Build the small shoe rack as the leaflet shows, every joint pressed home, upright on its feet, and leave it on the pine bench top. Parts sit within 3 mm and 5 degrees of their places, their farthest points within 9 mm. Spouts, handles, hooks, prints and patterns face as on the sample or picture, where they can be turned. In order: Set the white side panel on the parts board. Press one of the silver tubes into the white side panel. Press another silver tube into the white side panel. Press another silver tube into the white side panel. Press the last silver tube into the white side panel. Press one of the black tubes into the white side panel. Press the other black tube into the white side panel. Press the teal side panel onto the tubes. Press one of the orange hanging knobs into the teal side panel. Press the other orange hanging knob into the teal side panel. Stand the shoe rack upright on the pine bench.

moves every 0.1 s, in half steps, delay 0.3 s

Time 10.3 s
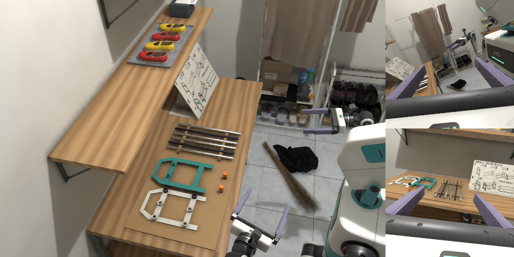C543 R616769539402514517518502598128e695833518 L554746417550508586585516450128e553802332

hold
R500496500 L500496500
R500488500e500488500 L500488500e500488500
R500474500e500474498 L500474500e500474500
R500462500e500464498 L500462500e500462500
R500454500e502454504 L500454500e498456500
R500448500e501450510 L500448500e496452502
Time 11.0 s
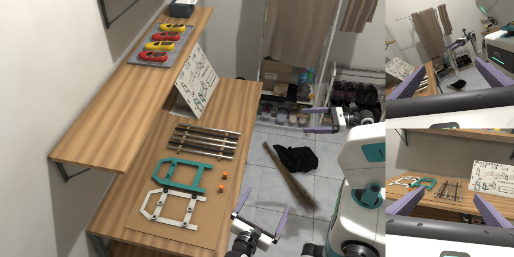C543 R616765539402514517518502598128e695830518 L554742417550508586585516450128e553799332

R500454500e500454506 L500452500e498454502
R500460500e500460500 L500460500e500460500
R500460500e500460498 L500462500e500462500
R500458500e500458500 L500460500e500460500
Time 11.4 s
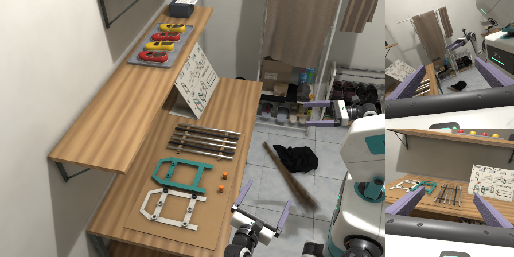C543 R616754539402514517518502598128e695820520 L554731417550508586585517450128e553789332

R500458500e500460500 L500458500e500458500
R500460500e500460500 L500458500e500458498
R500462500e498464496 L500462500e502462498
R500460500e498462498 L500462500e502462500
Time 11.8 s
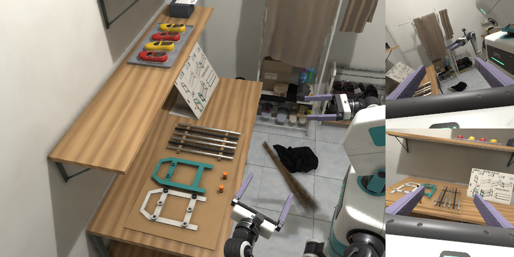C543 R616746539402514517518502598128e695811520 L554723417550508586585516450128e552780332

R500460500e500460500 L500460500e500460500
R500460500e500460500 L500460500e500460500
R500460500e500460498 L500460500e500460500
R500460500e500462496 L500462500e502460500
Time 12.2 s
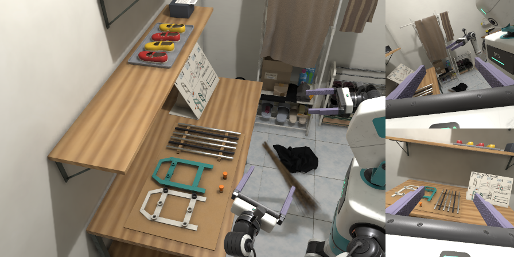C543 R616736539402514517518502598128e695802520 L554713417550508586585516450128e553771332

R500468500e499468490 L500468500e504466496
R500480500e497480488 L500480500e504476496
L500492500
L500498500
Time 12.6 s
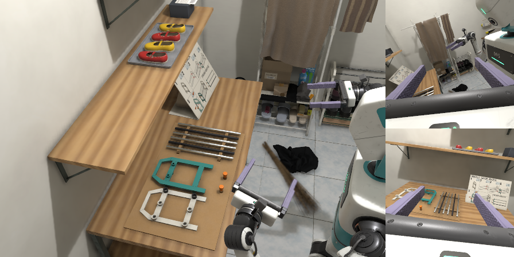C543 R616729539402514517518502598128e695793519 L554706417550508586585516450128e553763332

hold
hold
hold
B501500501
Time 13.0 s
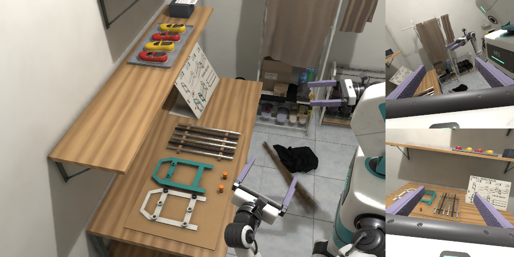C543 R616729539402514517518502598128e695793518 L554706417550508586585516450128e553762332

B509500506
B524500515
B539501524
R490502501 B550501531
L496502500 B556502535
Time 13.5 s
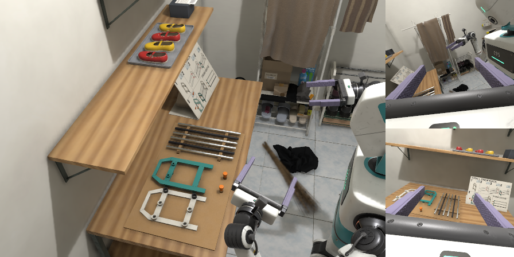C543 R611728540402514515516502599128e688793521 L551705416548508587586517451128e551762331

B557502536
B552502533
B544501528
B531501520
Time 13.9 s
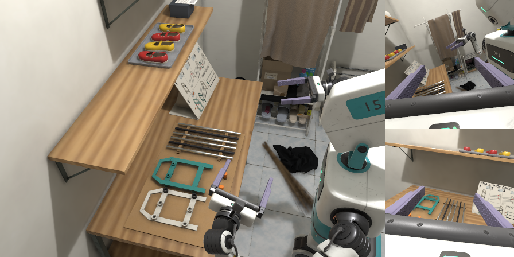C543 R575728544401514505505502600128e656792533 L529706415539508592590516460128e539762331

B516500511
R508498501
R508498501
hold
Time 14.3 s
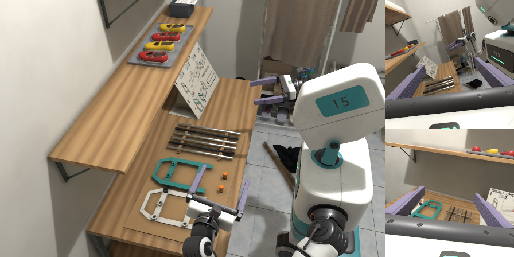C543 R553729545401514499499502600128e635792539 L515706413533508594593516466128e531762329

hold
hold
hold
R498502500500500500460 L500500498
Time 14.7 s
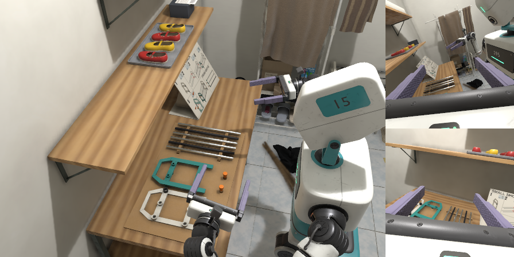C543 R555728545401514499499502600128e636793539 L516706413533508594593516466128e531762329

R489510493500496498460 L493500485500498500500
R475520486500488496460 L487500467500494500500
R456534474503480492500 L479500440500488500500
R439548463505474490460 L471500419500486500500
R430556454505470488460 L467500411500484500500
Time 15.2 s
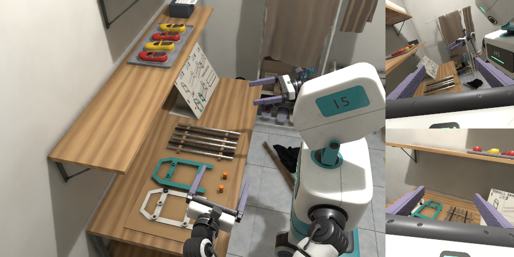C543 R553730544401515496497502600127e635793538 L515705411532508594593517467128e533762328

R428560450507470487471 L471500413500484500500
R432560444509470487500 L477500434500488500500
R437560441509470487500 L485500457498492500500
R439560437509470487500 L494500479
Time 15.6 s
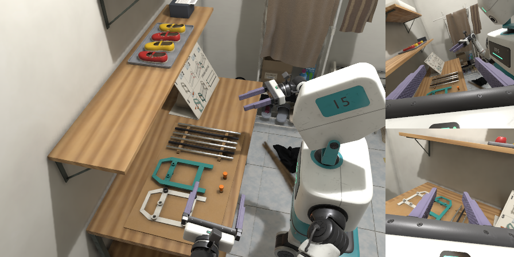C543 R539741536405523477477500597048e634792539 L509705394521508597596517478128e540760319

R443560433511470487500 L498500494
R448560429513472487500
R450558428515474485500
R452558424515474485500e438480519
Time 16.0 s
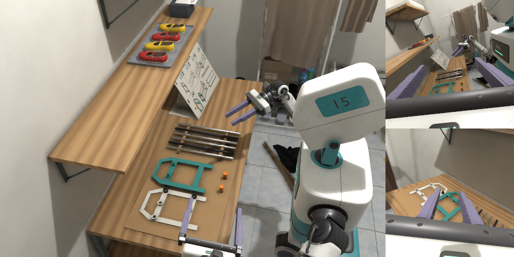C543 R525754522416534459455497589048e628788545 L506705385516508598597516483128e542759317

R454558424515476487500e429490506
R454558426517478487500e422492498
R454556426517478485500e415492489
R452558428517476485500e409494479
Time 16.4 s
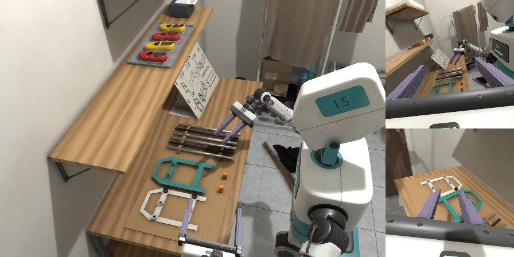C543 R515767506430548447437494578048e616784549 L506706385516509598597516483128e541759317

R452558430517476485500
R449558432517478485500
R449558434517478485500
R449558436517478485500
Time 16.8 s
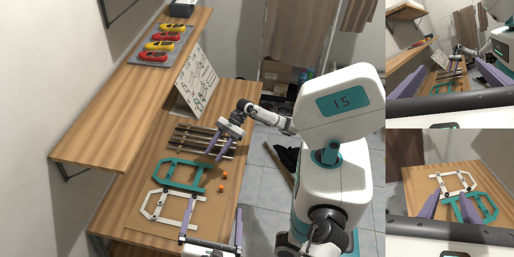C543 R504780491445562443424492565048e597783545 L506706385516509598597516483128e541759317

R447558435517478487500
R449558434517478487500
R451556434517478487500
R453554438517478487500
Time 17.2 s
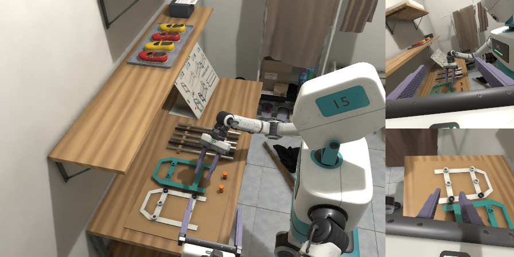C543 R493793476463574444413495550048e578779535 L506706385516509598597516483128e541759317

R457548442515480489500
R468536455513486493500
R478522470508492497500
R489510485504496498500
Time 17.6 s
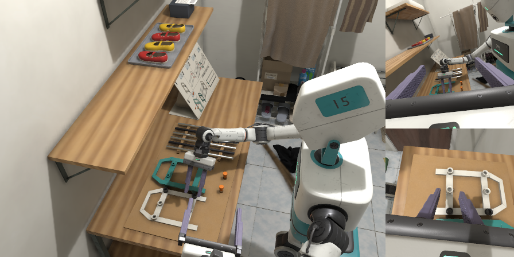C543 R483805462481584449406499534048e561772520 L506706385516509598597516483128e541759317

hold
hold
hold
R504510498e506514497
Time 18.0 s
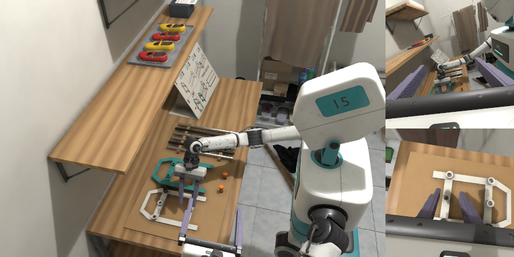C543 R479809457487587452404501528048e557768514 L506706385516509598597516483128e541759317

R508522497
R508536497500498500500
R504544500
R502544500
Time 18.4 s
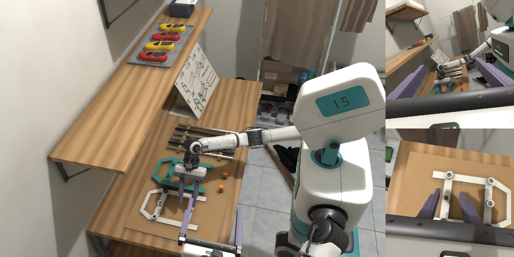C543 R480811457486587452404500528048e558771513 L506706385516509598597516483128e541759317

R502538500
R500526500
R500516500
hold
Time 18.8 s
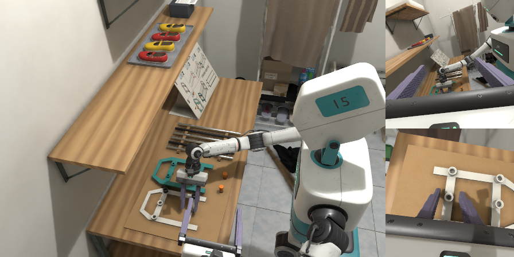C543 R481820456487587452404500527048e560774513 L506706385516509598597516483128e541759317

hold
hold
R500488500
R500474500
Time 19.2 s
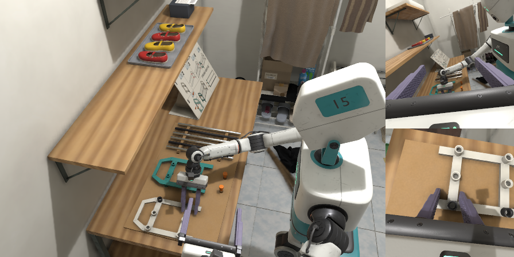C543 R481823456487587452404500527048e560775513 L506706385516509598597516483128e541759317

R498458500
R497452494
R490462479
R483480462
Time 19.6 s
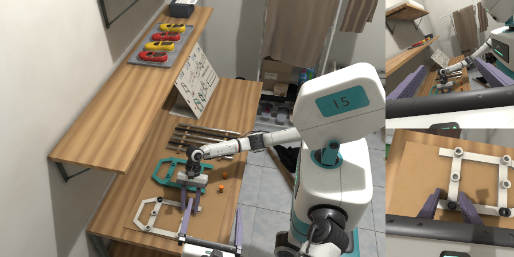C543 R481818456487587452404500527048e559773514 L506706385516509598597516483128e541759317

R478494452
R478504450
R485518463
R490532479
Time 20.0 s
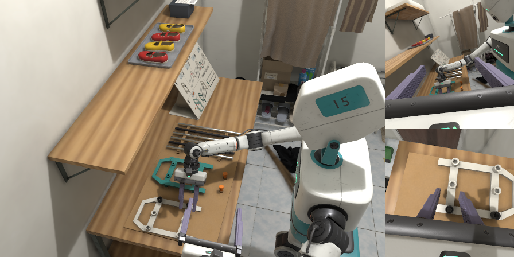C543 R478812451487587452404500527048e555768508 L506706385516509598597516483128e541759317

R495540492
R498538498
R500530500
R500518500
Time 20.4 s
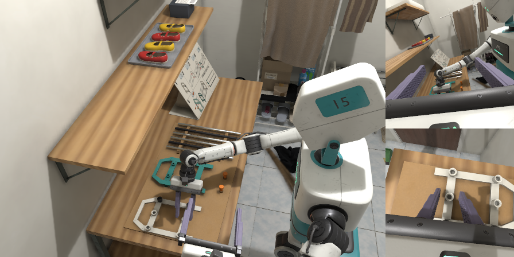C543 R475817444487587452404500527048e553768503 L506706385516509598597516483128e541759317

R500508500
hold
hold
hold
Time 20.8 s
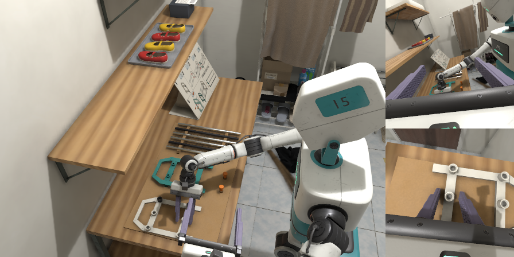C543 R475823444487587452404500527048e554770502 L506706385516509598597516483128e541759317

R500500500500500500460
R500500500500500500460
R500500500500500500460
hold
R500500500500500500473
hold
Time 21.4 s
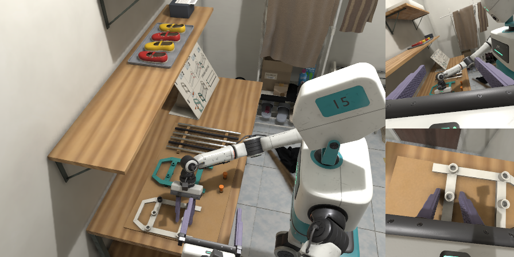C543 R475823444487587452404500527027e554770502 L506706385516509598597516483128e541759317

R500494500
R500486500e500500498
R508474499e504504504
R522466496
R544468498
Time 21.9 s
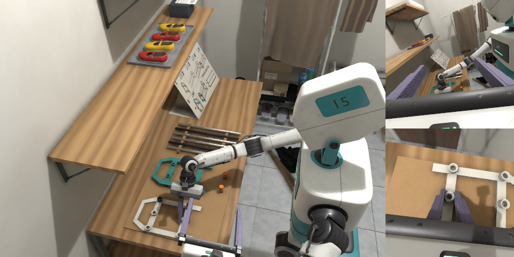C543 R475822444487587452404501527025e554769502 L506706385516509598597516483128e541759317

R575478494
R597488492
R607494491498502498500
R601500492e551548534
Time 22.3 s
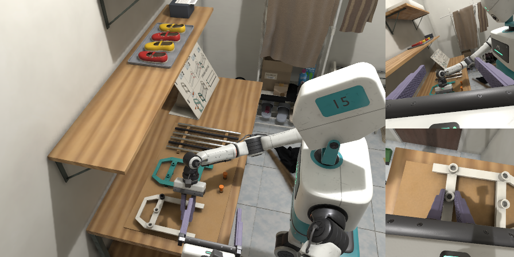C543 R482816443486587453404500528025e559775509 L506706385516509598597516483128e541759317

R587508495
R561512495500500500500
R532514497
R512512499
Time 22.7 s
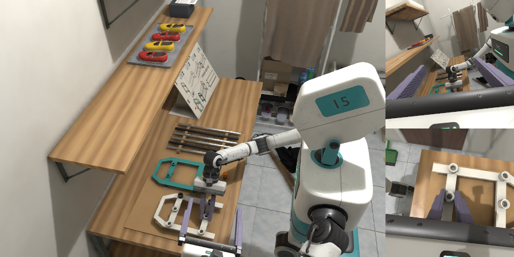C543 R503815441486587452404500529025e570785517 L506706385516509598597516483128e541759317

R504506500
hold
hold
hold
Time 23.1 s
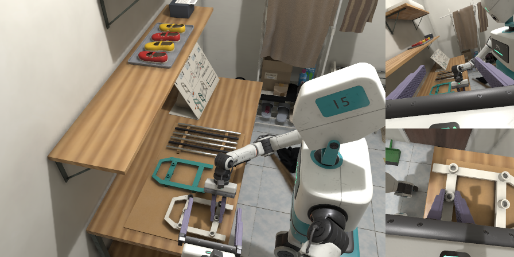C543 R510818441486587452404500529025e573787518 L506706385516509598597516483128e541759317

R498506500
R498512500
R500518500
R500520502
R500518500
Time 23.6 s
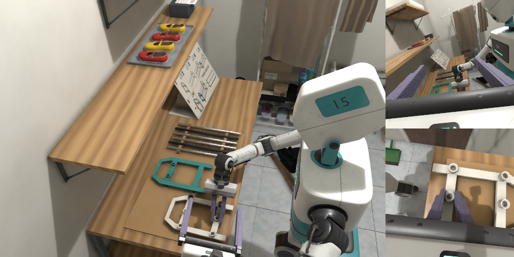C543 R510819441486587452404500529025e573787518 L506706385516509598597516483128e541759317

R500510500
hold
hold
R500500500500500500513
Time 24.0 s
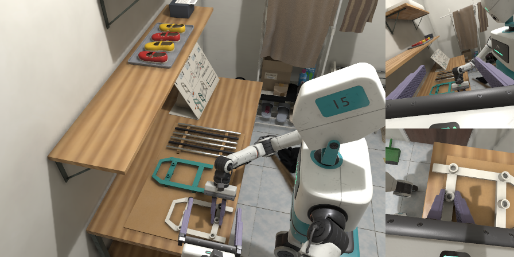C543 R510823441486587452404500529025e574788518 L506706385516509598597516483128e541759317

hold
hold
hold
hold
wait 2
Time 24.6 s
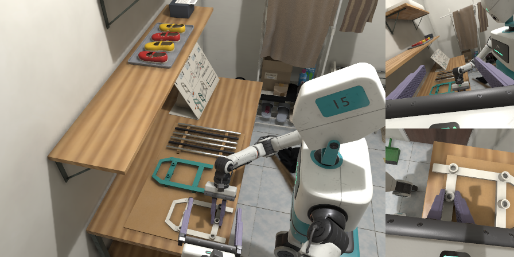C543 R510823441486587452404500529038e574788518 L506706385516509598597516483128e541759317

R500492500
R500480500
R500464504
R499454510500502498500
R493458532500508498500
R487470555502514498500e506490525
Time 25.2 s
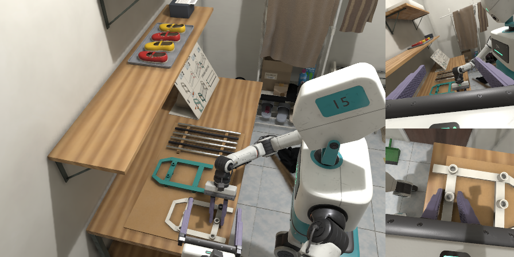C543 R510820441486587452404500529038e573787519 L506706385516509598597516483128e541759317

R483486579502520498500e519496534
R480496597502526496500
R481500607502528496500
R481500607502528496500
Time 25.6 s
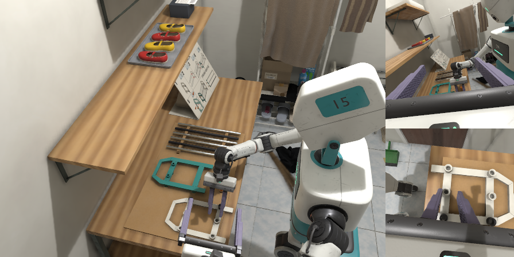C543 R507812452482587455408501539038e574784524 L506706385516509598597516483128e541759317

R481498607502528496500
R481498607502530496500
R483500607504530496500e527490532
R483500607504530496500e524490528
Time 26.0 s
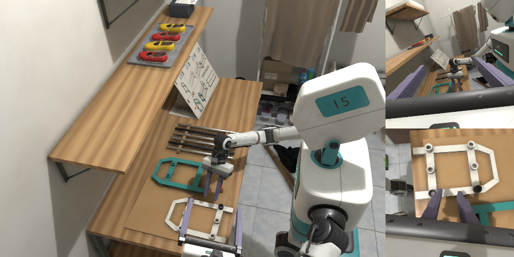C543 R504812473476588460416503555038e581782535 L506706385516509598597516483128e541759317

R483500609502530496500e524488528
R485498609502530498500
R487498607502532498500
R485498607502532498500
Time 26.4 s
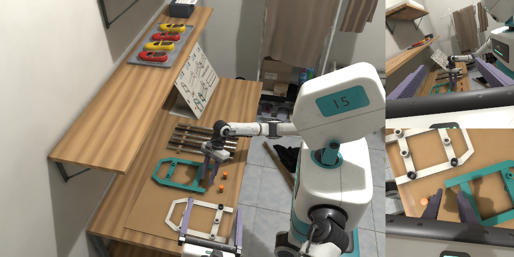C543 R500811496470590467431504572038e586779541 L506706385516509598597516483128e541759317

R485496607502532498500
R487496609502534498500
R487498609502534500500
R487496609504534502500e509490511
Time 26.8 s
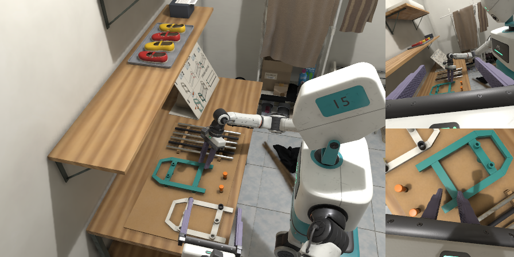C543 R497811520465591476450504587038e590776547 L506706385516509598597516483128e541759317

R489496609504534502500
R489498607502534502500
R489496609502536502500
R491498612502536502500
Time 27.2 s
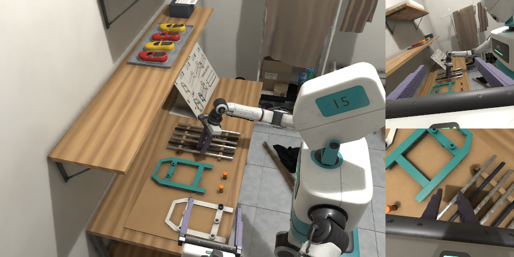C543 R495810544460591486474503596038e592773550 L506705385516509598597516483128e542759317

R491496612504536504500
R493498610504536504500
R493496604504534504500
R494496596504530504500
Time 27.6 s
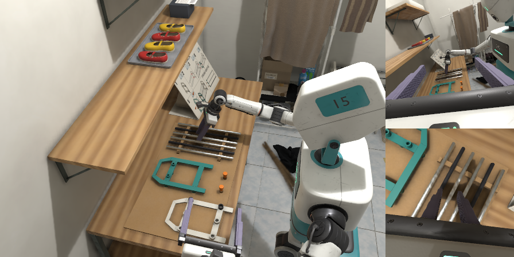C543 R492809568457590498500502600038e592768552 L506706385516509598597516483128e542759317

R496498574504524504500
R496500548504516502500
R498500522
R498500506502502500500e496506496
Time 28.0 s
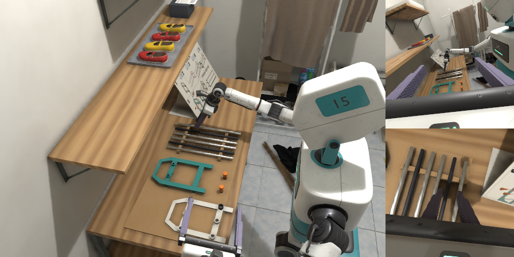C543 R491809590455589510524501597038e588764553 L506706385516509598597516483128e542759317

hold
hold
R500504498500500500490
R500510498
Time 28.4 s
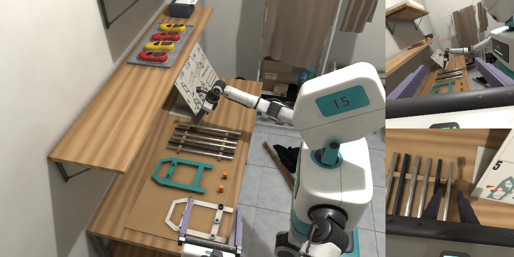C543 R491809594455588513529500596038e587764552 L506706385516509598597516483128e541759317

R500518498
R500524498
R500530496
R500532498
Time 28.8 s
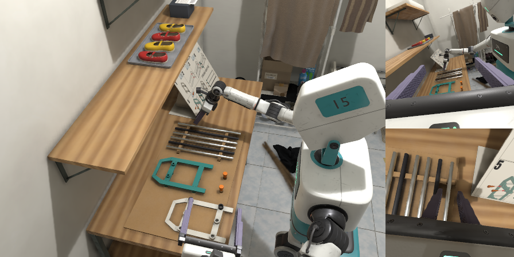C543 R491810594455588513529500596028e587765552 L506706385516509598597516483128e541759317

R500536498
R500538498
R500530500
R500518500
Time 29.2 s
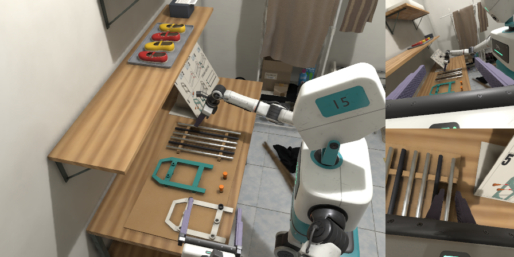C543 R491818593455588513529500596028e588767551 L506706385516509598597516483128e541759317

R500510500
hold
hold
hold
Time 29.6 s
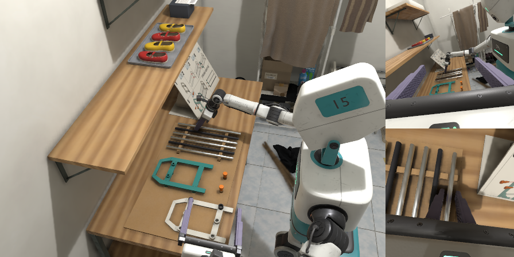C543 R491822593455588513529500596028e588769550 L506706385516509598597516483128e541759317

hold
hold
R502498500
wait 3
R500500500500500500472
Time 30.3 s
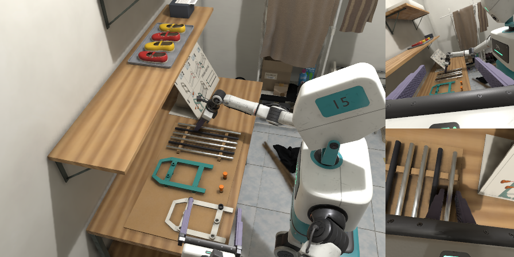C543 R491822593455588513529500596028e588769550 L506706385516509598597516483128e541759317

hold
hold
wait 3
R500496500
R500486500
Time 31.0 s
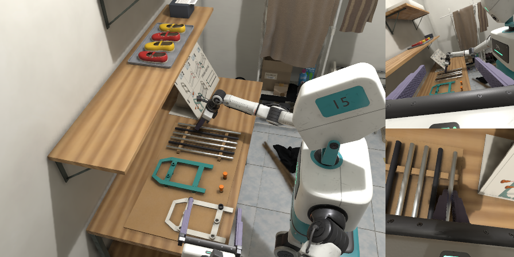C543 R491822593455588513529500596011e588769550 L506706385516509598597516483128e541759317

R497468494500500504500
R493452483501498508500
R487440465505494514500
R479434442506490523500e540522505
R474434422506488529500
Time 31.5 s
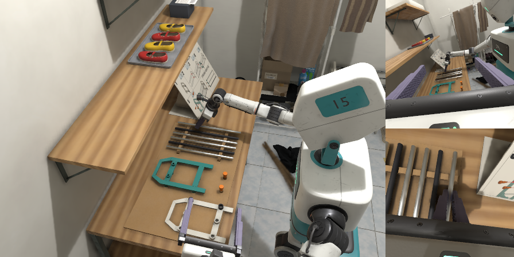C543 R491817592453587514529500596011e590768552 L506706385516509598597516483128e541759317

R475434414505486533500
R477436408505484535500
R480438402503482534500
R484442398501480532500
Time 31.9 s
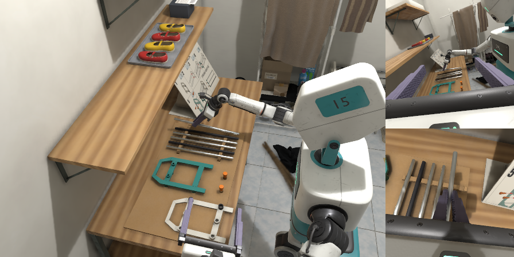C543 R486803579438577514522500598011e600773553 L506706385516509598597516483128e541759317

R486444399501480532500
R490446397501478532500
R495446395500476530500e522528482
R497446393498476530500e516528481
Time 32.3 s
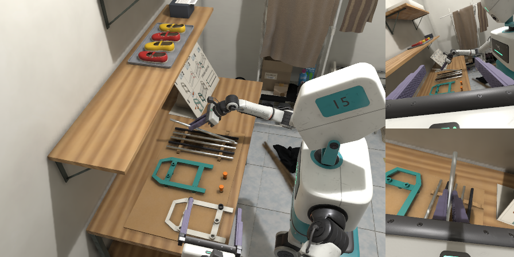C543 R482790557419559507509501600011e608779552 L506706385516509598597516483128e541759317

R497448393498476530500
R499452394498474528500
R501452394496472528500
R501454394496472526500
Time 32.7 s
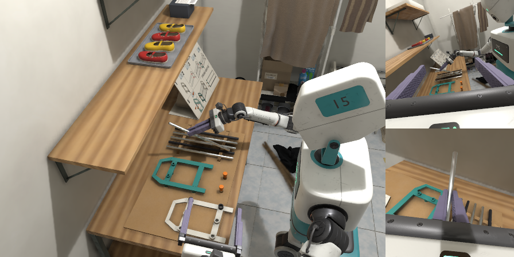C543 R481778535408538492491501600011e611784548 L506706385516509598597516483128e541759317

R501454394494472526500
R501454394494470524500
R503456394492470521500
R500458398492470521500
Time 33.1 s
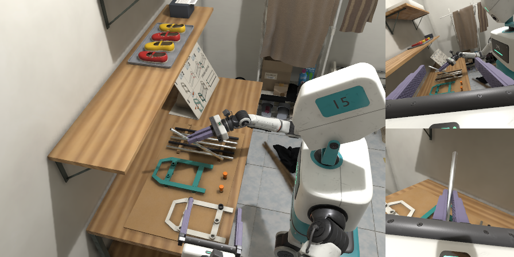C543 R481768511406519472471500596011e611788544 L506706385516509598597516483128e541759317

R498458400490468521500
R496462401489468517500
R494466405489468515500
R492470407487468515500
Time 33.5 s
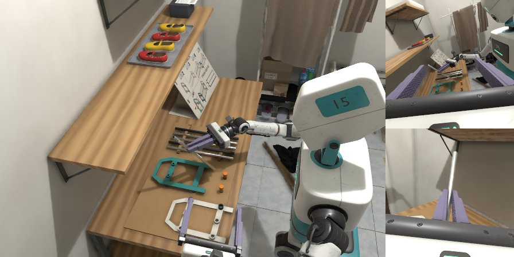C543 R481759488413501451451498587011e604788543 L506706385516509598597516483128e541759317

R489474409485468515500
R485478410483468515500
R483480414483470515500
R481486416481472512500
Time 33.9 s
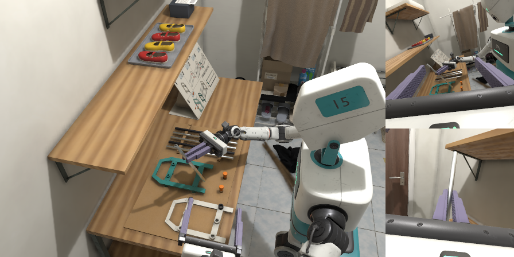C543 R479751465430484430429500571011e592791533 L506706385516509598597516483128e541759317

R479494418481472512500
R478500422481472512500
R480508428481476510500
R483516442483482509500
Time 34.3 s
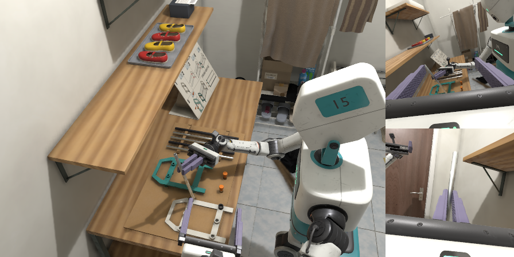C543 R476748449447469421417501555011e579795512 L506706385516509598597516483128e541759317

R489526461490488505500
R494532479496494502500
R497530494
R500528500
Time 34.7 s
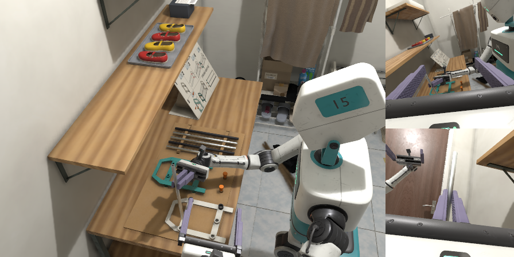C543 R472750435464454418408500540011e569791496 L506706385516509598597516483128e541759317

R500524500
R500518500
R500512500
hold
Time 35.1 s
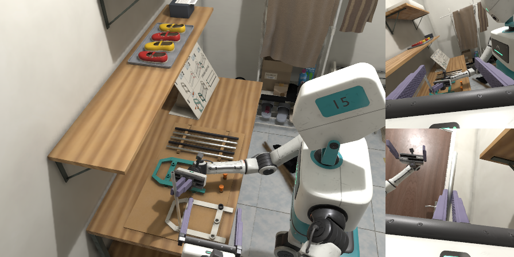C543 R471757433466454418408500539011e569791495 L506706385516509598597516483128e541759317

hold
hold
R500506500
R500514500
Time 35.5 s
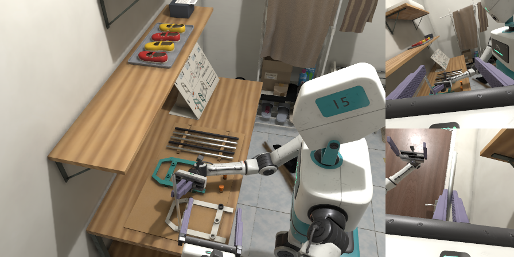C543 R471759433466454418408500539011e569791494 L506706385516509598597516483128e541759317

R500522500
R500526500
R498532500
R496538498
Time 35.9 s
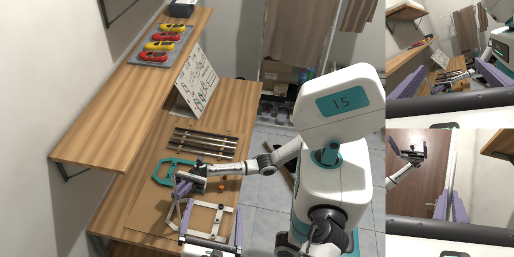C543 R471760434466453419408500539011e569791494 L506705385516509598597516483128e541759317

hold
hold
R498536500
hold
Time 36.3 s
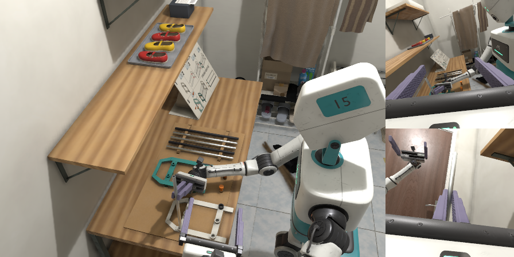C543 R471761433467451419408499539011e568790493 L507705385516509598597516483128e541759317

R498536500504500496517
R498530500
R498524500
R498500502
R500476500
R502482502
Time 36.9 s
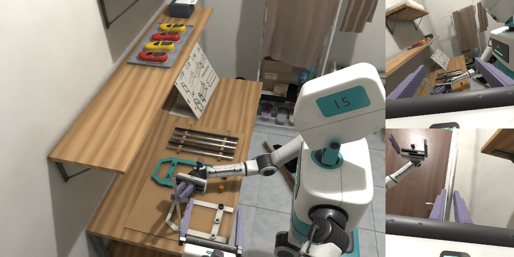C543 R471764433466453419408500539028e569791493 L506706385516509598597516483128e541759317

R502492506
R507494519
R513490531
R516492547500502498500
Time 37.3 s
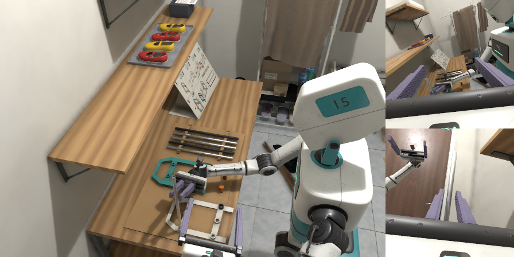C543 R471761434466454418408500539028e569791495 L506706385516509598597516483128e541759317

R515496559502504496500
R508506575505506488500
R499518586508510481500
R490530598512514477500
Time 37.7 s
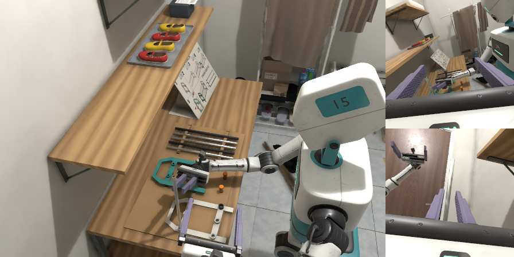C543 R475759445463456418409502541028e574794501 L506705385516509598597516483128e541759317

R486538603514518473500
R485542607514518471500e539494567
R487542607512518471500
R487542605514520471500
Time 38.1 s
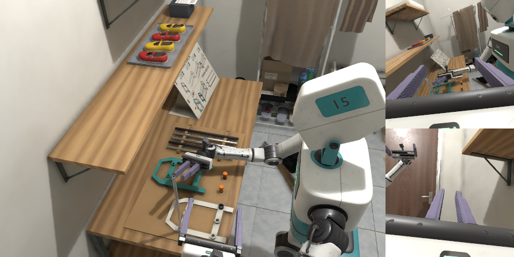C543 R473765464449470420414512550028e582795516 L506706385516509598597516483128e541759317

R489544605514520471500
R493542606514518471500
R495542604515518469500
R498540600515520469500
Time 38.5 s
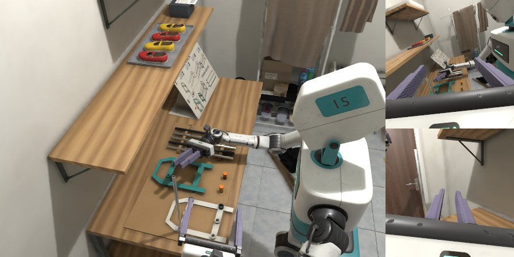C543 R470774487433491426427524563028e589791531 L506706385516509598597516483128e541759317

R500540598514520471500
R504540597514520471500
R504536595514520471500
R507534589516520471500
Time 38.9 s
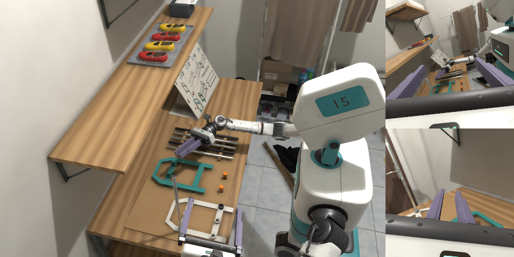C543 R470784512423517438445532577028e595783544 L506706385516509598597516483128e541759317

R509534587516522473500
R511534583514522473500
R514532579514522471500
R514530575514522471500
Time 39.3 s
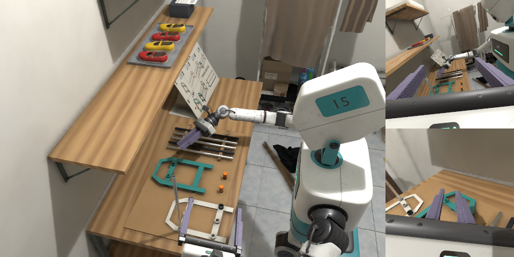C543 R471791529421537452463532587028e599773552 L506706385516509598597516483128e541759317

R516530574516522473500
R516528570516522473500
R519526568514522471500
R519524564514524473500
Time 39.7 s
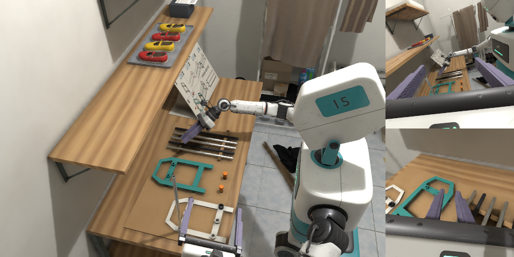C543 R475798546424558470484528595028e600765557 L506706385516509598597516483128e541759317

R519524562516524473500
R521524558516522473500
R521522556514522473500
R522520552514522473500
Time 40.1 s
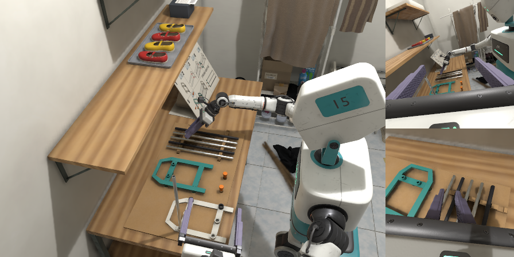C543 R479803560434575490506518598028e597760558 L506706385516509598597516483128e541759317

R520518546514520475500
R515512535511514483500
R510506521507510489500
R507504511504506494500
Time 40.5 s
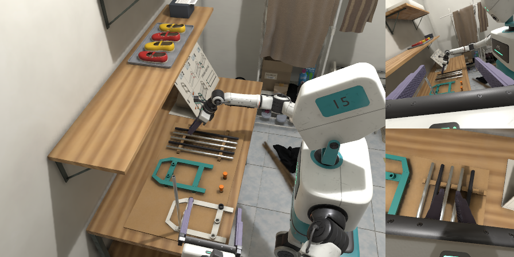C543 R483807572450586508524505597028e591757557 L506706385516509598597516483128e541759317

hold
hold
hold
hold
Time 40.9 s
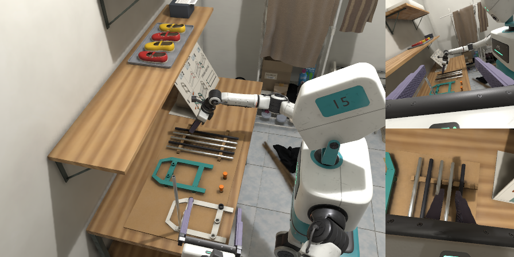C543 R485808575455588514529500596028e590756557 L506706385516509598597516483128e541759317

hold
R498502500
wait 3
R500512500
R500524500
R500540500
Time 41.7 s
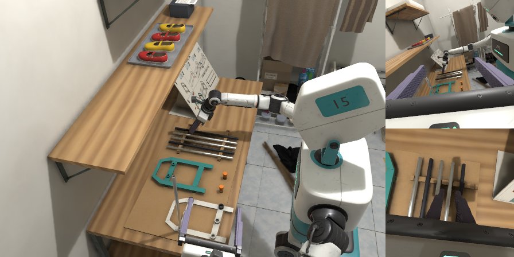C543 R485809575455588514529500596028e589756557 L506706385516509598597516483128e541759317

R500546500
R500544500
R500536502
R500526500
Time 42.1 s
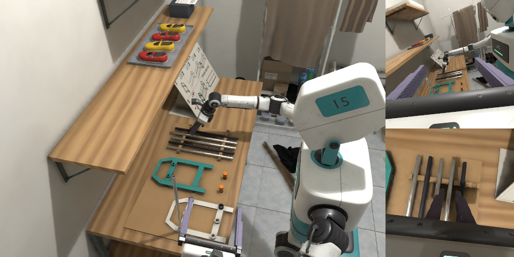C543 R485815575455588513529500596028e589759556 L506706385516509598597516483128e541759317

R498514500
R500506500
hold
hold
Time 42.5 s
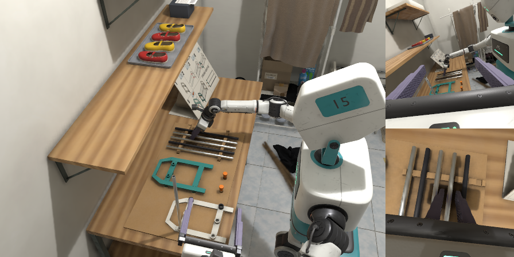C543 R484822575455588513529500596028e589761555 L506706385516509598597516483128e541759317

hold
hold
hold
R500498502
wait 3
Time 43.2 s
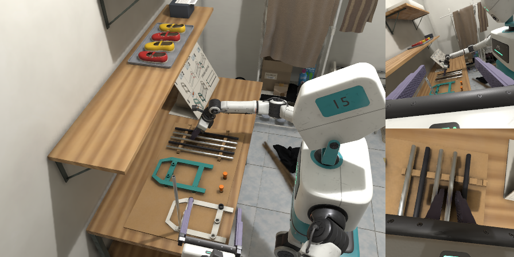C543 R485822575455588514529500596028e589761555 L506706385516509598597516483128e541759317

R500500500500500500472
hold
hold
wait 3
R500494500
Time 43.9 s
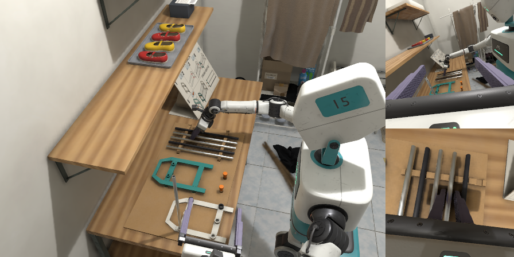C543 R485822575455588513529500596012e589761555 L506706385516509598597516483128e541759317

R500486500
R506470497498498502500
R517454489496494506500
R532444477493490511500
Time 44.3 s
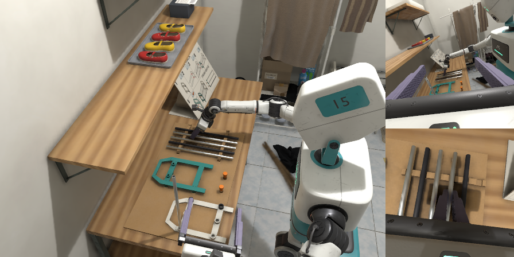C543 R485821575455588514529500596011e589761555 L506706385516509598597516483128e541759317

R551442462489484517500
R562444449486478521500
R565444437484474523500
R562442427482474525500
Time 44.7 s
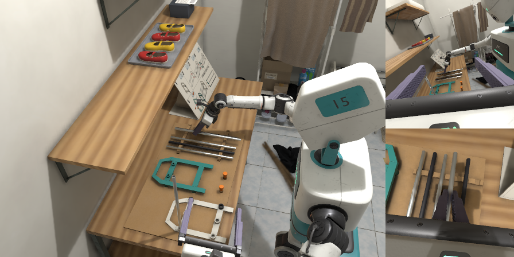C543 R491810570447585506522507597011e602757561 L506706385516509598597516483128e541759317

R557442422482474525500
R551442416482474525500
R545444411482474525500
R540444407482476525500
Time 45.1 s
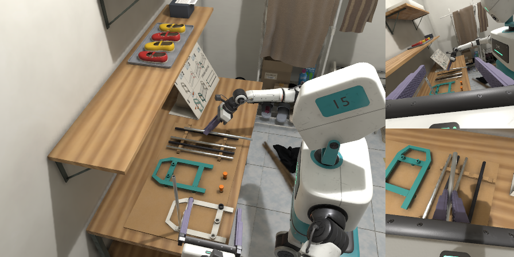C543 R505797555433573486501520598011e625749566 L506706385516508598597516483128e541759317

R536444403482474527500
R530446398482474527500
R522450397482476527500
R516452397482476525500
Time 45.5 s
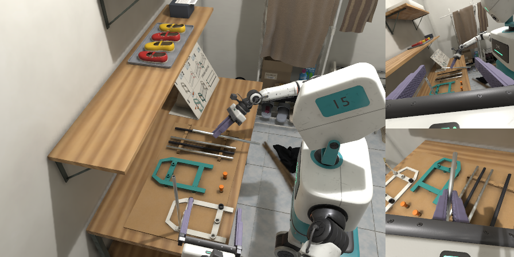C543 R514785535426557465478530593011e638735566 L506706385516508598597516483128e541759317

R513452395484476525500
R509454390484476527500
R503458390482478527500
R497458389482478527500
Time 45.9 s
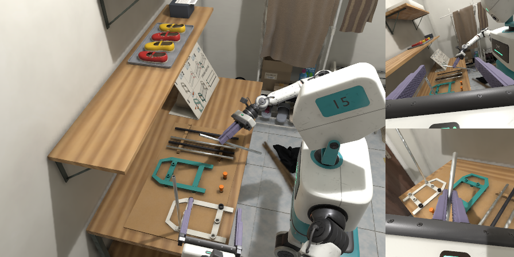C543 R518775512425537445456535583011e640732565 L506706385516509598597516483128e541759317

R493460389484478527500
R491464389484478529500
R487468391484478529500
R483470392484480529500
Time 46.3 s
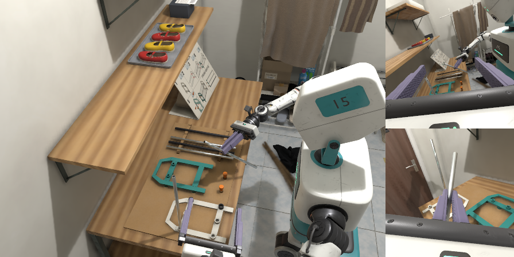C543 R518765485431511428434533568011e633744566 L506706385516509598597516483128e541759317

R479470392484480529500e415600459
R477472392484480527500
R475474392484482527500
R475476394482484529500
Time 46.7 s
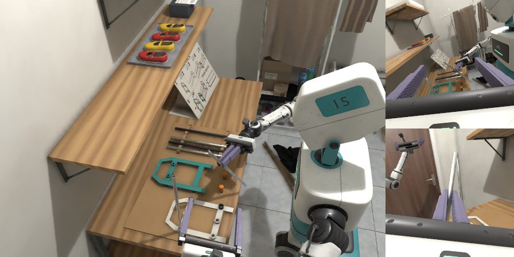C543 R514759465442490419420526554011e617767560 L506706385516509598597516483128e541759317

R475476394482484529500
R476476398484486529500
R480478404486488527500
R484490422488490521500
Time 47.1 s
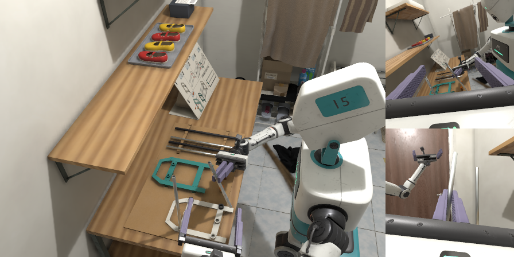C543 R508753438460465415408511539011e598787541 L506706385516509598597516483128e541759317

R490506449491494515500e471520437
R496520474495498508500e489512465
R499526490e503510482
R500526498
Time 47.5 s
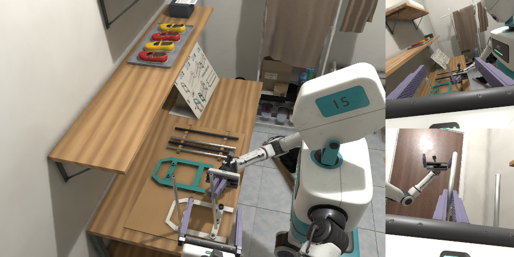C543 R505751424471454416405501533011e587796521 L506706385516509598597516483128e541759317

R500524502
R500518500
R500512500
R500508500
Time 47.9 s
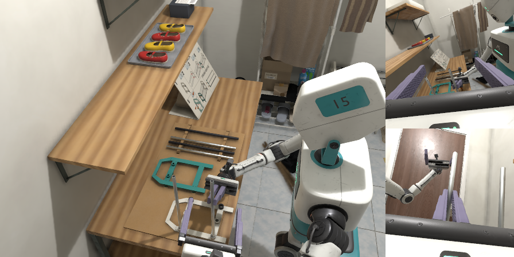C543 R505757423471453417405500533011e588798518 L506706385516509598597516483128e541759317

hold
hold
R500506500
R500512500
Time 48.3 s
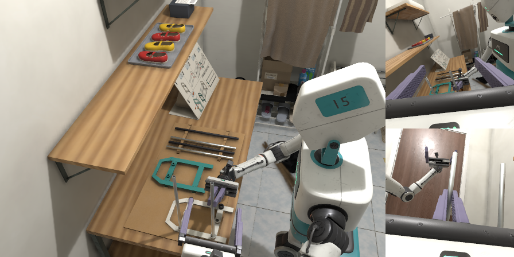C543 R505759423471453417405500533011e589798518 L506706385516509598597516483128e541759317

R500522500
R500526500
R498534498
R496540498
hold
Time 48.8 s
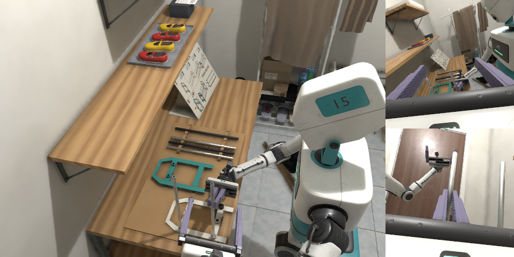C543 R506760424472452417405499532011e589799517 L506705385516509598597516483128e541759317

hold
hold
R496532500506500495517
R496526500
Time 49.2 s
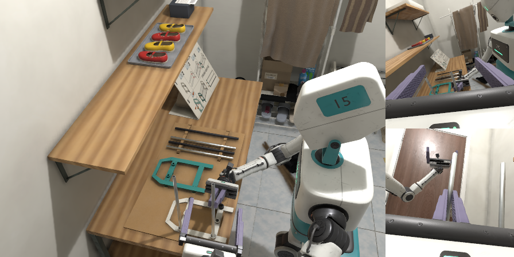C543 R506760423473450418405499532011e589800515 L507705385516509598597516483128e542759317

R496516500
R496508502
R500500504
R502490504502500500500
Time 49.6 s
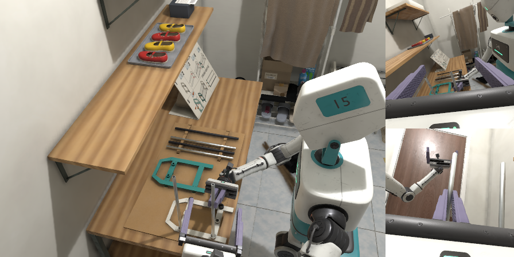C543 R505761423472451417405499532015e589800515 L506706385516509598597516483128e541759317

R505492514
R508492529
R513490543500500498500
R516490555502502496500
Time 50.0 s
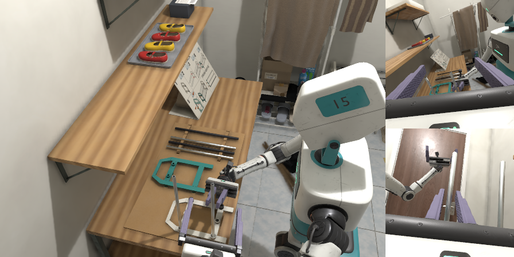C543 R506760426472453416405500532028e590799518 L506706385516509598597516483128e541759317

R512494571505506492500
R509502583509508487500
R504508593512512479500e551454588
R500512600514514475500
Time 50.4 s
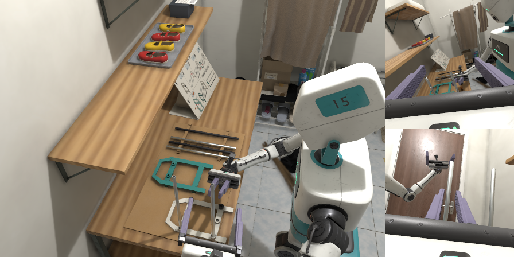C543 R508758437468456416406502534028e596796528 L506705385516509598597516483128e541759317

R499516604516516473500
R499516606516518473500
R501518606516518473500
R501520606516516473500
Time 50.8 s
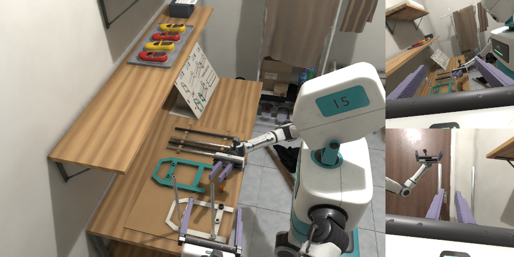C543 R509761458453472416412514545028e608784547 L506705385516508598597516483128e541759317

R503520607516518473500
R503520607516518473500
R505522605514518473500
R503522605514520473500
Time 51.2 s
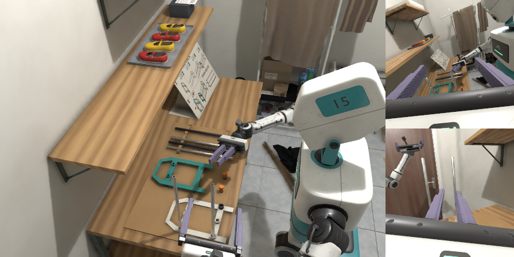C543 R509765482438494422423525559028e622766560 L506706385516508598597516483128e541759317

R504526601516520473500
R502530596516520473500
R499532590516520473500
R497534586516520473500
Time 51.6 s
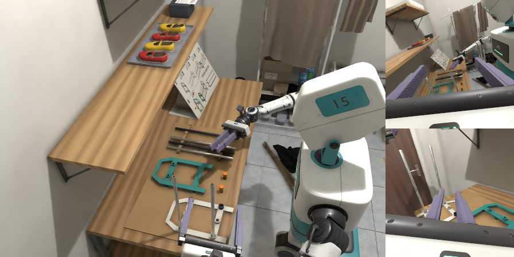C543 R511770504429516432439532572028e631747565 L506706385516508598597516483128e541759317

R491536580514522473500
R486538575514522475500
R480540569516522475500
R476540566516522475500
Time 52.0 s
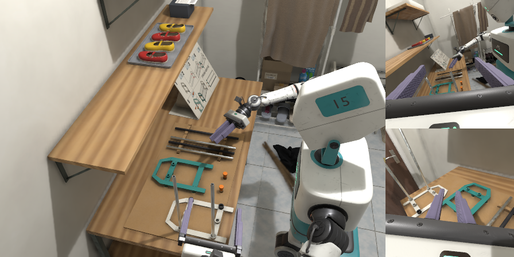C543 R509778525424540449460533585028e635740566 L506706385516509598597516483128e541759317

R473542564514524475500
R469544562514524475500
R463544559516524475500
R461542557516524475500
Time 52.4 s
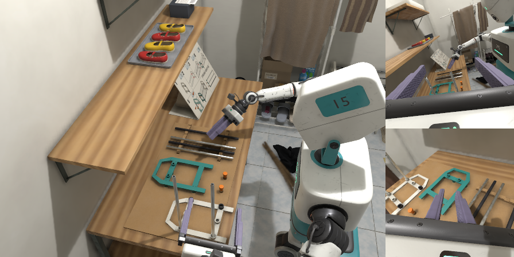C543 R505786538426557464478530593028e630743566 L506706385516509598597516483128e541759317

R459542555516526475500
R458542553516526475500
R456542553516524475500
R456542551516524475500
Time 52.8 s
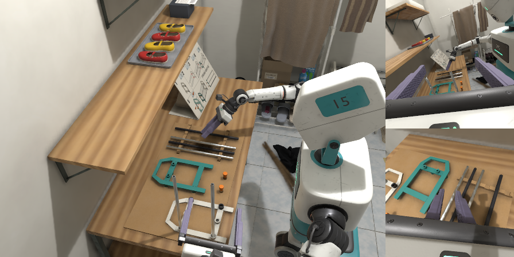C543 R497795550434573484500521598028e616749566 L506706385516509598597516483128e541759317

R456540547516524477500
R458536543516520479500e418500471
R467530531511516485500
R478518520509510491500
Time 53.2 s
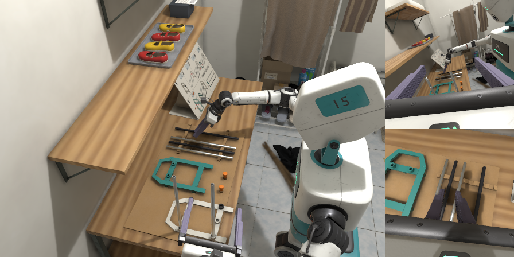C543 R487804561447585504520508598028e598752561 L506706385516509598597516483128e541759317

R491508509504506496500
R498502504
hold
hold
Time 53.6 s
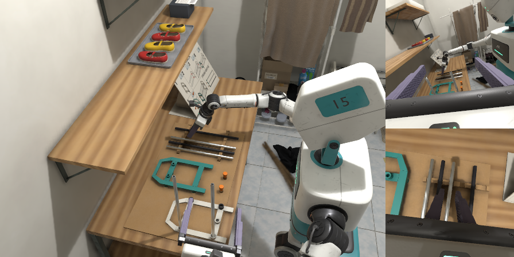C543 R482808566455588513529500596028e587752557 L506706385516509598597516483128e541759317

R500512500
R500526500
R500540500
R498546500
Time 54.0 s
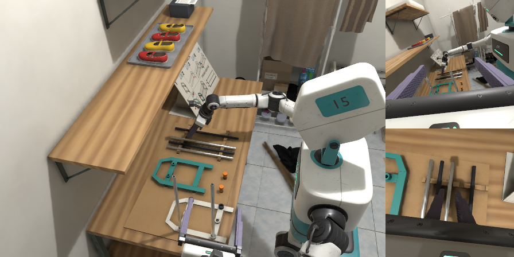C543 R482809566455588513529500596028e587752557 L506706385516509598597516483128e541759317

R500544500
R500536500
R500524500
R500514500
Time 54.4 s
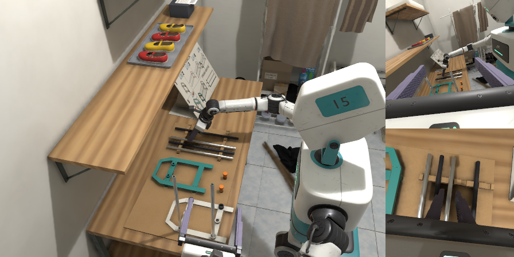C543 R482818566455588513529500596028e587756556 L506706385516509598597516483128e541759317

R500506500
hold
hold
R500500500500500500472
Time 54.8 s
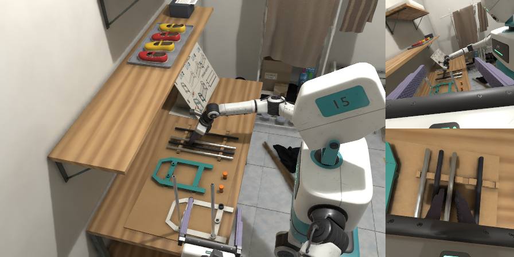C543 R482822566455588513529500596028e587757555 L506706385516509598597516483128e541759317

hold
hold
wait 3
R500494500
R500486500
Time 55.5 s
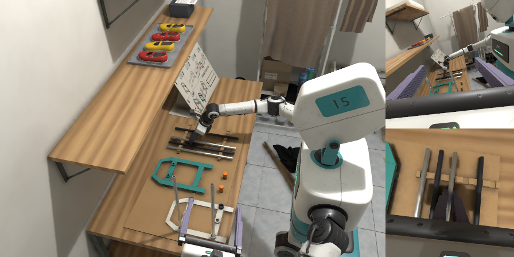C543 R482822566455588513529500596011e587757555 L506706385516509598597516483128e541759317

R504470496500498502500
R513456489498496504500
R528448480493492509500
R545448468489486517500
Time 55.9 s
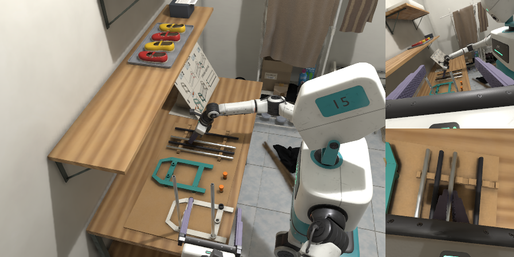C543 R482820566455588513529500596011e588756556 L506706385516509598597516483128e541759317

R558448457486480521500
R560446451486478523500
R559442447486478525500
R555440444484476527500
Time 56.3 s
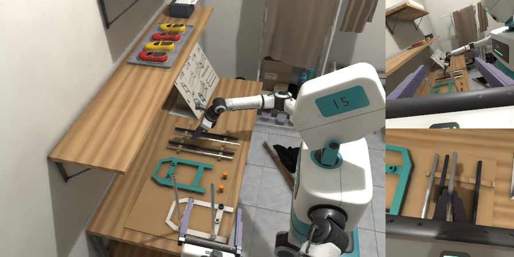C543 R491808560444583503519509598011e604753563 L506706385516509598597516483128e541759317

R551440442484476527500
R545438441484478525500
R539436439486478525500
R533438437486476527500
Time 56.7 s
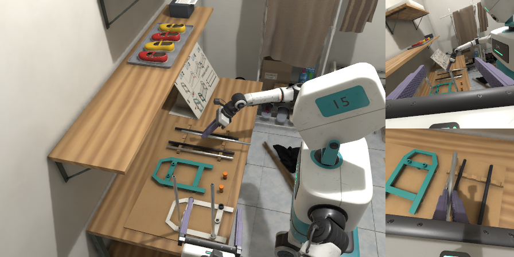C543 R502797549431571487502520598011e625745566 L506706385516508598597516483128e541759317

R524438434486476527500
R516438433486478527500
R508442430486478527500
R500444428486480529500
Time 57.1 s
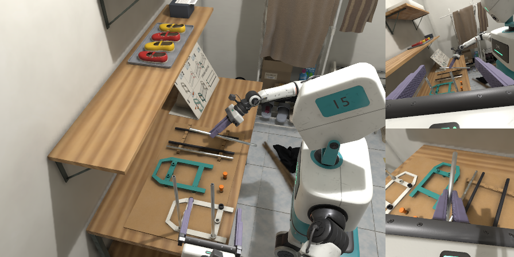C543 R510783536423555468481528594011e637736566 L506706385516508598597516483128e541759317

R490446423488480529500
R483452418488480529500
R475456416488480529500
R467458415488482529500
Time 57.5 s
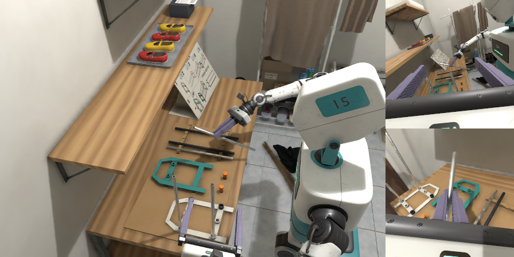C543 R511770520420534451461531587011e638736566 L506706385516509598597516483128e541759317

R461462413487484531500e436574495
R457466410487484531500
R453472410487484531500
R451474410487486531500
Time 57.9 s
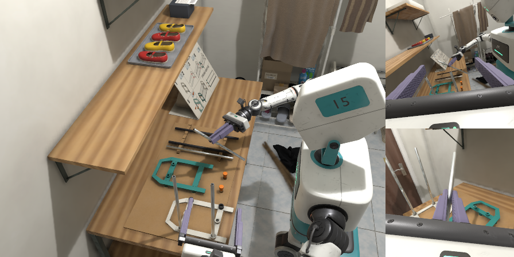C543 R504760499423508436440527576011e627748566 L506705385516509598597516483128e541759317

R449476410487486531500
R447478409487488531500
R447480409485488531500
R449484408486488529500
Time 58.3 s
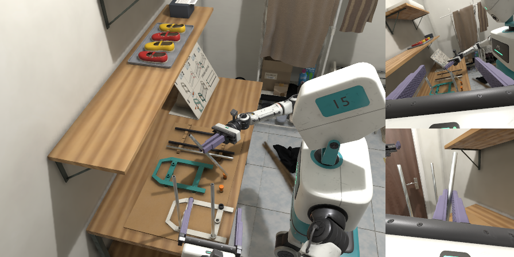C543 R495755482431488429428519567011e608770557 L506706385516509598597516483128e541759317

R451486414486490529500e416556397
R454490422488492527500e426538400
R467502439490492519500
R481516462495496512500
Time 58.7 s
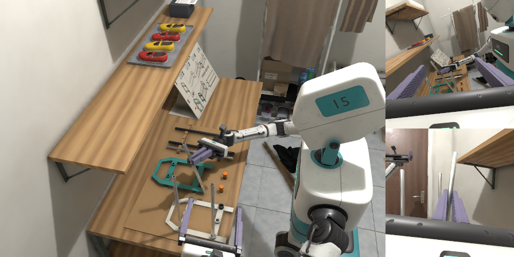C543 R482751461445462425418506557011e589787536 L506706385516509598597516483128e541759317

R491526483498498506500
R497528494
R498524498
R500520500
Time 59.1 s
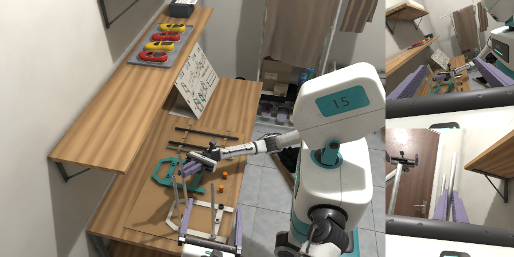C543 R477753452452454426416500554011e581791522 L506706385516509598597516483128e542759317

R500516502
R500512500
R500508500
hold
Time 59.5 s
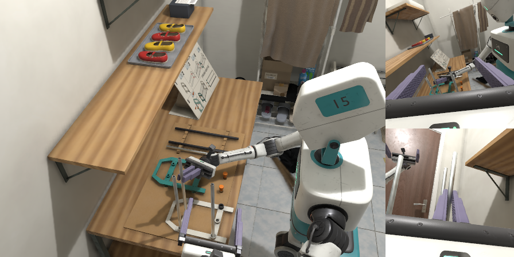C543 R476757451453453425416500554011e581792520 L506706385516509598597516483128e542759317

hold
R500506500
R500512500
R500520500
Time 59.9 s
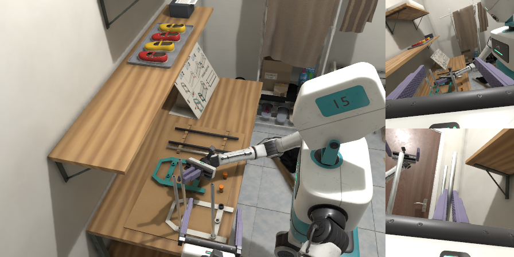C543 R476759451453453425416500554011e581793520 L506706385516509598597516483128e542759317

R500526500
R500534500
R496540498
hold
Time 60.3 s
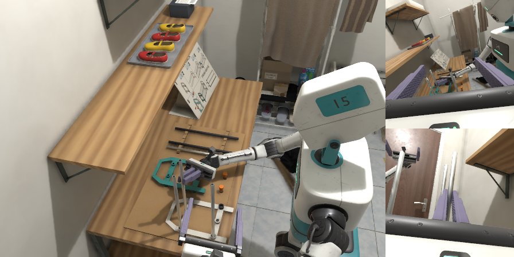C543 R477760452453452426415499553011e581793519 L507705385516509598597516483128e542759317

R496540500
hold
hold
R496534500504502494517
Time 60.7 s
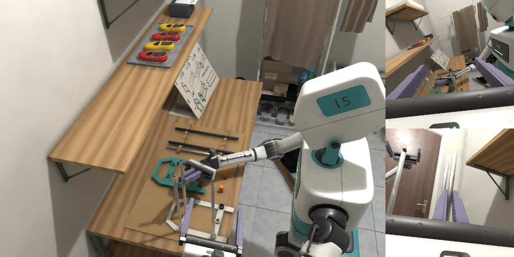C543 R477760451454450426415499553011e581794517 L507705385516509598597516483128e542759317

R496526498
R496516500
R496508500
R500486502
R504488502
R511492515
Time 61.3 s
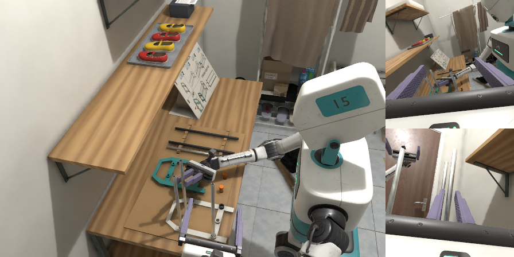C543 R476762452452452426416500554028e582794518 L506706385516509598597516483128e541759317

R516492527
R525490540
R530490553502500496500
R533494567505504490500
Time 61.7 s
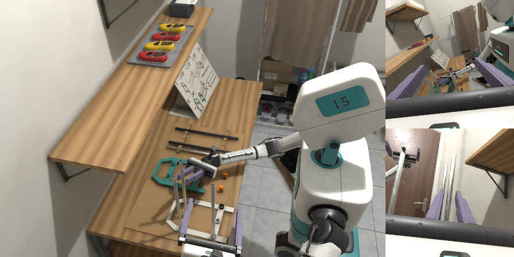C543 R479759456452453426416500554028e584793522 L506705385516509598597516483128e541759317

R534500579507506483500
R537508587512508475500e573458594
R536512595514512471500e578438601
R538514597515512469500
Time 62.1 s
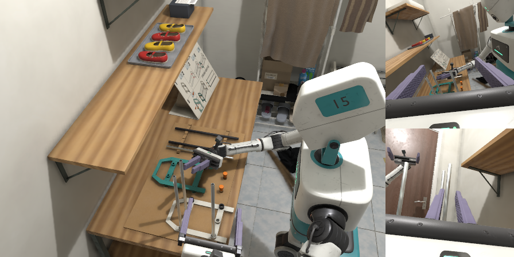C543 R485758468447460426418505556028e595791535 L506706385516509598597516483128e541759317

R538514597515512469500
R536514599515512469500
R534516597514512471500
R533516593516512471500
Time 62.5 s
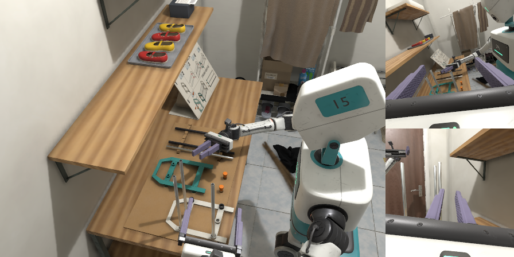C543 R495761492432485428427518566028e612775555 L506705385516508598597516483128e541759317

R531518589517512469500
R527520586515514469500
R524522580515514469500
R514526571514516471500
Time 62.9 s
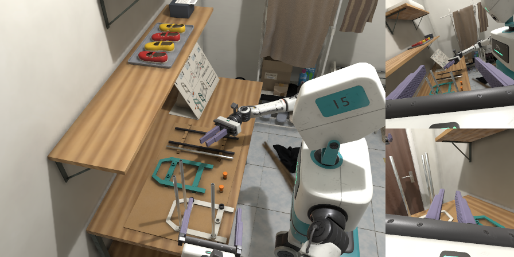C543 R502765512424510435439525575028e626754564 L506705385516508598597516483128e541759317

R507530565516516471500
R499532556514518471500
R492536551514520471500
R484540543514520471500
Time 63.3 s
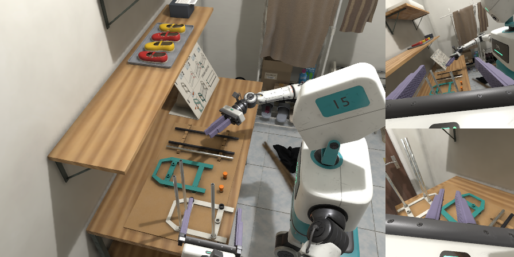C543 R505770526422531445452528583028e632742566 L506706385516509598597516483128e541759317

R479542538514520471500
R473546536514522471500
R469548534514524473500
R465548529514526475500
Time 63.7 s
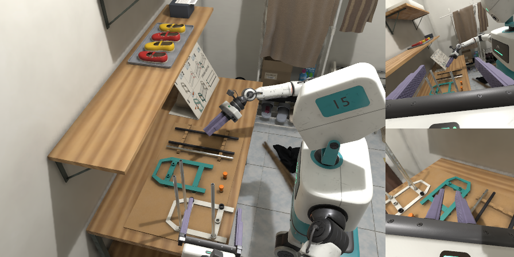C543 R502778536424552461471527592028e628742567 L506706385516509598597516483128e541759317

R462550527514526475500
R458550523514526475500
R456550522514526475500
R456550520514526475500
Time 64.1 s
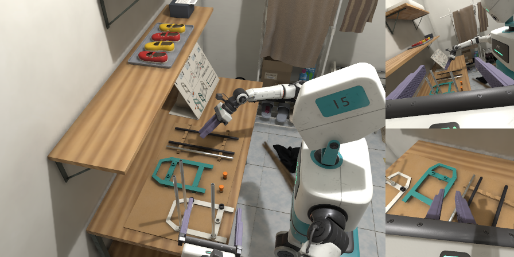C543 R494789542431570480493521598028e615747566 L506705385516509598597516483128e541759317

R454552518514526475500
R455552514514524477500
R459548513512522481500
R469536510509518485500
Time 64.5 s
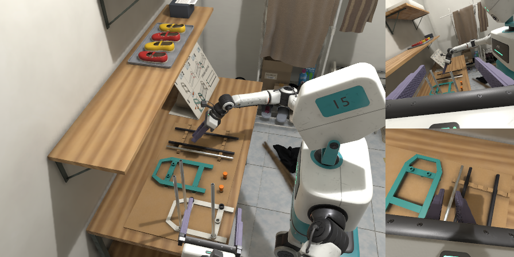C543 R485800547444583500515510598028e596751561 L506705385516509598597516483128e541759317

R479524506507512491500
R490510503504506496500
hold
R500500500
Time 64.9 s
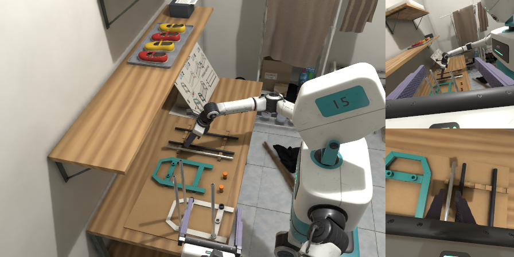C543 R477808549455588512528501596028e582752554 L506706385516509598597516483128e541759317

hold
R500502500
R500512500
R500524502500498500500
R500538502
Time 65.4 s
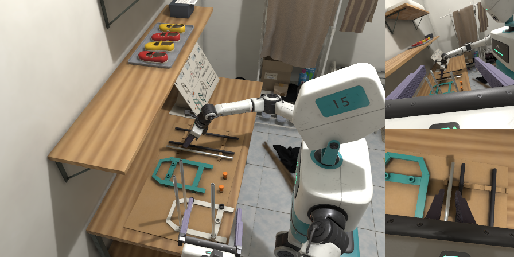C543 R477809549455588513529500596028e581752553 L506706385516509598597516483128e541759317

R498546500
R498544500e498510496
R500536500
R502524502
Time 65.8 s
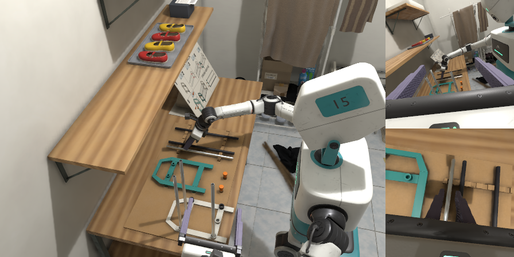C543 R477816549455588513528500596028e581755552 L506706385516509598597516483128e541759317

R502516500
hold
R500502500
hold
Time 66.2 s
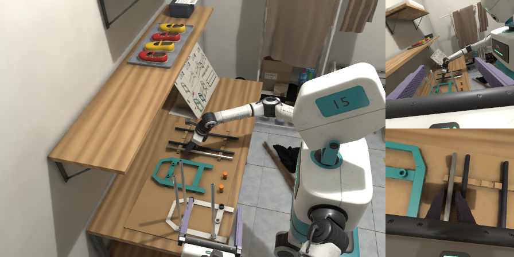C543 R477822549455588513528500596028e581757552 L506706385516509598597516483128e541759317

hold
R500500500500500500472
hold
hold
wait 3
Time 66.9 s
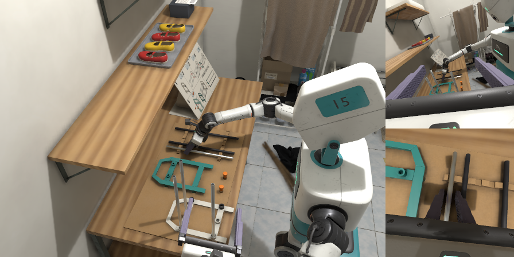C543 R477822549455588513528500596012e581757552 L506706385516509598597516483128e541759317

R500494500
R500486500
R504472498500498502500
R510458497498494504500
R521452494493490509500
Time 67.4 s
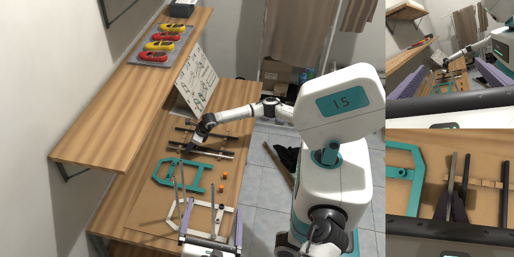C543 R477821549455588513528500596011e581756552 L506706385516509598597516483128e541759317

R533452491491484515500
R543456485488478521500
R548456482488476523500
R548456478488476523500
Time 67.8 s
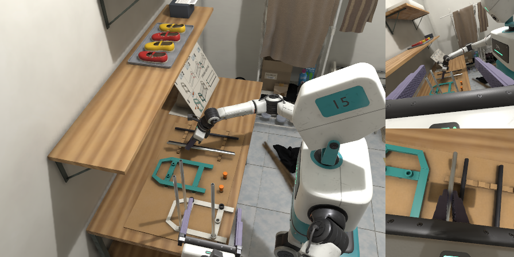C543 R480813548450586508523504597011e590754558 L506706385516509598597516483128e541759317

R546454476486474523500
R544450472486474525500
R543448467486474525500
R541448461486476523500
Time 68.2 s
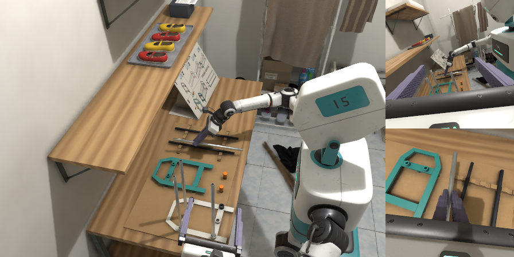C543 R490803544436576491504514599011e610750565 L506706385516508598597516483128e541759317

R538446457486476525500
R534446451486476525500
R530446446486476525500
R525446438486476525500
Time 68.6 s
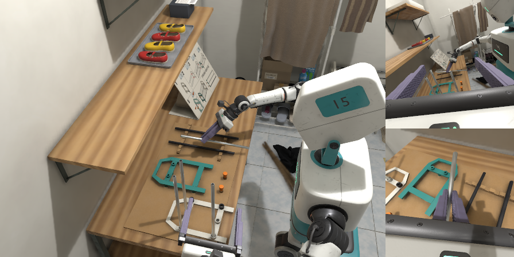C543 R500792536426561471482523596011e625745566 L506706385516508598597516483128e541759317

R522446430484478527500
R518448423484480527500
R515450419486480529500
R511452413486480529500
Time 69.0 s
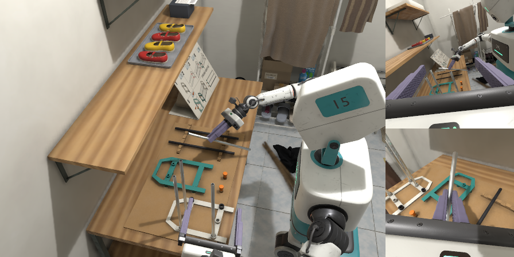C543 R507778522423540451459527587011e633741566 L506706385516509598597516483128e541759317

R508454406484482529500
R506458402484482529500
R502462400483484531500
R501464396483486531500e464586479
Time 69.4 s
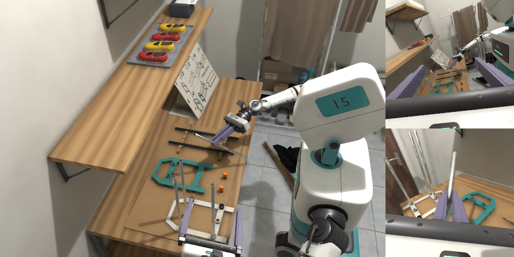C543 R509769506424520438444526578011e632746566 L506706385516509598597516483128e541759317

R501466394485486531500e458596468
R503468394485486531500e453604456
R503470396483486531500e450606444
R501470396483488531500
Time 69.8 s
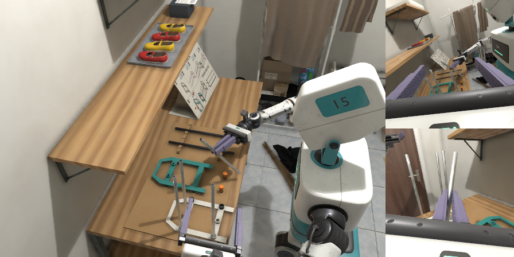C543 R510761484430496429430521568011e624764561 L506705385516509598597516483128e541759317

R501472394483488531500
R502474398486488529500
R504480408488490525500
R504492430490492519500
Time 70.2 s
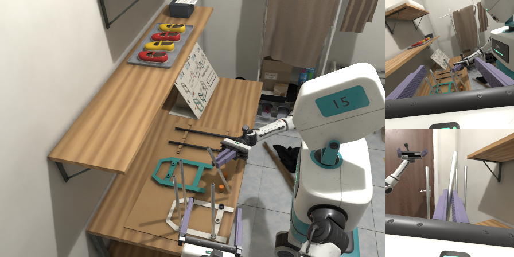C543 R510754461441471425420510559011e613787546 L506706385516509598597516483128e541759317

R502508456493494513500
R502522478
R500526494
R500524500500500500500
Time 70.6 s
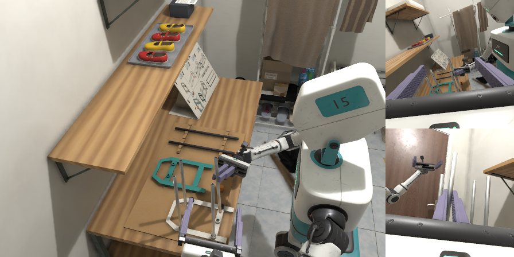C543 R510751443453455424415501553011e606799530 L506706385516509598597516483128e541759317

R500522500
R500518500
R500512500
hold
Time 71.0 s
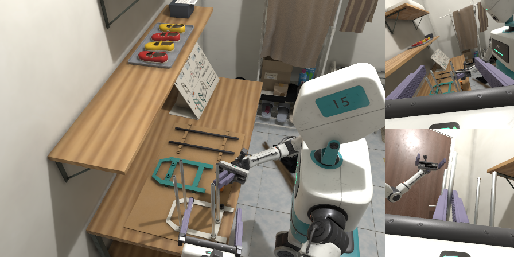C543 R511757441454453424415500552011e607801527 L506706385516509598597516483128e541759317

hold
hold
R500506502
R500514502
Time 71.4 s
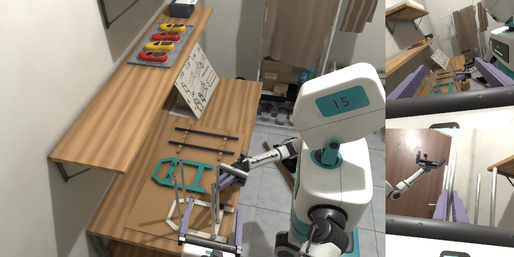C543 R510759441454453424415500552011e608801526 L506706385516509598597516483128e541759317

R500522500
R500526498
R498534498
R494540500
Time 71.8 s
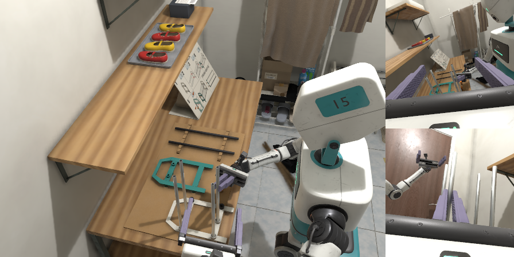C543 R511760442454453425414500552011e608802525 L506705385516509598597516483128e541759317

hold
hold
hold
R496532500504500494517
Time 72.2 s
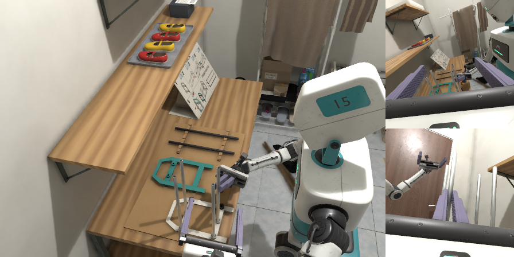C543 R511760442456450425414499552011e608803523 L507705385516509598597516483128e541759317

R496526500
R496516500
R500492502e496488520
R502482502e495486518
R504490504e501492512
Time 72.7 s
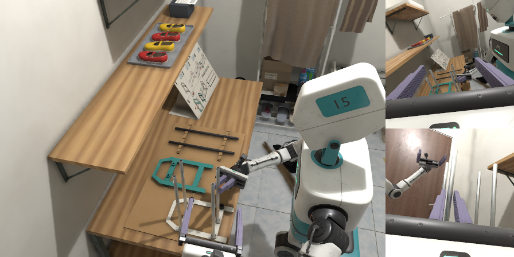C543 R510762442454453425414500552028e609803524 L506706385516509598597516483128e541759317

R509494515e511494513
R516492527e518492520
R521490540500500498500e528488530
R522492552502502496500
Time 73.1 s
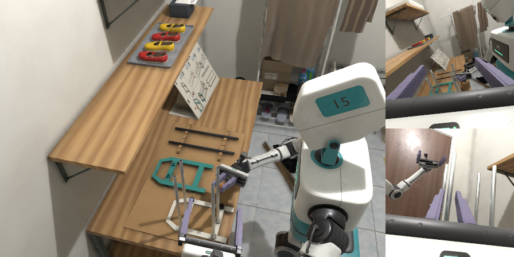C543 R511760443454453424414500552028e609801527 L506706385516509598597516483128e541759317

R511498567505506490500
R499508580507508483500
R488518593510510477500
R482524603512512473500
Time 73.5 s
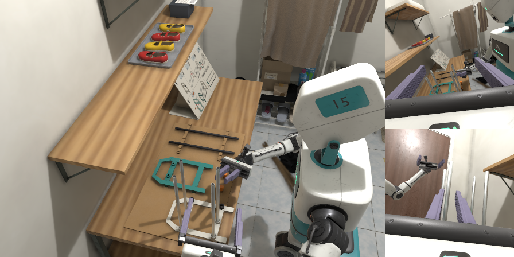C543 R515759454451457424416502554028e617796536 L506706385516509598597516483128e541759317

R479526607515514469500
R481526605515514469500
R485526605514516471500
R487526607514516471500
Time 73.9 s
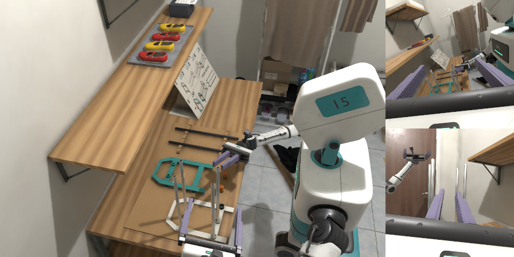C543 R512764476437475426422513561028e625782551 L506705385516509598597516483128e541759317

R489528607515516469500
R489528605515516469500
R491532604514518471500
R492532602514518471500
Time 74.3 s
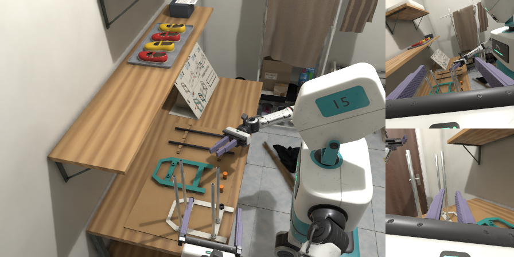C543 R509770502425502434436524573028e632762562 L506705385516509598597516483128e541759317

R490534598514518471500
R488536595514520471500
R488538591512522473500
R487538589512522473500
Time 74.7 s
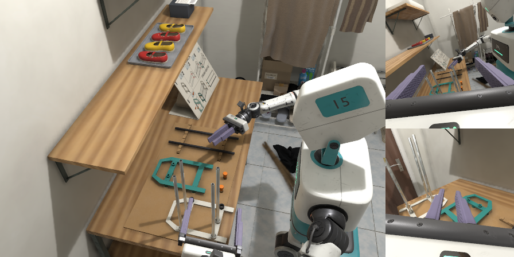C543 R507777524420526446452528583028e634746565 L506706385516509598597516483128e541759317

R485540585512520471500
R483540583512522471500
R481542579514522473500
R480540577514524473500
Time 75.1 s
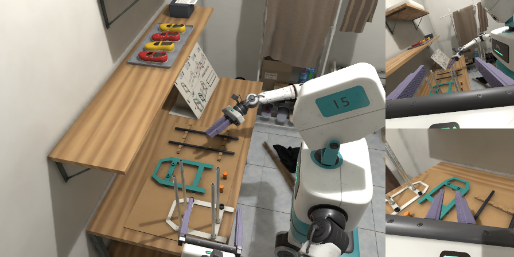C543 R504784541420544459469528591028e633743566 L506706385516509598597516483128e541759317

R476540574514524473500
R474540572514524473500
R474538568512524473500
R475536566512524473500
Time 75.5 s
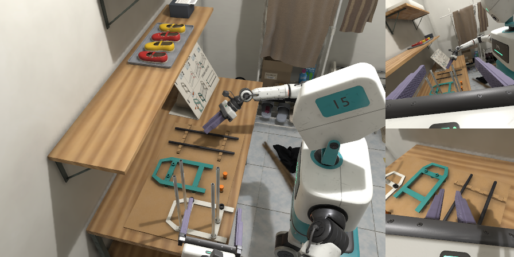C543 R500793558425563478490522597028e625747566 L506706385516509598597516483128e541759317

R473538562514524473500
R469536560514522473500
R469534556512522475500
R472530548512520477500
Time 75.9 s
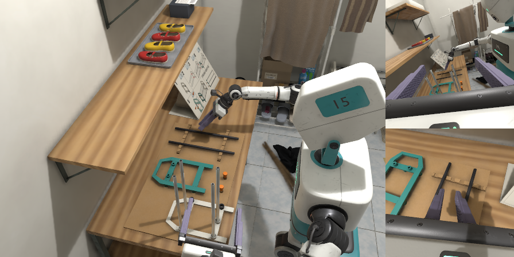C543 R494801572438578496511513599028e611751565 L506706385516509598597516483128e541759317

R479524534510516481500
R486514523507510489500
R493506511504506494500
hold
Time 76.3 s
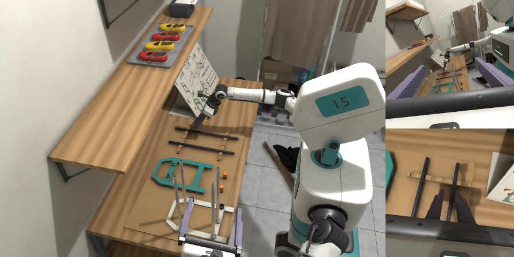C543 R488808583454588511527502596028e594752560 L506706385516509598597516483128e541759317

hold
hold
R500514500
R502526500
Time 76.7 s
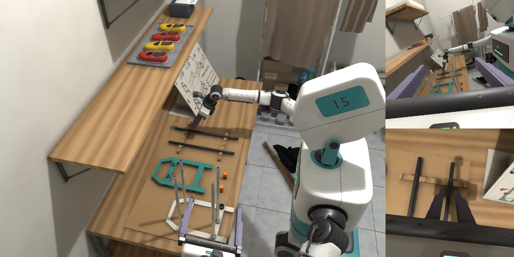C543 R487808584455588513529500596028e591752558 L506706385516509598597516483128e541759317

R502540500
R502546500
R500544500
R500536500
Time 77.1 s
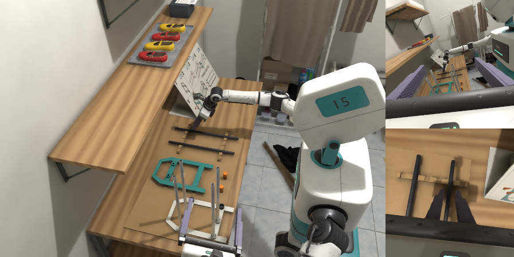C543 R488813584455588513529500596028e591754558 L506706385516509598597516483128e541759317

R500524500
R500516500
hold
hold
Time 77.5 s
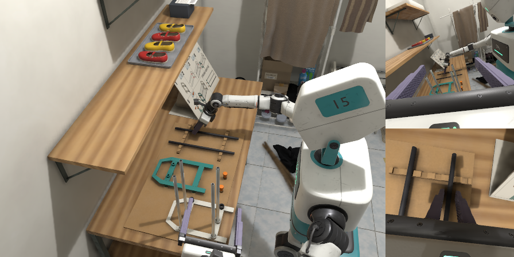C543 R488821584455588513529500596028e591757557 L506706385516509598597516483128e541759317

hold
R500500500500500500472
hold
hold
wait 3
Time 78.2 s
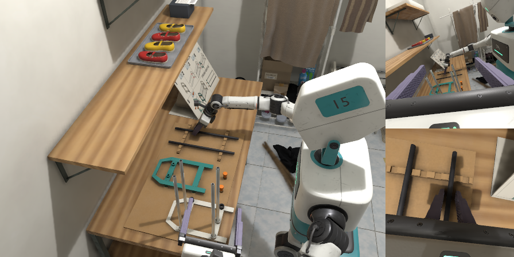C543 R488822584455588513529500596028e591757557 L506706385516509598597516483128e541759317

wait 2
R500494500
R500484500
R504470496500498502500
R511456489498494506500
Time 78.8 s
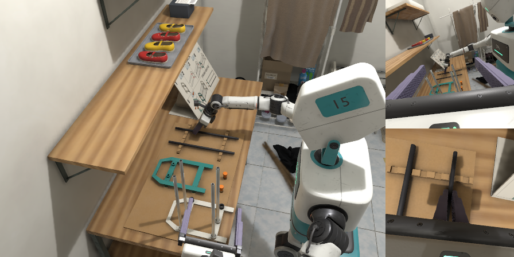C543 R488822584455588513529500596010e591757557 L506706385516509598597516483128e541759317

R520446476495490514500
R531444462492486519500e580476533
R540442451490482523500e596476530
R545442445488480527500e600474524
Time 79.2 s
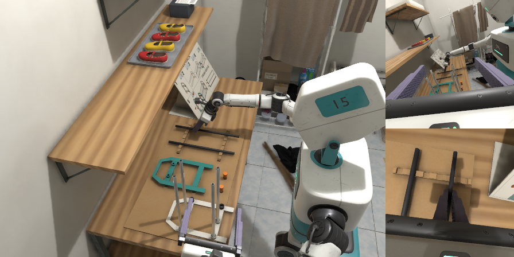C543 R489815582452587511526502597010e597754560 L506706385516509598597516483128e541759317

R543440443488478529500
R537438443488478529500
R531438440488478529500
R527438440488476529500
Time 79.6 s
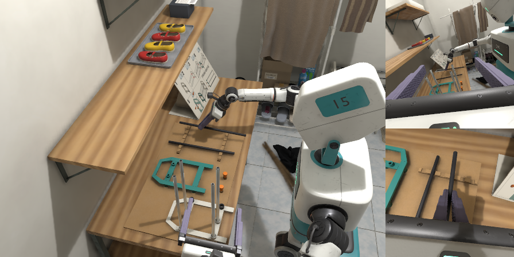C543 R498802572436577499512512599010e619748566 L506706385516509598597516483128e541759317

R521438438490476529500
R513438435490478529500
R508440432490480529500
R500440430489480531500
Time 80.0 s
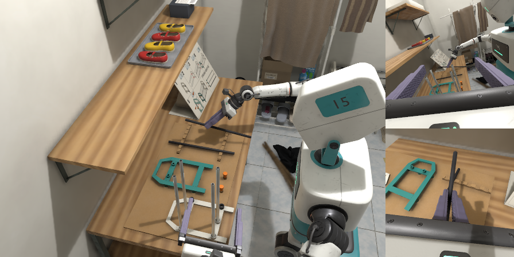C543 R505789559422560481492520598010e633740566 L506706385516508598597516483128e541759317

R494444425489482531500
R486446421489482531500
R481448416487482531500
R477452412487482531500
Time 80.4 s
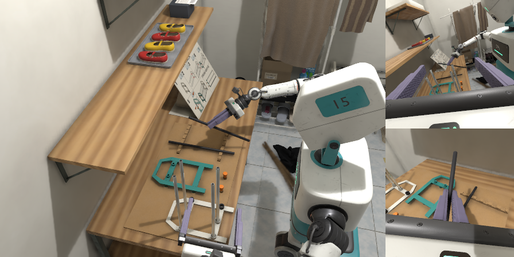C543 R506774542415537464471523593010e637737566 L506706385516509598597516483128e541759317

R471454409489484533500
R469458407489484533500
R467460407489486533500
R466464403487486533500
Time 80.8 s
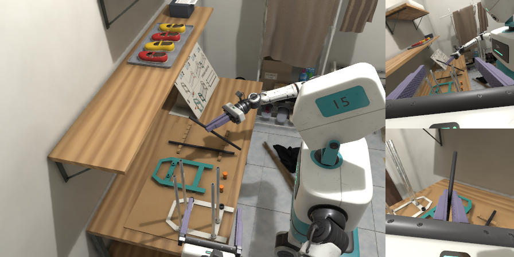C543 R502765525414516452456523587010e632745566 L506706385516509598597516483128e541759317

R464466401487486533500
R462470401489488533500e426598452
R464474401489488531500e423592439
R466476399489488531500e422592423
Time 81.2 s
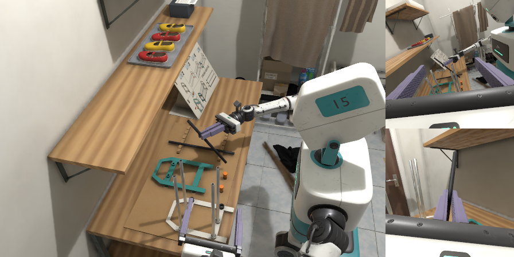C543 R493756502420487441440516578010e620766560 L506706385516509598597516483128e541759317

R468482403489488531500e425582414
R471488411490490529500e431566410
R477500432492492523500
R487516457495494514500
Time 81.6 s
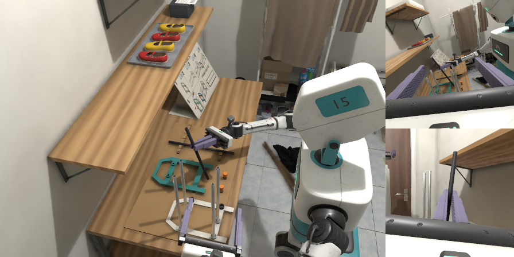C543 R485751480432464437430506572010e603786544 L506706385516509598597516483128e541759317

R494526477498498506500
R499528492500500502500
R500524500
R500520500
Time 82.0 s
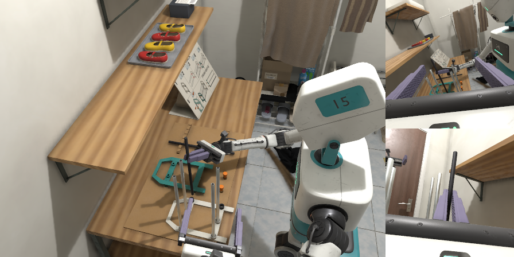C543 R482752470439454436427501568010e595794531 L506706385516509598597516483128e542759317

R500516500
R500512500
hold
R498504500
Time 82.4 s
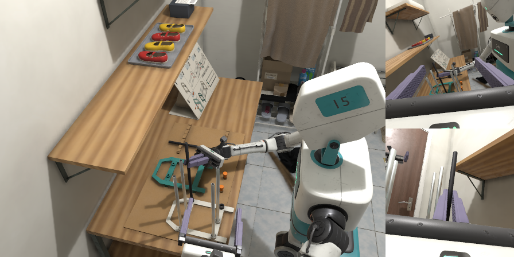C543 R482758470439453436427500569011e596795529 L506706385516509598597516483128e541759317

hold
R500500500
hold
R500502500
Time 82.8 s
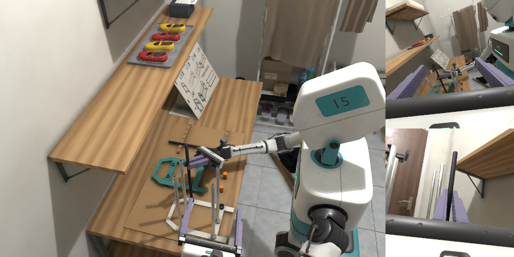C543 R482759470439454436427500569011e596795529 L506706385516509598597516483128e541759317

R500508500
R500518500
R500524500
R500528500
R498534500
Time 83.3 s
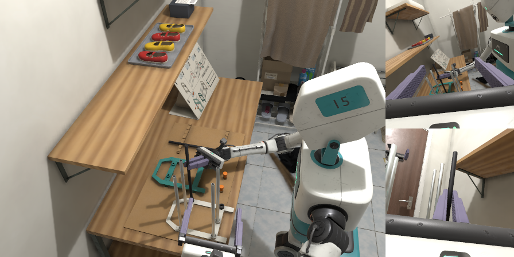C543 R482760470439453436427500569011e596796529 L506706385516509598597516483128e541759317

R496536498
hold
hold
R498530500502500496517
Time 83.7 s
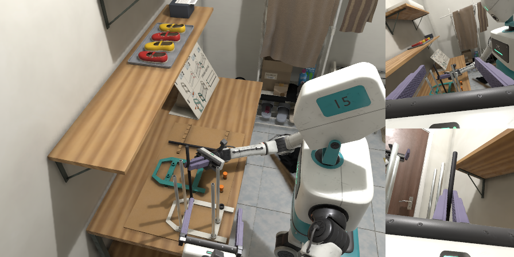C543 R482761470440452436427499568011e596796527 L507705385516509598597516483128e542759317

R498524500
R498514500
R498506502
R502486504
R506488504
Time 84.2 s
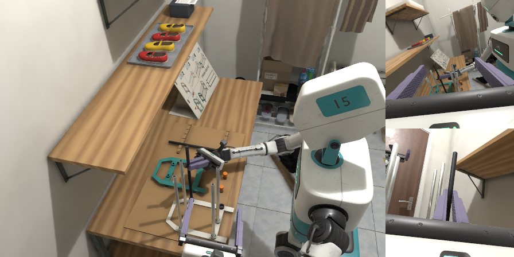C543 R482762469440453436427500568028e596797527 L506706385516509598597516483128e542759317

R513492513
R520492524
R531490537500500498500
R536490549500502494500
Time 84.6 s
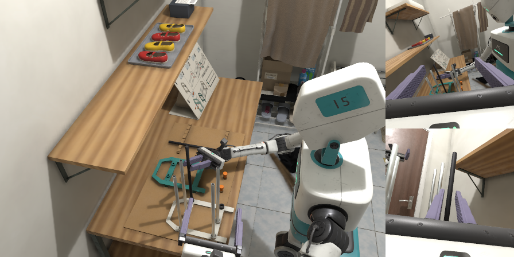C543 R483760471440453435427500568028e598796530 L506706385516509598597516483128e541759317

R535498567505504488500
R532506579508504481500e560450575
R527510588510506473500
R522514594511508467500
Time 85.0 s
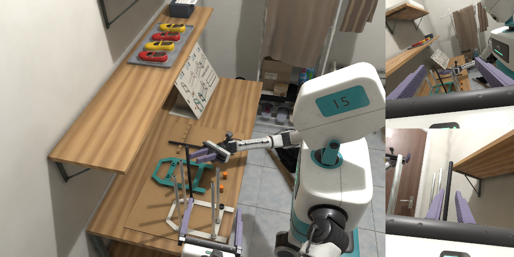C543 R490759482436458436428502570028e607792538 L506706385516509598597516483128e541759317

R520518594511510467500
R521518592511510467500
R519518590513512467500
R517518586513512467500
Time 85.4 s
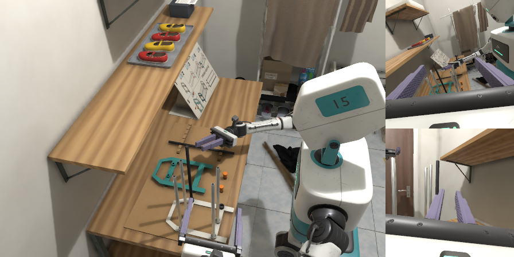C543 R496762504424482438435514575028e621775555 L506705385516508598597516483128e541759317

R515520582513512467500
R516520580513512467500
R514524577511514467500
R512528573511514467500
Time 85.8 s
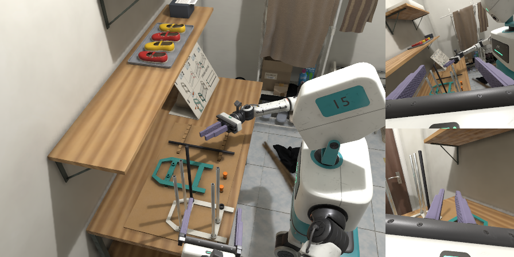C543 R500766520418505443445521581028e630754564 L506705385516508598597516483128e541759317

R511532567513514467500
R507536563513516467500
R499544556513518467500
R494548550513520469500
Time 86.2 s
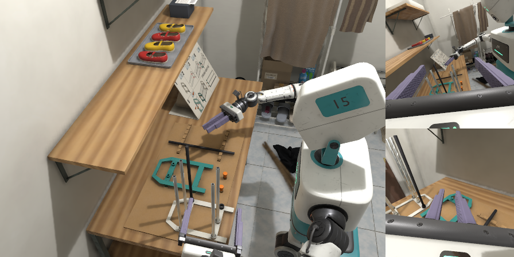C543 R503771536417530454460525588028e633741566 L506706385516509598597516483128e541759317

R485552541513520469500
R479554536512522471500
R471556532512522471500
R466554527512524471500
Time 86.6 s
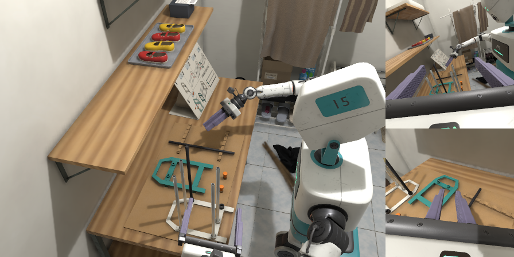C543 R501781547421553469478524595028e630742566 L506706385516509598597516483128e541759317

R462554523512524471500
R458552521514524473500
R457550516514524473500
R455548514512526473500
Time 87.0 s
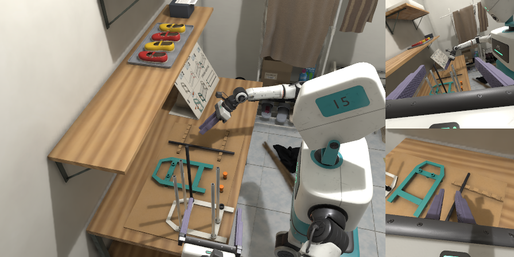C543 R494793553431571487499518598028e616748566 L506706385516509598597516483128e541759317

R455546512512524475500
R457540511510522477500
R467530507507516483500
R480518502507510489500
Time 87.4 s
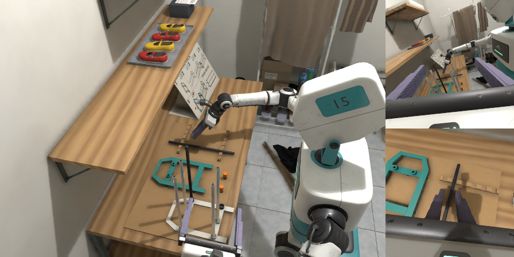C543 R484804556446584505519507598028e596752560 L506706385516509598597516483128e541759317

R490508501504506494500
hold
hold
hold
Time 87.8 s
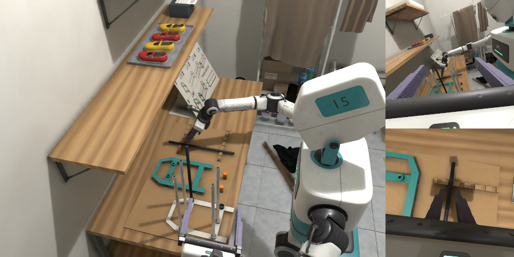C543 R479808557455589514529500596028e584753555 L506706385516509598597516483128e541759317

R502512500
R502526500
R502540502
R500546502
R500544500
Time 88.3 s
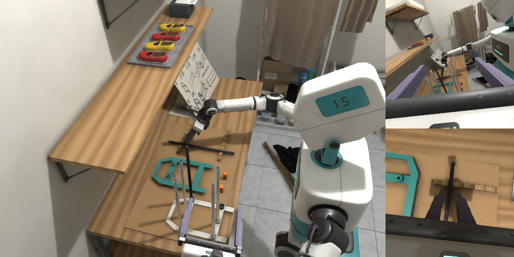C543 R479811557455588513529500596028e584754555 L506706385516509598597516483128e541759317

R500536500
R500526500
R500516500
R500506500
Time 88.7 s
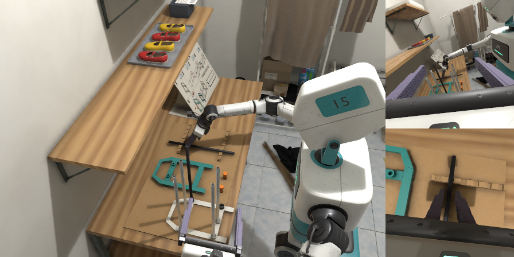C543 R479820558455588513529500596028e585757554 L506706385516509598597516483128e541759317

hold
hold
R500500500500500500472
hold
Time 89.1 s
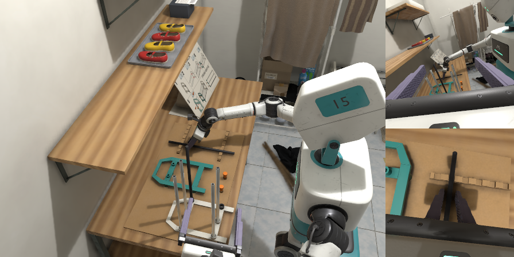C543 R479822558455588513529500596028e584758553 L506706385516509598597516483128e541759317

hold
hold
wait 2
R500494500
R500484500
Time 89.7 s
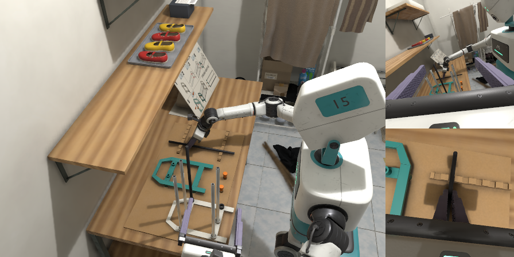C543 R479822558455588513529500596010e584758553 L506706385516509598597516483128e541759317

R502470498498498502500
R508460497498494506500
R517454491495488512500
R525454488491482517500
R532456483488478521500e575486534
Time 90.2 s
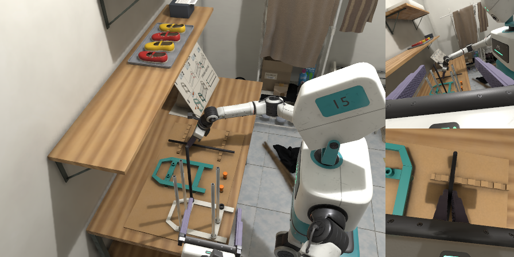C543 R480818557454588512528501596010e587756555 L506706385516509598597516483128e541759317

R534458477486476525500e582482533
R535456471486476527500
R535454469486476527500
R533450467486476527500
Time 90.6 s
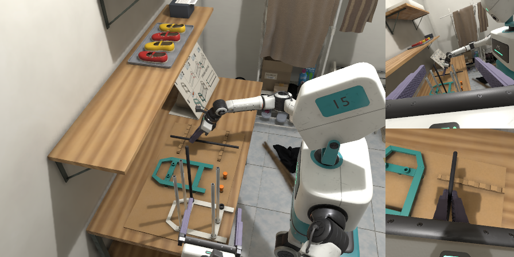C543 R486808554441581500513510599010e602753562 L506706385516509598597516483128e541759317

R531450462486476525500
R530448456486478527500
R528446452486478527500
R528444446486478529500
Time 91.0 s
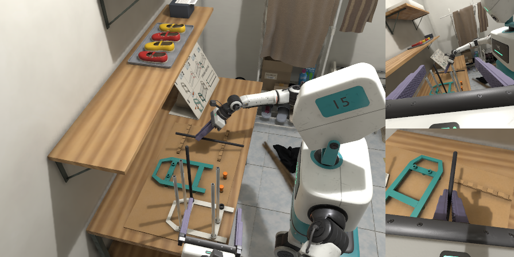C543 R493798547428566481493521598010e618749566 L506705385516509598597516483128e541759317

R527444442486478529500
R525444438486480529500
R524440430486480529500
R522442424485480531500
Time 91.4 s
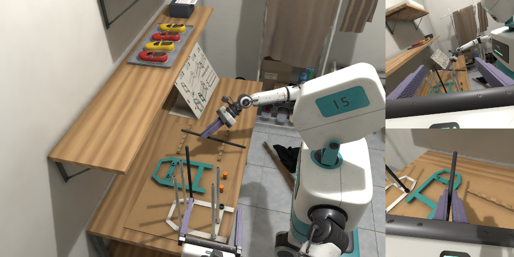C543 R500784535420545460470527591010e629746566 L506706385516509598597516483128e541759317

R521444417485480531500
R517446413485482533500
R518448407487484533500
R518452403487486533500
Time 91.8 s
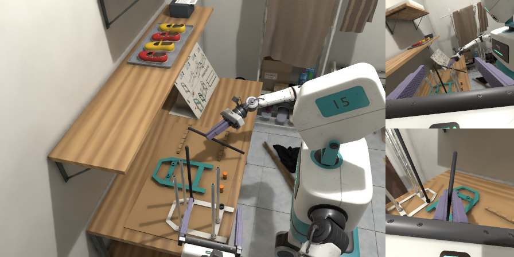C543 R505773521419525447453527584010e633746565 L506706385516509598597516483128e541759317

R518454401485486533500
R518458399485486535500
R516464399487488535500
R516466399487488533500
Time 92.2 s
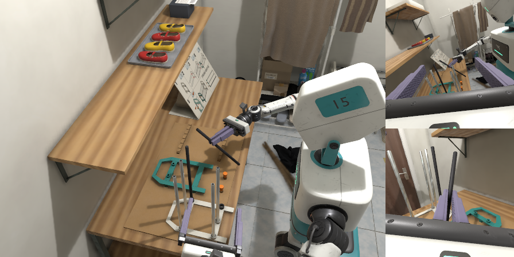C543 R508762500423500437438522575010e633761562 L506706385516509598597516483128e541759317

R518468397487488533500
R518472403487490533500
R517478413487490531500
R514490431490492523500e473556436
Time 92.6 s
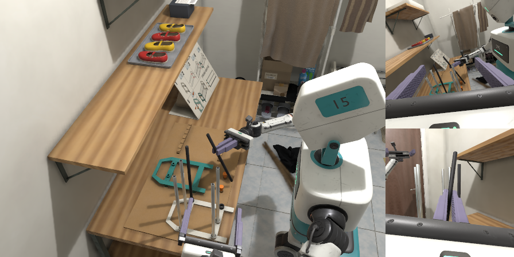C543 R513754476434471431426510567010e627784549 L506706385516509598597516483128e541759317

R510508455495494516500
R506520476497496508500
R503526490
R500528498
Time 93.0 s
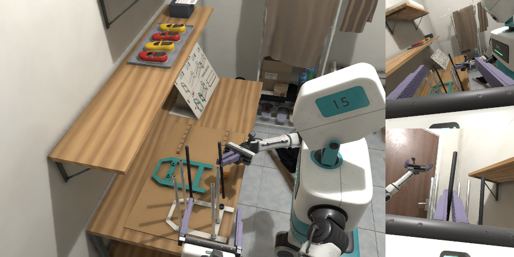C543 R515751462444455431422502562010e621797535 L506706385516509598597516483128e541759317

R500524500
R500518502
R500510500
R498506500
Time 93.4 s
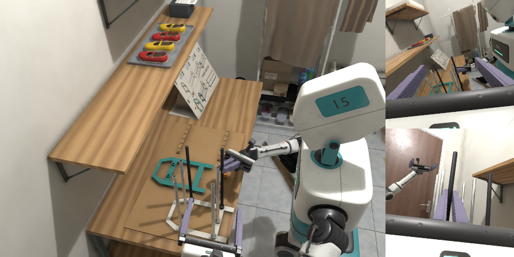C543 R516756460446453430421500561011e623800531 L506706385516509598597516483128e541759317

hold
R500500500500500500500
hold
hold
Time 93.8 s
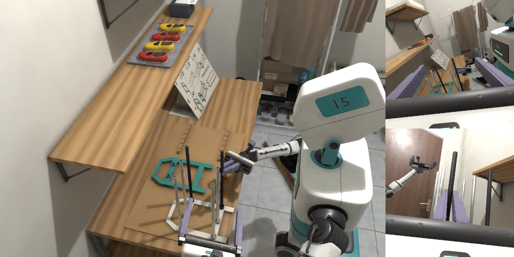C543 R516759460446453430421500561011e623800531 L506706385516509598597516483128e541759317

R500506500
R500514500
R500522500
R500526500
R498532500
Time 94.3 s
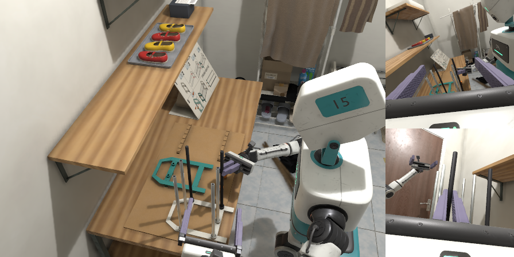C543 R516760460446453430421500561011e623800530 L506706385516509598597516483128e541759317

R496536500
hold
R496536502
hold
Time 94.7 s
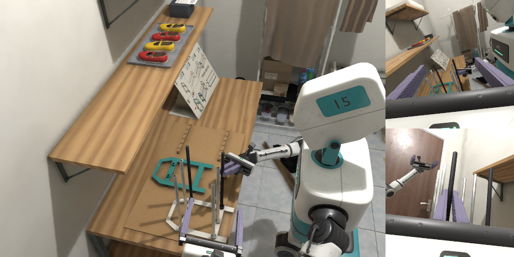C543 R516761459447452430421499561011e623801528 L506705385516509598597516483128e541759317

hold
R496530502502502494537
R496524502
R496514502
R498506502
R502490504
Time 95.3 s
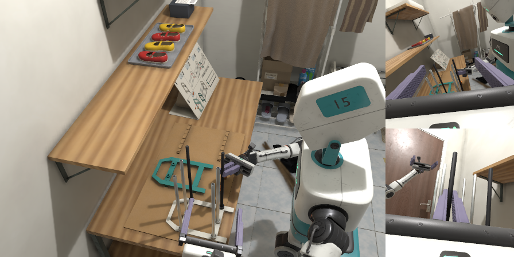C543 R516761459446452431421499562013e623802528 L506706385516509598597516483128e541759317

R503490506
R511492515
R520492526
R525492538502498500500
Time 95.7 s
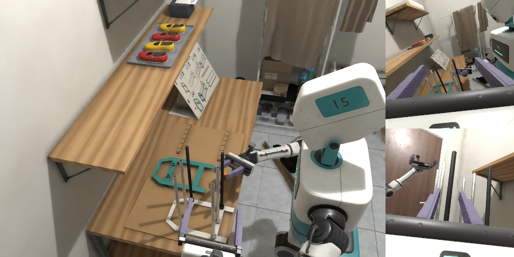C543 R516761460445453431421500562048e624801530 L506705385516509598597516483128e541759317

R524498544506498498500
R509514543512496495500
R491530539521494490500
R473544538527492486500e475442564
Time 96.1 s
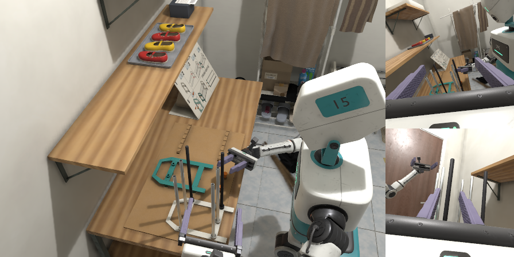C543 R521759468445455429421499561048e630796535 L506705385516509598597516483128e541759317

R465554535531490485500e463440561
R463556535533492485500e458442553
R463556535533492485500
R465554533534492483500
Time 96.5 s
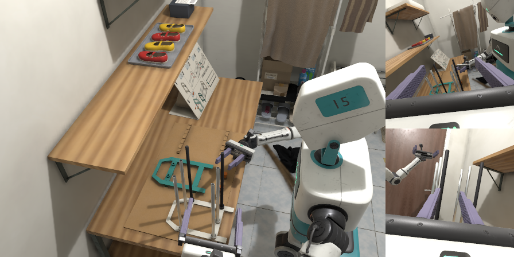C543 R515770477447478418417495555048e625785548 L506706385516509598597516483128e541759317

R465552531534492483500
R467548531536492483500
R469546530536492483500
R472544528534492483500
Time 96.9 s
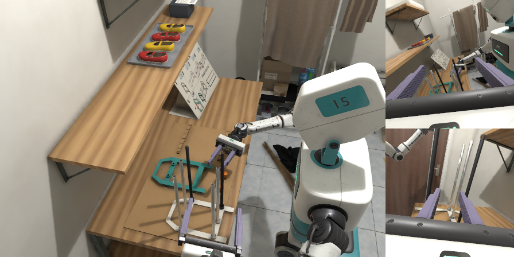C543 R508781484451506413413493548048e616775555 L506706385516509598597516483128e541759317

R474542524534494483500
R474538524536494483500
R476538524536494483500 L500500500
R476538524534492483500
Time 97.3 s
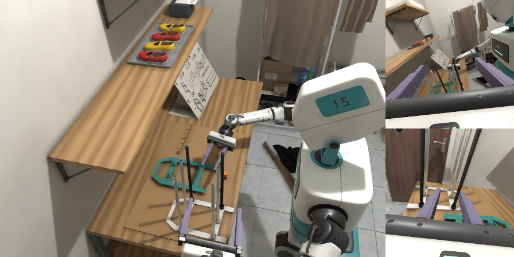C543 R502790489458530415410493542048e605767558 L506706385516509598597516483128e541759317

R476536524534492483500
R476534524534494483500
R476534524536494483500
R478534522533494485500
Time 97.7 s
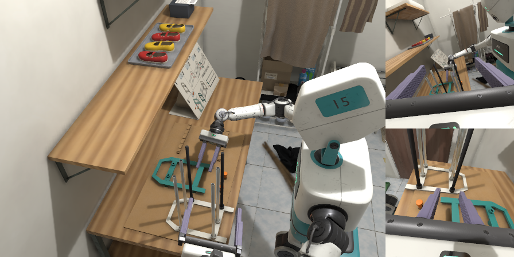C543 R497798495468556423406495535048e593761556 L506705385516509598597516483128e541759317

R480530520529494484500
R485522517523496488500
R489514511517498493500
R496508506508498497500
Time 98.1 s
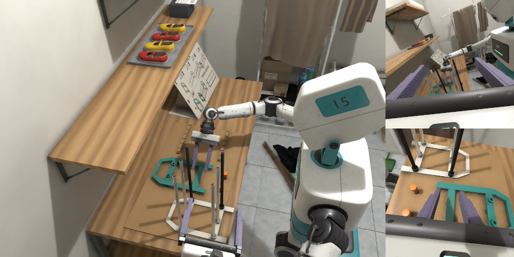C543 R492805500481577440404500529048e580756551 L506705385516509598597516483128e541759317

hold
hold
hold
R500512500
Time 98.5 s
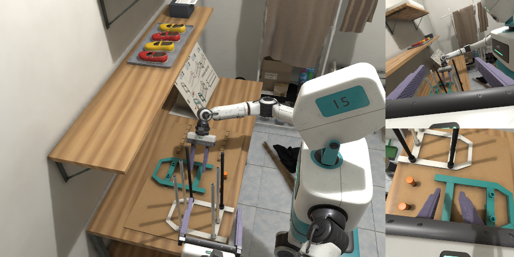C543 R491807501484581444404500528048e576754549 L506706385516509598597516483128e541759317

R500526500
R500542498
R500552498
R500550498
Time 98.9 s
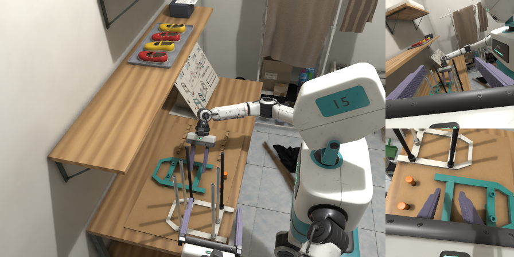C543 R491810501484581444404500528048e576755549 L506706385516509598597516483128e541759317

R500540500
R500528500
R500518500
R500508500
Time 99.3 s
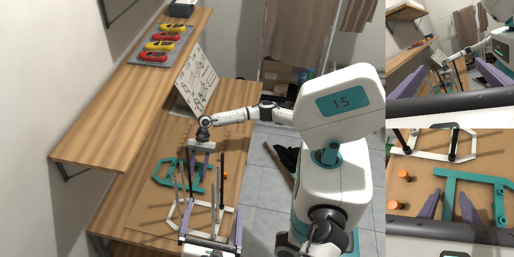C543 R491820501484581443404500528048e576760547 L506706385516509598597516483128e541759317

hold
hold
R500500500500500500460
R500500500500500500460
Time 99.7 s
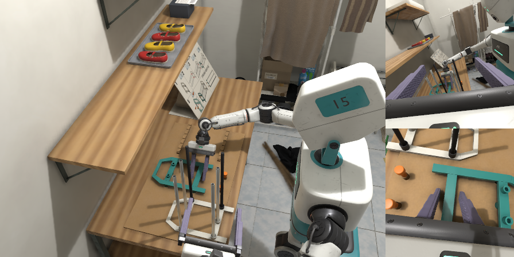C543 R491822501484581444404500528048e576760547 L506706385516509598597516483128e541759317

R500500500500500500460
hold
R500500500500500500460
R500500500500500500474
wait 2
R500494500
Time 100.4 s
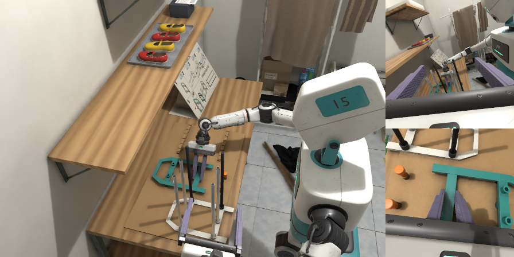C543 R491822501484581444404500528025e576760547 L506706385516509598597516483128e541759317

R500484500
R500464500
R500444500
R504424498
R510410495
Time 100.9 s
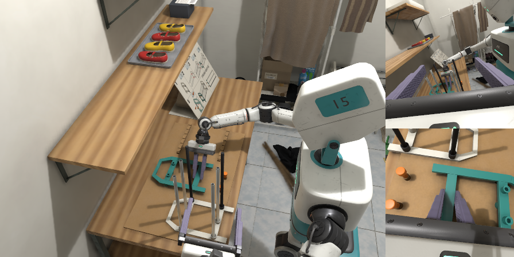C543 R491818501484581444404501528025e576759547 L506706385516509598597516483128e541759317

R517400491
R521394490498500500500
R523392490
R525392490
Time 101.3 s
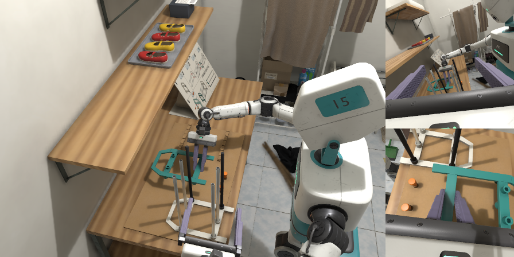C543 R493800500484581444404500529025e578752551 L506706385516509598597516483128e541759317

R527392490498500502500
R527392490
R529392490e505450508
R531394490
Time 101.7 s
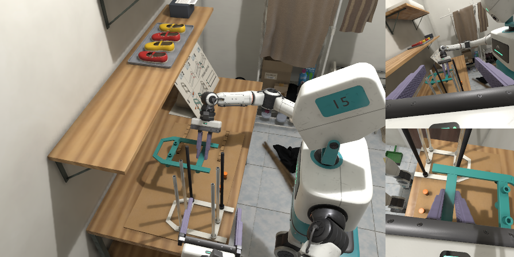C543 R498776498483581443404501529025e580743554 L506706385516509598597516483128e541759317

R533394489
R535396485
R536396479
R536400473
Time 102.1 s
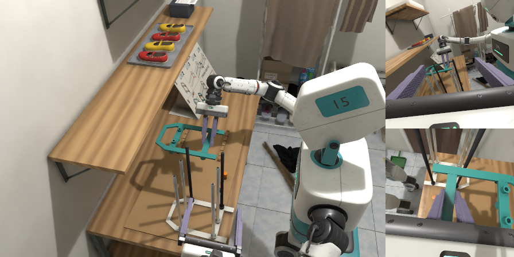C543 R505753496483580443404501529025e580733555 L506706385516509598597516483128e541759317

R535408461
R531418444
R522434426500500500500
R511452411
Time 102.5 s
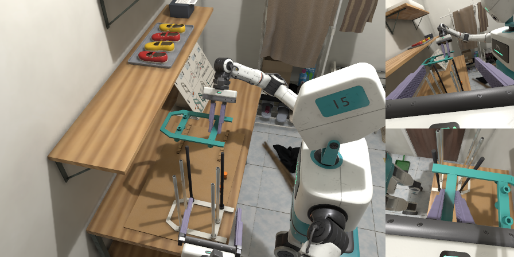C543 R514729488483580443404501529025e579723553 L506705385516509598597516483128e541759317

R500470400500500500500
R491484393500500500500
R485492390
R481496392
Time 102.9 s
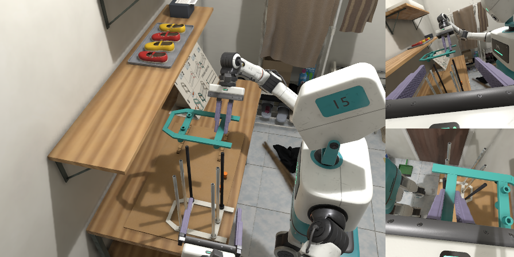C543 R516721471484581444404501529025e571715545 L506706385516509598597516483128e541759317

R480502404500500502500
R482510420500498502500e474486456
R488514445
R494514473
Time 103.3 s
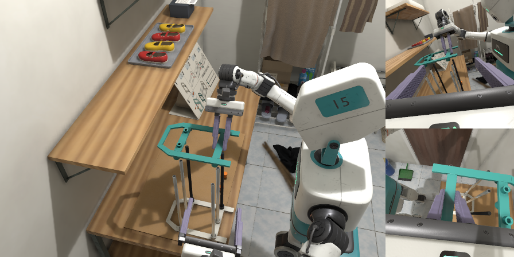C543 R512720448484581444404502529025e562710532 L506706385516509598597516483128e541759317

R497510492
R500504500500500502500
hold
R500500500
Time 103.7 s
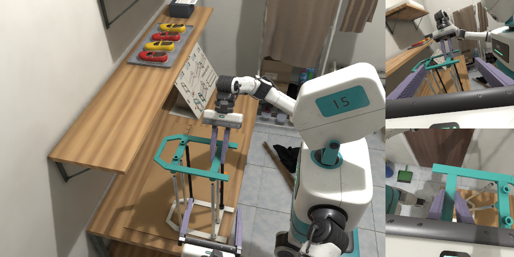C543 R511723440484581443404501528025e559710528 L506706385516509598597516483128e541759317

hold
hold
R500508502
R500516502
R500524502
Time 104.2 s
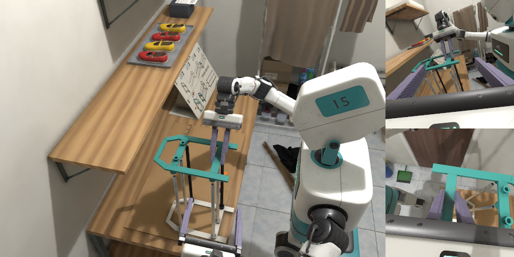C543 R511723440484581444404501528025e559710529 L506706385516509598597516483128e541759317

R500528500
R502526500
R502522500
R500516500
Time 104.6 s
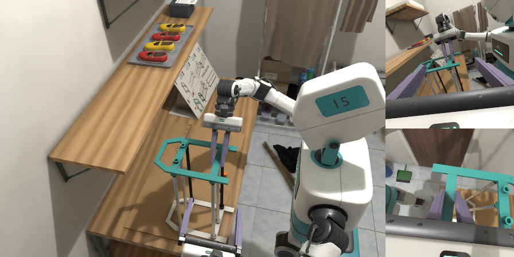C543 R511728441484581444404501529025e559713530 L506706385516509598597516483128e541759317

R500510500
hold
R500502502
hold
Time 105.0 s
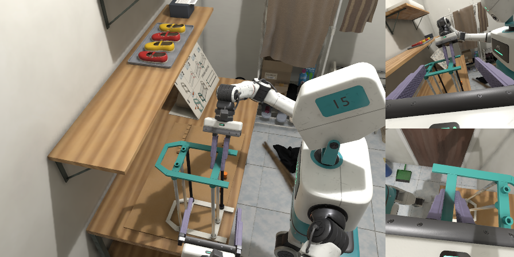C543 R511732440484581443404501528025e559715532 L506706385516509598597516483128e541759317

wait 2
R500498500500500500540
R500498500500500500540
R500498500500500502540
R500498500500500502540
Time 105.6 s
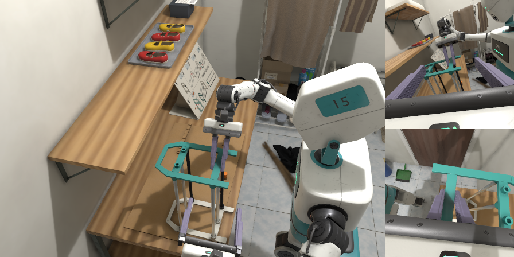C543 R511732441484581443404501528025e559715532 L506706385516509598597516483128e541759317

R500500500500500500540
R498500500500500500540
R500502500500500500540
R500500500500500500540
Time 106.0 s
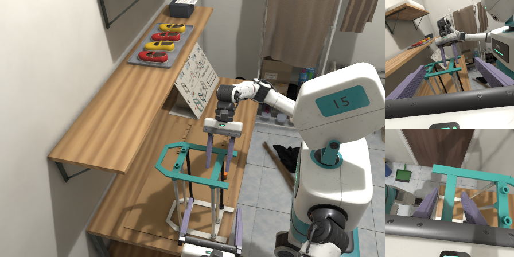C543 R511732441484581443404500528065e559715532 L506705385516509598597516483128e541759317

R500500500500500500540
R500500500500500500523
hold
hold
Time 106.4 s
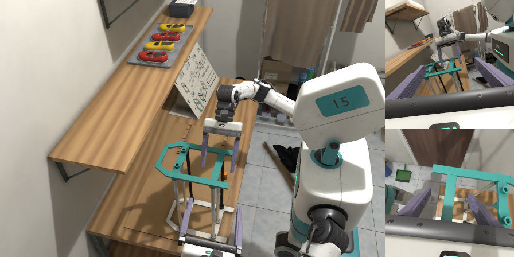C543 R511732441484581443404500528105e559715532 L506706385516509598597516483128e541759317

hold
hold
hold
R500498500
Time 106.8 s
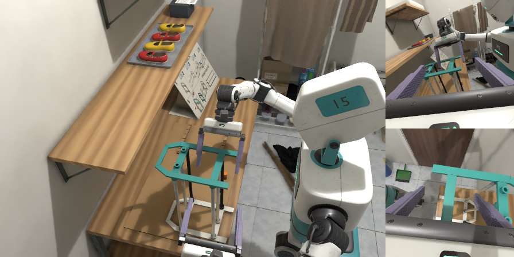C543 R511732441484581443404500528128e559715532 L506706385516509598597516483128e541759317

R500496500
R500492500
R500486500
R498474500
R490466501
R469472508
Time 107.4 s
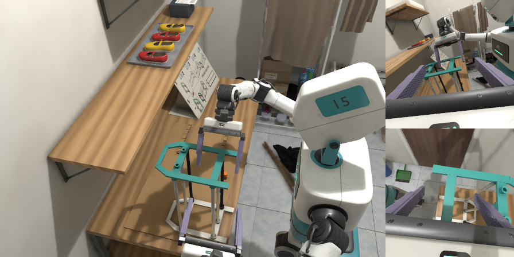C543 R511730441484581443404501528128e559714531 L506706385516509598597516483128e541759317

R449484516
R436496521
R436504519
R455514512
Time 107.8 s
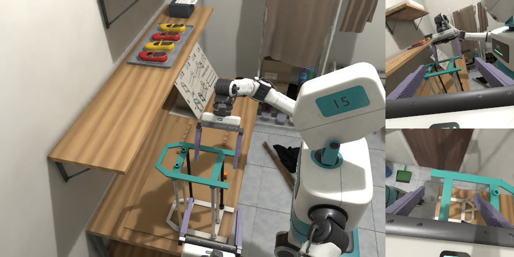C543 R506725442484581443404501528128e558711527 L506705385516509598597516483128e541759317

R475522508
R490526503
R498528502
R500528500
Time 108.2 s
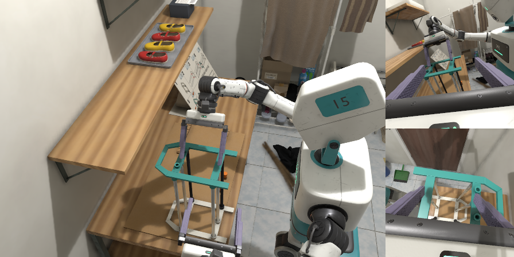C543 R495727445484581443404501528128e555712523 L506706385516509598597516483128e541759317

R500540500
R500546500
R500550500
hold
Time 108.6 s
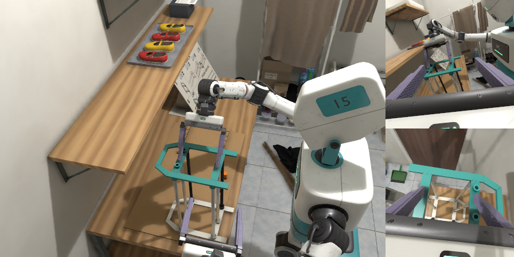C543 R494729445482579442404499528128e556714525 L507705385516509598597516483128e542759317

hold
R500542500510500495460
R500530500510500495460
R500510500508500495460
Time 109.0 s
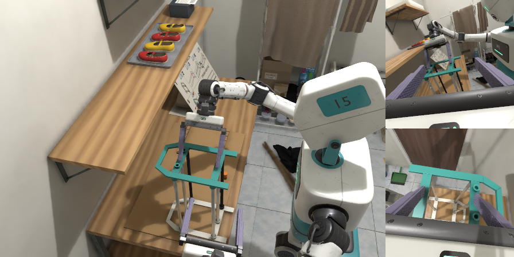C543 R494729446482578440404499528128e556715526 L507705385516509598597517483128e542759317

R500488502506500497460
R509472509504500496460
R512458523500500498460
R522470550498500500460
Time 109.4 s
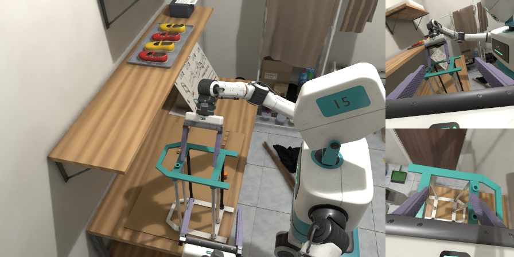C543 R494728446483580442404500528088e555713524 L506706385516509598597516483128e541759317

R530488573498498500461
R535506587498498500500
R537520589498498500500
R535538583498498500500
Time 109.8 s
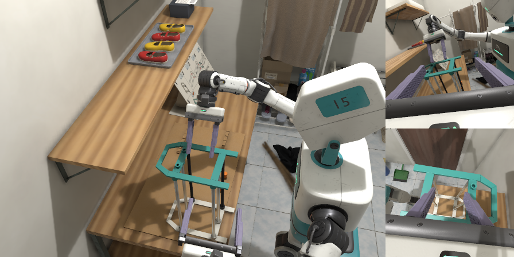C543 R497722453483580443404500528052e559712530 L506705385516508598597516483128e541759317

R532556577
R527574564500498500500
R524586550
R523592542500498500500
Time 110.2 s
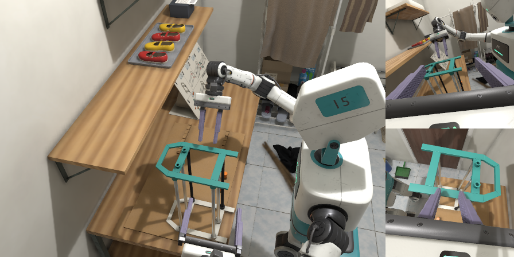C543 R505728472484579441404500527045e569720545 L506705385516509598597516483128e541759317

R521594538e549548538
R521598534e550544532
R521598532e550544528
R521598534e550544524
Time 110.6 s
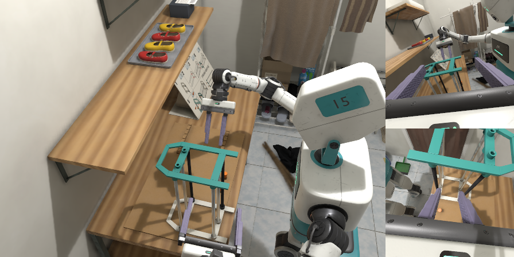C543 R511749484484579441403499526045e580732555 L506706385516509598597516483128e541759317

R523596534e549538520
R523598532e551534518
R523598532e547530514
R523598532e547528512
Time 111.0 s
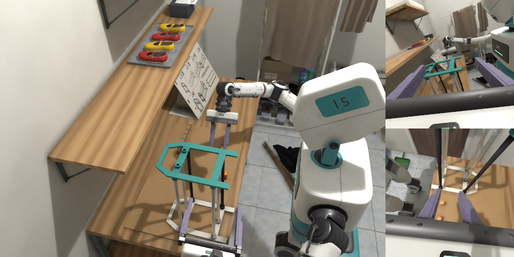C543 R515768490484579441403500526045e591742560 L506705385516509598597516483128e541759317

R523596532e543522510
R524592530
R522586526500500500500
R516566519
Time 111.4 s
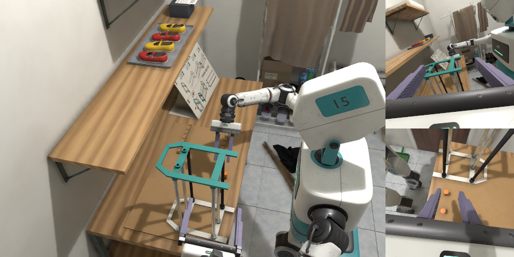C543 R521792498484579441403500525045e602748563 L506706385516509598597516483128e541759317

R509542513
R503520506
R502506502
hold
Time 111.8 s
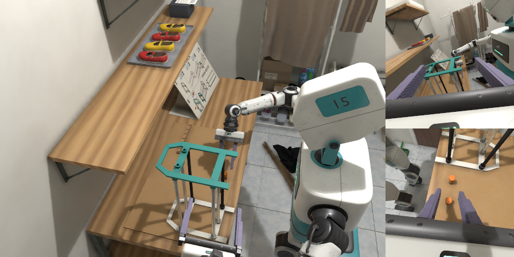C543 R524805502484579440403500525045e607751564 L506705385516509598597516483128e541759317

hold
R496508496
R493518493
R494530496
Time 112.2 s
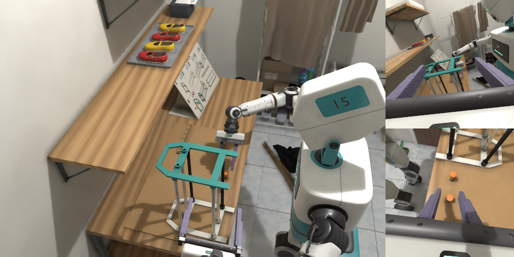C543 R525807502484579441403500525045e607751564 L506705385516509598597516483128e541759317

R496538498
R498538498
R500530500
R500522500
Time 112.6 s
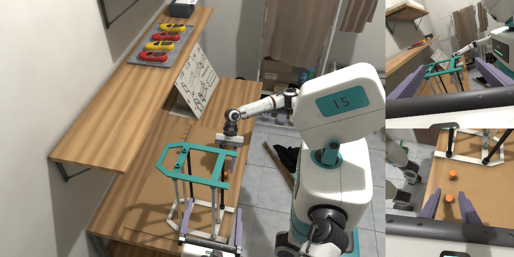C543 R524813501484579440403500525045e606754563 L506706385516509598597516483128e541759317

R500514500
hold
R500502500
hold
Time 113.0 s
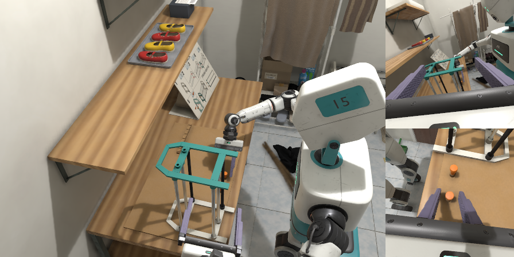C543 R523818501484579440403500525045e606756562 L506706385516509598597516483128e541759317

hold
R500500500500500500460
R500500500500500500460
R500500500500500500460
R500500500500500500467
hold
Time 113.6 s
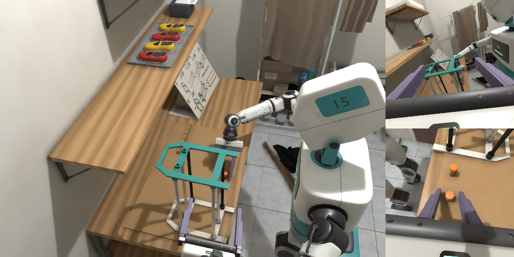C543 R523818501484579441403500525044e606756562 L506706385516509598597516483128e541759317

hold
R500494500
R500486500
R500468500
R496448498
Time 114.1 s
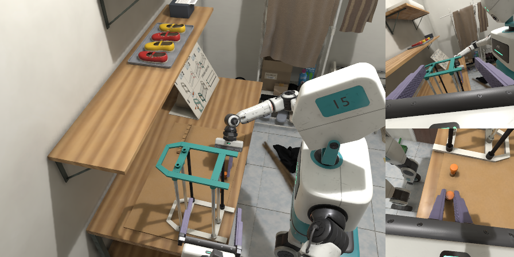C543 R523818501484579440403500525020e606756562 L506706385516509598597516483128e541759317

R487430493500502500500
R479418486500504498500
R472408480500504498500
R464402475500506500500
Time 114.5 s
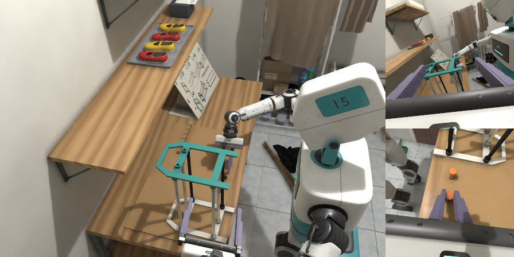C543 R523810501484579441403500526020e605753563 L506705385516509598597516483128e541759317

R460400477500506500500
R460398477498506500500e449464488
R462398479498506500500
R464398479500506500500
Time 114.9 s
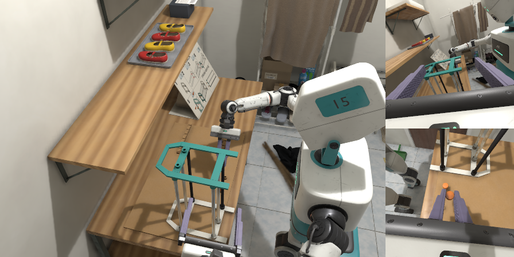C543 R516789497482579442404500530020e596748562 L506706385516509598597516483128e541759317

R462398479500506502500
R462398479500506502500
R464398477
R464398473500504500500
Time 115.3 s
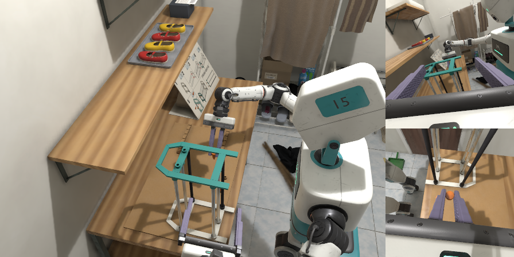C543 R508767492480579442406501534020e585739558 L506705385516509598597516483128e541759317

R462400469500504500500
R463404465500504502500
R463408457500504502500
R462412447500504502500
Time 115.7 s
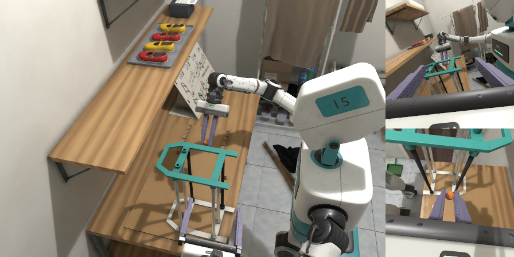C543 R500745487478579443407501537020e573727549 L506705385516509598597516483128e541759317

R461422437
R458434426500504502500
R457448416
R455460410
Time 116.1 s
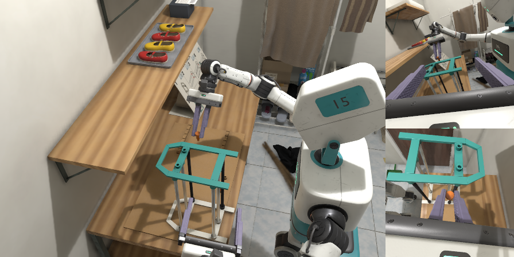C543 R492725476476579443408500539020e563714536 L506706385516509598597516483128e541759317

R453474408500502500500
R455486408500504500500
R462502421
R470516445
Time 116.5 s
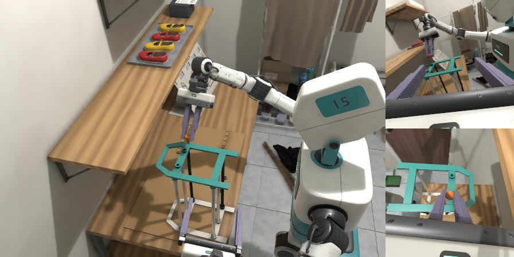C543 R482714458476579444408500540020e555704515 L506706385516509598597516483128e541759317

R480522470
R493522487
R498514498
hold
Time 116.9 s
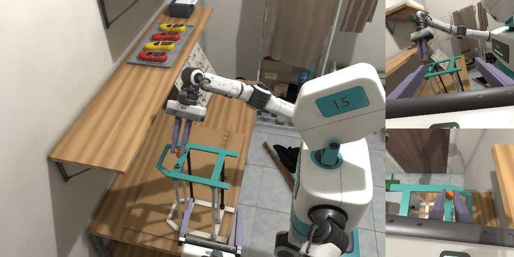C543 R475715443475579444409500541020e552702501 L506706385516509598597516483128e541759317

hold
hold
R502504500
R502508502
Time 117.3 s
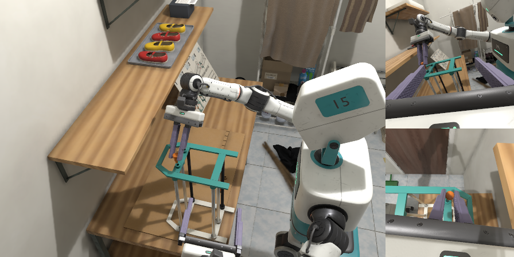C543 R474718442475579444409500541020e552704503 L506706385516509598597516483128e541759317

R502514504
R502518502
R502520502
R502522500
R500524500
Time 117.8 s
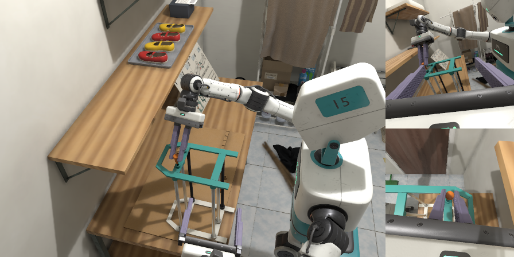C543 R475721442475579444409500541020e551706506 L506706385516509598597516483128e541759317

R500526500
R500528502
R500532500
R500534500
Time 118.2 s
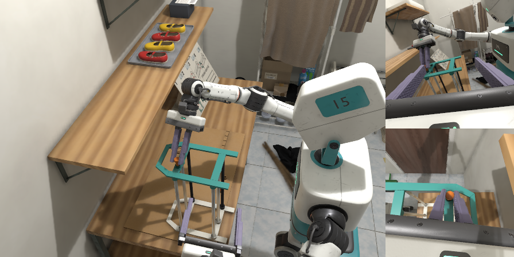C543 R475724443474578444409500541020e551709509 L506705385516509598597516483128e541759317

hold
hold
R500528500504500494525
R500522500
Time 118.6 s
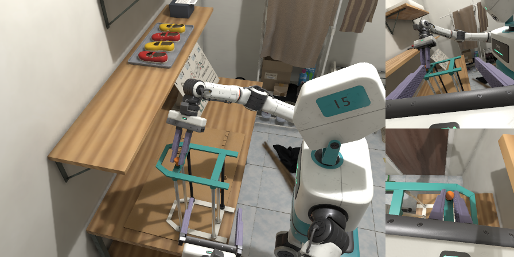C543 R475724443473577443409499542020e551710511 L506705385516509598597516483128e541759317

R500514500
R498502498
R500482498
R502482498
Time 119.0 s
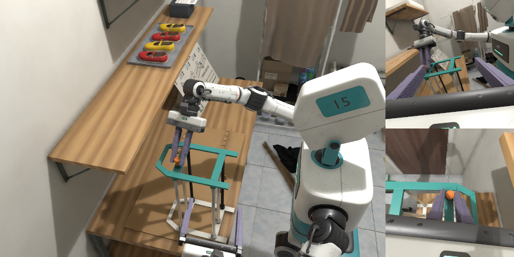C543 R475726443474579444409500542045e551710510 L506706385516509598597516483128e541759317

R500478500
R502472504
R511468517500498500500
R519472536
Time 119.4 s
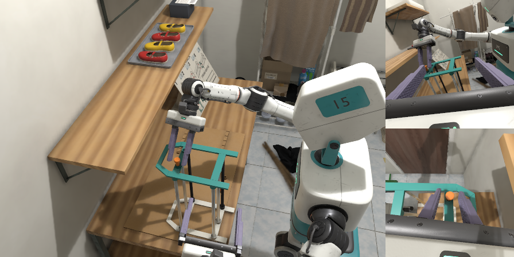C543 R475722443475579444409500542045e551707507 L506705385516509598597516483128e541759317

R531488561500496500500
R544506580500494500500
R551518590498494500500
R553524591
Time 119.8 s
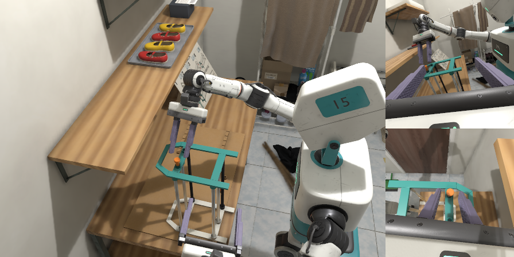C543 R480717452476579444408500540045e553705513 L506706385516508598597516483128e541759317

R553536583500496498500
R552550575500494498500
R547568560
R543582544
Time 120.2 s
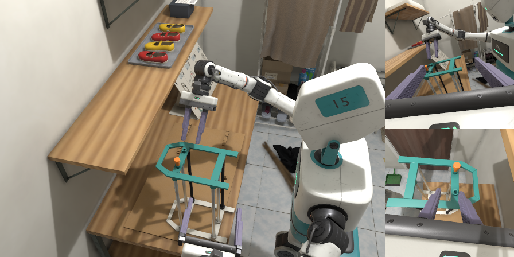C543 R490722469476578443407500537045e561714534 L506705385516509598597516483128e541759317

R538594529e548554556
R533600519
R531604515
R529604510
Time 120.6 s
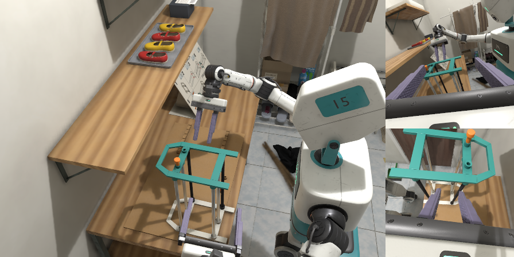C543 R500740479477578442407500536045e571726548 L506705385516509598597516483128e541759317

R527604508500498500500
R528604506
R530604506
R530604504
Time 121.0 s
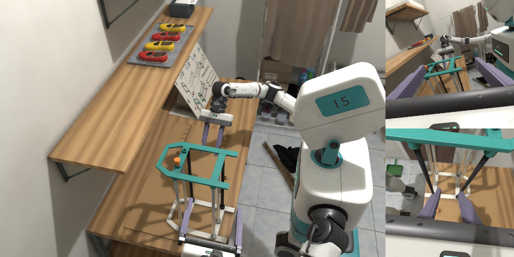C543 R506762482478578442406500535045e581738556 L506706385516509598597516483128e542759317

R528604504
R528604502
R528600502
R526590502
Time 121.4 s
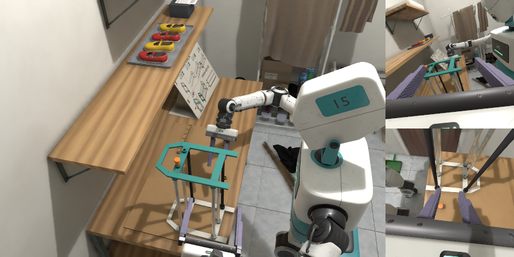C543 R513785483478578442406500535045e591748559 L506705385516509598597516483128e542759317

R518568501
R512546501
R506522500e504498502
hold
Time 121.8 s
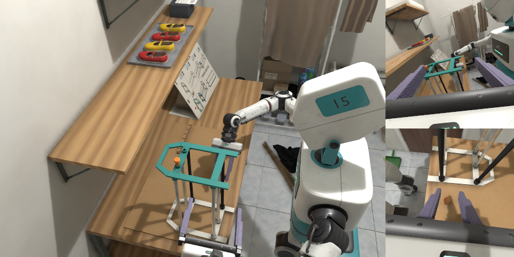C543 R518805483478578442406500535045e597755560 L506705385516509598597516483128e542759317

hold
hold
R498514498
R494530498
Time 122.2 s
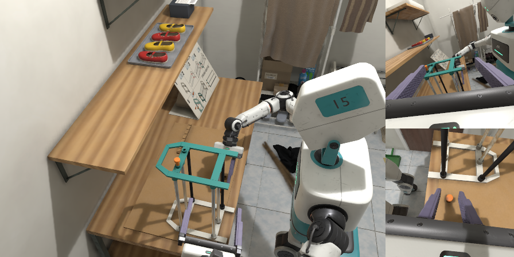C543 R519807483478578442406500535045e598754561 L506706385516509598597516483128e541759317

R494544496
R498548498
R500536500502500500500
R500522500
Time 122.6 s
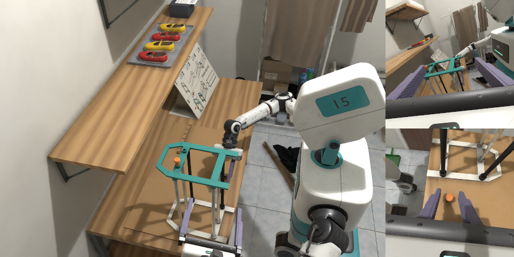C543 R518813483478578442406500535045e597757560 L506706385516509598597516483128e541759317

hold
hold
R500500500
hold
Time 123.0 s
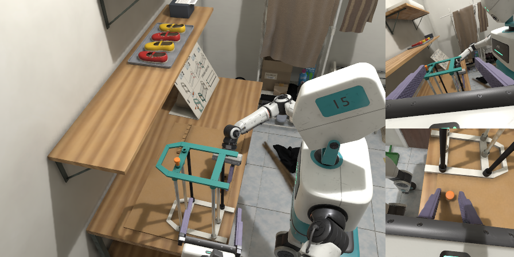C543 R518818483478579442406500535045e597759559 L506706385516509598597516483128e541759317

R500500500500500500460
R500500500500500500460
R500500500500500500460
hold
R500500500500500500467
hold
R500498500
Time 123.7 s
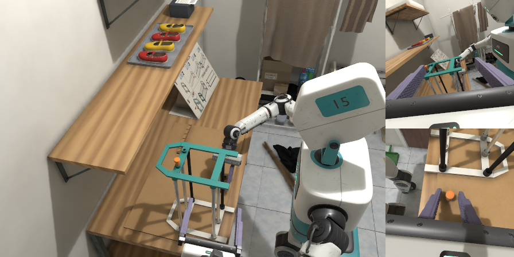C543 R518818483478579442406500535023e597759559 L506706385516509598597516483128e541759317

R500490500
R500478500
R498458500
R494438500
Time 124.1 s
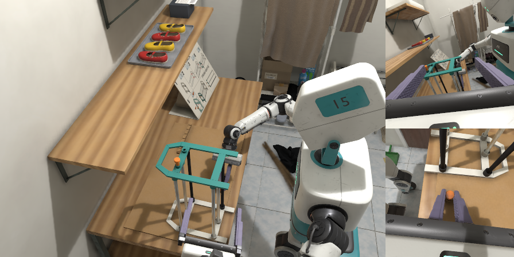C543 R518817483478579442406500535020e597759559 L506706385516509598597516483128e541759317

R486420499
R478408498
R472400496
R468396495500502498500
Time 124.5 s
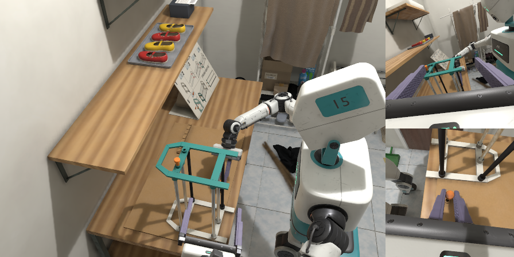C543 R516805483478579443406500535020e595754560 L506705385516509598597516483128e541759317

R466392497
R466394499
R466394497
R468394497500502502500e461448483
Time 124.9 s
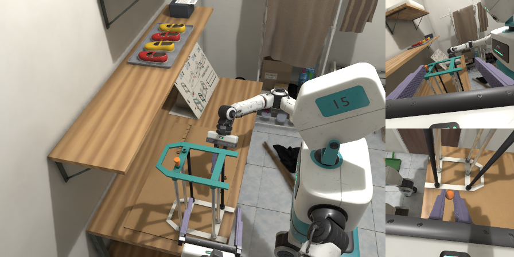C543 R510782482478579443407500536020e587747558 L506706385516509598597516483128e541759317

R468394497
R468394497500502500500
R466394495
R467396491500502500500
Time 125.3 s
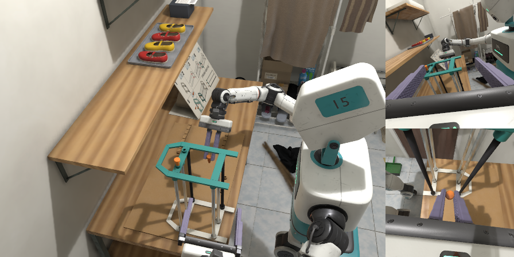C543 R503759482478579443407500537020e578736553 L506706385516509598597516483128e541759317

R465396487
R466398479500504502500
R463406467
R458418452500506500500
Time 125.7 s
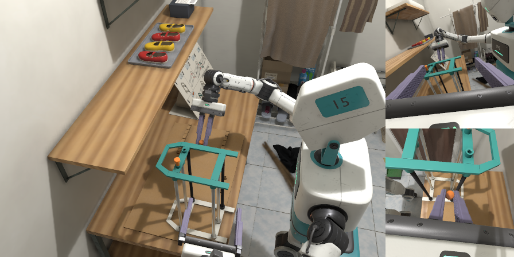C543 R495736480478579443407501537020e568723544 L506705385516509598597516483128e541759317

R453436438500506500500
R453456432
R462482445500504502500
R473504462
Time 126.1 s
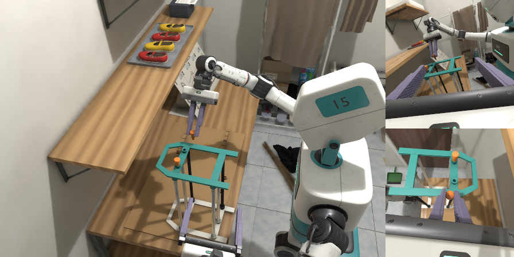C543 R487718470476579444408501540020e559709528 L506706385516509598597516483128e541759317

R485514483
R494518496
hold
hold
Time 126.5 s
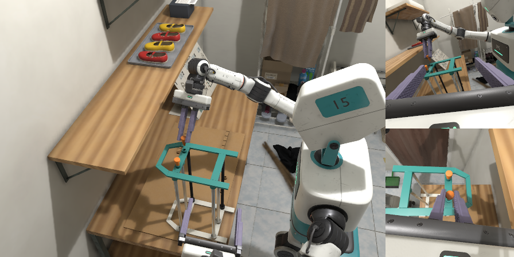C543 R481717461475579444409501542020e556706519 L506706385516509598597516483128e541759317

hold
R500504500
R502508502
R502514502
R502518502
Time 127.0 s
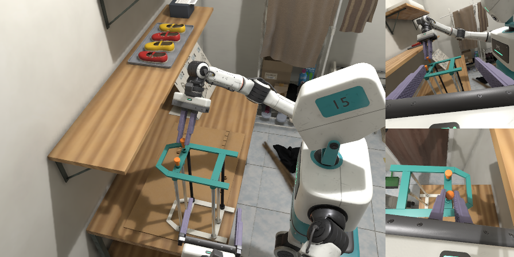C543 R481718461475579444409500542020e556708520 L506705385516509598597516483128e541759317

R500520500
R500520500
R500524500
R500526500
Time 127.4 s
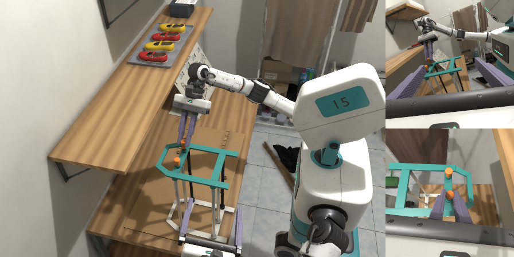C543 R481721461475579444409500542020e556710523 L506706385516509598597516483128e541759317

R500526500500500500500
R500532500
hold
R500532500
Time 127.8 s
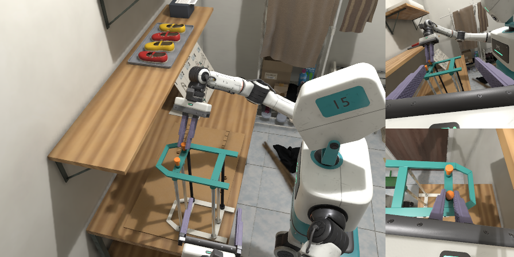C543 R481724461473578443409499542020e556713525 L506705385516509598597516483128e541759317

hold
hold
R500526500504498494525
R500522500
R500514500
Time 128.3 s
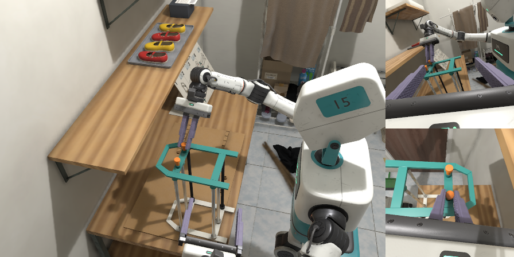C543 R481724461472577442409499542020e557713526 L506706385516509598597516483128e541759317

R498496498502500498500
R502482498
R502484498
R500480500
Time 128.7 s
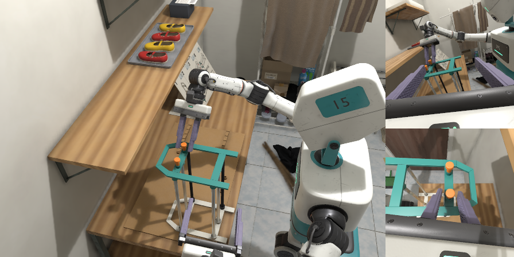C543 R481726461475579444409501542045e556713525 L506706386516509598597516483128e541759317

R500472502
R505470514496498502500
R508480529492496501500
R514504553488494503500
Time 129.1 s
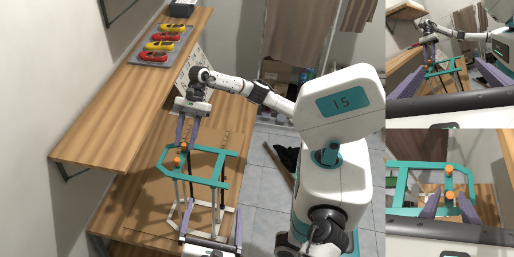C543 R481722461475579444409500542045e556710523 L506705385516509598597516483128e541759317

R519528566484492505500
R521554568482492505500
R518570556482492505500
R511584539482492505500
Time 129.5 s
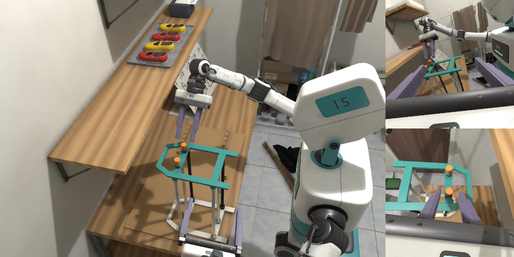C543 R483720469475574438408501539045e560715532 L506706385516508598597516483128e541759317

R506594523483494507500
R503600512483496507500
R502602506486496505500
R500602504486496505500
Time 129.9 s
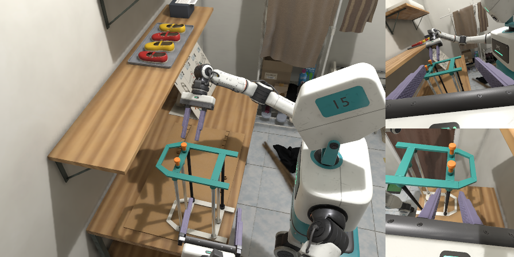C543 R486736480476564427406502533045e567733545 L506705385516509598597516483128e541759317

R500602500486498505500
R502602500486498505500
R502596498487498507500e528556502
R499582490490500505500
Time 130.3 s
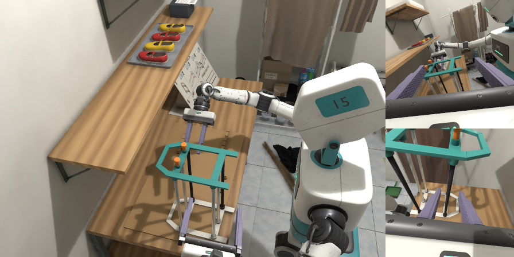C543 R487758481475554420405501530045e574750548 L506706385516509598597516483128e541759317

R496562480492500503500
R494536477
R493514481
R497502488500500500500
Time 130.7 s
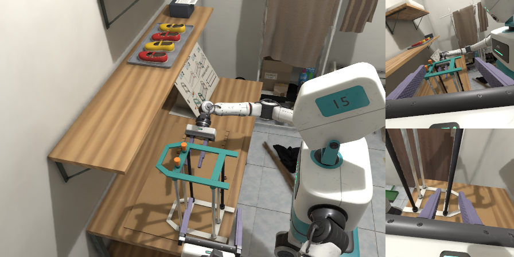C543 R487778480474545415404500529045e578761547 L506705385516509598597516483128e542759317

hold
R500500500
hold
R500500498
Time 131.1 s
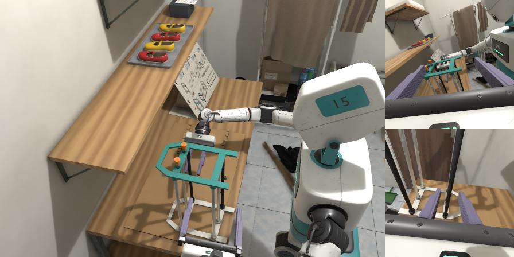C543 R486781476474544414404500529045e577762546 L506706385516509598597516483128e541759317

R495500486
R490500469
R486500453
R483500438
R479500432
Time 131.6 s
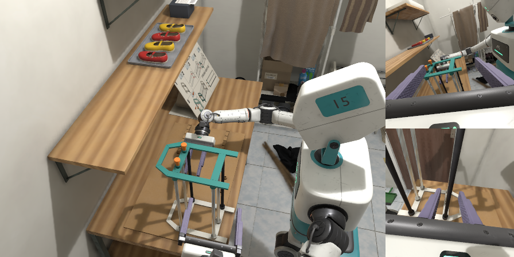C543 R485781473474544414404500529045e575763545 L506705385516509598597516483128e541759317

R479500434
R482500444
R486498455
R491500467
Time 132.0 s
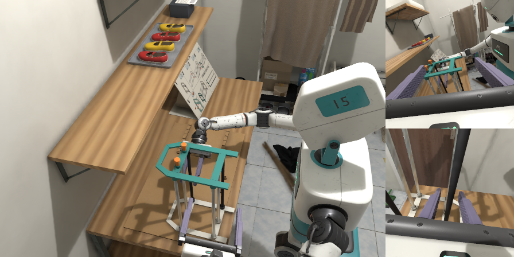C543 R481781459474544414404500529045e569763539 L506706385516509598597516483128e541759317

R494500479
R497500492
hold
R500500500
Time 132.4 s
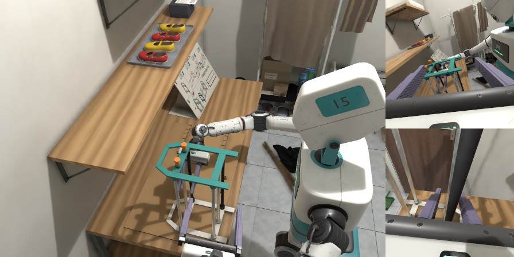C543 R478781451474544414404500529045e566763535 L506706385516509598597516483128e541759317

hold
R500500500500500500460
R500500500500500500460
R500500500500500500460
hold
R500500500500500500474
hold
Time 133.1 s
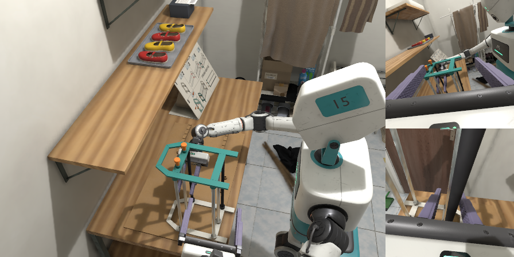C543 R478781451474544414404500529026e566763535 L506706385516509598597516483128e541759317

hold
R500494500
R500484502
R501470510500502502500
R504456520496504506500
R510452547491510511500
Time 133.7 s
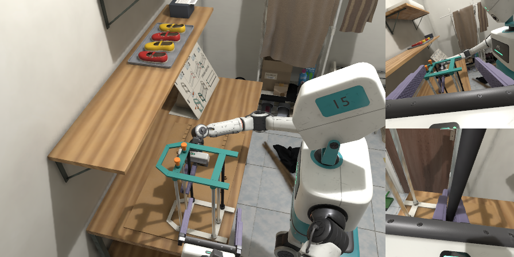C543 R478781451473544414404500529012e566763535 L506706385516509598597516483128e541759317

R514452571491516517500
R519454592490518523500
R522454600492518527500
R524456604494520528500
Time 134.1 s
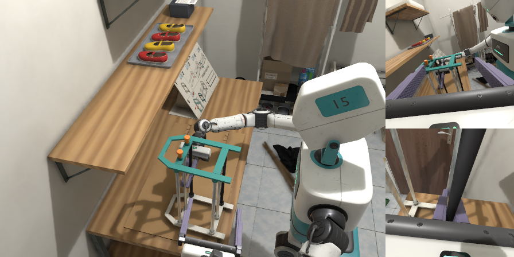C543 R479772459465540415407493535012e574763543 L506706385516508598597516483128e541759317

R524456602496520528500
R524458602498520528500
R524460604500520528500
R525464606504520526500
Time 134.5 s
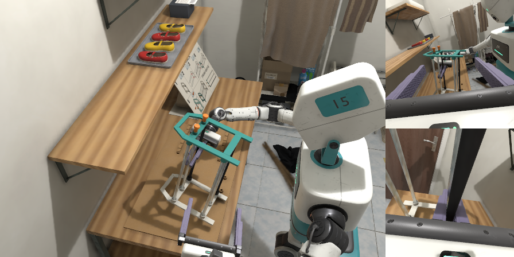C543 R484763481445526420417475550012e593766555 L506706385516509598597516483128e541759317

R527466607508520525500
R529470609512520521500
R529474609516518519500
R531480609521520518500e569466516
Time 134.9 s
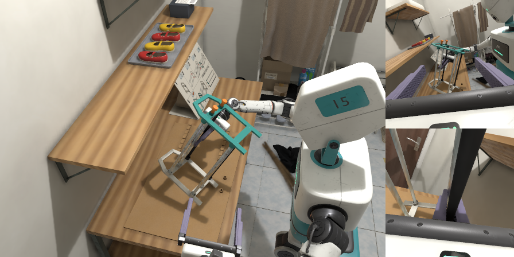C543 R490755503429513431433456560012e611765560 L506706385516509598597516483128e541759317

R533486611523522514500
R535492613523522510500
R537498613525522508500
R537502613526524506500
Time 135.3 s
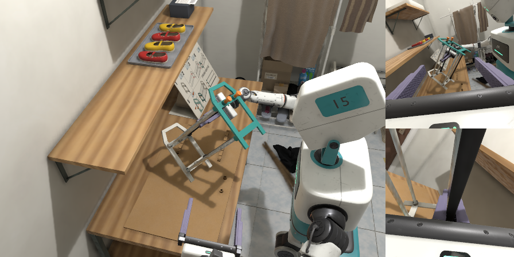C543 R496750527418510444450438560012e627759563 L506706385516509598597516483128e541759317

R537504611526526504500
R539508612526526504500
R543512614524528502500
R545514616522528502500
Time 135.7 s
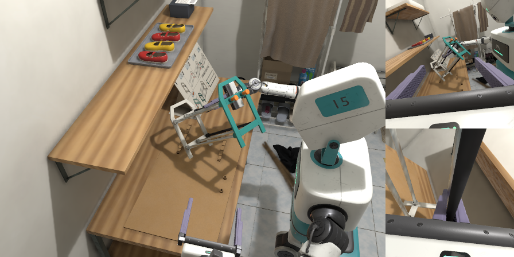C543 R504750551409515461465423553012e640752563 L506706385516509598597516483128e541759317

R545516616522528502500
R545518616524530502500
R545520616522530502500
R547522614520530502500
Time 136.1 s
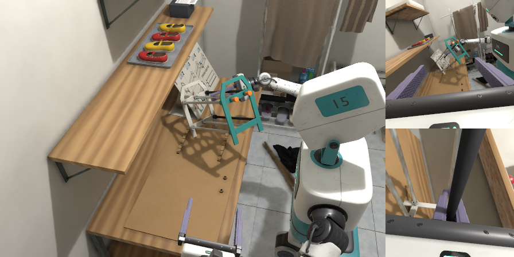C543 R513752575403519483476412542012e647758559 L506706385516509598597516483128e541759317

R549522612520532502500
R549524610520532504500e515520483
R549522608520530504500e509520485
R549524606520532504500e505522486
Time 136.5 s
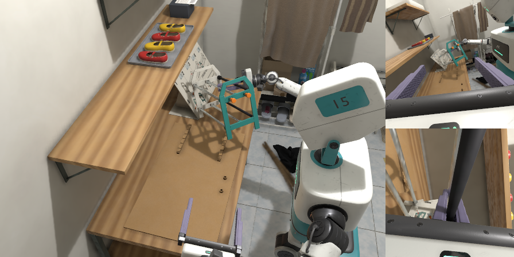C543 R523757600402518509485406529012e652764555 L506706386516509598597516483128e541759317

R549524606520532504500e499526488
R550526604520532504500e489532487
R550524600518530505500e477538486
R545526586516526505500e469542485
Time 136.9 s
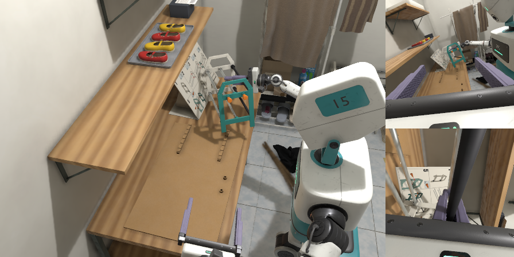C543 R534762623407512535493401515012e653769552 L506706386516509598597516483128e541759317

R537530567512522505500e463544485
R521532542506514502500e467538485
R508534519502506502500e473530486
R502530504
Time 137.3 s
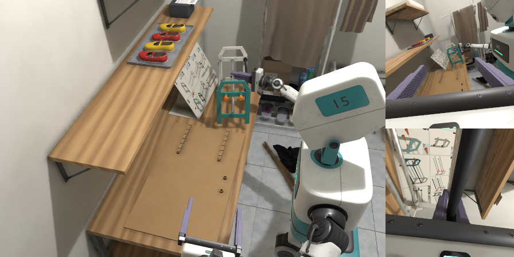C543 R544768644416502555498400502012e646779548 L506706386516509598597516483128e542759317

R500522498
R500512498
R500506498
hold
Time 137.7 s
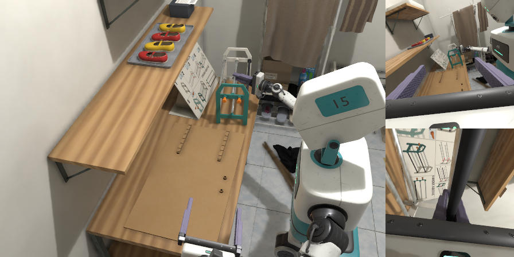C543 R546776648419500558500400500012e641784545 L506705386516509598597516483128e541759317

hold
R500498500
hold
hold
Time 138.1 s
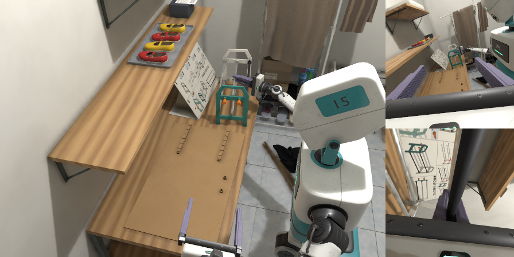C543 R546777648419500559500400500012e640785545 L506706385516509598597516483128e541759317

hold
R500500500500500500533
hold
hold
hold
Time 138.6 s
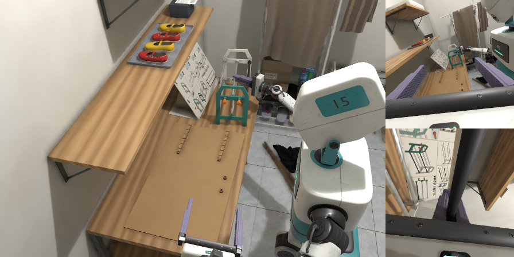C543 R546777648419500559500400499012e640785545 L506706385516509598597516483128e541759317

hold
hold
hold
R508502495
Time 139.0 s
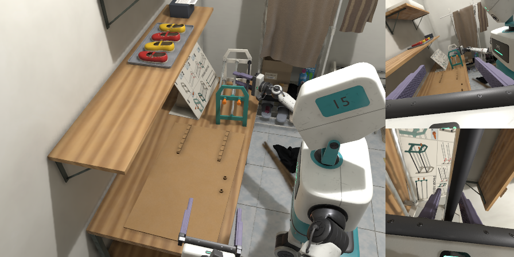C543 R546777648419500559500400500045e640785545 L506706385516509598597516483128e541759317

R521504488
R538502475
R553500466
R563500461
R568500459
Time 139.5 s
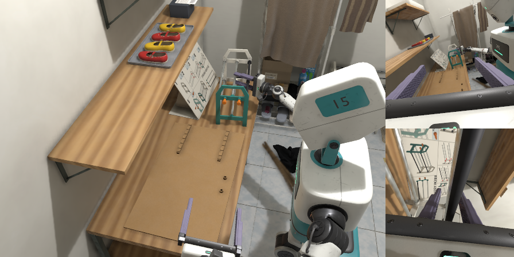C543 R549777646419500559500400500045e645786542 L506706385516509598597516483128e541759317

R570500458
R570500458
R568498459
R563498461
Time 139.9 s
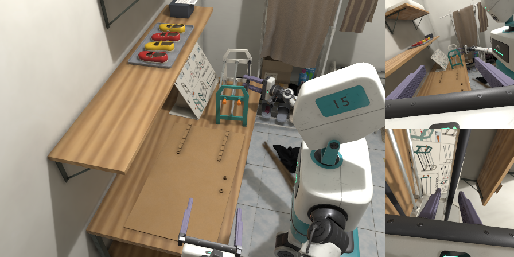C543 R563777638419500559500400500045e657788532 L506706385516509598597516483128e541759317

R549500470
R532500479
R517500489
hold
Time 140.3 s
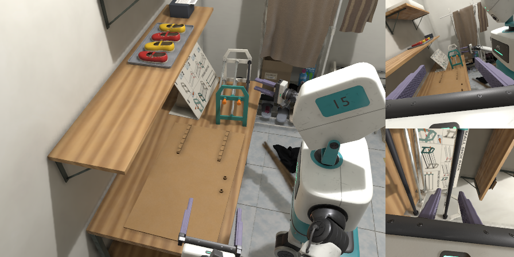C543 R577777629419500559500400500045e665790521 L506706385516509598597516483128e541759317

hold
hold
hold
hold
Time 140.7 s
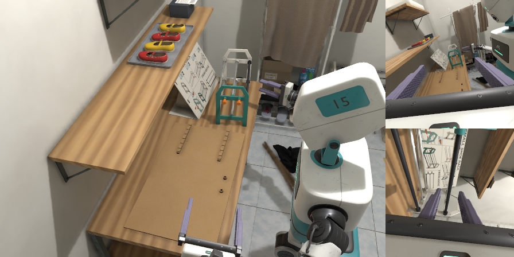C543 R581777627419500559500400500045e665791520 L506706385516509598597516483128e541759317

hold
R498500500
hold
hold
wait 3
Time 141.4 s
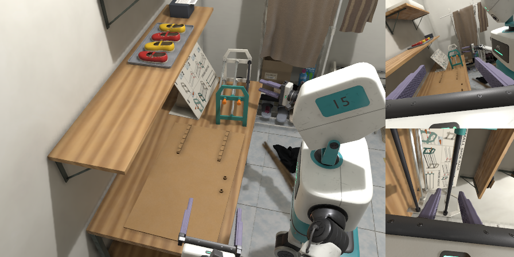C543 R580777627419500558500400500045e665791520 L506706385516509598597516483128e541759317

hold
hold
hold
hold
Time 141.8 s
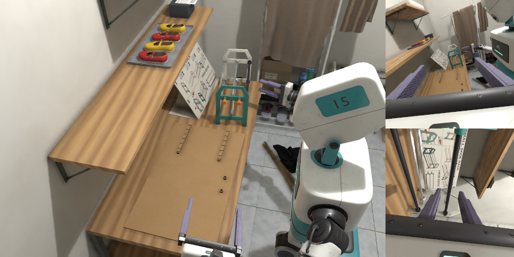C543 R580777627419500558500400500045e665791520 L506706385516509598597516483128e541759317

hold
hold
hold
hold
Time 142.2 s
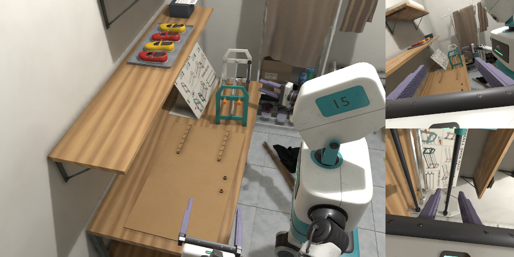C543 R580777627419500558500400500045e665791520 L506706385516509598597516483128e541759317

done
